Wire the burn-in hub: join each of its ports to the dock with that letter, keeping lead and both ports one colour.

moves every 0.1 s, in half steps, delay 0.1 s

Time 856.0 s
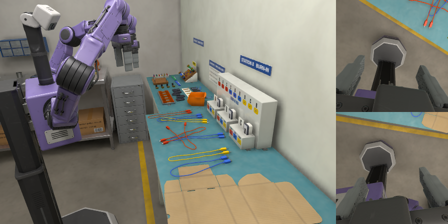C523 R454551484500600500550500413094e432539415 L449566563500600500550500413094e368526578

hold
R500496500 L500496500
R500486500e500486500 L500486500e500486500
R500472500e500472500 L500472500e500470500
R498456501e500456500 L498456501e500456500
R498444501e494448502 L498444501e501452497
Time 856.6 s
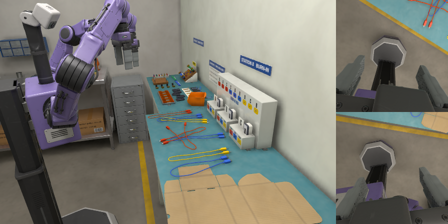C523 R454547484500600500550500413094e432534416 L449563563500600500550500413094e368522578

R498440501e493444505 L498440501e501452497
R500446500e496448502 L500446500e501454497
R500452500e498452501 L500452500e502454499
R500454500e500454500 L502454499e500454500
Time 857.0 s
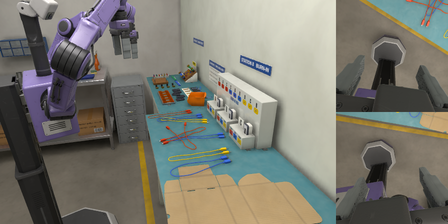C523 R454538484500600500550500413094e431527416 L449553563500600500550500413094e368515578

R500454500e500454500 L500454500e500452500
R500454500e502454499 L500454500e500452500
R500452500e502454499 L498452501e500452500
R500452500e500454500 L500454500e500452500
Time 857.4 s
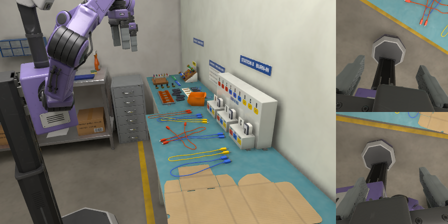C523 R454529484500600500550500413094e431518416 L449544563500600500550500413094e368506578

R500456500e499454498 L500456500e500452500
R500456500e499454498 L500456500e500452500
R500458500e503458497 L500458500e499452503
R498468501e509466496 L500468500e498456505
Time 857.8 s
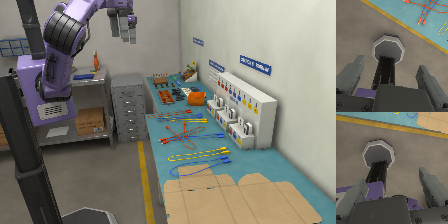C523 R454520484500600500550500413094e431509416 L449535563500600500550500413094e368497578

R498484501
L500496500
hold
hold
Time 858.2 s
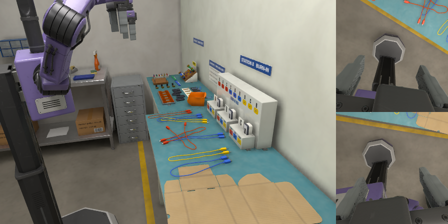C523 R454516484500600500550500413094e432504415 L449532563500600500550500413094e368491578

hold
hold
L498498501 B503500501
B513500504
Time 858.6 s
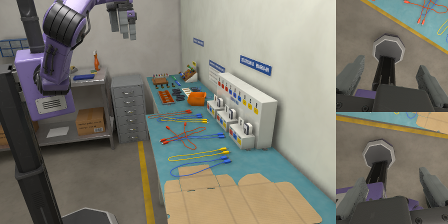C523 R454516484500600500550500413094e432504415 L449531563500600500550500413094e368491578

R503500501 B528500509
B542501514
B552501518
B557501518
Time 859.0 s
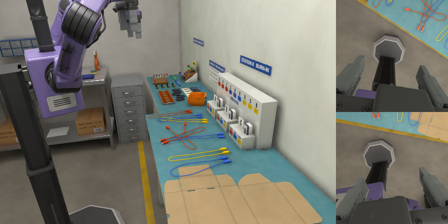C523 R465516493501600501553500415094e444504423 L457531572501600500553500415094e375491584

B557501518
B551501517
B541501513
B527500508
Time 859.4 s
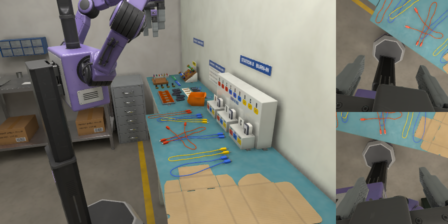C523 R487517514500600500557500418094e468504441 L475532592500600500557500418094e391491598

B513500502
B508500493
B514500479
B526499462
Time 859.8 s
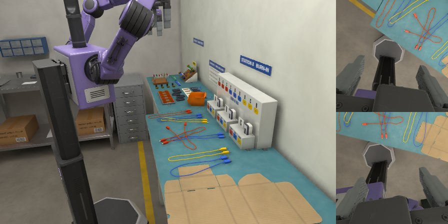C523 R491516516500600500557500418094e475504446 L480531595500600500557500418094e397491603

R512504504 L512504504 B537498447
R520506507 B544498438
L518506501 B548497434
R503500497 B549497431
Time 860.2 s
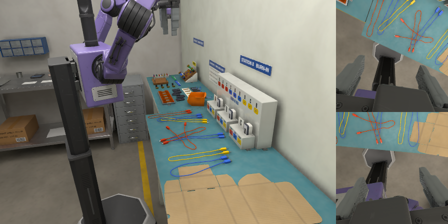C523 R506517506500600500540500408094e476504440 L510532586500600500540500409094e430492609

B547497434
B541498443
B533498454
B523499468
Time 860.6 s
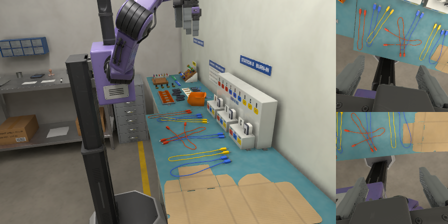C523 R515516494500600500525500403094e476504435 L532531572500600500525500403094e455492609

L495498504 B511499485
R493498503 L489496505
R488496503 L486496504
L490496502
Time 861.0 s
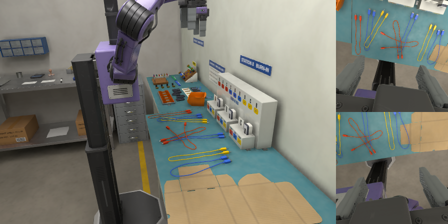C523 R518516492500600500521500402094e476504433 L538532568500600500521500402094e465492608

hold
hold
hold
R500500500
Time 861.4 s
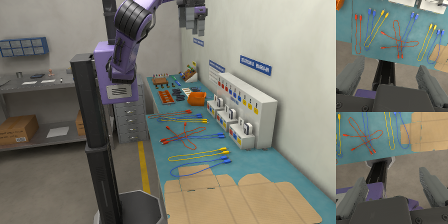C523 R518516492500600500521500402094e476504433 L537531569500600500521500402094e464491608

hold
hold
hold
hold
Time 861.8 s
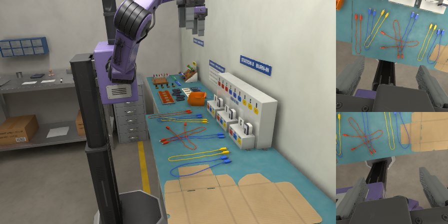C523 R517516492500600500521500402094e476504433 L537531569500600500521500402094e464491608

R505512507 L499514503 B500500500
R504526516501500497500 L490528508501500497500
R506550530502500495500 L480554515501500493500
R508572544501500493500 L471578523502500488500
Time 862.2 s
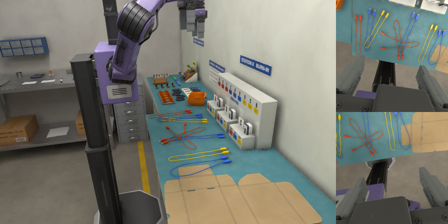C523 R518519493501600500521500402094e477506433 L536535569501600500521500402094e463491609

R512590556502500490500e556546494 L465600530503500486500e459490558
R515600563502500488500e556546499 L464608532503500486500
R516604565504500490500e552542505 L463612531503500486500
R516604565504500490500e547534509 L461614531503500486500e476506551
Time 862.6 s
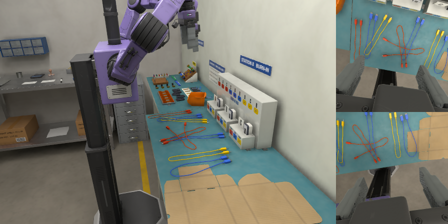C523 R521539506508600501521500402094e489515432 L529556575511599502521500402094e455489621

R515604563504500490500e545530514 L460612529503500486500e483512553
R513604564504500488500e545526520 L460610529503500486500e488512544
R514606566502498488500e546524527 L462606529503500486500e489506526
R514606566502498490500e548522532 L466598527504500488500e491502510
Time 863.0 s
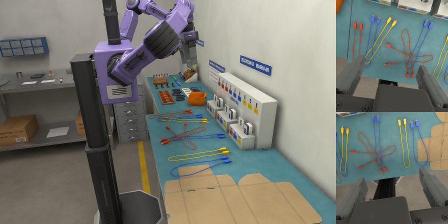C523 R524556516514599503520500402094e495519434 L523575580519598504521500402094e453491628

R515606563504500490500e548524537 L474574520502502490500e496498502
R515604561504500490500e547524541 L483548511
R514598559504500490500e547524545 L492522506501500497500
R513590553502500490500e543524545
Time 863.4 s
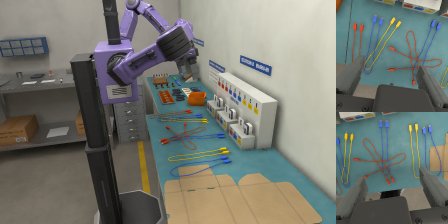C523 R526576528521598504521500402094e505523441 L518588584525597505520500402094e452491630

R509568542503500492500
R505546528502500495500
R504522514
hold
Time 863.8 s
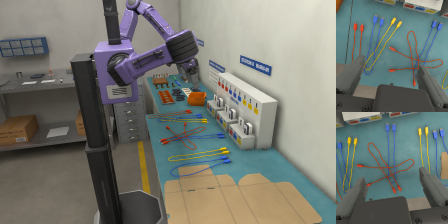C523 R528588535525597505521500402094e511527448 L518588584525597506521500402094e452490629

hold
hold
hold
R505510502499500498497 L501510508500500500497
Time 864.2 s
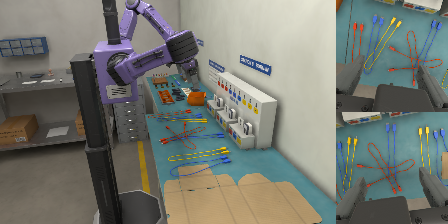C523 R528588535525597506521500402094e512527449 L518588584525597506521500402094e452490629

R514524503499502498488 L502524516500500500487
R529548507500504500500 L507548532
R543568510500504500489e523540519 L510570546500500500489
R554586515500506500500e528552521 L514586559
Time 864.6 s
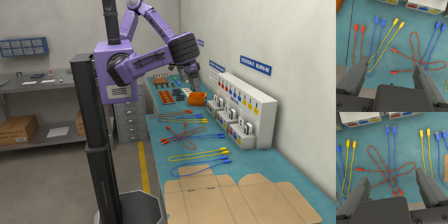C523 R532594536525597505519500402071e513529450 L519594588525597506521500402071e453491630

R559594517500506500489e529554527 L516594565500500500488
R563600515500508500500e526554531 L515598567e549534514
R563600515500508500489e524556531 L513600568500500500488e550538512
R563600515502508499500e521556535 L514600570e551542509
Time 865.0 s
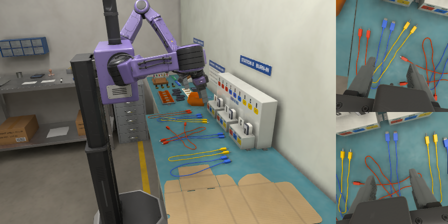C523 R545614539525597503514500401049e519541457 L522615602525597505521500402046e464499633

R561600516502506499489e519556535 L514598570499500498489e553546508
R563600515501506497500e516558539 L516598569e554552510
R563600515499506498491e513558542 L515598567500500500490e550558512
R558594515501506497500e511556543 L513594564e546562516
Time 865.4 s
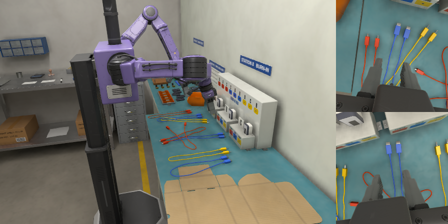C523 R555631542525597502510500401029e522549462 L524631613525597505521500402026e471505634

R551584513502506499497e506552541 L511582558502498499497e536562520
R539562510502506499500 L509560544
R524540505 L505540528
R512520502 L504518514
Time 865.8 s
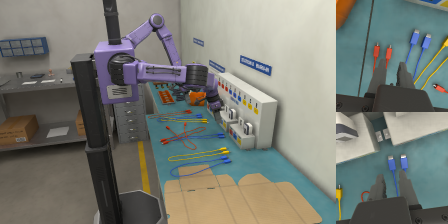C523 R564646544525597501506500400026e524560471 L527647624525597506521500402022e479518638

hold
hold
hold
R509506501 L500508500
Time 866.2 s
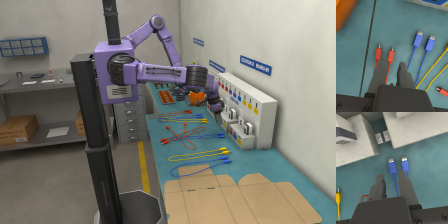C523 R565647544526597502506500400026e524560471 L527647624525597506522500402022e480519638

R520516502500500500497 L502520499500502500500
R534532503 L504536500
R540542503 L505548502
R536550503e495538526 L505552502
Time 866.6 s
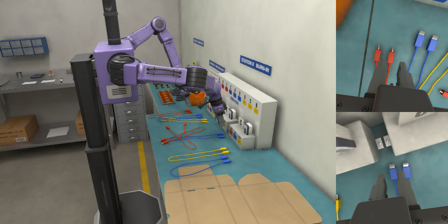C523 R569651545526597502506500400023e524562474 L527652624525597506521500402022e481522639

R525552503e494538522 L503548501
R511550500e494534518 L500542500499500498500
R504544500 L499538498
R500534500 L500532500
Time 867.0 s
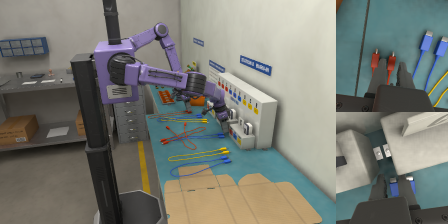C523 R573662545525597502506500400023e523570479 L528662624525597505521500402022e484533641

R498524501 L500526500
R490512498500498500500 L500514500
R480506498
R472500496
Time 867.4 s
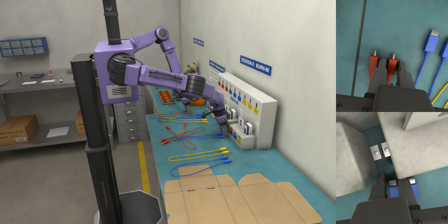C523 R572665545526597502507500400023e523571480 L528665625525597505521500402022e485536642

R471500497
R473498498 L500500500
R478500498
R487500499
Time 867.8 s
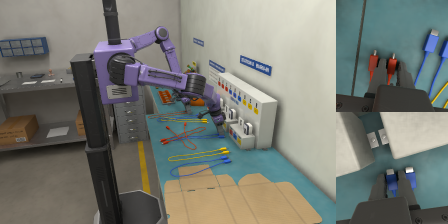C523 R567665544526597502507500400023e523570477 L528665625526597505521500402022e485536642

hold
hold
hold
R498500501500500500477 L500500500500500500478
hold
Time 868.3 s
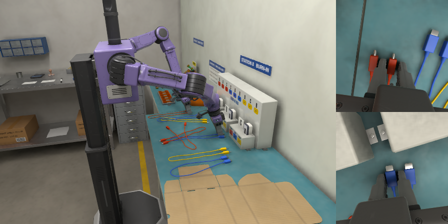C523 R566665544526597502507500400023e523570477 L528665625526597505521500402022e485536642

hold
hold
R499492498e500502494 L500494500
R496480500e500496489 L500484500
R490462506 L506466500
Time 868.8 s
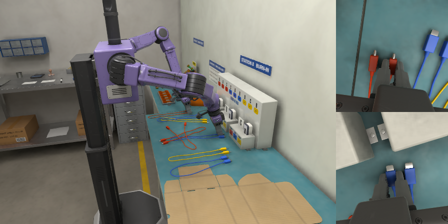C523 R566665544526597502507500400016e523570476 L528665625526597505521500402012e485536642

R483446522500496500500 L518446501
R479450543500494500500 L536448503500502500500
R479474565500490500500e503492540 L554470506
R482498577498488501500e499512561 L570496508500502500500
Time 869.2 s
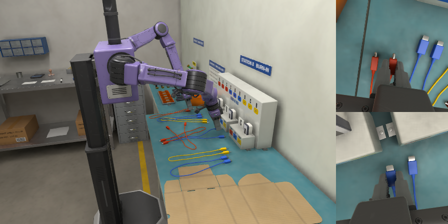C523 R563656548526597503509500400016e524565476 L531657625526597505520500402012e485528638

R486510582500488500500e496522569 L577508507500502500500
R488508576500490500500e492516560 L568510508500502500500
R487508557500492500500 L550508505
R491502536 L529502503
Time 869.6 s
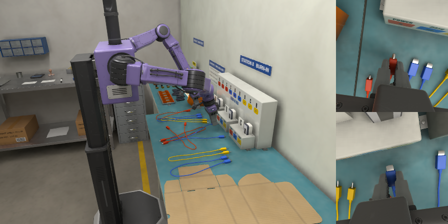C523 R560657563525597504516500401016e523568488 L544657626525597505519500402012e487533637

hold
hold
hold
L500502500
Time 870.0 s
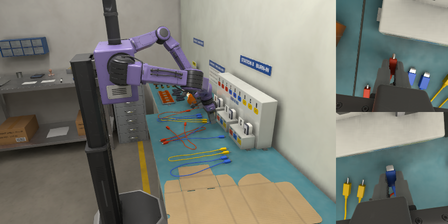C523 R559657567525597504518500402016e522569492 L548657626526597505519500402012e487536638

hold
R504500500 L504500500
R514500503 L514500503
R522500506 L524500505
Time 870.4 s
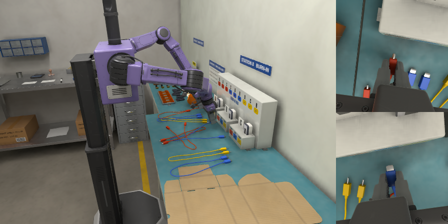C523 R560657567525597504518500402016e522569493 L548658626526597505519500402012e487537639

R528500506 L529500507
R526500506 L526500506
R522500506 L521500504498500501500
R519500505501498497500 L519498503
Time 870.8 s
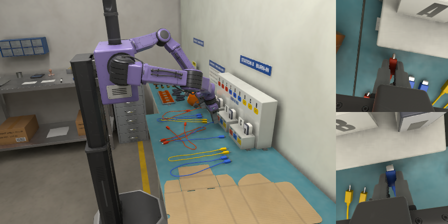C523 R565658568525597504518500402016e522570496 L553658627525597505519500402012e488541639

R518500501 L517498504
R516500502 L517500504
R516500502 L519500503502500499500
R519500503 L519500503
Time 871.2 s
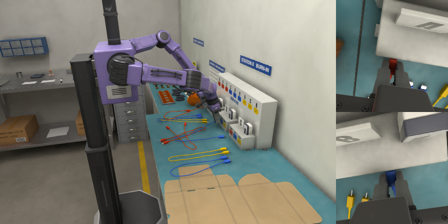C523 R567658569525597505519500402016e521571497 L555658628524597504519499402012e488543640

hold
hold
hold
R519500503 L519502503
R521500504 L523502503
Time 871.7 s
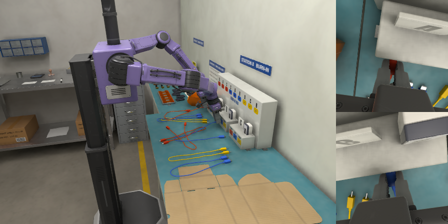C523 R567657569525597505519500402016e521571498 L556658628524597505519500402012e488543640

R526500505 L528502504
R526500506e496508506 L528502506
L526502505
hold
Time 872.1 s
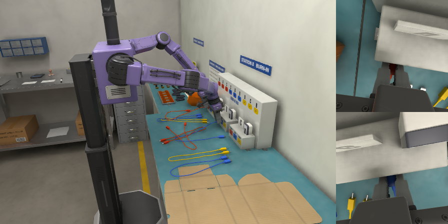C523 R568657569524597504519500402016e520572499 L557658628523597505519500402012e488545639

hold
R517500504 L516502502
R510500502 L509502501
R503500501 L503502501
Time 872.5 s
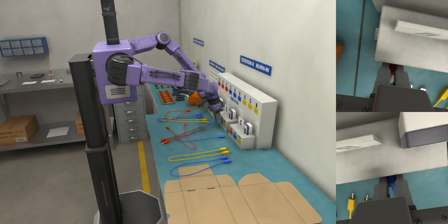C523 R568657569524597504519500402016e520572499 L557658628524597505519500402012e488545639

R497500499501500497500 L497502499
hold
hold
hold
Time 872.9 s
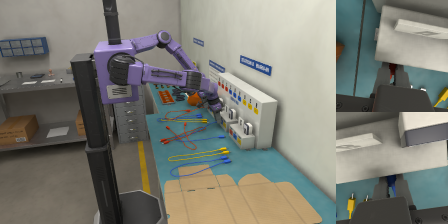C523 R568658569526597505519500402016e521571497 L557658628525597505519500402012e488542639

R497500499500500500511 L497500499500500500510
hold
hold
L500500500
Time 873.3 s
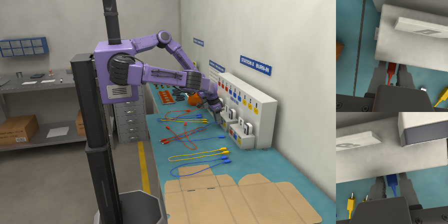C523 R568658569526597505519500402027e521571497 L557658628525597505519500402022e488542639

R498494501 L497494499
R494482500 L493482499e491488510
R488468486 L482466488500502500500
R483454464 L464452471500506500500
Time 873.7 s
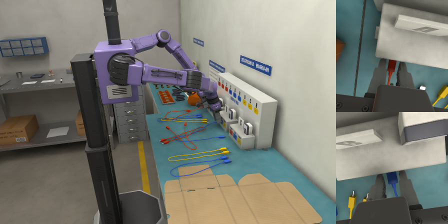C523 R567655569526597505519500402027e522569495 L555655627525597505518500402022e487540640

R483456433e516464418 L447452451500510500504
R486472404e511472400 L436464434500512500500
R491488385501500502497e502480391 L442480433500512500500
R494496377e494480386 L457490449500510500500
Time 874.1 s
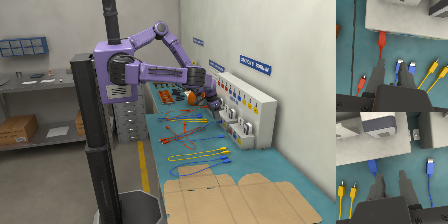C523 R564649556526596505519500402027e524564483 L546648618526596503512500401026e485529638

R495498379e485484391 L475496471
R493498379e477488393 L489500489
R493496379498502501496e470484397
R493498378e462488399
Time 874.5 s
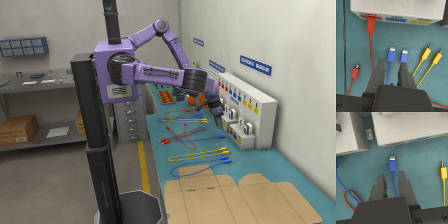C523 R563648533526597506519501402023e522561462 L542647613526596502509500400026e486524633

R494496381e456490404
R495496389
R496498411
R498498438
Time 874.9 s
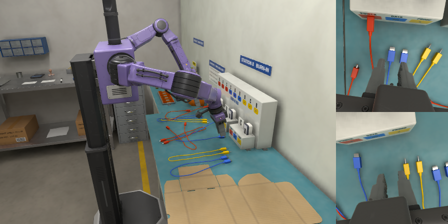C523 R562647511526597505518501402023e514558443 L542647613526597502509500400026e486524633

R498498464
hold
L500500500
hold
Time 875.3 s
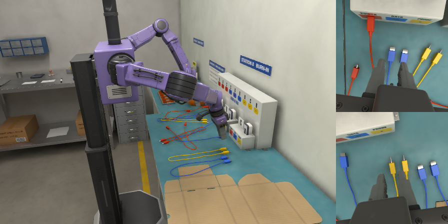C523 R561647505525597505518500402023e509557437 L542647613526597502509500400026e486524633

hold
R500510500 L509506501
R503520501 L522516502
R503538501 L539528505500498500500
R505548502500498500500 L551538507
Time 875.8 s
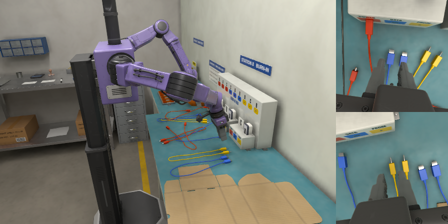C523 R562649505525597505518500402023e510558438 L544649613526597502509500400026e487526633

R503552503e509526516 L548546506500496500500
R503548501e505526511 L536550504
R500542500 L520550502
R500536500 L509546501
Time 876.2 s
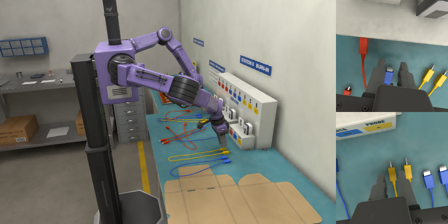C523 R562659505525597505519500402023e511562440 L552658614525597503511500401026e490537633

R499532498 L502538499
R498526501 L499528498
L491516499e502508499
R500506500 L480506500
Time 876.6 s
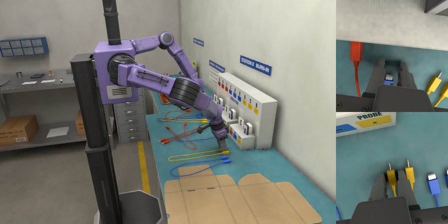C523 R562665505525597505519500402023e512565443 L553665614526597503511500401026e493543631

R500500500 L473502498
L471500497
L470500495
L470500495
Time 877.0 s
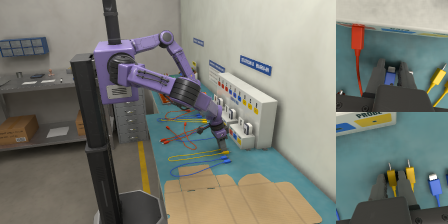C523 R562665505525597505519500402023e512565443 L548665614526597503511500401026e493541630

L471500497
L473500498
L482500499
hold
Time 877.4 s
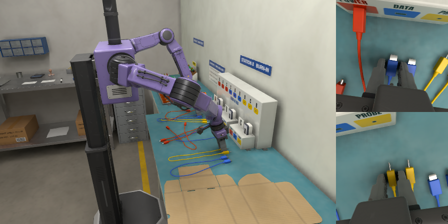C523 R562665505525597505519500402023e512565443 L543665613526597503511500401026e494537626

hold
hold
R500500500500500500477 L500500500500500500474
hold
hold
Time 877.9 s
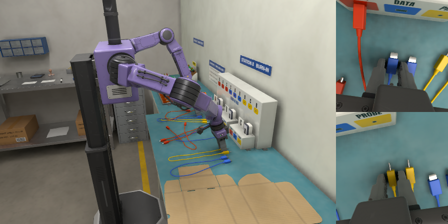C523 R562665505525597505519500402021e512565443 L543665613526597503511500401024e494537625

hold
R500494500 L500496500
R500480500 L500488500
R499456503 L500472500
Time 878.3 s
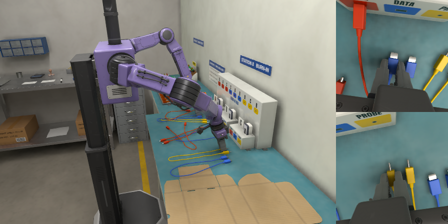C523 R562664505525597505519500402012e512564443 L543665613526597503511500401016e493536625

R497428508e492472482 L503454501
R493416529e500472494 L513454501500496500500
R486424560e513478516 L532470504500490500500
R482448592 L539490505500488500500
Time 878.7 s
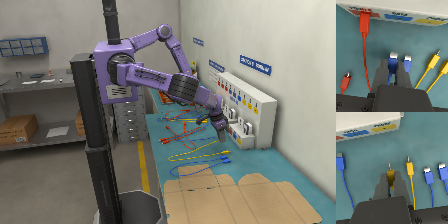C523 R561650510526597505519500402012e512559441 L545657613526596504514500401016e491532628

R480476612 L535504505498490501500
R477494622e544502590 L523506503
R475502623e539512599 L512504502500498500500
R477506618e531514595 L502500499
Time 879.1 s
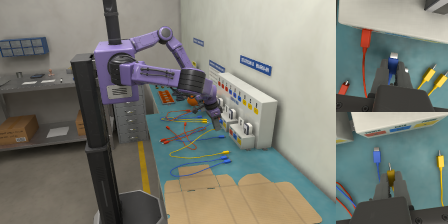C523 R558647529525597505519500402012e518558452 L550658614525597504518500402016e491535630

R488514611e524522600
R502528594
R522542573
R531546548
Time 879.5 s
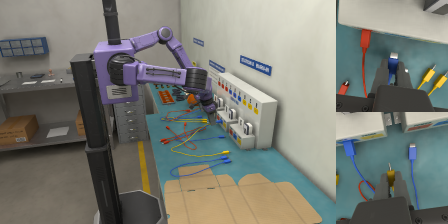C523 R557652551525597504519500402012e524564475 L550658614525597505518500402016e492536630

R529538529
R519524514
R510512504
hold
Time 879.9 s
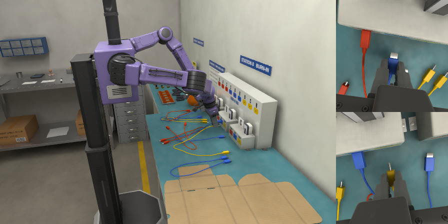C523 R561657555525597505519500402012e524567480 L550658614525597505518500402016e492536630

hold
hold
R510500502 L510500502
R519498503 L519500503
R526498505 L528500506
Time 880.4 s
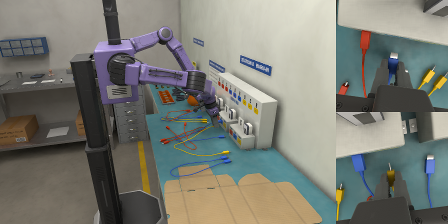C523 R563657555525597505519500402012e523568482 L552658614525597505518500402016e492537630

R526500505500502500500e498510512 L529500507
R524500505e498512510 L526500505
R521500504 L519498505
R521498504 L517498504
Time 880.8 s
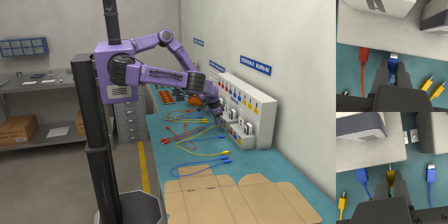C523 R568658556525597505518500402012e523569484 L556658615525597504518500402016e492540632

R519500503 L517498504
R521500504 L521500504
R526500505 L526500505
R528500504 L528500506
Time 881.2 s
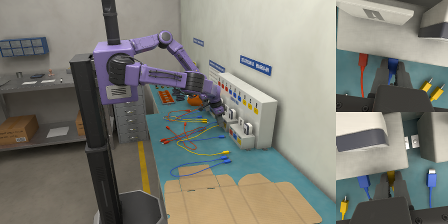C523 R569657557524597505518500402012e523570485 L558658616524597504518500402016e492542632

R530500505 L530500505
R530500505 L530500505
hold
hold
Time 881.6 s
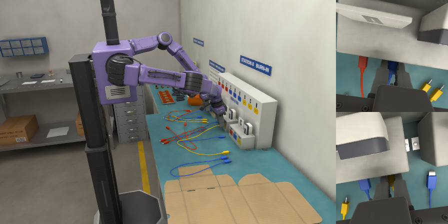C523 R571657557523597504518500402012e523570487 L559658616523597504518500402016e492544632

L521500504
hold
L521500504
R516500502 L516500502
R509500501 L510500502
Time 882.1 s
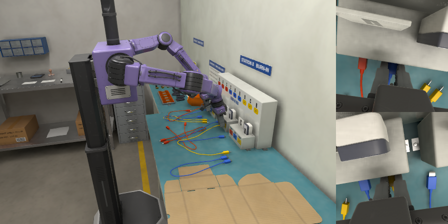C523 R571657557523597504518500402012e523570487 L559658616523597504518500402016e492544632

R503500501 L503500501
R497500499 L497500499
R497500499 L497500499
L497500499
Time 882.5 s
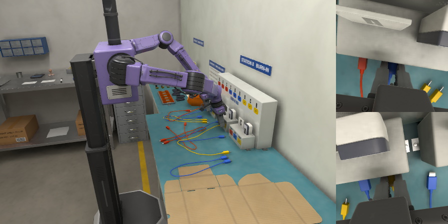C523 R571657557525597505518500402012e523569486 L559658616525597504518500402016e492542631

hold
hold
R497500499498500501511 L497500499501500502511
hold
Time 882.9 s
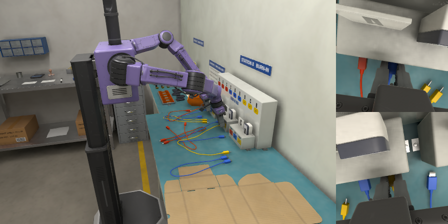C523 R571657557525597505518500402012e523569486 L559658616526597505518500402016e492542631

hold
hold
R497492499 L497494499e497498508
R493482499e501494487 L493484499
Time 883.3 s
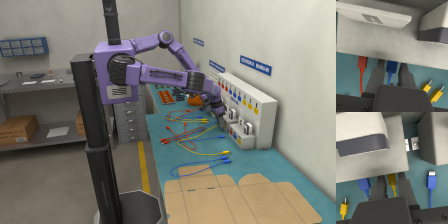C523 R570657557525597504518499402023e523569486 L559658616525597505518500402027e492542632

R487466484 L484470492499494498500
R479456461500498500500 L471454482499486498500
R482456430502496499500 L455454465500470500500
R482474399500494500500e493472395 L443470446501454502500
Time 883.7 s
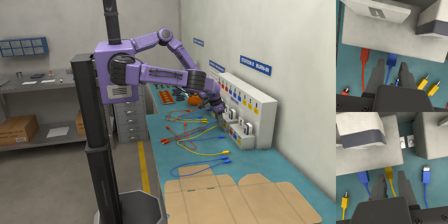C523 R568652554525597504519499402023e524566481 L556653614525597505522499402027e491536631

R487490380500494500500e483482386 L436486435501440502497
R491496374500494500500e471490384 L433494433501436502500
R491498374501494502500e465488389 L432496435500434500500e503462386
R488498377498494501500e456488395 L432496435500434500500e495472394
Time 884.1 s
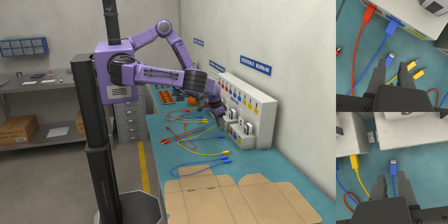C523 R565649534526596506522500403023e521561460 L545649603522597514553500416024e492524613

R486498378498494501503e450490400 L431496433500434500500e490482413
R488496377500494500500e443490405 L430494431500434500500e491490443
R490496376500494500500e436490409 L433496433500436500500e493494462
R490496376500494500500e431492416 L440496438500442500500e493496462
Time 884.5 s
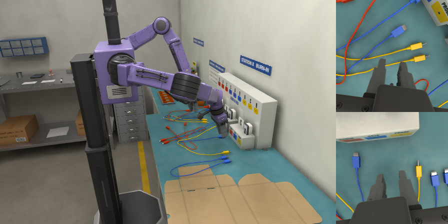C523 R563648507525596507527500404026e508559436 L530648589513597522587500450024e490519595

R490496381e431492427 L451498451501454502500
R491496389498496501500e429492434 L466498464500468500500
R492498408498496501500 L481498480500480500500
R495498435 L490500491
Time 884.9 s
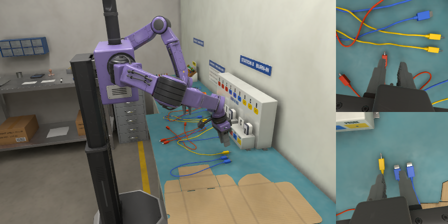C523 R561647485525596508530500405026e496558424 L521647580507596526597500476024e489518588

R498498464500498500500
R498498486
hold
R500500500
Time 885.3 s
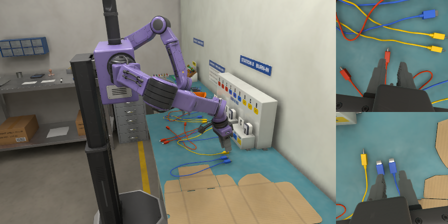C523 R560647479525596508531500405026e492557421 L521647580506596526598500479024e489518588

hold
hold
R493510499 L498508501500498500500
R485524495 L496518502500494500500e509516507
R475542493 L490536502498490501500e516530508
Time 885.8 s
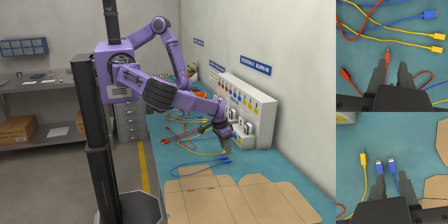C523 R559649478525596508531500405026e492558421 L520649580505596526598500480024e489520588

R473554492 L487546501498490501500e518536501
R478558494 L489552500500492500500e517540489
R490554496 L493548499500494500500e517540493
R495546498 L496544502e517540504
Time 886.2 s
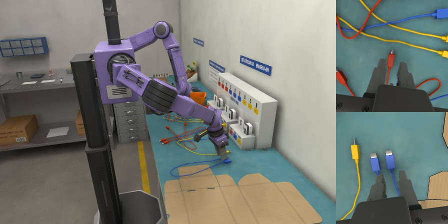C523 R555659477525596508531500405026e493560422 L518658580503597526599500486024e493527588

R498538501 L498540501e513536505
R503524503500502500500 L501534502e508528499
R510516504 L500526500e506524493
R519506505 Le503512497
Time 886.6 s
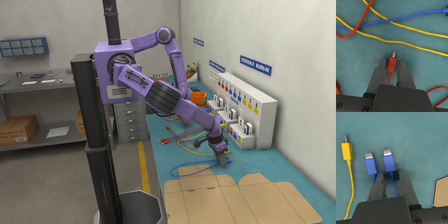C523 R555665477525597508531500405026e495562423 L518664580503597525599500486024e495532588

R525502509
R525498509 L500500500
R524500510
R515500505
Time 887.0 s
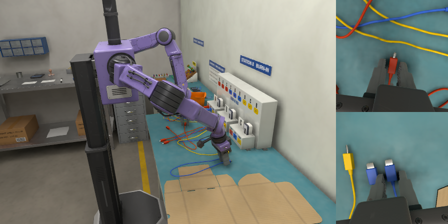C523 R560665479525597508530500405026e498563426 L518665580503597525599500486024e495534588

L500500500
hold
hold
R500500500500500500474 L500500500500500500476
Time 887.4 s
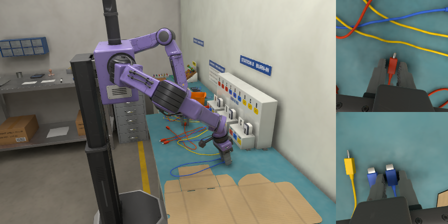C523 R561665479525597508530500405026e499563427 L518665580503597525599500486024e495534588

hold
hold
hold
R500498500 L500498500
R500488500 L500486500500504500500
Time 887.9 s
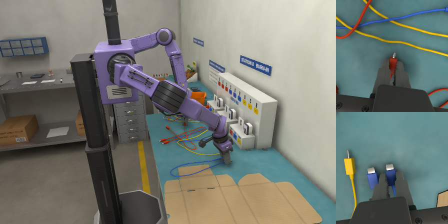C523 R561665479525597508530500405016e499563427 L518665580503597525599500486012e495534588

R500474500 L503468501500510500500
R499450503 L504438500500520500500e485448517
R498428510500502500500 L512416502500532500500e478430531
R499420533500506500500 L529418501500550500500e481438543
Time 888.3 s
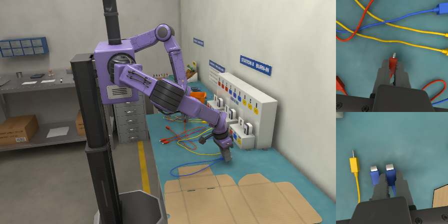C523 R561657479525597508530500405016e497560425 L519655580507597525597500474012e492525590

R497428562500508500500 L549438499500564500500e488464550
R498454590498508501500 L567466500500570500500e501494554
R498480605498508501500 L578488500500572500500e511516552
R497498612500508500500e561506563 L580500499500572500500e515530552
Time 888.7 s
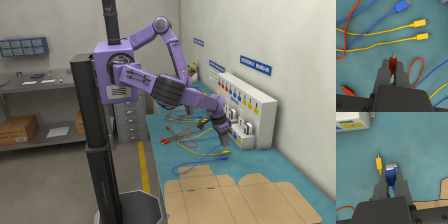C523 R561647494525597506525499403016e502557429 L530647580516597520577500436012e492522600

R498504611500508500500e560510571 L579506498500574500500e516538554
R504514602500508500500 L579510498499572498500e514544555
R514524592502506499500 L579516498499568498500e515556552
R526540567502504499500 L574534502499554498500e517570541
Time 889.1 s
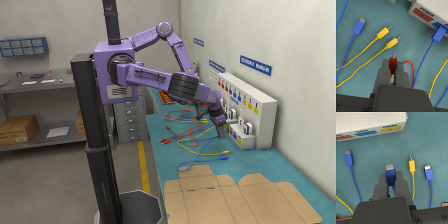C523 R561649511525597504520499402016e511559440 L544648579523597512544500410012e494527608

R535544548 L566548503499540498500
R531540528500502500500 L551548503499526498500
R524528516 L533534501500516500500
R511514506 L515518500500508500500
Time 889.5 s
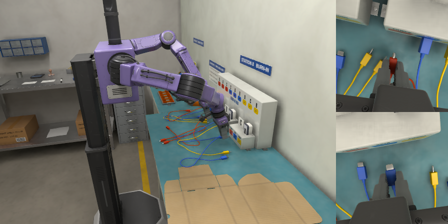C523 R567657520525597504519499402016e518564453 L556657580525597505520500402012e497542614

L504506500
hold
hold
hold
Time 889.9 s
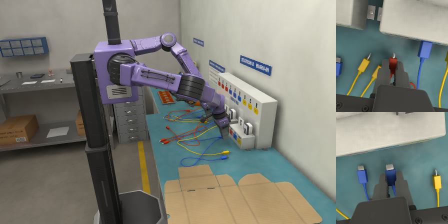C523 R568657521525597504519500402016e518564454 L557658580525597505518500402012e498544614

R509500501 L509500501
R519500503502500499500 L519500503
R526500506 L526500505
R526500506501500497500 L528500506
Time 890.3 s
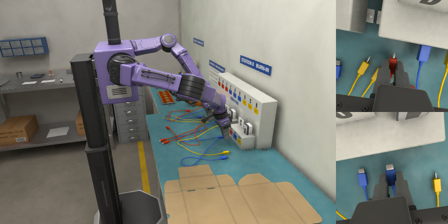C523 R571658521526597505518500402016e519565455 L559658580525597505519500402012e498546614

R526500505 L526500505
R521498504 L522498506
R519498503 L517500504
R517498504 L517498504
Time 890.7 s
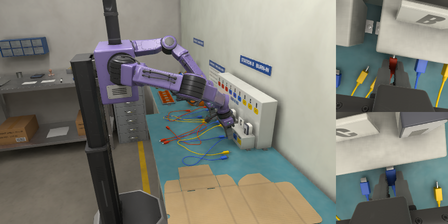C523 R575658522526596505519500402016e520565457 L564658581525597505519500402012e498549614

R519500503 L519498503
R524500505 L524500505
R528500506 L526500505
R530500505e501508508 L528500506
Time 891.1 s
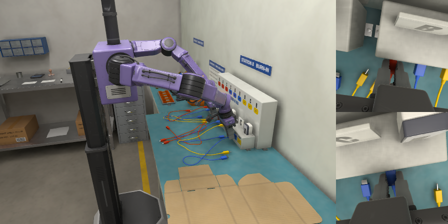C523 R576657522525597505519500402016e520565459 L565658581524597505519500402012e498551614

R530500505
L521500504500500496500
hold
hold
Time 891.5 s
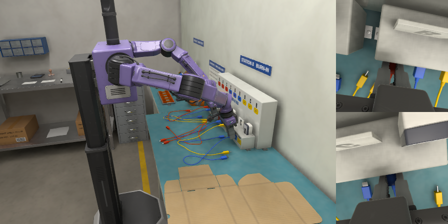C523 R577657522525597505519500402016e520566460 L566658581524597505518500402012e498552613

R516500502 L514500503
R509500501 L509500501
R503500501 L503500501
R497500499 L497500499e499492507
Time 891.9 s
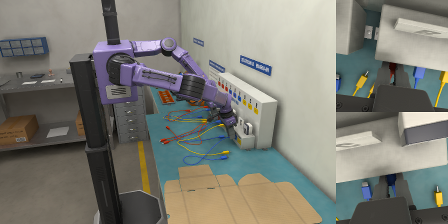C523 R577658522525597505519500402016e520566459 L566658581524597505519500402012e498551613

L496500500e498496510
Le500500504
hold
hold
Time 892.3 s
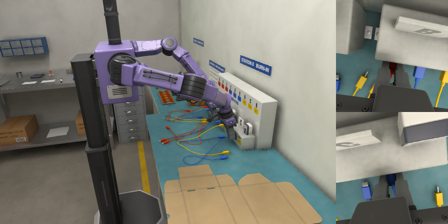C523 R577658522526596505518500402016e520566458 L566658581526596505518500402012e498550615

hold
R497500499
hold
R497500499500500500511 L496500500501500502510
hold
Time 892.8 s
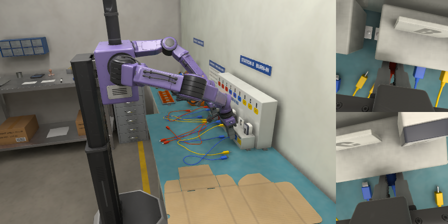C523 R577658522527596505518500402016e520566458 L566658581526596505519500402012e498550614

hold
hold
R498494501 L497494499
R493482499 L495482498
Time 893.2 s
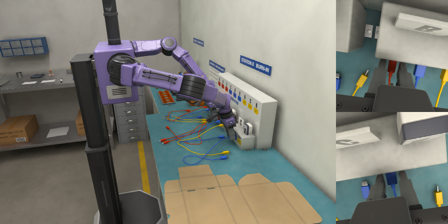C523 R576658522527596505518500402027e520566458 L565658581525597505518500402022e498550614

R481460497 L481466506500508500500
R466434492e492464464 L458452519500520500500
R450414490e485460452 L440452538500536500500
R438404487e476456443 L429466553500548500500
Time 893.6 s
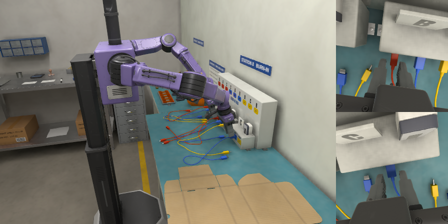C523 R573651522527596505519500402027e519562454 L562652582525597504513500401022e497543618

R431400485e474452443 L435480553500548500500e462468585
R429400486499500503500e471452447 L452492541498538501500e467488568
R427404485e469456450 L473496524498524501500
R428402482e466458454 L489498509
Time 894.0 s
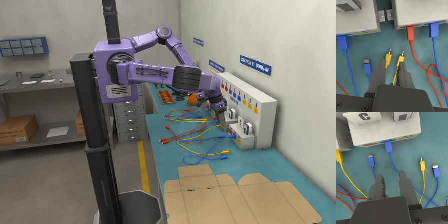C523 R561633519527596505519500402027e514553443 L550648592526596496485500401022e490536632

R428406482e465460458
R433408485e468464464 L497500499
R443424489
R460446493
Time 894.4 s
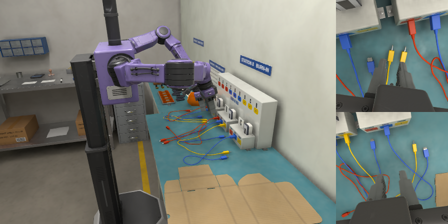C523 R546613516526596505519500402027e506544434 L549647593526597494480500402022e489535635

R476470495
hold
hold
hold
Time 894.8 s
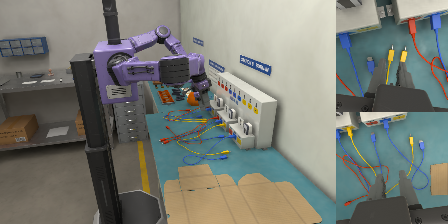C523 R542607515526596505519500402027e504543432 L549647593525597494480499402022e489535635

hold
L500508500
L503520501
L504536500
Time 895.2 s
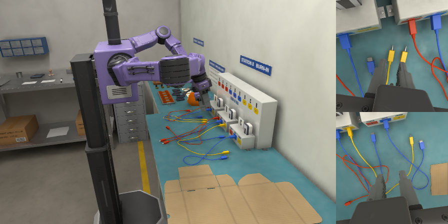C523 R542607515526597505518500402027e505543432 L549648593525597494480499402022e489535635

L506548500
L504552498
L502548499
L502542499e510534492
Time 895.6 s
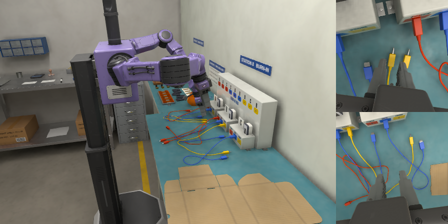C523 R542607515526597505518500402027e505543433 L550658593525597494480499402022e492542631

L500538500502500499500e509530490
L500532500e506526493
L500526500
hold
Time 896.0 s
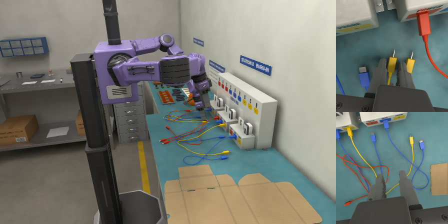C523 R542607515526597505519500402027e505543433 L550664593525597495480500402022e493547630

hold
hold
L498500501500500500478
hold
hold
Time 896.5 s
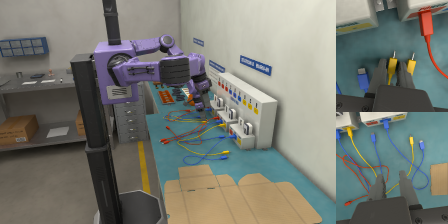C523 R542607515526597505518500402027e505543432 L550665593526597495480500402012e494548630

hold
R501502502
R505510507 L500490500
R514522514500502500500 L501478502500498500500
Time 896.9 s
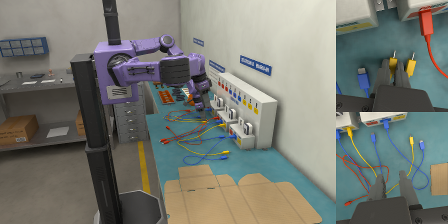C523 R542608515526597505518500402027e505543433 L550665593525597495480500402012e494548630

R526546526500506500500 L502456506500494500500
R539568538500508500500 L505444511500486500500
R548586547500510500500e549534562 L507458521500474500500
R554594551500510500500 L509484531500464500500
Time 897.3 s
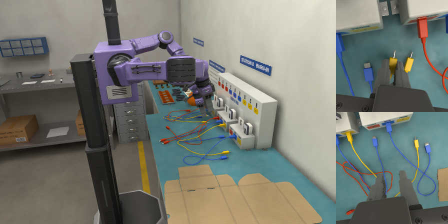C523 R548617520526597504515500401027e510544438 L550657594526596497486500401012e492542631

R555598553500512500500 L509504533500460500500e502498495
R555598553502512499500 L511508532500462500500
R552592552501510497500 L507508527500468500500
R547584545501508497500 L504506520500478500500
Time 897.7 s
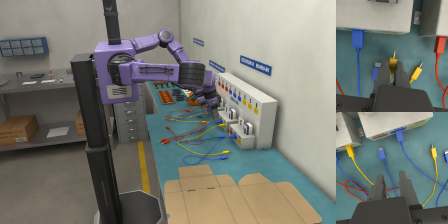C523 R559638531525597501506500400027e520554456 L552657601526597504513500401012e493540630

R536564535501506497500e514538550 L501502508500488500500
R524542522502504499500e507530532
R512520512e502518516 L500498500
R504506505 L500498500
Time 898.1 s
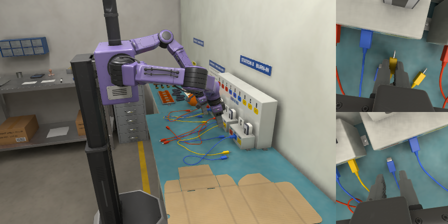C523 R564647536525597501503500400027e522559464 L552657602526597505519500402012e493541629

hold
hold
hold
R502508499500498500500 L510500502
R502518499500494500500 L519498503
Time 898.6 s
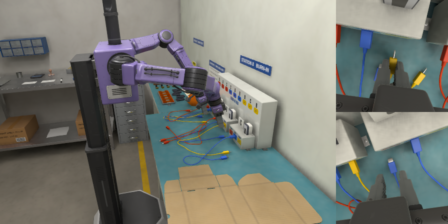C523 R565647536526597501503500400027e522560464 L552658602526597505518500402012e493541629

R504534498500488500500 L526500505
R506546500500484500500 L526500505
R504550500500486500500 L523500503
R502548499e497530508 L521498504
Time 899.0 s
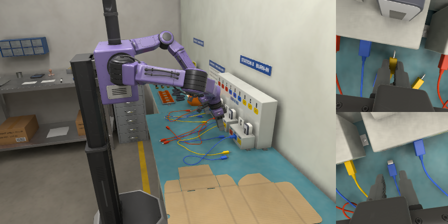C523 R566653536525597502510500400027e522563465 L556658603525597505518500402012e493543629

R502544499501496497500e496530506 L519498503
R500540500 L519498505
R500534500 L522500506
R500526500 L526500506
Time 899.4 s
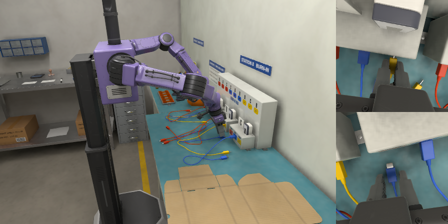C523 R566661536526596504514500401027e522568467 L559657603525597505518500402012e494545629

R502518499 L526500506
L529500507
L528500506
hold
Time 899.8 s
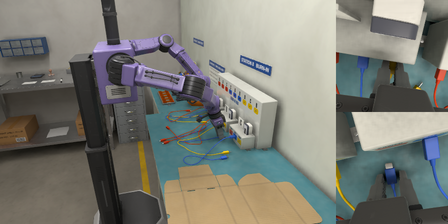C523 R565665536527596504514500401027e522570468 L561657604524597505518500402012e494548629

L522500506
hold
R505504502
hold
L515500505
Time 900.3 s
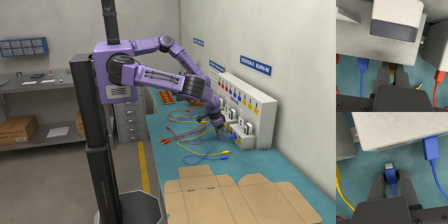C523 R565665536527596504514500401027e522570468 L562657604523597505518500402012e494548629

L510500502
L503500501
L497500499e496492506
L496500500e496494506
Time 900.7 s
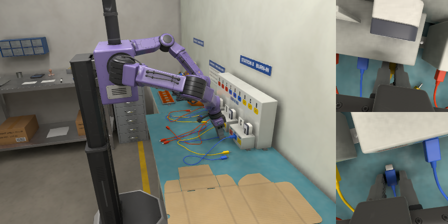C523 R566665536526596504514500401027e522570468 L562657604525597505518500402012e494546629

hold
hold
hold
hold
hold
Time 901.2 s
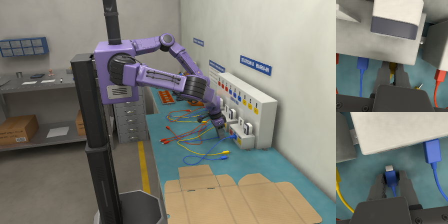C523 R566665536526596504514500401027e522570468 L562657604526596505518500402012e494546629

R498498501
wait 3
R497498499500500500473 L496498500500500500511
hold
hold
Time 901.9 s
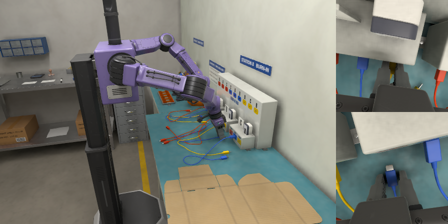C523 R566665536526596504514500401016e522569468 L561658604526596505518500402023e494546629

R500500500
R500494500 L497494499
R500482500 L493482499
R500456500 L481460497
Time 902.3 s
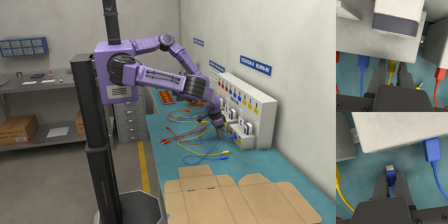C523 R566665536526596504514500401016e522569468 L561657603526596505518500402023e493545629

R500426500e502466480 L465434495
R497398503e502454473 L448414494
R496384506e502446478 L432406492
R495378515498498501500e502442488 L423404491e447408529
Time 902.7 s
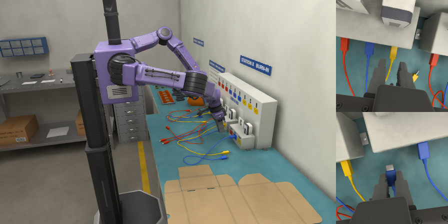C523 R566653536526596504514500401016e522563464 L555646603526596505518500402023e490534632

R495378526498496501500e504442498 L421402492
R493384542 L419404492
R494390554500496500500 L419402492
R505406563e508460544 L421406492e423432523
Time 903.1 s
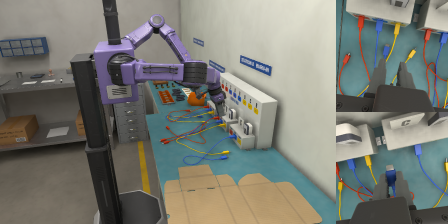C523 R565627542526596504516500401016e523549465 L539626601527596505518500402023e476513638

R526428563500496500500 L427410491e422444526
R551460555 L439428493
R567490541 L457448496
R567510526 L475470497
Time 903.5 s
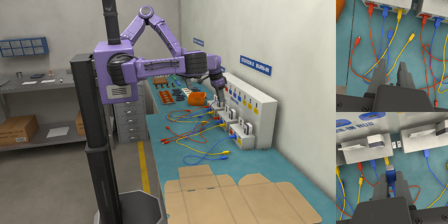C523 R570615553526597504518500402016e524547476 L526610600527596505518500402023e462504642

R556516516
R535512507
R516506502 L500500500501500502500
R504502500e500508500
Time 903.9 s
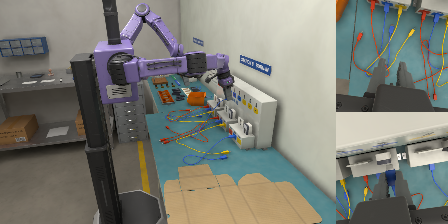C523 R580617556526597505518500402016e525549482 L524607600526596505518500402023e461503642

Re500508500
Le501502502
hold
hold
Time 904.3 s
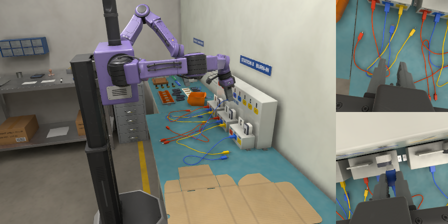C523 R580617556526596505518500402016e525549482 L524607600526597505518500402023e461503642

hold
hold
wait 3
R511500500e500508504
R520500502e500512511 Le500500500
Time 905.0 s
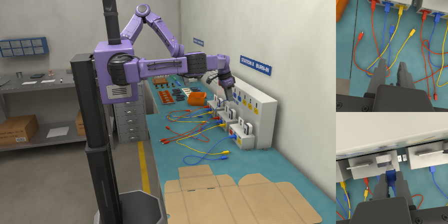C523 R580618556526596505518500402016e525549482 L524607600525597505518500402023e461503642

R528500506501498497500e500510515
R531498507e501510517
R526502505
R521498504
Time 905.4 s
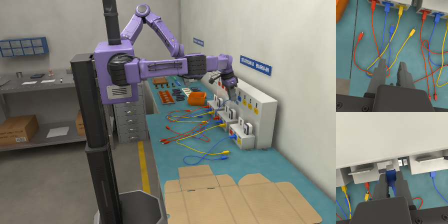C523 R585618557527596505519500402016e525552485 L524607600525597505518500402023e461503642

R519500503
R519498503
R521500504
R526500505 L502500499
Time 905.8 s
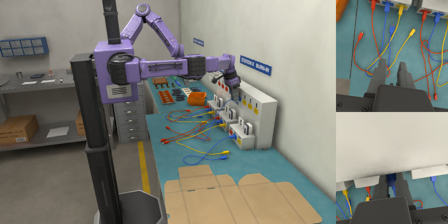C523 R588618557526596505519500402016e525553488 L524607599526597505518500402023e461503642

R528500504
R532500504
hold
R525500503
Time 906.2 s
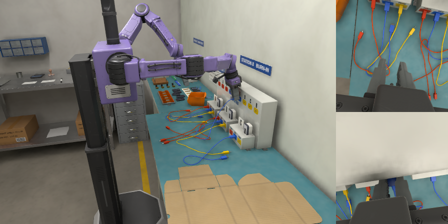C523 R589618558525597505519500402016e524554491 L523607599526596505518500402023e461503642

hold
hold
hold
R518500501
R511500500
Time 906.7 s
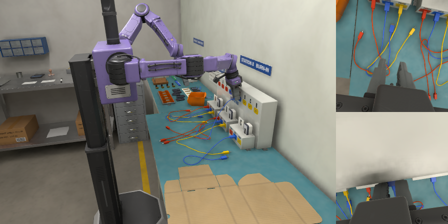C523 R589618558525597505519500402016e524554492 L523607599526596505518500402023e461503642

R504500498
R497500499
hold
hold
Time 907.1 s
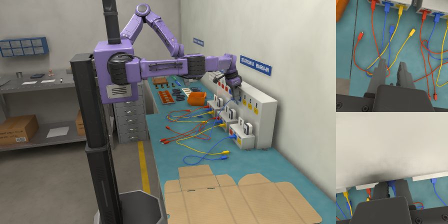C523 R589618558527596505519500402016e525552489 L524607600525597505518500402023e462503642

hold
hold
hold
R497500499500500500511
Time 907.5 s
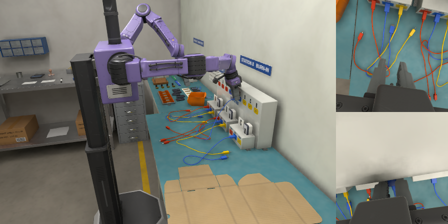C523 R589618558527596505519500402016e525552488 L524607600525597505518500402023e462503642

hold
hold
hold
R496494500 L499498507
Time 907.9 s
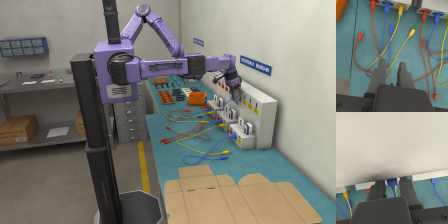C523 R589618558527596505519500402027e525552488 L524607599526597505518500402023e461503642

R488488498 L496496517
R471478499500502500500 L491490536
R450468504500504500500e501478471 L486482560500498500500e447512546
R428472519500508500500e499476483 L480476582e429520560
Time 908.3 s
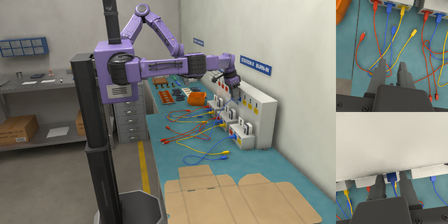C523 R586615557527596505518500402027e525549485 L523606604526597505518500402023e456503647

R416492543499516503500e498482512 L475474597500498500500e415528566
R411510563499522503500e496486538 L475472606500498500503e409532564
R411520572499524503500e494492554 L477472611e407538558
R412522571500524500500e490492560 L477474607e411540548
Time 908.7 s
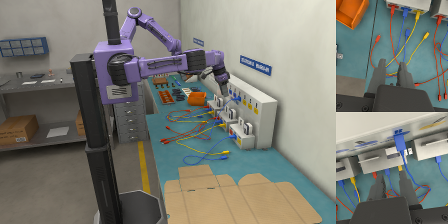C523 R570614566527596502507500400027e524546490 L519601622526596505520500402026e439510659

R414524568500524500500e488496566 L479476595501498502500e421544539
R417534565501524502500e485504569 L481480575e436560539
R423550560501524502500e483516570 L487484553e456580544
R440574549501522502497e482532562 L494492533e472576537
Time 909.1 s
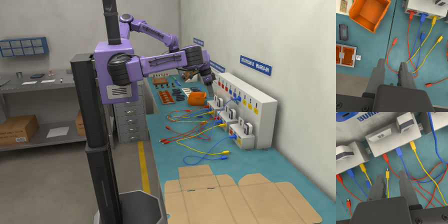C523 R554619579527596498491500400027e522547502 L515597638525597504520499402026e426521668

R464594532501518502500e486548549 L499496518
R483602516501514502500e487558536
R496598502500510500500
R501580497502506499500
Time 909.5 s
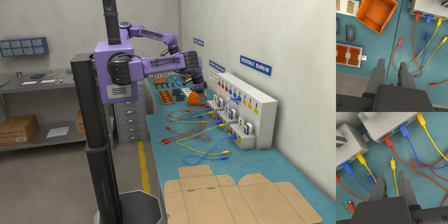C523 R548637585525597494480499402024e519557511 L515596642525597505521500402026e425527670

R502556499502504499500
R500532500
hold
hold
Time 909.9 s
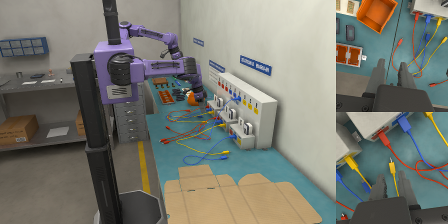C523 R548646585525597494477500403024e518560513 L515596642525597505521500402026e425527670

hold
hold
R500500500 L500500500
R498506501
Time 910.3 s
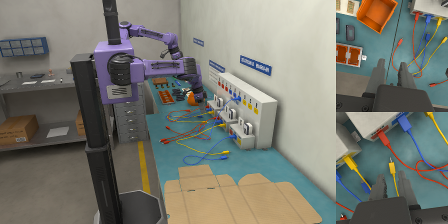C523 R548647584525597494477500403024e518561512 L515596642525597505521500402026e425527670

R496518502
R494532500
R492548501e490534508
R492556501
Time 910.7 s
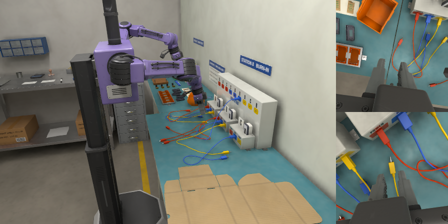C523 R547650585525597494477500403024e517562513 L515596642525597505521500402026e425527670

R494556502
R496548502
R498540501
R500530500
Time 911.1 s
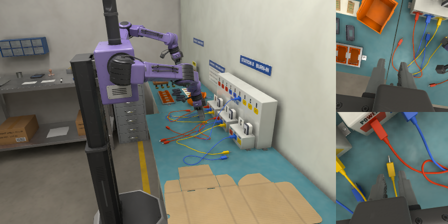C523 R546661585525597494477500403024e514570516 L515596642525597505521500402026e425527670

R506522498
R511512495
R516504496
R516500496
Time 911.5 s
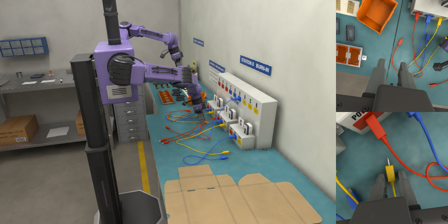C523 R547665585525597494477500403024e513572517 L515596642525597505521500402026e425527670

R510500498
hold
hold
hold
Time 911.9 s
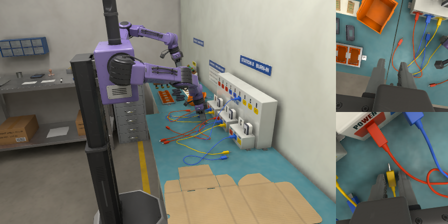C523 R549665584525597494477500403024e513572517 L515596642525597505521500402026e425527670

R500500500500500500476
hold
hold
hold
R500492500
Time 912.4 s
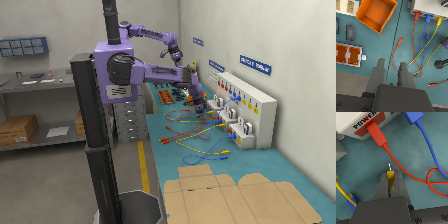C523 R549665584525597494477500403012e513572517 L515596642525597505521500402026e425527670

R500480500e507492491
R500454500500498500500e516476480
R499426498500496500500
R502400495500492500500
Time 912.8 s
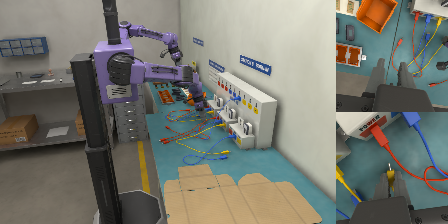C523 R549660584526597495478500402012e514570515 L515596642525597505521500402026e425527670

R505386485498490501500e530430457
R511386469498488501500
R520392448499484503500
R528406428499480503500
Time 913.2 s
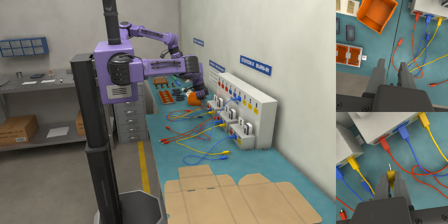C523 R550639581526596496485500401012e520558508 L515596642525597505521500402026e425527670

R535420412500478500500e522448398
R539434401500478500500e515464385
R541442396498478501500e507474387
R543446395498476501500e499480388
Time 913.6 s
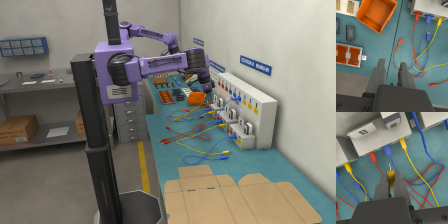C523 R557624565527596501499501400012e524547489 L515596642525597505521500402026e425527670

R545452399498476501500e492484397
R556460410498480501500e489490416
R567476427498484501500e491506443
R576492449498488501500
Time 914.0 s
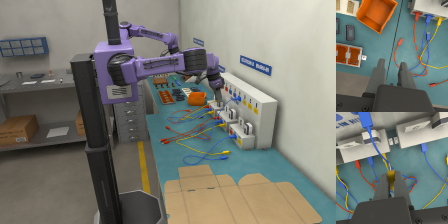C523 R566615547526597504513500401012e523544470 L515596642525597505521500402026e425527670

R581510471500492500500
R573516487
R557514496
R534508499
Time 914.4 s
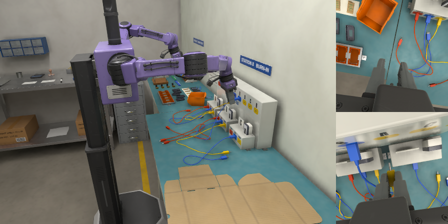C523 R580617541525597505518500402012e523547468 L515596642525597505521500402026e425527670

R514504498
hold
hold
hold
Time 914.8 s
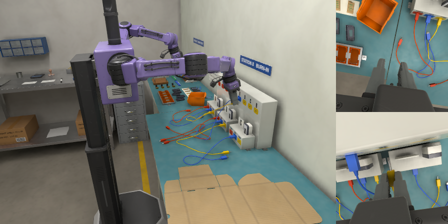C523 R583618541526597505518500402012e524548470 L515596642525597505521500402026e425527670

hold
R512500502
R521498504500498500500
R526500506e504512520
R526500506e504514520
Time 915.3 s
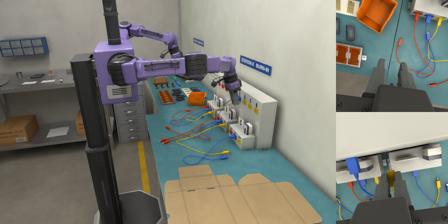C523 R585618542525597505519500402012e524549472 L515596642525597505521500402026e425527670

R524500505
R523498503
R520500502
R519500503
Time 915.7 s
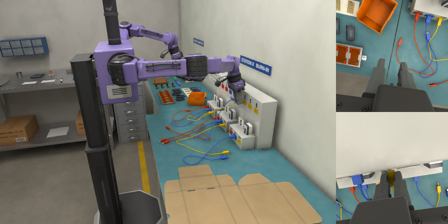C523 R590618543525597505519500402012e525550475 L515596642525597505521500402026e425527670

R523500503
R525500503
R528500504
R530500505
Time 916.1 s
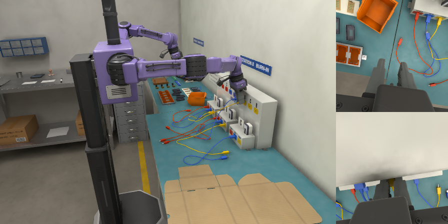C523 R592618543524597505519500402012e525551479 L514596641525597505521500402026e425527670

R525500503
hold
hold
hold
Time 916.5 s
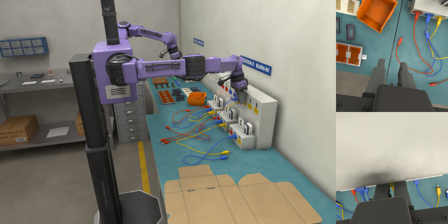C523 R592618543523597505519500402012e525552480 L514595641526597505521500402026e425527670

R518500501
R511500500
R504500498
R497500499
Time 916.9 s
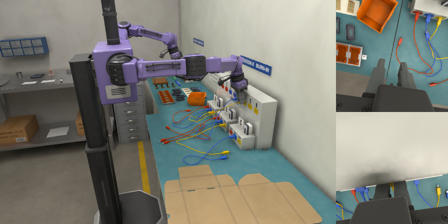C523 R592618543524597505519500402012e525551479 L514596642525597505521500402026e425527670

hold
R497500499
hold
hold
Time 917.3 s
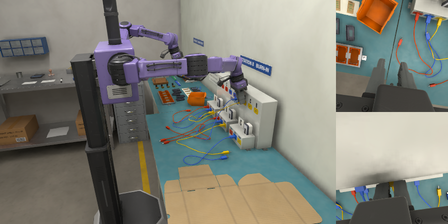C523 R592618543526596505519500402012e525550477 L515596642525597505521500402026e425527670

R497500499500500500510
hold
hold
hold
R496494500 L503504497500498500500e505504502
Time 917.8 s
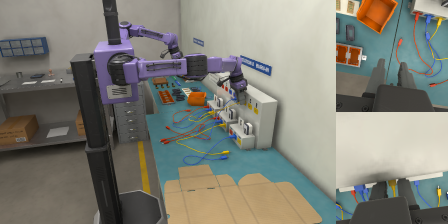C523 R592618543526596505519500402022e525550477 L515596642525597505521500402026e425527670

R486486497e499496487 L509514490500496500500e517510504
R468474490e497486467 L519530479500490500500e538494497
R444464475e491474441 L531550465500484500500e567468483
R423462456e483466418 L542566450500478500500e597452468
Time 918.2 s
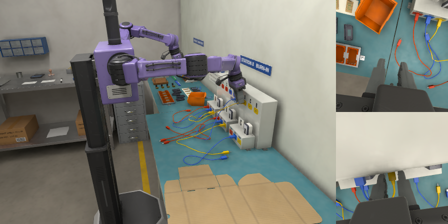C523 R588615542526596505519500402022e524548471 L517600639525597506525500403026e432525669

R410474435e475470402 L550576438502476499500e621448452
R405486422e465478395 L555582434501474497500e633460439
R402492420e457486397 L555586434499474498500e633480434
R402492420e450492401 L555588434497474499500e628504432
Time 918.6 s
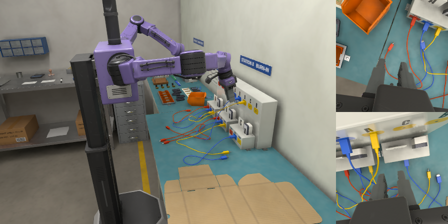C523 R574610532527596505519500402022e520543457 L525612630523597511538501408026e450518661

R401490422e445496404 L553588435497474499500e620520429
R403492423e439500411 L554586437499474498500e612534425
R408492425e436504418 L556586436499474498500e602544423
R424494436e443508435 L554582437499474498500e590552424
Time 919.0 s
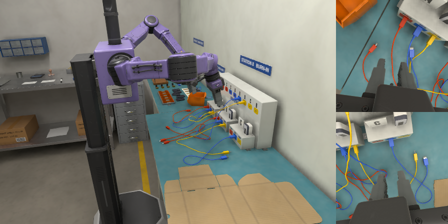C523 R556608518527596506519501402022e509543438 L535629618521597514553501415026e473521648

R447496455e457508455 L551578440498476496500e576556427
R468498474e475506476 L541564453499480498500e557552439
L529546466499486498500e536538457
L518526482499490498500e520524474
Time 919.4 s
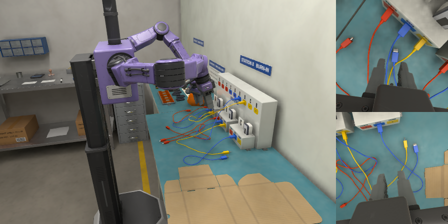C523 R544607508526596505519500402022e500544427 L545645606518597517567501426026e490533632

hold
hold
hold
hold
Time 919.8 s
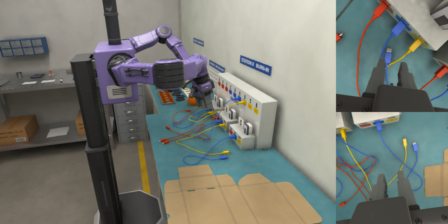C523 R544607508526596505519500402022e500544428 L547647604518597518569500428026e490534631

hold
L504510505500500500492
L508520510502498499481
L515536515
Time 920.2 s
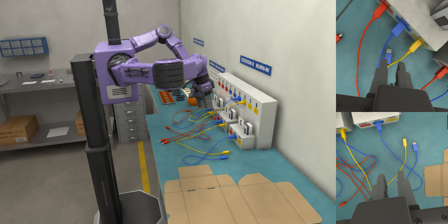C523 R544607508526597505519500402022e500544428 L547648605518597518569500428005e491534631

L518546516500498500500
L514550514
L508548508499498498500e508540499
L501540502
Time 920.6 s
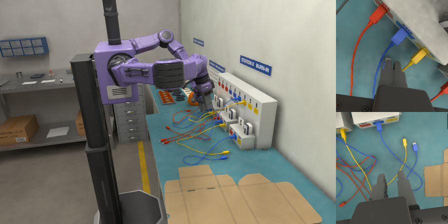C523 R544607508526597505519500402022e500544428 L550658607518597518570500429004e493542629

L498532501
L497518499500500500500
L500508500500500500511
L497502503
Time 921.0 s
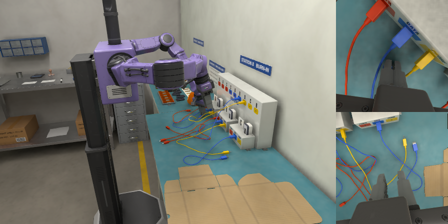C523 R544607508526597505519500402022e500544428 L550662607518597518570500429004e494546629

L494500507500500500514
L492498508
L492498508
L493500505
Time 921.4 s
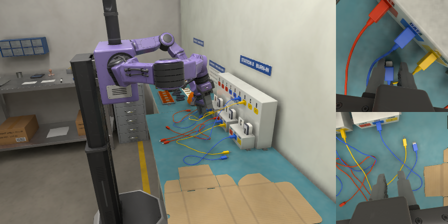C523 R544607508526597505519500402022e500544428 L549662608519597518570500429026e494545629

L495502504
L499506503
L498512501
L497516499
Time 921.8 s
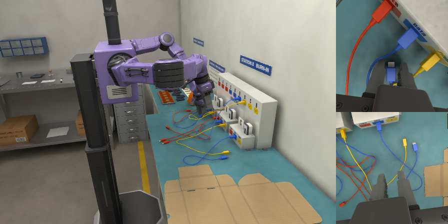C523 R544607508526597505519500402022e500544428 L548663609519597518570500429026e493545630

L494516496
L490510491
L486504486
L484500483
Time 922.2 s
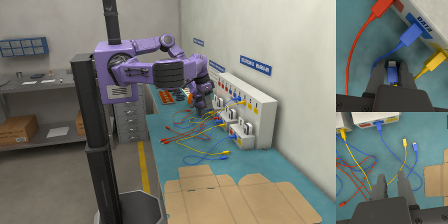C523 R544607508526597505519500402022e500544428 L547665608518597518570500429026e494547628

L485500485
L490500491
hold
L497500499
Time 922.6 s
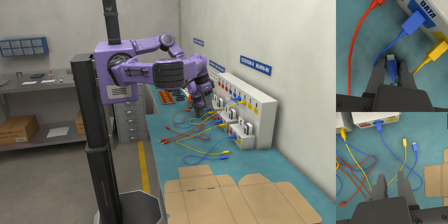C523 R544607508526597505519500402022e500544428 L545665606519597518571500429026e494545627

hold
hold
L497500497
L496500495
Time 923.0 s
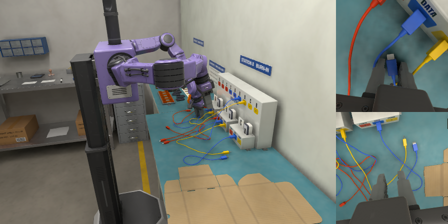C523 R544607508526597505519500402022e500544428 L545665605518597518571500429026e495545627

L496500495
hold
hold
hold
hold
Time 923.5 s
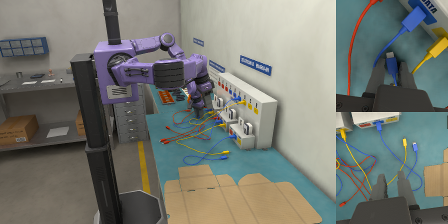C523 R544607508526597505519500402022e500544428 L544665605518597518570500429026e495545626

L498500501500500500474
hold
hold
hold
L500498500
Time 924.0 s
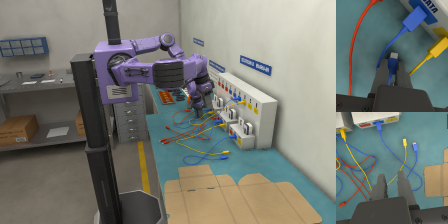C523 R544607508526597505519500402022e500544428 L544665605519597519570500429016e495545626

L500488500
L500474500500502500500e494484511
L502446499500504500500e486462519
L503422501500508500500e479446524
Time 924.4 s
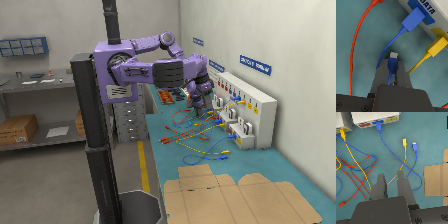C523 R544607508526597505519500402022e500544428 L544662605519597518570500429016e493542628

L505402496500510500500e473434524
L506392489500514500500e471434523
L513392475501518502500e473440513
L522396458501524502500e479450502
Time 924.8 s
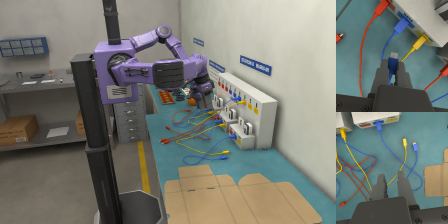C523 R544607508526597505519500402022e500544428 L545646604520596517565500424016e490532632

L529408438501530502500e490466491
L534418425500534500500e499478481
L538430415500536500500e506488474
L541436411500536500500e512496467
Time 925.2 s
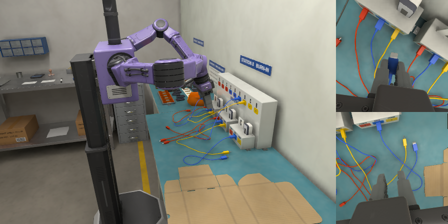C523 R544607508526597505519500402022e500544428 L550627592523597513548500412016e487524629

L546444414500536500500e519506462
L553452419500534500500e523516460
L564470435500528500500
L572486455499520498500
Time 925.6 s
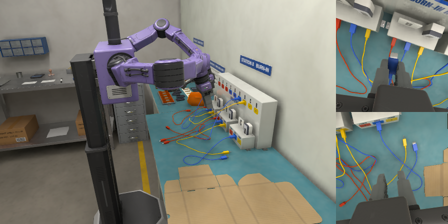C523 R544607508526596505519500402022e500544428 L558617577524597508529501404016e490525624

L576504475499512498500
L572512490499508498500
L558514498
L542512502
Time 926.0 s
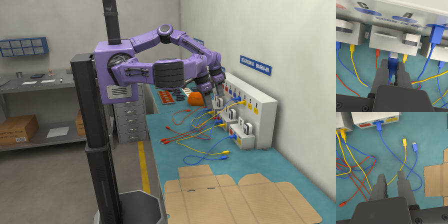C523 R544607508526597505519500402022e500544428 L573617571525597505518501402016e496535614

L522506502
hold
L501500502
hold
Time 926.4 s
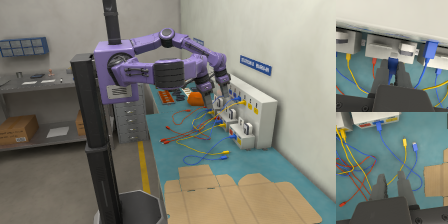C523 R544607508526597505519500402022e500544428 L577618571526596505518500402016e497537612

hold
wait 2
L504500500
L510500502499500498500
L512500504500500496500
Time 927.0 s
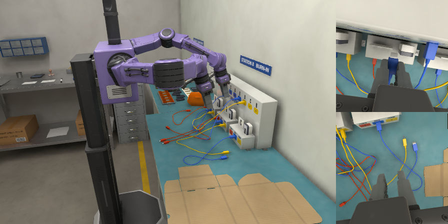C523 R544607508526597505519500402022e500544428 L578618571526596505519500402016e497538612

L512500504e501508502
L514500503500500496500
L514500503500500496500
L514500503500500496500
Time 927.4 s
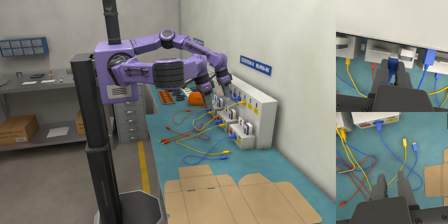C523 R544607508526597505519500402022e500544428 L580618572528596505519500402016e497539612

L514498503500500496500
L516498502
L516500502
L516500502
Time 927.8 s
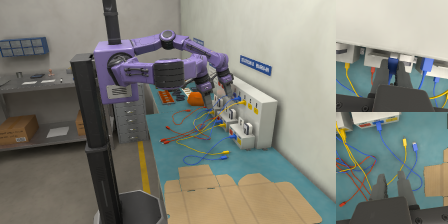C523 R544607508526597505519500402022e500544428 L583618572530595506518500402016e498540611

L515500505
L515498505
L517498504
hold
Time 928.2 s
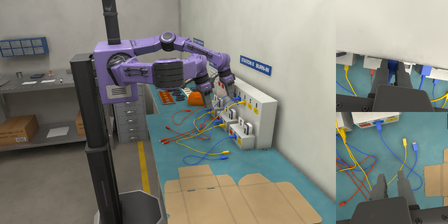C523 R543607508526596505519500402022e500544428 L585618572529595505518500402016e498543609

L515500505
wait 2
L518500506
L522500506
L525500507
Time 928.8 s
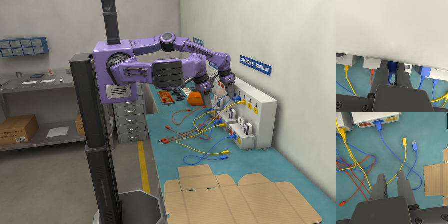C523 R543607508526596505519500402022e500544428 L585618572529596505518500402016e498544607

L527500508
hold
L526500506
hold
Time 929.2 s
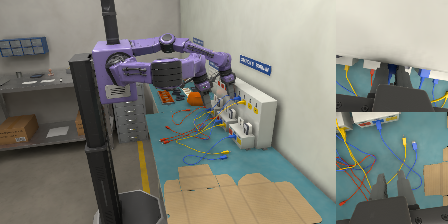C523 R543607508526596505519500402022e500544428 L586618573528596505518500402016e499545606

hold
hold
L515500505
L508500503
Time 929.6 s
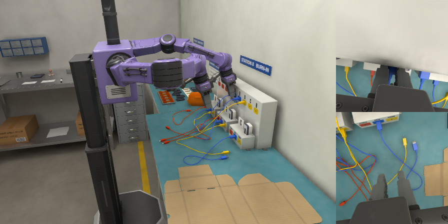C523 R543607508526596505519500402022e500544428 L586618573528596505518500402016e499545606

L501500502
L496500502
L496500500
hold
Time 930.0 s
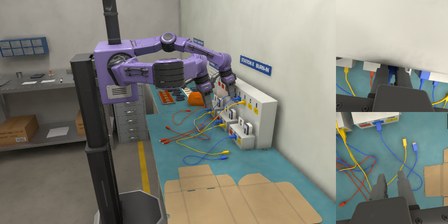C523 R544607508526597505519500402022e500544428 L586618573530595505518500402016e498542608

hold
L496500500501500502511
hold
L496496502
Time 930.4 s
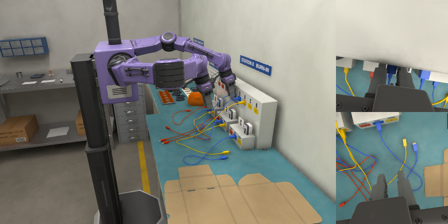C523 R544607508526597505519500402022e500544428 L586618572531595506518500402027e498543608

L491490499
L478480500e492474523
L456472509500502500500e483454548
L433468526e475440569
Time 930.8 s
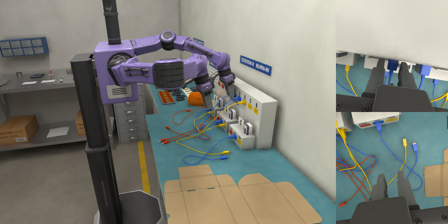C523 R544607508526597505519500402022e500544428 L584617573530595506519500402027e498540610

L419480555498504501500e462440591
L416498580499506503500e454452599
L419510596499508503500e447466602
L420514600500508504500e442476600
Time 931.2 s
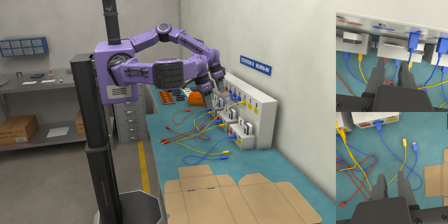C523 R544607508526596505519500402022e500544428 L569613583531595505515500401027e489528630

L418516599500506504500e436484596
L417514597500506504500e432490591
L417514597502506504500e426496587
L418514599502506504500e419504586
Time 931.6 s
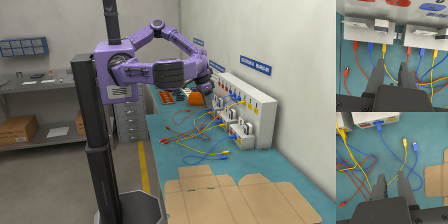C523 R544607508526597505519500402022e500544428 L556615600529596503511499401027e480526644

L418516601502506504500e413512582
L420518600499508503500e405520578
L422528595499508503500e405530570
L426542589500508504497e411542561
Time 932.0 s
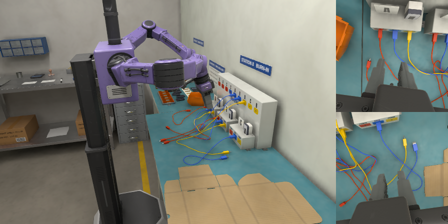C523 R544607508526597505519500402022e500544428 L539618621528596501506500400027e459529663

L440572570502506504500
L460596549502506504500
L478610524502506504500
L491606510
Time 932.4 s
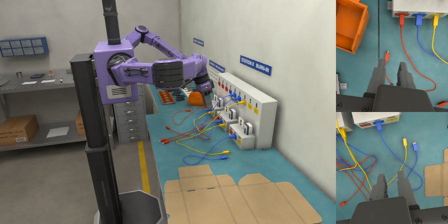C523 R543607508526596505519500402022e500544428 L529632633527596500502500400024e453537668

L499582503500504500500e532532493
L498554501500502500500e520526496
L498526501
hold
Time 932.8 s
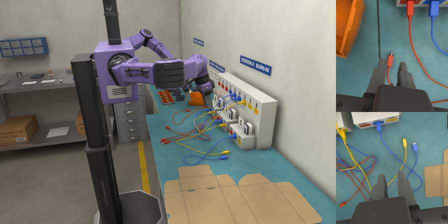C523 R544607508526597505519500402022e500544428 L529646633526597500499500400024e457541667

hold
hold
L497508499
L495518498500502500500
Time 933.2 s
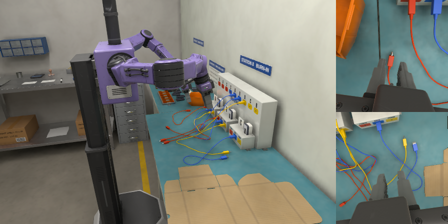C523 R544607508526597505519500402022e500544428 L529647633526597500500500400024e458542667

L491534499
L489546500
L489552500500502500500
L493548499
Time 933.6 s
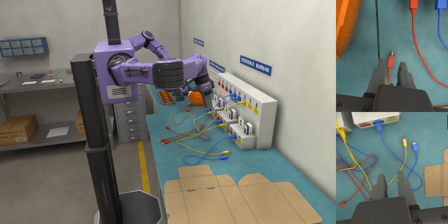C523 R544607508526597505519500402022e500544428 L527653633526597500499500400024e460544666

L496544500
L498538501
L500532500
L500526500
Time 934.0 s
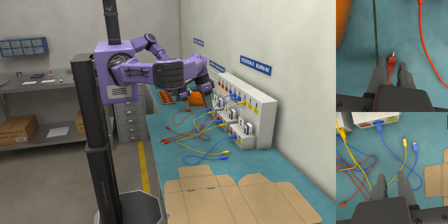C523 R544607508526597505519500402022e500544428 L526662633526597499498500400024e463548665

L499516498
hold
hold
hold
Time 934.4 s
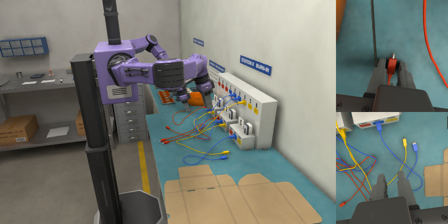C523 R544607508526597505519500402022e500544428 L526665633526597499498500400024e465550664

L500500500500500500476
hold
hold
hold
L500494500
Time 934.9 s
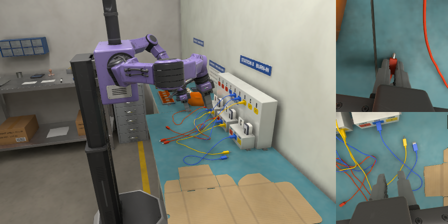C523 R544607508526597505519500402022e500544428 L526665633526597499498500400012e465550664

L500484500e488496507
L500462500
L500436500500498500500
L502412499500496500500
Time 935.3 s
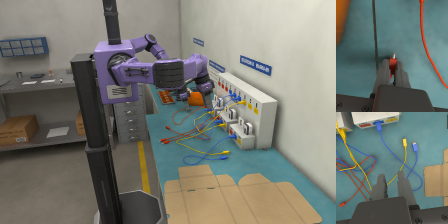C523 R544607508526597505519500402022e500544428 L526659633526597499498500400012e462547666

L505398496500496500500e462456512
L513392490500494500500e468456507
L526394480500492500500e486458497
L540400471501490502500e509454485
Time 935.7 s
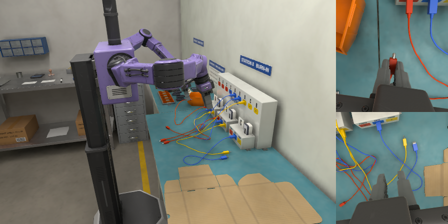C523 R544607508526597505519500402022e500544428 L528642632526596500501500400012e456540667

L552410459501490502500e533454471
L564418452500488500500e549456460
L572426449500488500500e554458454
L574436450500488500500e559468449
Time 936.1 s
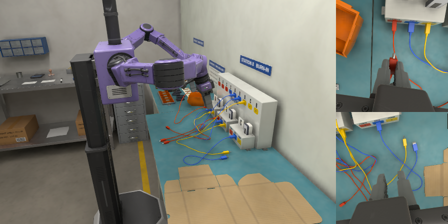C523 R544607508526597505519500402022e500544428 L538625624526597502509500400012e460532663

L578446453500488500500e560478447
L582462462499490498500
L582478473499492498500
L581496486499494498500
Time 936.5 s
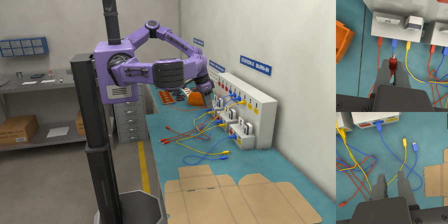C523 R544607508526597505519500402022e500544428 L553616616525597504516500401012e472527653

L576508496
L565516501e538532471
L547514504
L528510504
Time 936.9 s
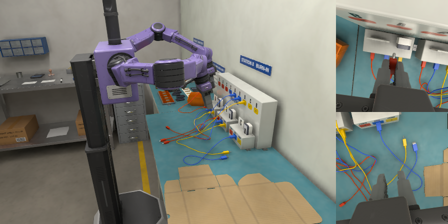C523 R544607508526597505519500402022e500544428 L567617614525597504518500402012e481531645

L512504504
hold
hold
hold
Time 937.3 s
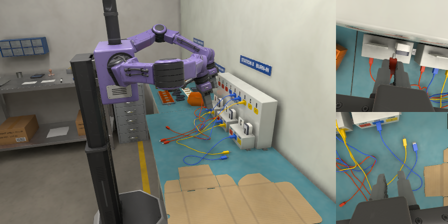C523 R544607508526597505519500402022e500544428 L569618615526597504518500402012e483533643

hold
hold
hold
hold
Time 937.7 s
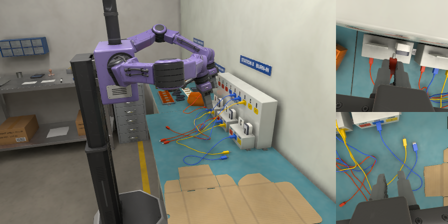C523 R544607508526597505519500402022e500544428 L569618615526597504518500402012e483533643

L510498502
L519498505
L526500506
L529500507
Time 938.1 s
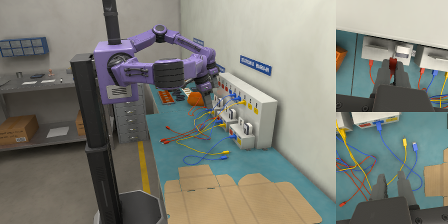C523 R544607508526597505519500402022e500544428 L571618615526597504518500402012e484534642

L526500506502498499500
L523500503
L519500503
L519500503
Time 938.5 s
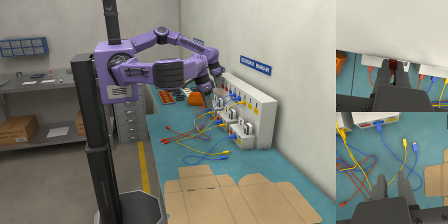C523 R544607508526597505519500402022e500544428 L576618616526597505519500402012e487536639

L519498505499500498500
L524498505
L526500506
L529500507
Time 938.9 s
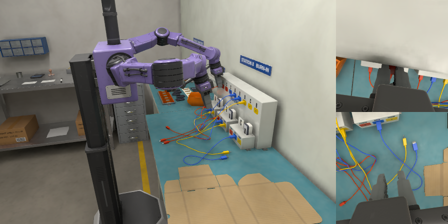C523 R543607508526596505519500402022e500544428 L578618617524597505519500402012e488538637

L524500505
hold
hold
hold
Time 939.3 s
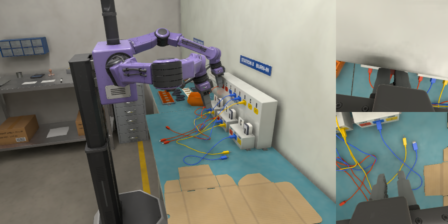C523 R543607508526596505519500402022e500544428 L578618617524597505519500402012e489539636

L517500504
L510500502
L503500501e491496515
L497500499
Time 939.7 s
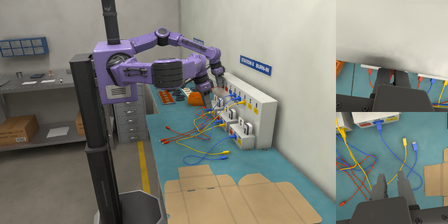C523 R543607508526596505519500402022e500544428 L578618617525597505519500402012e489538636

hold
hold
hold
L499498498500500500510
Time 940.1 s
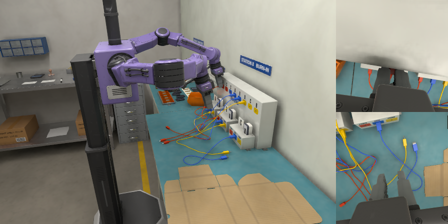C523 R544607508526597505519500402022e500544427 L578618617526596505519500402012e488538638

hold
hold
L498500501
L494496500
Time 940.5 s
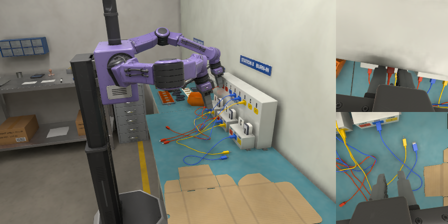C523 R544607508526597505519500402022e500544428 L578618617526596505519500402022e488538638

L487488499
L469476493
L445464488
L420462484
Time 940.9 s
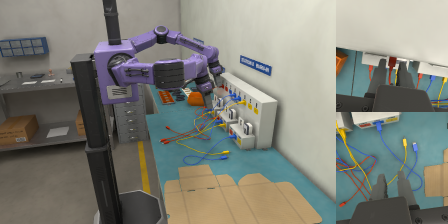C523 R544607508526597505519500402022e500544428 L574615616526596505519500402022e486535640

L398470479e441448546
L386482476e437456548
L383490473e438462543
L383492473e439464536
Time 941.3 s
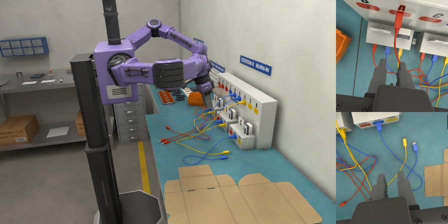C523 R544607508526597505519500402022e500544428 L556610612527596505519500402022e476525648

L383492473e439468532
L385492474e442474526
L393492477e446478522
L412494482e457484516
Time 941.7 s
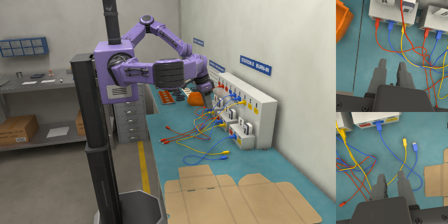C523 R544607508526597505519500402022e500544428 L534608607527596505519500402022e464519654

L438496487499500503500e470490512
L464498491e483496507
hold
hold
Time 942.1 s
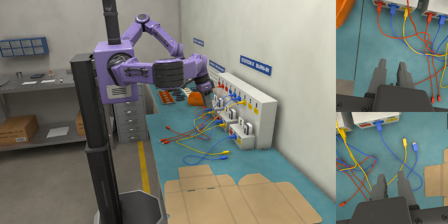C523 R544607508526597505519500402022e500544428 L523607605526596505519500402022e457517657

hold
hold
L498500501 B500500501
B500500508
B501500520
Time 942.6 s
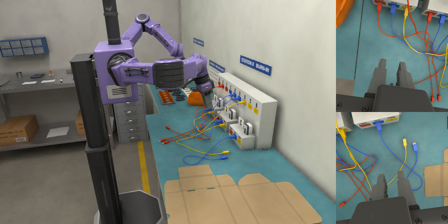C523 R544607508526597505519500402022e501544428 L523607605526597505519500402022e456517658

B502500536
R500500504 L500502504 B503500549
R500500506498500501500 B503500560
B503500567
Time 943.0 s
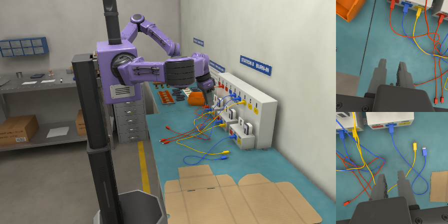C523 R547607523525597508530500405022e516544440 L515607617525597508530500405022e441517662

B504500572
L497498499 B504500573
B504500571
B503500566
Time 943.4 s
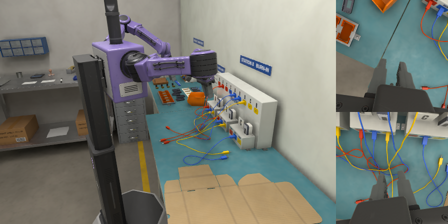C523 R549607548523597512548500412022e532544458 L500607634523597512548500412022e421517663

B503500559
B502500548
B502500535
B501500521
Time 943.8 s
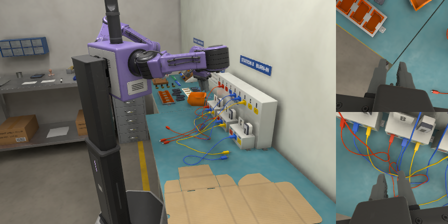C523 R547607571520597516563500422022e546544479 L483607646521597516563500422022e400517661

R502500495
L504500498
hold
hold
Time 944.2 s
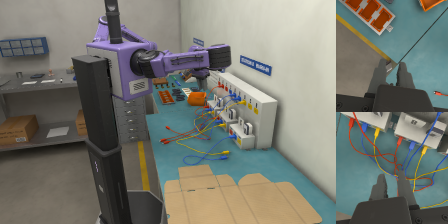C523 R546607575520597517566500425022e548544484 L479607649520597517566500425022e396517661

L500500500
hold
hold
hold
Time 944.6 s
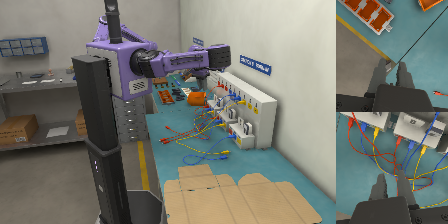C523 R546607575520597517566500425022e548544484 L479607648520597517566500424022e396517661

R490502498500494500500
R475506497500484500500
R451512497500470500500
R429518495500456500500
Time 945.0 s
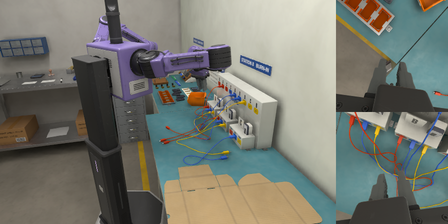C523 R544608575519597518569500427022e548544483 L479607648520597517566500424022e396517661

R411522494500446500500
R401524496500438500500
R404526509500434500500e509512522
R410526524501434502500e513514542
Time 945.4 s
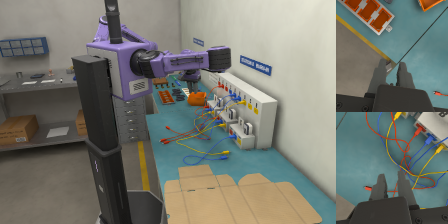C523 R529612574513597523588499453022e548545483 L479607648520597517566500424022e396517661

R414528533501434502500
R412532532501434502500
R412546522500434500500
R415564509500436500500e511534558
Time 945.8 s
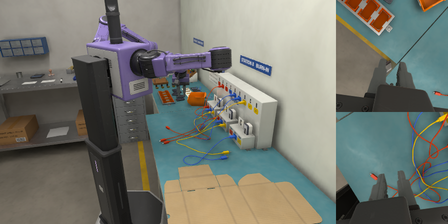C523 R510618580500597526600500501022e552548496 L479607648520597517566500424022e396517660

R433584489500442500500e504552535
R452600472501450502500e499562509
R467602457501462502500e495560489
R476592453501470502500e494548481
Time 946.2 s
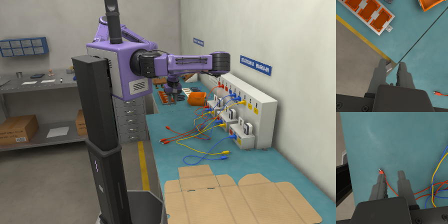C523 R498634578491597524593500537022e552558500 L479607648520597517566500424022e396517660

R483570459500480500500e493538483
R489546472500488500500
R494522485500494500500
hold
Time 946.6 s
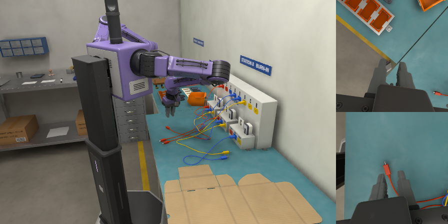C523 R495647571487597523588500548022e551564498 L479607648520597517566500424022e396517660

hold
R500500500
hold
R500502500
R496508500500498500500
R492518497500496500500
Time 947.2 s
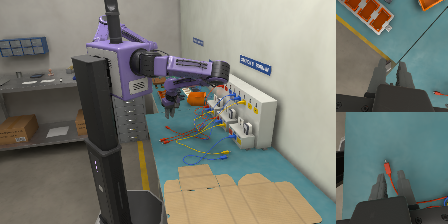C523 R495647571487597523587500549022e551564498 L479607648520597517566500424022e396517660

R487534495500492500500
R484546494500488500500
R485550495500490500500
R490548498500494500500
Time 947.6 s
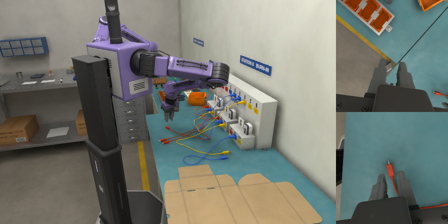C523 R493653570486597522585500553022e551567500 L479607648520597517566500424022e396517660

R495544498
R500540500
R499534498e494522502
R500526500
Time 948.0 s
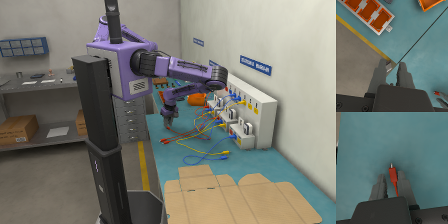C523 R491662570486597521584500555022e550571503 L479607648520597517566500424022e396517660

R500516500
hold
hold
hold
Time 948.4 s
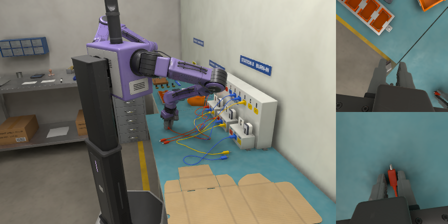C523 R491665570486597522584500555022e550573503 L479607648520597517566500424022e396517660

R499500498500500500478
hold
hold
R500500500
R502494506500502500500
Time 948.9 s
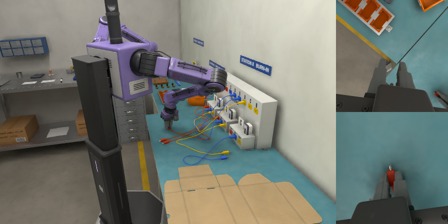C523 R491665570486597522584500555012e550573503 L479607648520597517566500424022e396517660

R504486516500508500500
R507472534500518500500
R511458552500528500500
R515448567500536500500
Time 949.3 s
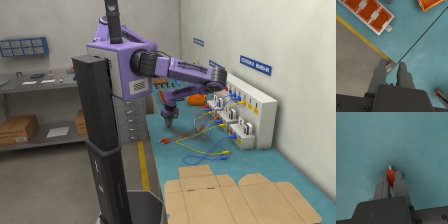C523 R492662573487597523587500548012e550573504 L479607648520597517566500424022e396517660

R520444574500542500500e501486543
R523446577500546500500e499486546
R526450578500548500500e497486551
R528452579502550499500e496484554
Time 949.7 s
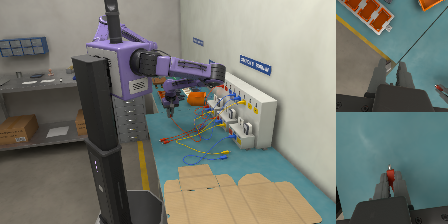C523 R496652587494597525597500523012e550570512 L479607648520597517566500424022e396517660

R531454580502550499500e493480557
R535454579502552499500e491480556
R538454575500554500500e491478551
R543454567500554500500e491478545
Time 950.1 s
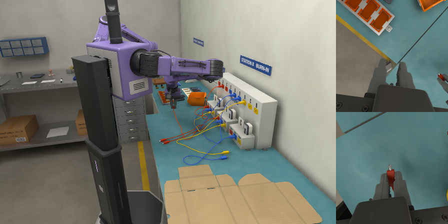C523 R502643602503597526599500489012e550566523 L479607648520597517566500424022e396517660

R551454559500554500500
R557454550502554499500
R564454540502554499500
R569452536500554500500e496472517
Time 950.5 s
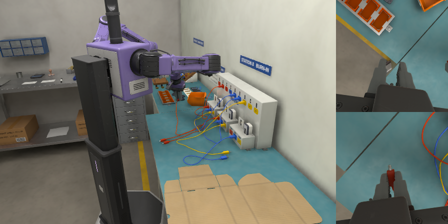C523 R512634613512597523589500455012e548561530 L479607648520597517566500424022e396517660

R572452533500554500500e495474515
R571452531500554500500e494472518 Le500500500
R573454530501554497500e495470519
R573454530499554498500
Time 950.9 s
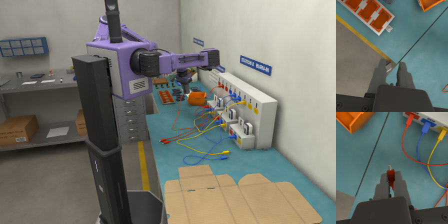C523 R528624620520597517564500423012e547554534 L479608648520597517566500424022e396517661

R573452530500554500500
R575458530500550500500
R579468528502544499500e488484522
R583480524502536499500e490498522
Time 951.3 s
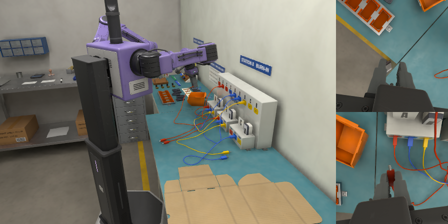C523 R540617625524597510539500408012e545549538 L479607648520597517566500424022e396517660

R585490521502528499500e491506519
R584502519500518500500e490514522
R580510516499512498500e489516520
R571512514499508498500e489518520
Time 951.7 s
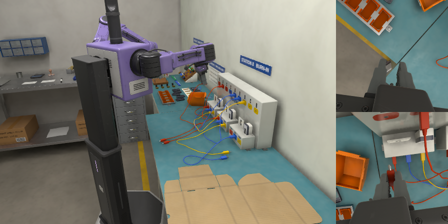C523 R556616629525597506522500403012e543550542 L479607648520597517566500424022e396517660

R555510512
R535508507502502499500
hold
hold
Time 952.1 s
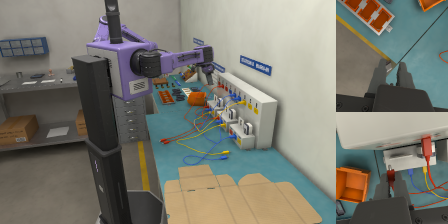C523 R566618631526597505519500402012e541553545 L479607648520597517566500424022e396517660

hold
hold
hold
R511500500
R522500500
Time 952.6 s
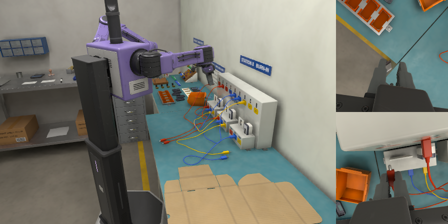C523 R566618631526597505519500402012e541553545 L479607648520597517566500424022e396517660

R529500501
R530500500
R527500502499500498500
R523500503
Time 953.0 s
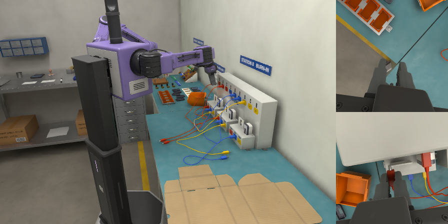C523 R570618631526597505519500402012e541553546 L479607648520597517566500424022e396517660

R519500503
R519500503
R519500503
R521500504
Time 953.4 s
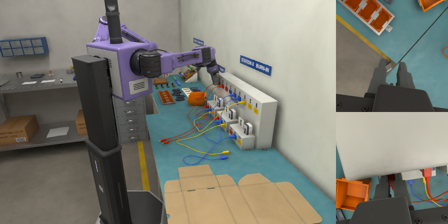C523 R574618631526597505519500402012e539554549 L479607648520597517566500424022e396517660

R524500505
R526500505
hold
hold
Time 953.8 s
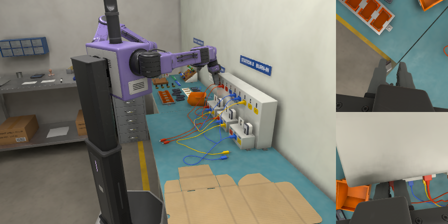C523 R575618632525597504519499402012e538555550 L478607648520596517566500424022e396517660

R521500504
hold
hold
R516500502
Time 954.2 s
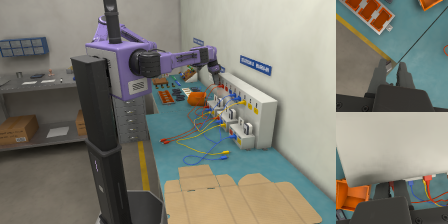C523 R575618632524597504519499402012e538555550 L478607648520596517566500424022e396517660

R510500502
R503500501
R497500499e509504490
Re507506491
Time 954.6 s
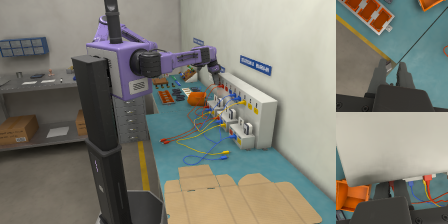C523 R575618632526597504519499402012e538554549 L479607648520597517566500424022e396517661

hold
hold
hold
hold
R496500500500500500511 L501498497500504500500
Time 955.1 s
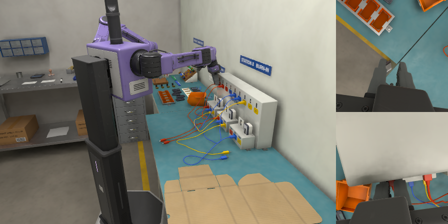C523 R575618632526596505519500402012e539555548 L479607648520597517566500424022e396517660

R496498500 L500494496500508500500
R488492498 L501490493500514500500
R482482494 L503488492500518500500
R465470484500498500500 L505490491500518500500
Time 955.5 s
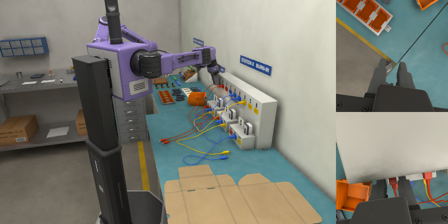C523 R575617631526596505519500402023e539555548 L480606648521597516562500422022e395517660

R450460469500494500500 L504492494500514500500
R440464445501488502500e540468425
R438474419499484503500e543474406
R441482405499480503500e540480399
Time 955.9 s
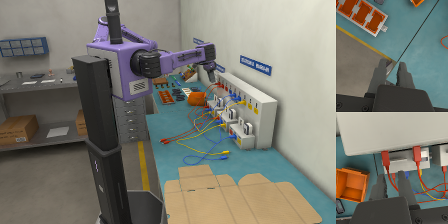C523 R566611626526596506523500403023e544549540 L480605647522597514554500416022e395518661

R443486400498478501500e532484400
R443486400498478501500e525488399
R442488401498478501500e518492402
R442488401499478503500e510494405
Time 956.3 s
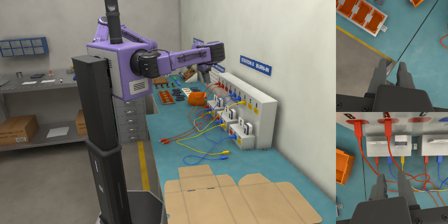C523 R555608608525596510536500407023e551546520 L480605647522597514554500416022e395518661

R442488403499480503500e505496407
R447488409499480503500e499496414
R454488420498482501500e495498426
R464494439496486502500e495502446
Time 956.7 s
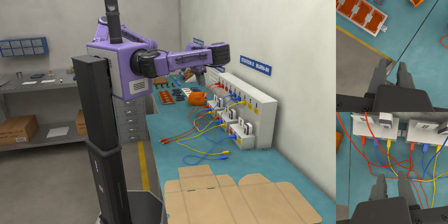C523 R543605589523596514550501413023e552545499 L480605647522597514554500416022e395517661

R475496461496492502500
R488498481498496501500
hold
hold
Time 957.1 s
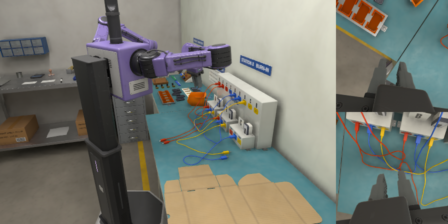C523 R539605582522597514554500416023e551545494 L480605647522597514554500416022e395517661

hold
B498500501
B494500503
B487500506
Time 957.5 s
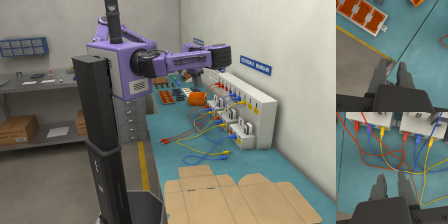C523 R539605582522597514554500416023e551545494 L480605646522597514554500416022e394517661

B479500509
B471500513
B465499516
B459499519
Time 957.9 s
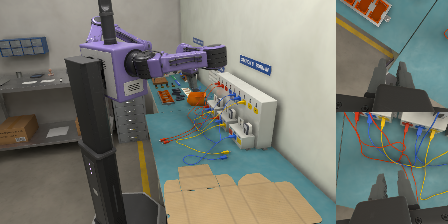C523 R530605579521597514557500418023e546545491 L469605641521597515557500418022e385517654

B453499520
B447499521
B443499525
L497496497 B439499527
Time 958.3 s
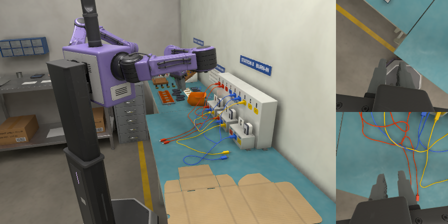C523 R512605571520597516562500422023e534545485 L447605629520597516562500422022e364517637

B435498529
B432498531
B430498531
L499500498 B429498530
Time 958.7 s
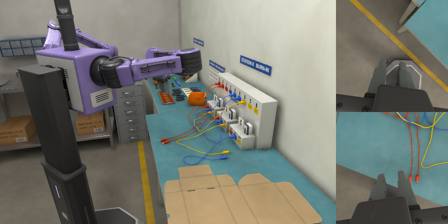C523 R485605556519597518570500428023e515545472 L415605608519597518570500428022e328517605

B428498531
B428498532
R500500500 B429498531
B431498531
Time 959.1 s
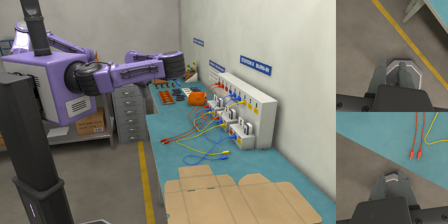C523 R464605542517597520576500435023e502545462 L389605587517597520576500435022e307517581

B433498529
B436498528
B440498526
B444498524
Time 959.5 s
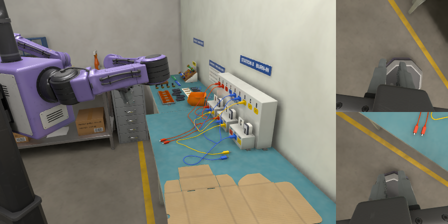C523 R443605525516597521581500442023e488545449 L364605564516596521581500442022e282517549

B449499521
B454499519
B460499518
R503502501 L503500503 B467499515
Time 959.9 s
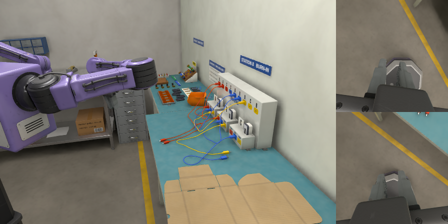C523 R427604510514596522585500448023e476545436 L346605542514596522585500448022e263517518

B474499511
L503502503 B480499507
B487499504
hold
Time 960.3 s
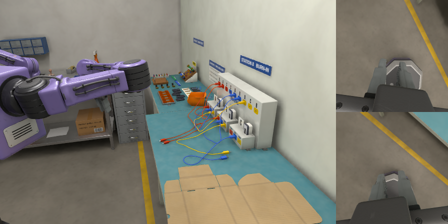C523 R422605503513596523586500450023e473545432 L340605534513596523587500450022e258517509

B503499497
B511499491
B519499482
B527499475
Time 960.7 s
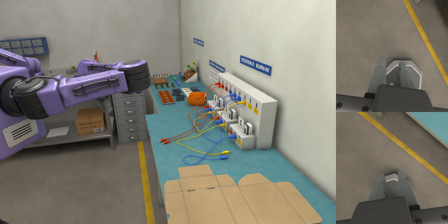C523 R425604503514596522585500447023e474545430 L344605536514596522585500447022e260517511

R505502502 B534499467
B541498459
L503502503 B547498450
B553497444
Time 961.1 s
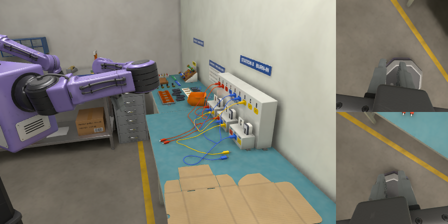C523 R442604506517596520578500437023e480545428 L365605549517596520578500438022e277517532

L505500502 B558497437
R504502500 B563496431
B566496427
L504500498 B568495424
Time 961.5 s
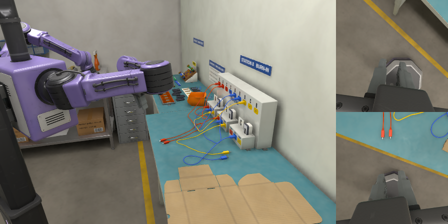C523 R470605508520597517564500423023e491545423 L404605565520597517564500423022e312517564

B570495422
B571495421
R501500497 B570495422
B569494423
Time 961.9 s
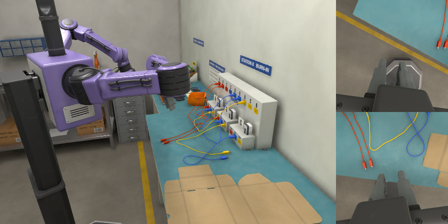C523 R503605502523597511544500410023e503545414 L452605573523597511544500410022e362517594

B567495426
B564495431
B559495435
B555496440
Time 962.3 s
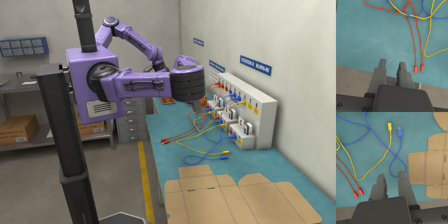C523 R535605486525597505520500402023e513545400 L504605568525597505520500402022e429517612

B549497449
B543497456
B536498462
R496498500 L496498500 B529498472
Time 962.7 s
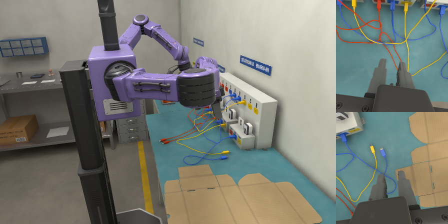C523 R550605475526597501506500400023e517545393 L531605560526597501506500400022e459517614

B522499481
R494498502 L494498502 B514499490
R495498504
hold
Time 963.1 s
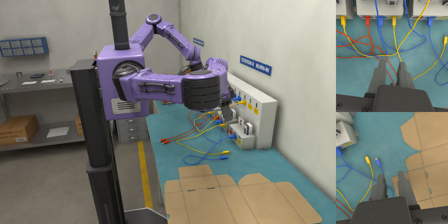C523 R558605470526597500501500400023e519545389 L543605556526597500501500400022e478517614

hold
hold
hold
hold
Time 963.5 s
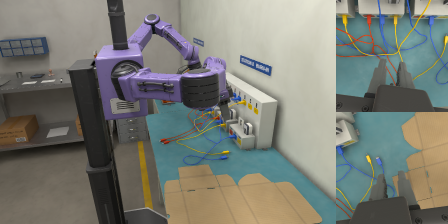C523 R556605470526597500501500400023e520545390 L541605557526596500501500400022e477517614

hold
hold
R498498501
hold
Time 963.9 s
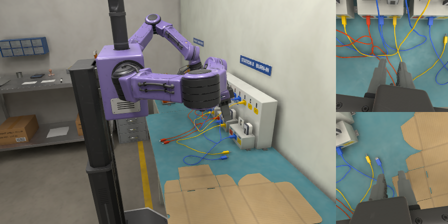C523 R557605470526597500501500400023e520545389 L542605556526597500501500400022e477517614

hold
L500500500
R500498496 L497500499500504500500 B500500500
R501496487500498500500 L490502498500510500500
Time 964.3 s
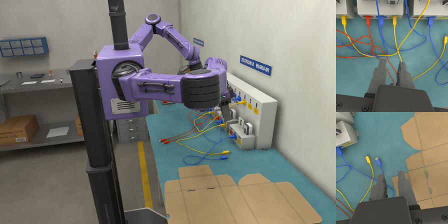C523 R557605470526597500501500400023e520545389 L542605556526597500501500400022e477517614

R505492470500496500500 L481506491500524500500
R508488447500494500500 L465510484500540500500
R512484426500492500500 L454514478500556500500
R514482410500490500500 L444516474500566500500e473538533
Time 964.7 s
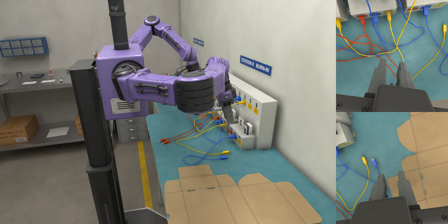C523 R558603463526597501503500400023e516546385 L537606554526597495482500402022e475519616

R517478400500488500500 L441516473500570500500e474542532
R517476395500488500500 L439516473500572500500e474540530
R517478400498488501500 L444518474500572500500e481534523
R516480409498490501500 L450518473500572500500e489530515
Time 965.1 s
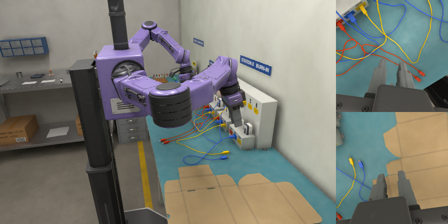C523 R561599444526597503511501401023e501548374 L526609549521596484440500420022e470526622

R512484426498492501500 L457518475501572502500e499524509
R510490446500494500500 L463518474501574502500
R507494469 L466518475500574500500
L465518473500572500500
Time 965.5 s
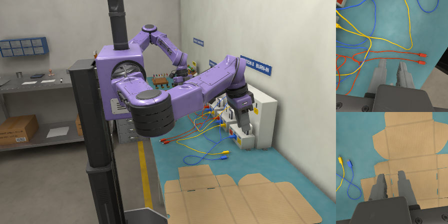C523 R563596431525597505517501401023e490551369 L517613544510597476407500462022e470532624

R501498497 L463518474500572500500
L461518473500572500500e527512493
L461518473498572501500e530514490
L460518471500572500500e536512487
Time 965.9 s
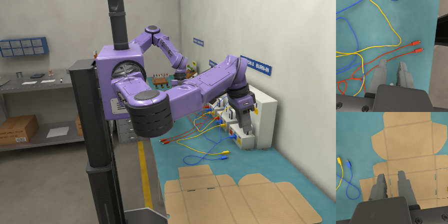C523 R563596430526597505517500401023e490551369 L511616539499597474400500502022e474533623

L459526474500572500500
L456538477500574500500
L450556484500574500500
L445578493500572500500e545542483
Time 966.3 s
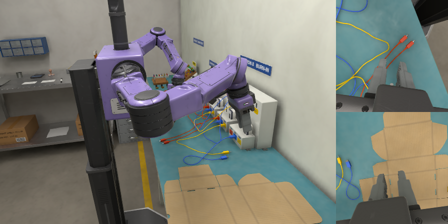C523 R563596430526597504516500401023e490551369 L502624534486597478416500554022e484536619

L439594504500570500500e541554485
L434602512498566501500e533562486
L442592516500556500500e527558487
L463568511500540500500e522542486
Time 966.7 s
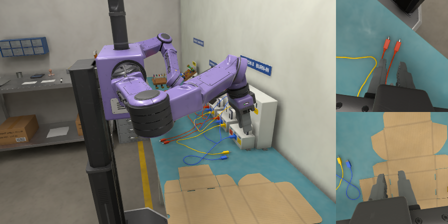C523 R563596430525597504516500401023e490551369 L492640536478596485443500582022e490544616

L485540506500524500500
L498518501
L500506500
hold
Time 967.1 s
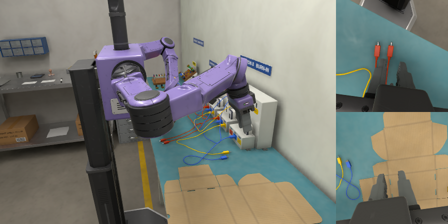C523 R563596430525597505516500401023e490551369 L488647537476596488455500590022e493550614

hold
L497508497
L493518494499498498500
L489534489499496498500
L486546486
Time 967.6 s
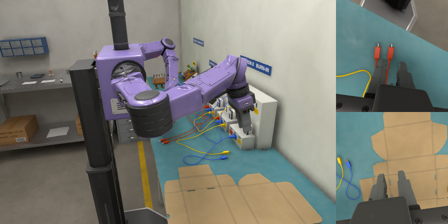C523 R563596430526597504516500401023e490551369 L487650536477597488454500589022e494552613

L486550488500496500500
L492548492e510540487
L497544497
L500540500
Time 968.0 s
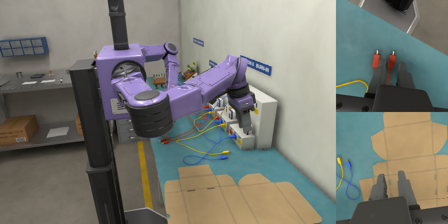C523 R563596430526597505516500401023e490551369 L485660534477597488453500588022e497559610

L501534502
L500526500
L500516500
hold
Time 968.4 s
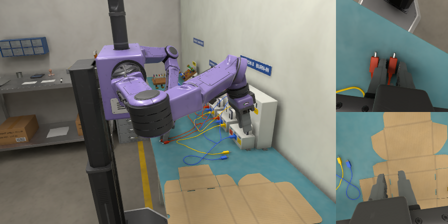C523 R563596430525597504516500401023e490551369 L485665534477597488453500588022e498562609

hold
hold
L500498500500500500478
hold
L500500500
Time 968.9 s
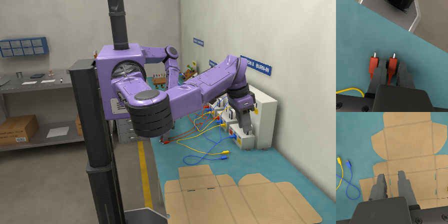C523 R563596430526597504516500401023e490551369 L486665534477597488453500588012e498563609

hold
L502494499500496500500
L504480498500490500500
L510460494500478500500
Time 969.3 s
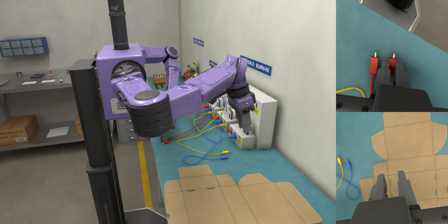C523 R563596430525597505516500401023e490551369 L486664534477597487452500587012e498562609

L517440489500464500500e482470520
L526432485500454500500e481466521
L530436483500450500500e482470518
L534450482500448500500
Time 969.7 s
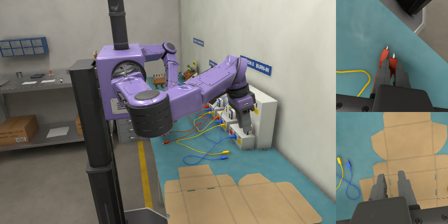C523 R563596430525597505516500401023e490551369 L490654532481597482432500573012e495557612

L535464481500446500500
L539476479500446500500
L538484478498446501500
L541488479500446500500e507502495
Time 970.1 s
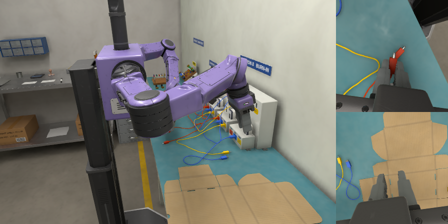C523 R563596430526597504516500401023e490551369 L496647528488597477411500545012e494553613

L539488479500446500500
L539488479500446500500
L539490479499448498500
L541490479499448498500
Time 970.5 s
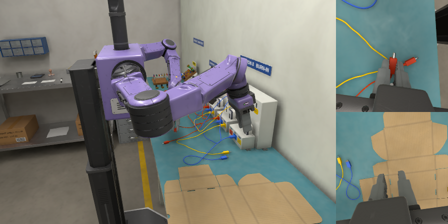C523 R563596430526597504516500401023e490551369 L505645523498597474400500508012e496552611

L542488481500446500500e514504486
L540488481498446501500
L540490481500446500500
L541490483499446498500
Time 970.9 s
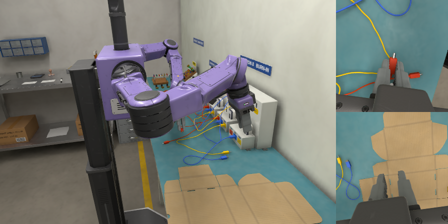C523 R563596430526597504516500401023e490551369 L512643520506597475403500477012e498553609

L541492485500446500500
L543494489500446500500e516502482
L546496492500446500500e516508482
L547498493499446498500e516506480
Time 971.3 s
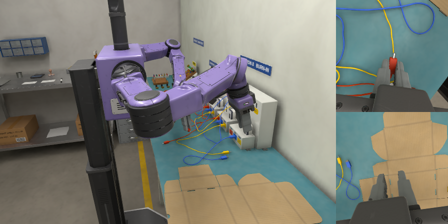C523 R563596430526597505516500401023e490551369 L521641517515597479419500441012e503553604

L549500497499446498500
L549500499500446500500
L548500500500446500500
L548502500500446500500e517504478
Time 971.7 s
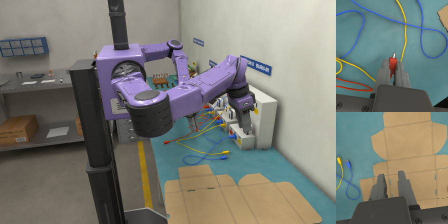C523 R563596430526597504516500401023e490551369 L529641517521597485441500419012e505553601

L548502500500446500500
L548502500500446500500
L548500500499448498500
L553502502499448498500
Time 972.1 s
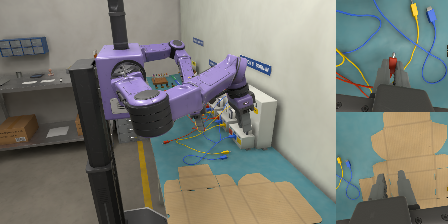C523 R563596430526597504516500401023e490551369 L538642517525597493473500404012e509553595

L562506504500448500500e517506469
L573508509500452500500e514512470
L583512511500462500500e514514470
L587514516499474498500e512518471
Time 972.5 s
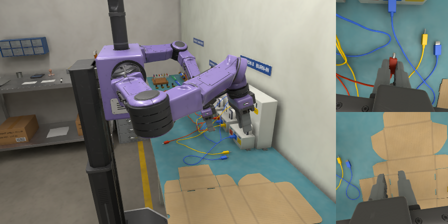C523 R563596430526597504516500401023e490551369 L552643518526597502508500400012e512554588

L588518520499484498500e507522480
L581524529499488498500e505526485
L567536541499492498500e501530493
L541546552e495530509
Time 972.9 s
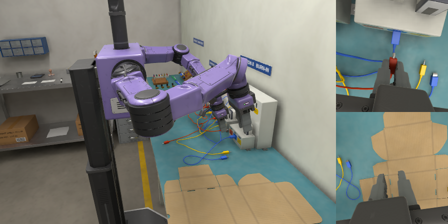C523 R563596430525597505516500401023e490551369 L568648523525597505518500402012e513559584

L510550561500498500500e484526530
L484546554
L471532536
L474516515
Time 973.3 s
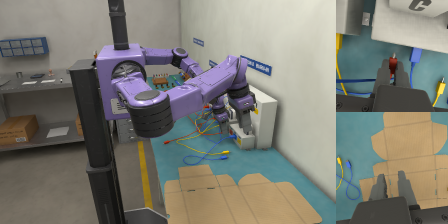C523 R563596430525597504516500401023e490551369 L567656532525597505519500402012e511562589

hold
hold
L500500500
hold
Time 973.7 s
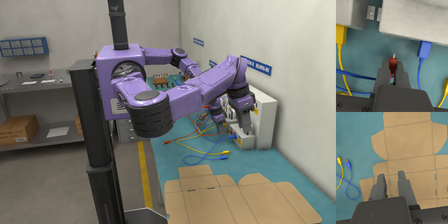C523 R563596430525597505516500401023e490551369 L566657533525597505519500402012e511562590

hold
L508500503
L517500504
L526500505
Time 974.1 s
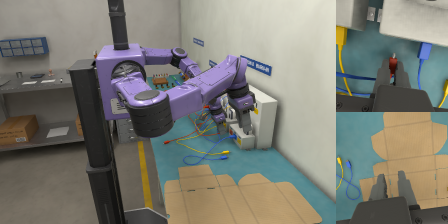C523 R563596430526597504516500401023e490551369 L566657533525597505519500402012e511562590

L528500506
L526500506
L522500506
L519500505
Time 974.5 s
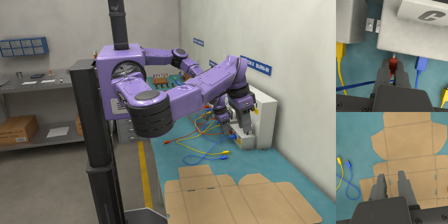C523 R563596430525597504516500401023e490551369 L571658534525597505519500402012e511563589

L519500503
L521498504499500498500
L524498505e499508498
L529498507
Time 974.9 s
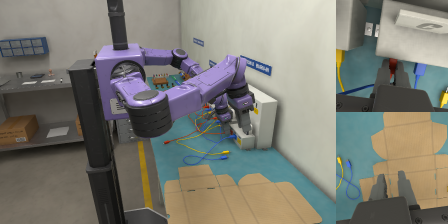C523 R563596430526597505516500401023e490551369 L573658534524597504519500402012e512564587

L531500507
L529500507
hold
hold
L517500504
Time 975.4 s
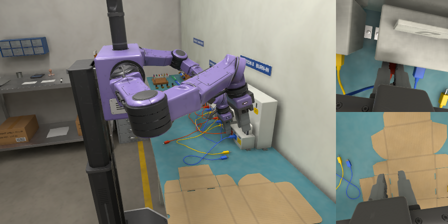C523 R562596430526596505516500401023e490551369 L574658535524597504518500402012e512565586

L510500502
L503500501
L498500501
L496498500
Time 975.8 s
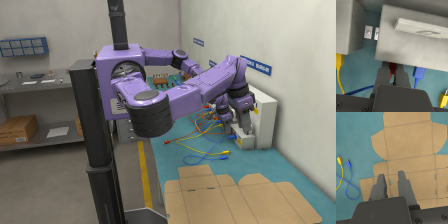C523 R563596430525597505516500401023e490551369 L574658535525597505519500402012e512564587

hold
hold
hold
L497498499500500500510
hold
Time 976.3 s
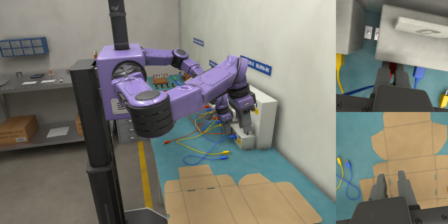C523 R564596430525597504516500401023e490551369 L574658535526597505519500402012e512564588

hold
hold
L498494501
L496482500
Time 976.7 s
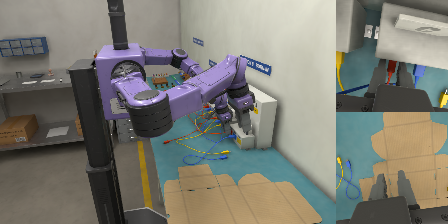C523 R563596430526597505516500401023e490551369 L574657535526597505519500402022e512563588

L488464492
L479442481e498470512
L472442453500498500500e506470493
L468462422500496500500e516482465
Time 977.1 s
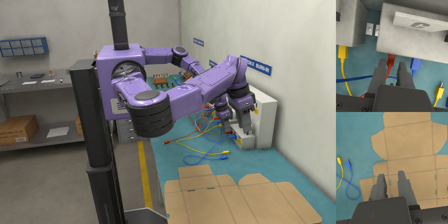C523 R563596430525597504516500401023e490551369 L572651533526596504519500402022e511560589

L468486396501494502503e525494435
L468500386501494502500e527504419
L469502383500494500500e524508412
L469502383500494500500e518506408
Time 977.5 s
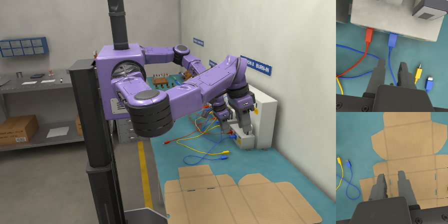C523 R563596430525597504516500401023e490551369 L566647516525597506522500402025e515558579

L468500387500494500500e512510413
L470500396e508512410
L476500415499496498500e502508428
L484500440e499504451
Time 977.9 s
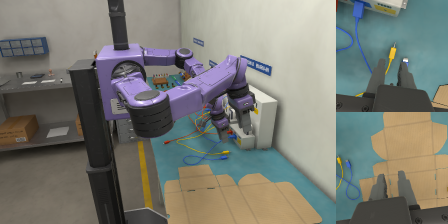C523 R563596430525597504516500401023e490551369 L560647495525597507525500403025e518560562

L490502465e498506475
hold
hold
hold
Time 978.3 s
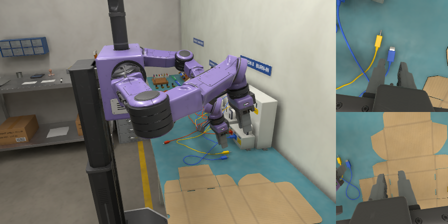C523 R563596430525597504516500401023e490551369 L558647486526596507527500404025e518561555

L500500500
hold
L500504500
L501514502501498502500
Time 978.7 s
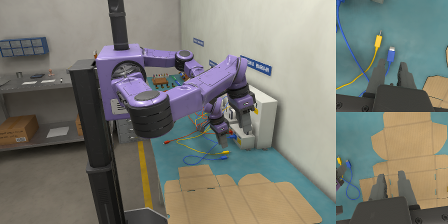C523 R563596430526597504516500401023e490551369 L558647486526596507526500404025e518561555

L503528501
L503542501500498500500
L503550501500498500500
L501550502e493534488
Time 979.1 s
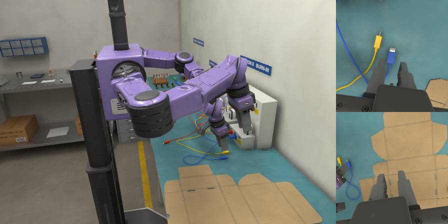C523 R563596430526597504516500401023e490551369 L558653487525597508528500404025e517565553

L503544501e491532495
L501542502
L500536500
L500530500
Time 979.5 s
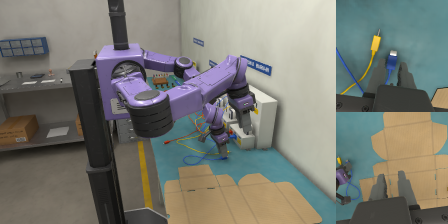C523 R563596430525597505516500401023e490551369 L559661487525597508528501404025e516569551

L500520500
hold
hold
hold
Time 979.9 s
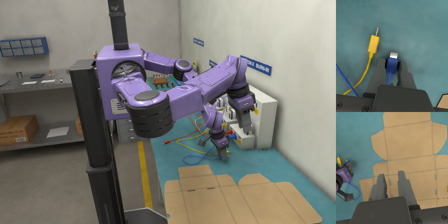C523 R563596430526597505516500401023e490551369 L559665487525597508528501404025e515572550

L500500500500500500475
hold
hold
hold
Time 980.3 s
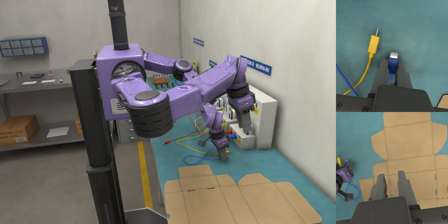C523 R563596430526597505516500401023e490551369 L559665487525597508528501404016e515572550

L498498501
L500488500
L500472500
L500444500e508468518
L501418502e511452526
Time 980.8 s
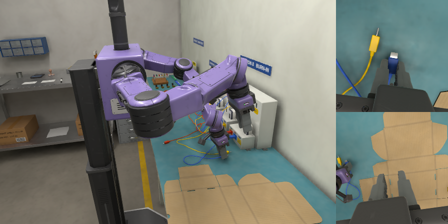C523 R563596430525597505516500401023e490551369 L558662487525597508528500404016e516570550

L500398511500502500500e513438536
L500390522e510434546
L499394546500502500500
L500408567501502502500
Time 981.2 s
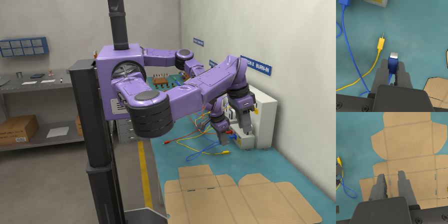C523 R563596430525597505516500401023e490551369 L559641490526596507527500404016e518556560

L500430593501504502500e491446593
L500448608e482462603
L499462617e474474608
L499468617501502502500e466478605
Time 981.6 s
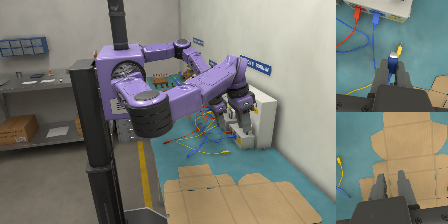C523 R563596430526597505516500401023e490551369 L559629509525597506525500403016e515548579

L499472617501504502500e458480602
L500470619e450482599
L500470619500502500500e445484592
L500470619500502500500e439490588
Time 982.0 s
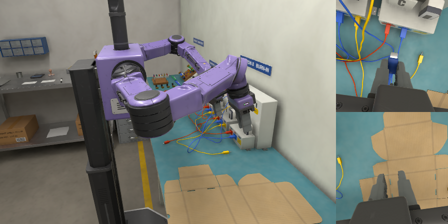C523 R563596430525597505516500401023e490551369 L559624528525597506523500403016e509545594

L500472619502504499500e433492584
L500472619e430496577
L500472619503502501500e429498568
L503472618501502502500e427500563
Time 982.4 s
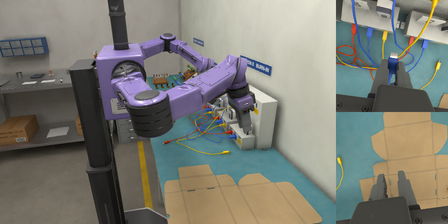C523 R563596430525597505516500401023e490551369 L559619550526596505521500402016e497543610

L510476613e435504551
L520484604501502502500e450506536
L532496593e470510521
L546504579500502500500
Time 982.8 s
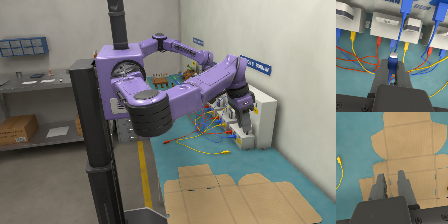C523 R563596430526597505516500401023e490551369 L561614571525597505520500402016e485544620

L555512564
L556516552
L547514539
L533510527502500499500
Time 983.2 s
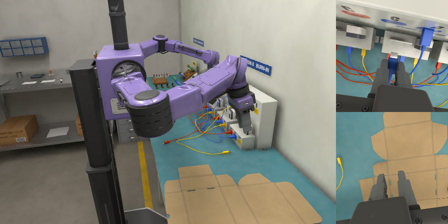C523 R563596430526597504516500401023e490551369 L571617583525597504519499402016e485546620

L517506515
hold
L500500500
hold
hold
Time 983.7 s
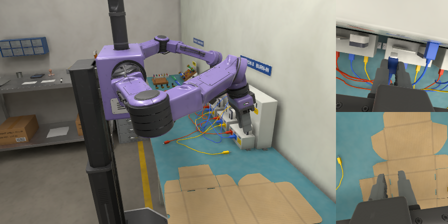C523 R563596430526597504516500401023e490551369 L574618586525597505519500402016e487547619

R500508511 L509498501
R499518524 L519498503
R498536546500498500500 L526498505
R499552565 L528500506499500498500e517508489
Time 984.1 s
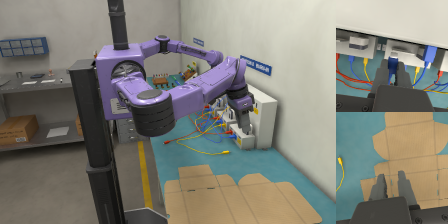C523 R563598433526597504516500401023e491551370 L576618586525597505519500402016e488547618

R498564585 L526500506e517508489
R498570594 L522502506e515506489
R498574598 L519500505e515502489
R497574597500498500500e581512555 L519500503e513506490
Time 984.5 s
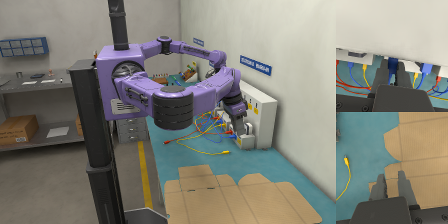C523 R563610449525597504517500401023e502550375 L581618587526597505519500402016e491548616

R498574598e580516562 L519500503
R499574598e577524570 L522500506e506504493
R502576599e573526576 L526500506e506502493
R502578599e566528581 L529500507501500497500
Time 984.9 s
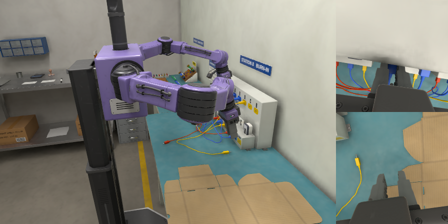C523 R562624467525597504518500402023e518553387 L583618587524597504519500402016e493548614

R503578601e561532589
R502576599502498499500e551540591
R504572594e541542589
R505566585
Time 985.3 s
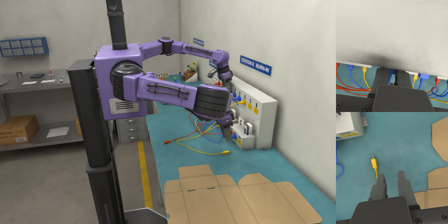C523 R562639488525597505519500402023e531561407 L584618587524597504519500402016e494549613

R507552564
R507534543
R508518520
R508510508
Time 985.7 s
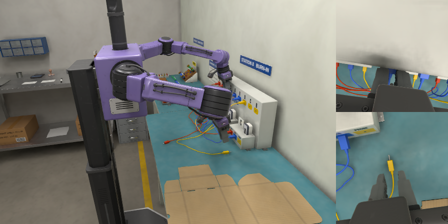C523 R562646497526597505519500402023e535565417 L584618587524597504519500402016e494549613

hold
hold
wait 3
R510506502
R512508504
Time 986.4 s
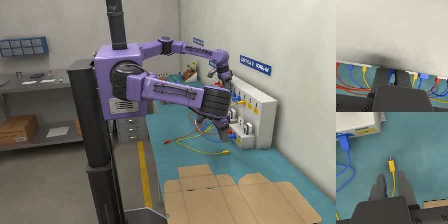C523 R562647497526596505519500402023e535565417 L584618587524597504519500402016e494549613

R512508504
hold
hold
hold
R509512501 L516500502
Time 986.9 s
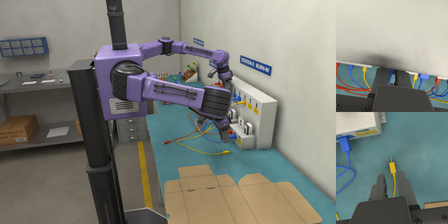C523 R562647497526596505519500402023e535565417 L584618587524597504519500402016e494549613

R509524501 L510500502
R512540502e499520507 L503500501
R509550501e497532514 L497500499
R507552501 L495500498
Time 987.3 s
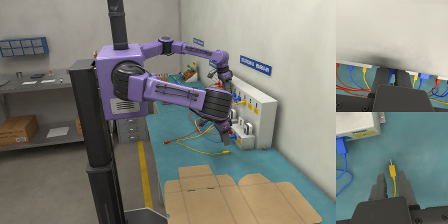C523 R564652497525597505519500402023e535567418 L584618587525597505519500402016e493548614

R503548501
R500544500
R499538498
R497532499 L496500500
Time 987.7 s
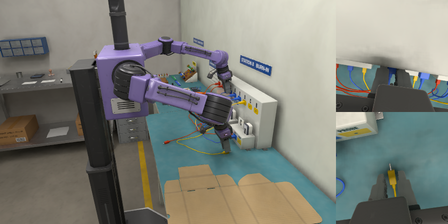C523 R565662497525597505519500402023e534573421 L584618587526596505519500402016e492548615

R497524499 L495500498
R499514498
hold
hold
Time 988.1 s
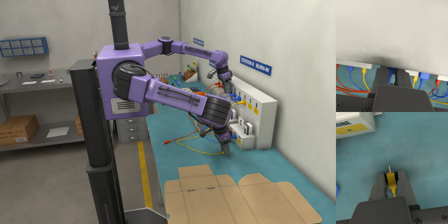C523 R565665497525597505519500402023e534574422 L584618587526596505519500402016e492548615

L495500498501500502511
hold
hold
hold
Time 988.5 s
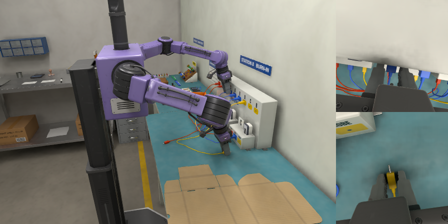C523 R565665497526597505519500402023e534574422 L583618587526596505519500402027e492548615

L500498500
R493504499 L493492499
R488504498 L481482495500502500500
L457472485500508500500
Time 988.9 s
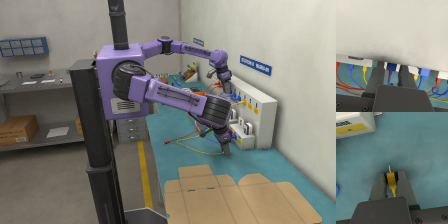C523 R565665497526596505519500402023e534574422 L582617587526597505519500402027e492548615

L435464475500520500500
L420476458500538500500e447496535
L414492445500556500500e444512536
Re497508497 L413506436498566501500
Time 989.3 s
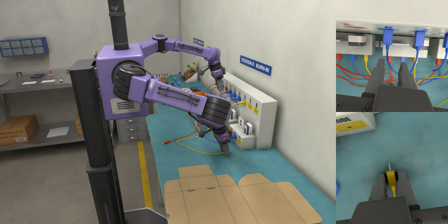C523 R564665497526596505519500402023e534574422 L568612580527596500497501400027e482546622

R496504500499500503477 L412510435499570503500
L411512433501570502500
R499502498 L411510433501570502500
R499490498 L411510433498570501500
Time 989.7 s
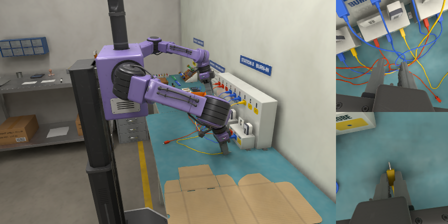C523 R563665497526597505519500402012e534574422 L554614569524596490459501409027e475548625

R499472498 L410510434498570501500
R502438499 L410510434499572503500
R504410500e506460482 L408510434501572502500
R508390503e506452482 L409510436501570502500
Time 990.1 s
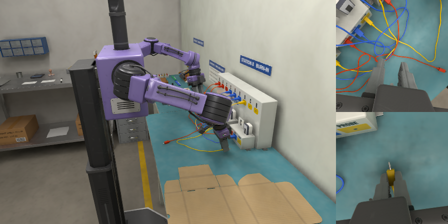C523 R564655497525597505519500402012e534569419 L535615556516597479419500441027e470550628

R510382509e506442484 L409510436500568500500
R516376517e509440501 L409508438500568500500
R521378524e509442511 L412510439498570501500
R532384535e510444524 L424510436499570503500e535510485
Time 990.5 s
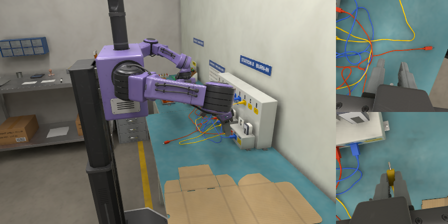C523 R566633500525597505519500402012e536559418 L517617544505597475401501483027e470551628

R541396541e511452537 L438510435501568502500e554512478
R557420543e511468547 L446514433501568502500
R570446543e510484550 L452518436500568500500
R577480535502502499500e508502551 L449534445498568501500
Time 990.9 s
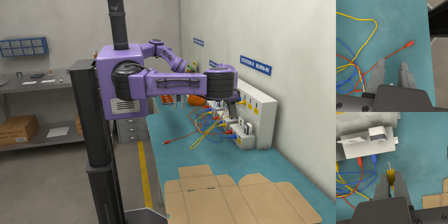C523 R574618507525597504519500402012e537552423 L507619533494597475403500522027e478552624

R575504525e507512549 L446548458498568501497
R563514517e505516539 L440570480500568500500
R546512511 L440584497500568500497
R524508505 L451594507500564500500
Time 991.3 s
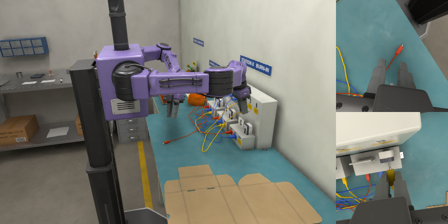C523 R588618512525597505518500402012e539554434 L495632527483597481426500567023e489560617

L467590509500558500500
L482570508500544500500
L493546503500528500500
L499524503499514498500
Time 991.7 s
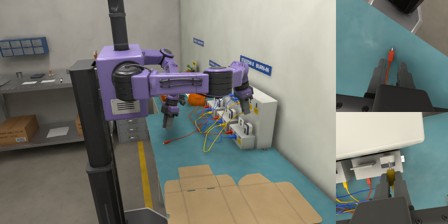C523 R589618512525597505518500402012e539554434 L491645528477597487448500586023e491566615

hold
hold
hold
R500500500
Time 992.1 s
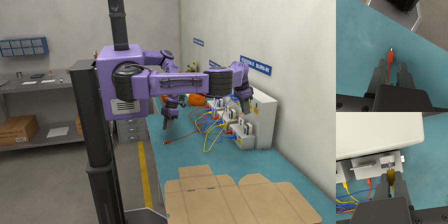C523 R589618512525597505518500402012e539554434 L491647528478597487452500588023e491568614

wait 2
R498498501
R496496500
R494496500
hold
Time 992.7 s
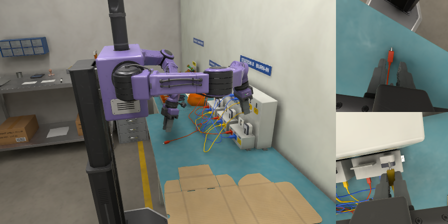C523 R589618512525597505518500402012e539554434 L491647528478597487452500588023e491568614

hold
hold
R509500501499500498500 L499508498500498500500
R519500503 L499520498500496500500e497514497
R526500505e500508515 L498536496501494502500e496526495
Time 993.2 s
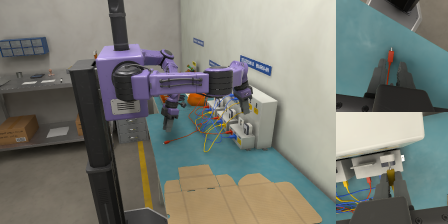C523 R590618512526597505518500402012e539554435 L491648528478597487451500587023e491569614

R525500507 L499548498501494502500
R521502504 L499552498500494500500
R521500504 L499548498
R519498503501500497500 L499542498
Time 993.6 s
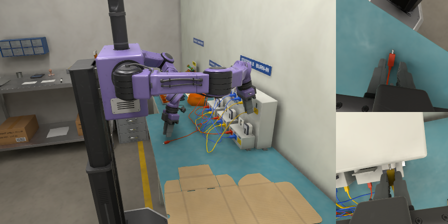C523 R594618513526597505518500402012e539555437 L491656528477597487448499585023e491573613

R521498504 L500538500
R523500503 L503532501e494520496
R525500503 L502526499
R525500503 L500516500
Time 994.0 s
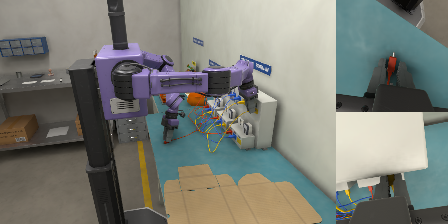C523 R597618513526597505519500402012e539555441 L490664527478597487447500585023e490578611

R526500505 L503508501
R523500503
hold
hold
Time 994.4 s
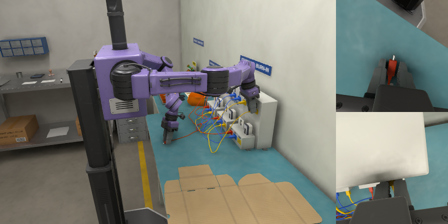C523 R598618514525597505519500402012e539556442 L490665527478597487448500585023e490578611

hold
hold
hold
L510502502
L512504504
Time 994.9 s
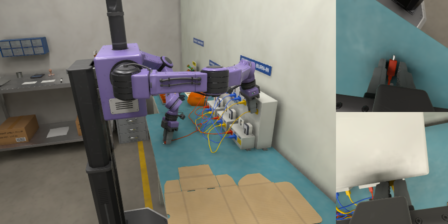C523 R598618514525597504519500402012e539556442 L490665527478597487448500585023e490578611

hold
hold
hold
L508502503501500502477
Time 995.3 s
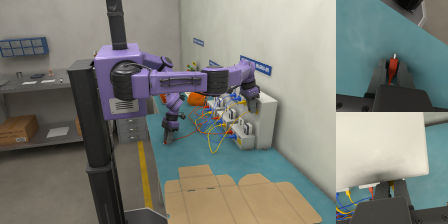C523 R598618514525597504519500402012e539556442 L491665527478597487448500585023e490578611

hold
hold
L505502502498500501500
L505500502498498501500
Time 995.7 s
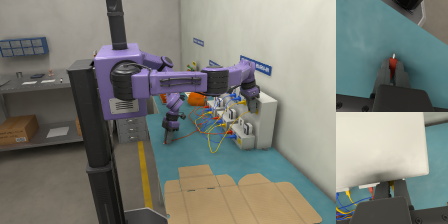C523 R598618514525597504519500402012e539556442 L491665528478597487448500585012e491578610

L505490502498494501500
L507474501500488500500
L507448501501478502500
L507426501501470502500e488464524
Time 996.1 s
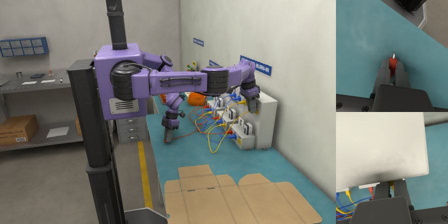C523 R598618514525597504519500402012e539556442 L491660527480597485441500581012e490575613

L509410501499462503500e480460530
R520500502 L514406503499458503500e478456531
R516502502 L526414506501458502500e482456525
R509502501 L537426511501458502500
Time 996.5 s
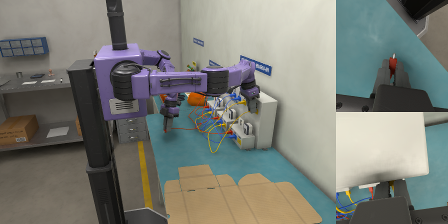C523 R598618514525597504519500402012e539556442 L492643528484597480422500563012e486567618

R502502499 L546442518500456500500
R497500499 L547456526498456501500
R496500500 L543470536498456501500
L537478543500458500500
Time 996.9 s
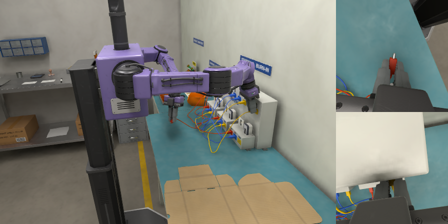C523 R598618514527596505519500402012e539555440 L500634531489597476409500542012e482562621

L534484545500458500500
L532484545502456499500
L531486543500456500500
L533484543500456500500
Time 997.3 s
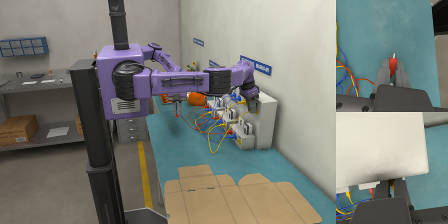C523 R598618514527596505518500402012e539555440 L508630541497597474401500511012e471557627

L537484543500458500500
L542484543502458499500e468496511
L542484543502458499500
L542486543500456500500
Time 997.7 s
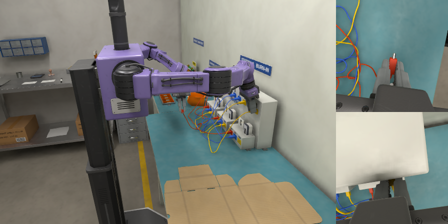C523 R598618514527596505518500402012e539555440 L514628548503597474401500486012e466556629

L544484543500456500500
L544484543500456500500
L544484543502456499500
L542484543500458500500
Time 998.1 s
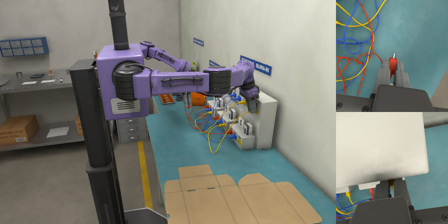C523 R598618514527596505518500402012e539555440 L524625557511597477411500455012e462555630

L542484543500458500500
L542484543500458500500
L542484543502456499500
L542484543502456499500
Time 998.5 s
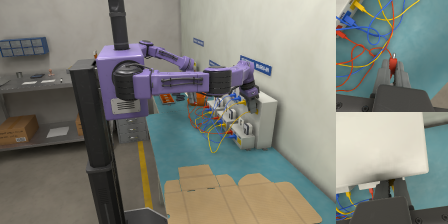C523 R598618514527596505518500402012e539555440 L532622566517597481427499432012e461553631

L542484543502456499500
L542484543500458500500
L541484546500458500500e506500500
L541484546500456500500e506502500
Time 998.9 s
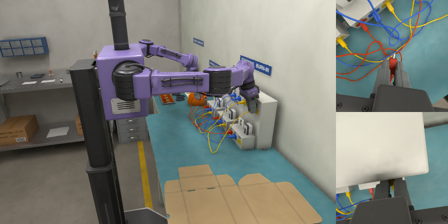C523 R598618514527596505518500402012e539555440 L539620573521597486446499416012e461552630

L540484544502456499500
L540484544502456499500
L542482543501458497500
L543484545499458498500
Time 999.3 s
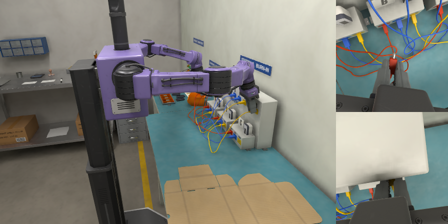C523 R598618514527596505518500402012e539555440 L547617582524597493472500404012e463552630

L543484545500458500500
L547488545502460499500
L556498546502462499500
L565506547502466499500
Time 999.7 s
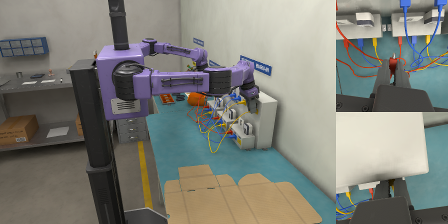C523 R598618514527596505518500402012e539555440 L556614590525597500498500400012e467550629

L569512547500474500500e549508482
Re500508500 L567514541499480498500
L552516531501486497500
L536512520501490497500
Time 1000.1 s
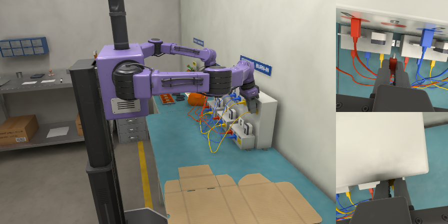C523 R598618514527596505518500402012e539555440 L569617599525597503516499401012e476551625

L517504510
hold
hold
hold
hold
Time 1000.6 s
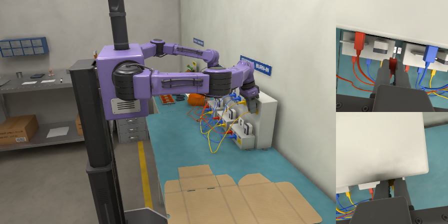C523 R598618514527596505518500402012e539556440 L573618601525597505519500402012e480552623

hold
L497498497
L491496495
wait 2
L497498499
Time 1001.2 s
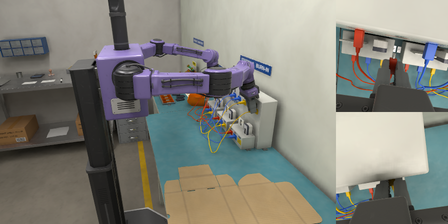C523 R598618514527596505518500402012e539556440 L572618600525597505519500402012e479552624

hold
hold
R496500500499500503511
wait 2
R499500498500500500500
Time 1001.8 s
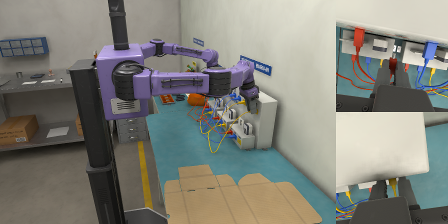C523 R597618514526596505518500402023e539556440 L572618600525597505519500402012e479552624

R499498498 L503500501
R492492497 L510500502
R480482493 L519498503
R462470477 L526498505
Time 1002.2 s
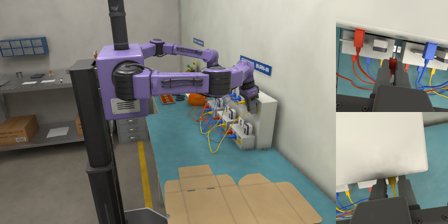C523 R597618513526596505518500402023e539555439 L572618600525597505519500402012e480552624

R452466453500502500500 L528498506
R452480416500504500500e490482402 L524498505
R457498386501506502500e480494383 L521498504
R463512368499508503500e467500373 L519498503
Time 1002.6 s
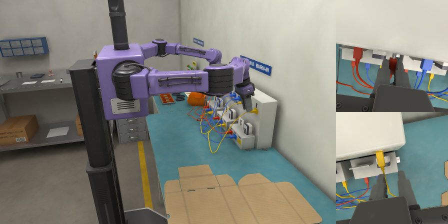C523 R589612506527596505517500402023e538551427 L577618602525597505519500402012e484551621

R465514363499508503500e458506377 L519500503
R465514363499508503500 L519498503
R466514365499508503500 L521498504
R467518364499508503500 L524498505
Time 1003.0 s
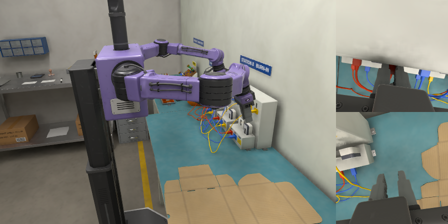C523 R582614481527596504513500401023e530552404 L580618602524597504519500402012e486552619

R472518364499508503500e421512398 L524498505
R476520363499508503500
R480526363499508503500 L519498505
R487530365499508503500
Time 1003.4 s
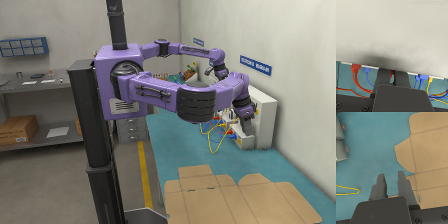C523 R575617455527596503508500400023e516553385 L581618602524597504519500402012e488552618

R492534365498508501500 L521498504
R496538365498508501500
R503540367498508501500 L519498505
R508542367499506503500
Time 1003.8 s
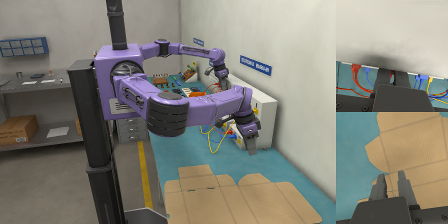C523 R571622430527596501503500400023e498554373 L581618602523597504519500402012e488552618

R510542368499506503500
R510544368498506501500
R510542368500506500500 L521498504
R508544369500506500500
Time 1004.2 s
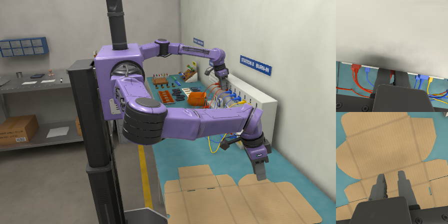C523 R572630401526596500498500400023e484555368 L581618602523597504519500402012e488552618

R508542369500508500500
R508544369498508501500
R509542371498506501500
R508538384498506501500
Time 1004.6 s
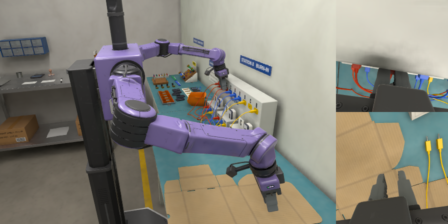C523 R572637379526596499494500400023e481556367 L581618602523597504519500402012e488552618

R510532403
R508524432498504501500
R508516458
R508510482
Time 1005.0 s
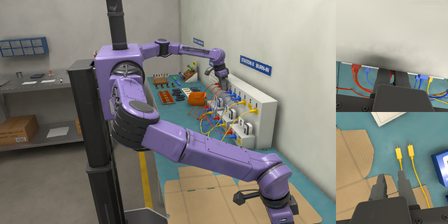C523 R572643360526596498492500400023e482556367 L581618602523597504519500402012e488552618

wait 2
R507502501
hold
R509506501
R516516498501498502500 L514498503
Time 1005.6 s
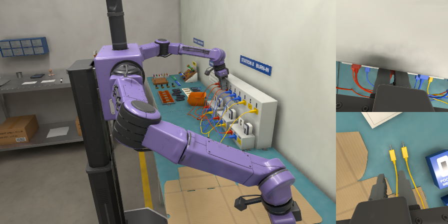C523 R572643357526596497491500400023e483556367 L581618602523597504519500402012e489552618

R526528496501496502500 L509498501
R537542491500494500500 L501500497
R541554489500494500500 L497500497
R533556491500494500500e556522525 L496498495
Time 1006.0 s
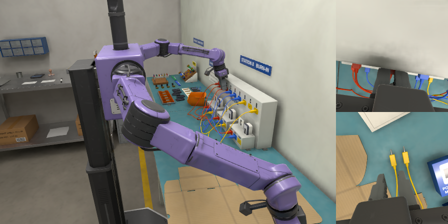C523 R577649356526597498494500400023e491557370 L581618602525597505519500402012e487551619

R519556494
R505552496
R501546497 L497498497
R500540500
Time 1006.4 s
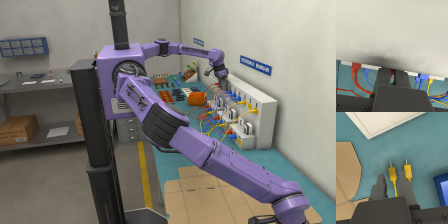C523 R581660355525597499496500400023e498562373 L581618602525597505519500402012e486551620

R499532498 L496498495
R497520497
hold
R497500499
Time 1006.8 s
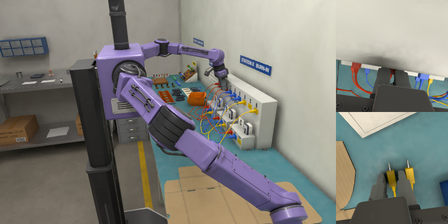C523 R581665355526597499496500400023e501564375 L581618602526597505519500402012e486551620

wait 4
R497498499
hold
hold
R497500499500500500477
hold
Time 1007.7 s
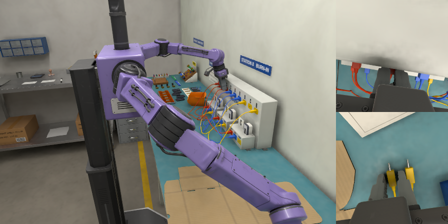C523 R581665355526597499496500400023e500563375 L581618602526596505519500402012e486551620

hold
hold
hold
R497490499
R494478502500498500500
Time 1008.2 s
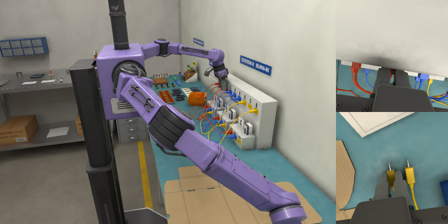C523 R581665355526597499496500400012e500563375 L581618602526596505519500402012e486551620

R490456506
R484432513500496500500 L494498496500500500511
R481416517500496500500
R479410517502496499500
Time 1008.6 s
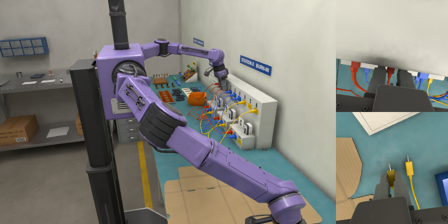C523 R578653357526597499498499400012e492558370 L580618602526596505519500402023e486551620

R481410521502496499500 L494494500
R482412529500494500500 L487486499499500503505
R481418543500494500500 L465472493
R479426554501492502500 L441456488500502500516e449486528
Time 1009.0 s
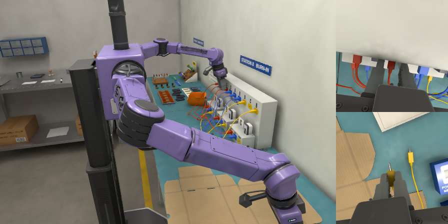C523 R575639361526596500501500400012e483556367 L579616601525597505519500402028e485551620

R476438568501492502500e465494493 L415448483e428488536
R476450577501492502500 L398448479500500500516e416490537
R479456585500494500500e479490496 L389450477e412494534
R480464586500492500500 L385456474499500503516
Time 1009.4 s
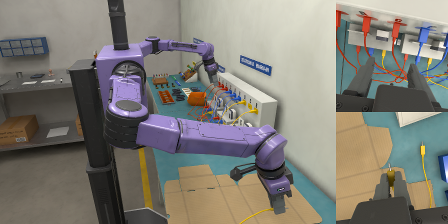C523 R571628374526597501505500400012e476555366 L563607598526596505519500402060e473548626

R480462586500492500500 L385456474
R480466586501492502500 L385458474501500502514
R480464586501492502500 L390458474
R480464586501492502500 L397460476501500502504
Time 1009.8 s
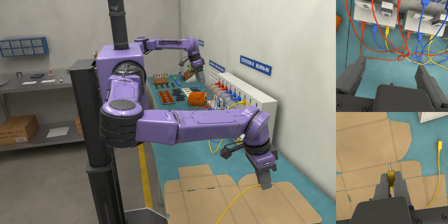C523 R567621390526597502510499400012e473555366 L541598593526596505519500402090e456548631

R480462586502492499500 L416468481
R480464586502494499500 L441478488
R480468588501494502500 L467488494
R483470589501494502500 L486494497
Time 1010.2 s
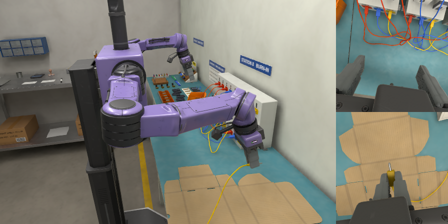C523 R563613409526596504515500401012e476554366 L526592590526596505518500402094e442551632

R487478590500494500500
R488486592500494500500 L500500500498500501500
R491494593
R493500594
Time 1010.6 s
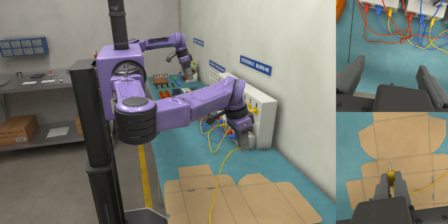C523 R561610424526597504518499402012e481554367 L526592590525597505519500402094e442551632

R496508595
R498512594
R499512596e575504536 Le502500499
R499512596
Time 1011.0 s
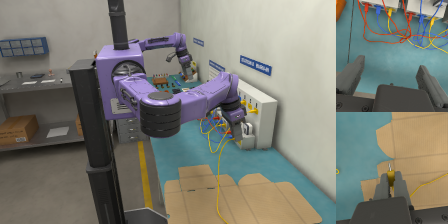C523 R560612444525597504518499402012e499553373 L526592590525597505519500402094e442551632

R498512594
R500512593
R500516593
R502520592
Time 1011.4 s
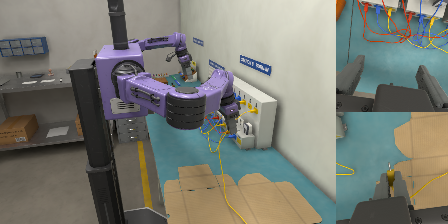C523 R560614460525597504518499402012e510553380 L526592590525597505519500402094e442551632

R507532584e561514563
R514548574e553522560
R522564558e540530550
R528576541e529538544
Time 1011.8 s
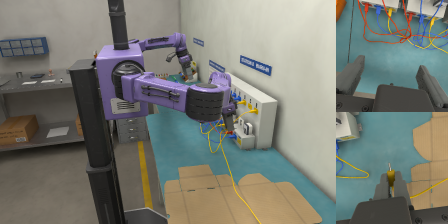C523 R562621475525597504518499402012e523555392 L526592590525597505519500402094e442551632

R531584528
R533586521
R534586519
R533586521e513544536
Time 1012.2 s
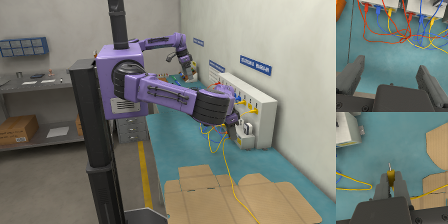C523 R569638482525597504518499402012e529563403 L526592590525597505518500402094e442551632

R528582532e514544544
R520574544e516542554
R511558558e516532560
R499542570e514530566
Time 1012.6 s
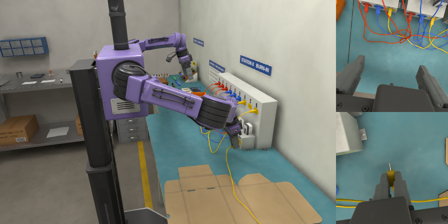C523 R573653490525597504518500402012e532571413 L526592590525597505519500402094e442551632

R490526576e513524568
R485518578e511518567
R485512569e507516560
R487508553
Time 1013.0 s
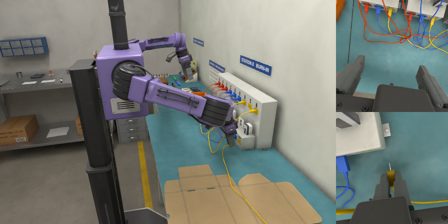C523 R571657504525597504518499402012e534575426 L526592590525597505519500402094e442551632

R492504534
hold
hold
hold
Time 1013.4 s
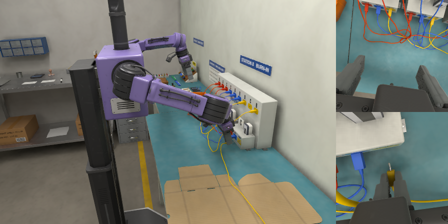C523 R570657508526597504518499402012e535576430 L526592590525597505519500402094e442551632

hold
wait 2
R502500499 L501500502
hold
hold
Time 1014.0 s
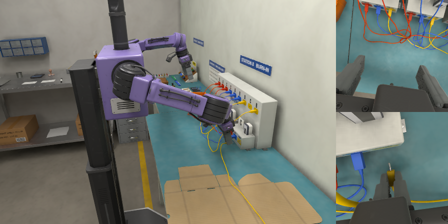C523 R570657508526597504519500402012e535576430 L526592590525597505518500402094e442551632

hold
R510500502
R519500505501500502500
R526498506
R526498506
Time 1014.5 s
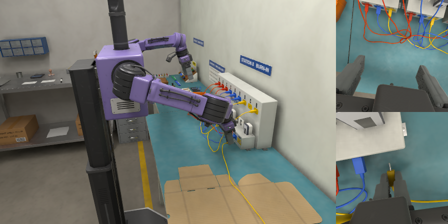C523 R573657509525597505518500402012e535576431 L526592590525597505519500402094e442551632

R524498505
R521500504 L499500498
R521500504
R520500502
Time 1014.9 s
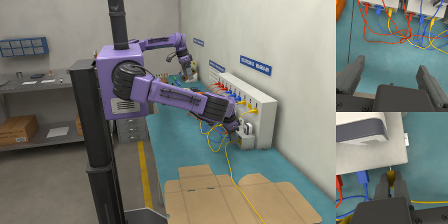C523 R577657510524597505519500402012e535576434 L526592590525597505519500402094e442551632

R521500504
R523500503
R526500505e498506510
R530500505e498508510
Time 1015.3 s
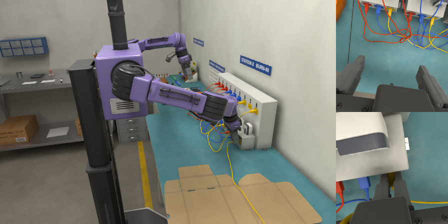C523 R579657510523597504519500402012e535576435 L525592590525597505518500402094e442551632

hold
hold
hold
hold
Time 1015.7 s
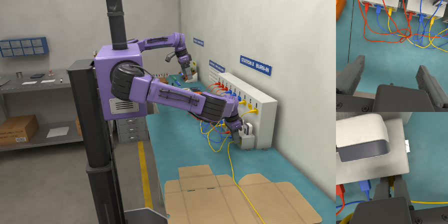C523 R580657510523597504519500402012e535577436 L525592590526597505518500402094e442551632

R516500502
R509500501
R502500499
R497500499
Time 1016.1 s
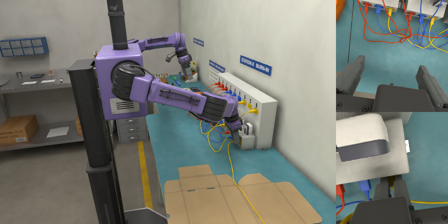C523 R580657510524597504519500402012e535576435 L526592590525597505519500402094e442551632

R496500500
hold
hold
R496500500500500500510
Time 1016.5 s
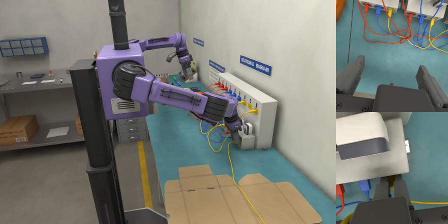C523 R580657510525597505518500402012e535576435 L526592590525597505519500402094e442551632

hold
hold
L500500500
R500498500
R497488499
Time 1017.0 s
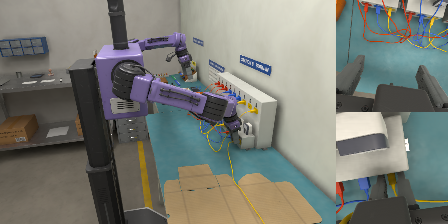C523 R579657510525597505518500402022e535576434 L526592590525597505518500402094e442551632

R494474496
R492456480500502500500
R491444458500506500500e503472449
R495454424500512500500e495478424
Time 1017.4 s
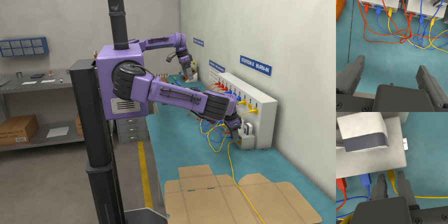C523 R578652508525597505518500402022e536572429 L526592590525597504519500402094e442551632

R499470399500516500500e486482408
R500486379500520500500e478482401
R502490374500524500500e473478403
R502492369498532501500e466480408
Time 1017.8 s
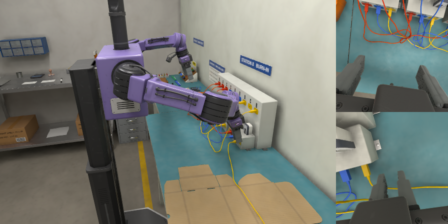C523 R577646489526597502507501400022e532568411 L526592590525597505518500402094e442551632

R502494365498538501500e459484411
R501500361498546501500e455484417
R499502357500554500500e450486421
R499504356500558500500e445486425
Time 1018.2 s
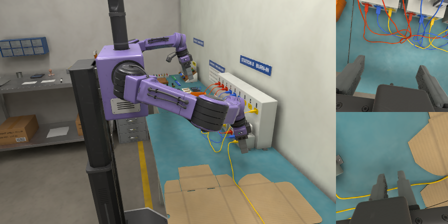C523 R577645467526597496486500401022e526566399 L526592590525597504518500402094e442551632

R500504355500558500500e444488432
R499504356498558501500e445486441
R499504356499560503500e449488450
R499504357499560503500
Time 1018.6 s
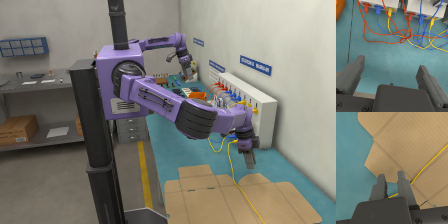C523 R577646440523597488450501413022e515563385 L526592590525597505518500402094e442551632

R499504357500558500500
R497502358500558500500
R497502358500558500500
R497502358498558501500
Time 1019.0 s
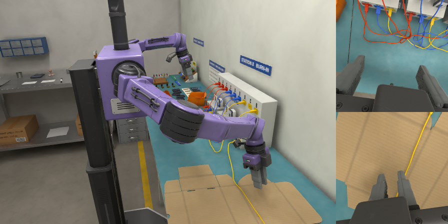C523 R577646410515597480418501443022e504560376 L526592590525597505519500402094e442551632

R496504361498558501500
R498502375498552501500
R497502393500544500500
R498500423499532498500
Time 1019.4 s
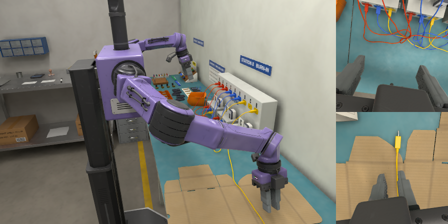C523 R576647384506597475403500475022e500559374 L526592590525597505519500402094e442551632

R499500451499522498500e495506498
R501500476
hold
hold
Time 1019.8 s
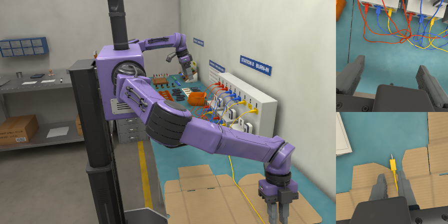C523 R576647375503597475401500488022e499559373 L526592590525597505519500402094e442551632

hold
R499508498
R498518494498502501500
R498534490498506501500
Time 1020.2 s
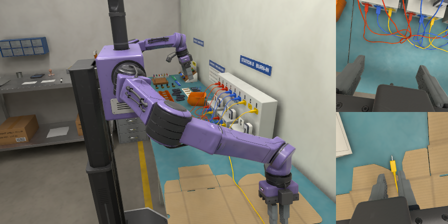C523 R576648375503597475401501488022e499560373 L526592590525597505519500402094e442551632

R499546487500506500500
R502550488500504500500
R501548493500502500500
R499544498
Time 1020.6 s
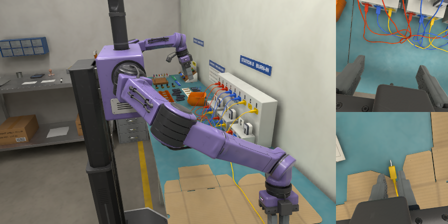C523 R576658373502597474400500492022e503562376 L526592590525597505519500402094e442551632

R500538500
R500532500
R500526500
hold
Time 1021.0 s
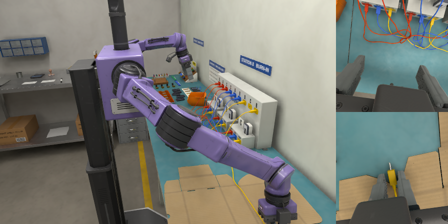C523 R576664373502597474400500492022e505564377 L526592590525597505519500402094e442551632

hold
hold
R500502500500500500478
hold
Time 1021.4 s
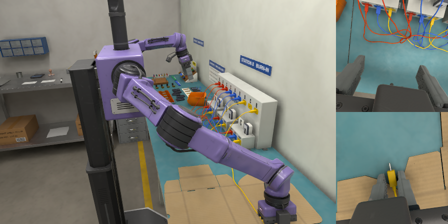C523 R576664373502597474400500492022e505565378 L526592590525597505519500402094e442551632

hold
hold
R498500501
R497490503501498502500
R498476510501496502500
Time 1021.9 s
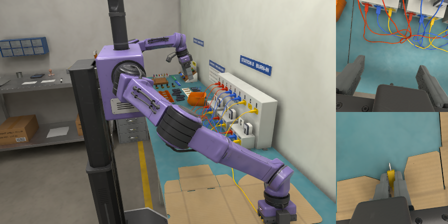C523 R575664373502597474400500492012e505564378 L526592590525597505519500402094e442551632

R498450520500490500500
R495428530500486500500
R496416536500484500500
R495414539500484500500
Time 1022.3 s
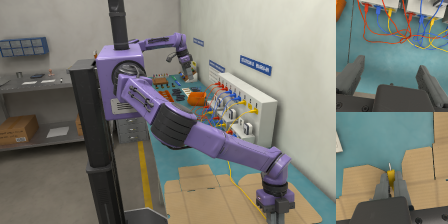C523 R575652378504597474401500484012e500560374 L526592590525597505519500402094e442551632

R494418544500482500500
R493424551501478502500
R493432561501474502500
R493442572501472502500
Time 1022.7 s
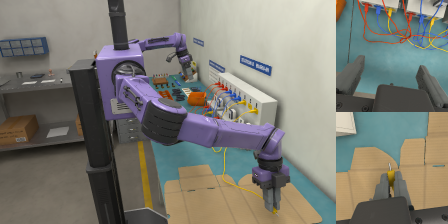C523 R574639386507597475404500472012e497557372 L526592590525597505519500402094e442551632

R493454583500470500500e501500502
R493464587500468500500e507504506
R491470588500468500500
R492470590501468502500
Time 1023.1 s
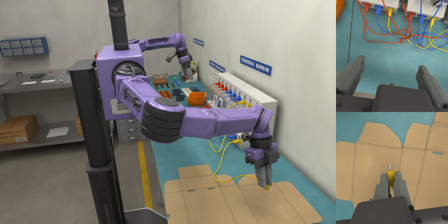C523 R573631401512597477411500454012e496557372 L526592590525597505519500402094e442551632

R492470590501468502500
R492470590500468500500
R492470590500468500500
R492472590500466500500
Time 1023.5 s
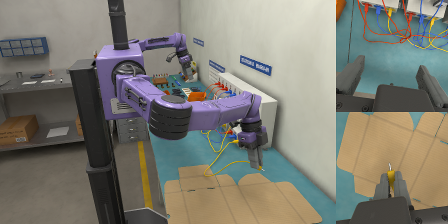C523 R571624421517597480425500434012e502556375 L526592590525597505519500402094e442551632

R492470590500466500500
R492472590500468500500
R492470590500468500500e540498529
R490472591501468502500e541500531
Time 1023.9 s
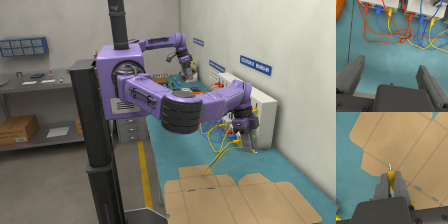C523 R570619435521596484439500421012e507555378 L526592590525597505519500402094e442551632

R492472590501468502500e542498533
R493472592502468499500e544492538
R493474592502468499500e544494543
R493478594500468500500e548494547
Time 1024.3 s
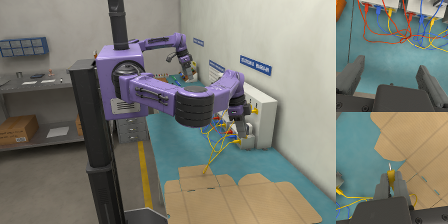C523 R568613455524597489459500409012e517554386 L526592590525597505519500402094e442551632

R496484595500470500500e548496554
R497490597500472500500e546500559
R499494596502474499500e545500561
R500498595502474499500e540502566
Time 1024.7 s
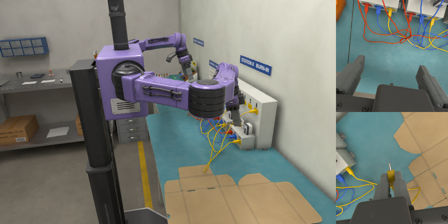C523 R568611471525597493475499403012e524553394 L526592590525597505519500402094e442551632

R500498595502474499500e538502565
R500500595500474500500e535506568
R500500595500474500500e532506571
R500500595500476500500e528508573
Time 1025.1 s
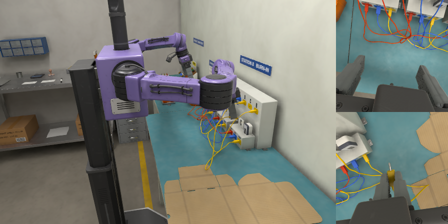C523 R568611491525597498494499400012e534554411 L526592590525597505519500402094e442551632

R500500595502476499500e522510575 Le500504500
R502500594502476499500e520512578
R509502594502476499500e515514578
R517506588502478499500
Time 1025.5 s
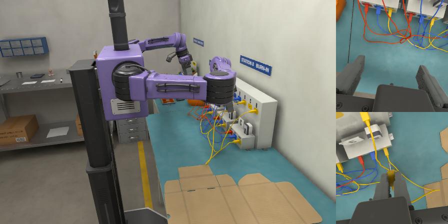C523 R569611509525597502510499400012e538556426 L526592590525597505519500402094e442551632

R534514577502482499500
R549518566502488499500
R561522553e498524564
R564524540e495524556
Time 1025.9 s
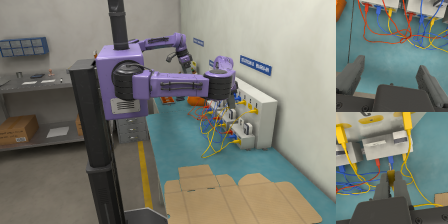C523 R577614523524597505518500402012e539559440 L526592590525597505519500402094e442551632

R556522526e494520544
R541516515
R525508507
hold
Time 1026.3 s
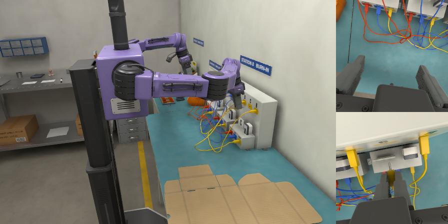C523 R585618527525597505518500402012e538561447 L526592590525597505519500402094e442551632

hold
hold
hold
hold
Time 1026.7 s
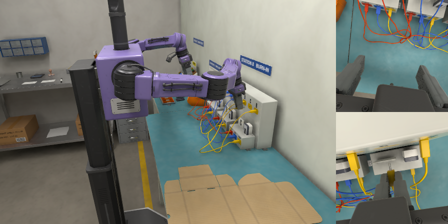C523 R585618527525597505518500402012e538561447 L526592590525597505519500402094e442551632

hold
hold
hold
hold
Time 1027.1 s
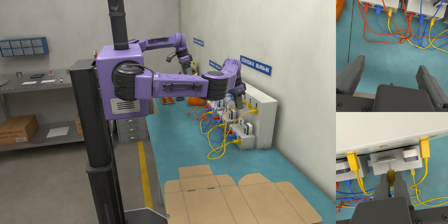C523 R585618527525597505518500402012e538561447 L526592590525597505519500402094e442551632

hold
R504498500499500498500
R509498501
R512498502
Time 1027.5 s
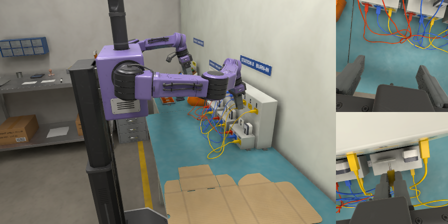C523 R586618527526597505518500402012e538561448 L526592590525597505519500402094e442551632

R514498503501500497500
R514496503
R513496501500500496500
R513498501
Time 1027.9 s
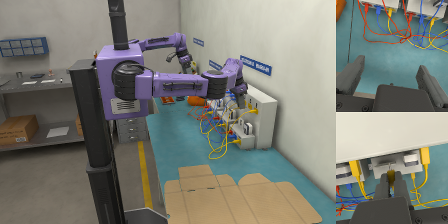C523 R589617527527596505518500402012e538561449 L526592590525597505519500402094e442551632

R514498503
R517500504
R517500504
R516500502
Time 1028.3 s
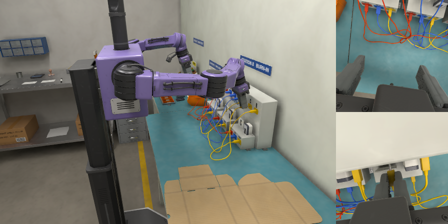C523 R592617528528596505518500402012e537561451 L526592590525597505519500402094e442551632

R514498503
R516498502
R516500502
hold
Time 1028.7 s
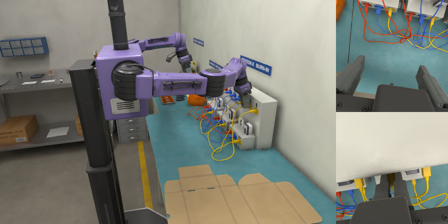C523 R594617528527596505518500402012e537561453 L526592590525597505519500402094e442551632

R509500501501500497500
R506500500
Re501506497
hold
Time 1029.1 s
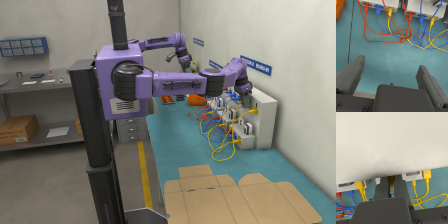C523 R594617528528596505519500402012e537561453 L526592590525597505519500402094e442551632

hold
hold
R513500501
R519500503
R523500503
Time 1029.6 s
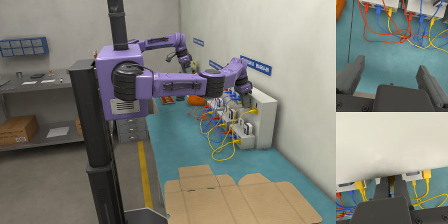C523 R595617528527596505519500402012e537561454 L525592590525597505519500402094e442551632

R526500505
hold
hold
hold
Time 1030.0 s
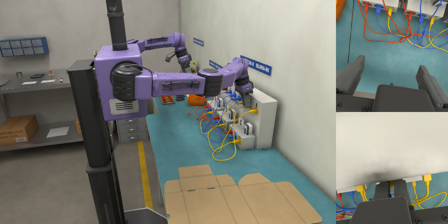C523 R595617528527596505519500402012e536561456 L525592590526597505518500402094e442551632

hold
R516500502
R509500501
R502500499
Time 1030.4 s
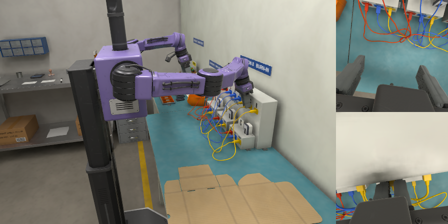C523 R595617528526596505519500402012e536561456 L525592590526597505518500402094e442551632

R497500499
R497500499
hold
R497500499
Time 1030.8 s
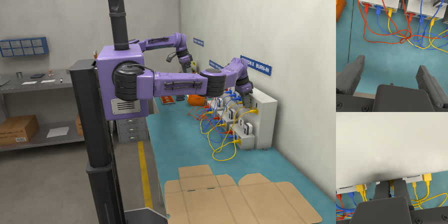C523 R595617528528596505519500402012e537561453 L526592590525597505519500402094e442551632

hold
hold
R497500499498500501511
hold
hold
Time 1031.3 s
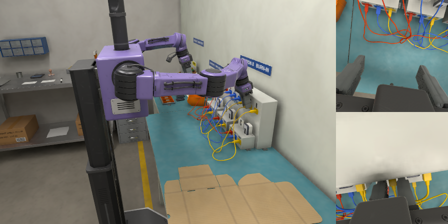C523 R595617528528596505519500402023e537561453 L526592590525597505519500402094e442551632

hold
R496496500
R486488497e502504488
R469474493501500502504e505498474
R450460488
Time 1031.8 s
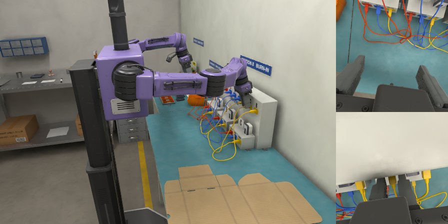C523 R593616528528596505519499402023e537561451 L526592590525597505519500402094e442551632

R430452482500500500518
R410452477
R398456473499500503517e505472439
R393456473e505470448
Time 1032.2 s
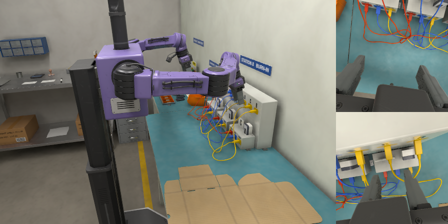C523 R580607525529596505519500402056e539555440 L526592590525597504518500402094e442551632

R393458471500500504517e501466454 Le500500500
R393458471e498456464
R397460471498500505513e497460471
R403462475e495460478
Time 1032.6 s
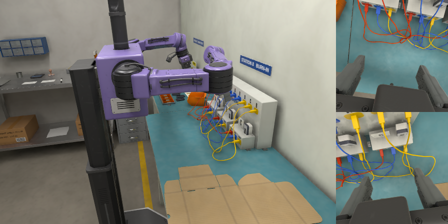C523 R560599520527596506519501402089e538548432 L526592590525597505519500402094e442551632

R422470478497500503505e496468484
R444480484
R468488491
hold
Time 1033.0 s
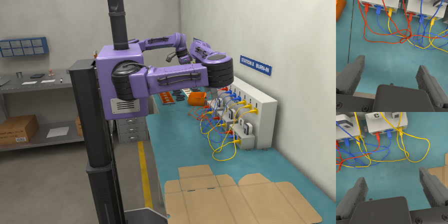C523 R547594517526596505519500402094e538544430 L526592590525597505519500402094e442551632

hold
R499500498
hold
hold
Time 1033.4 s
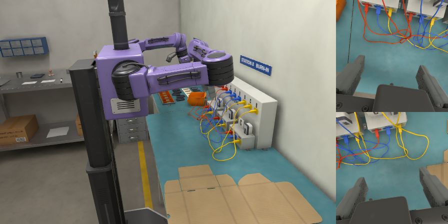C523 R545594516526597504519500402094e538543430 L526592590525597505519500402094e442551632

hold
hold
hold
hold
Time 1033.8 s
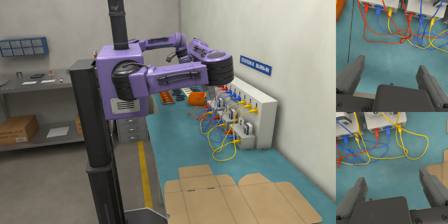C523 R545594516526597504519499402094e538543430 L526592590525597505519500402094e442551632

hold
hold
hold
hold
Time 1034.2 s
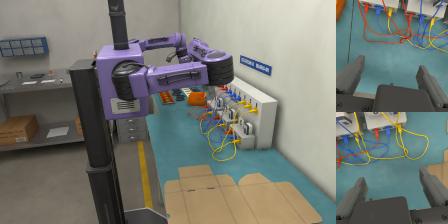C523 R545594516526597504519499402094e538543430 L526592590525597505519500402094e442551632

done
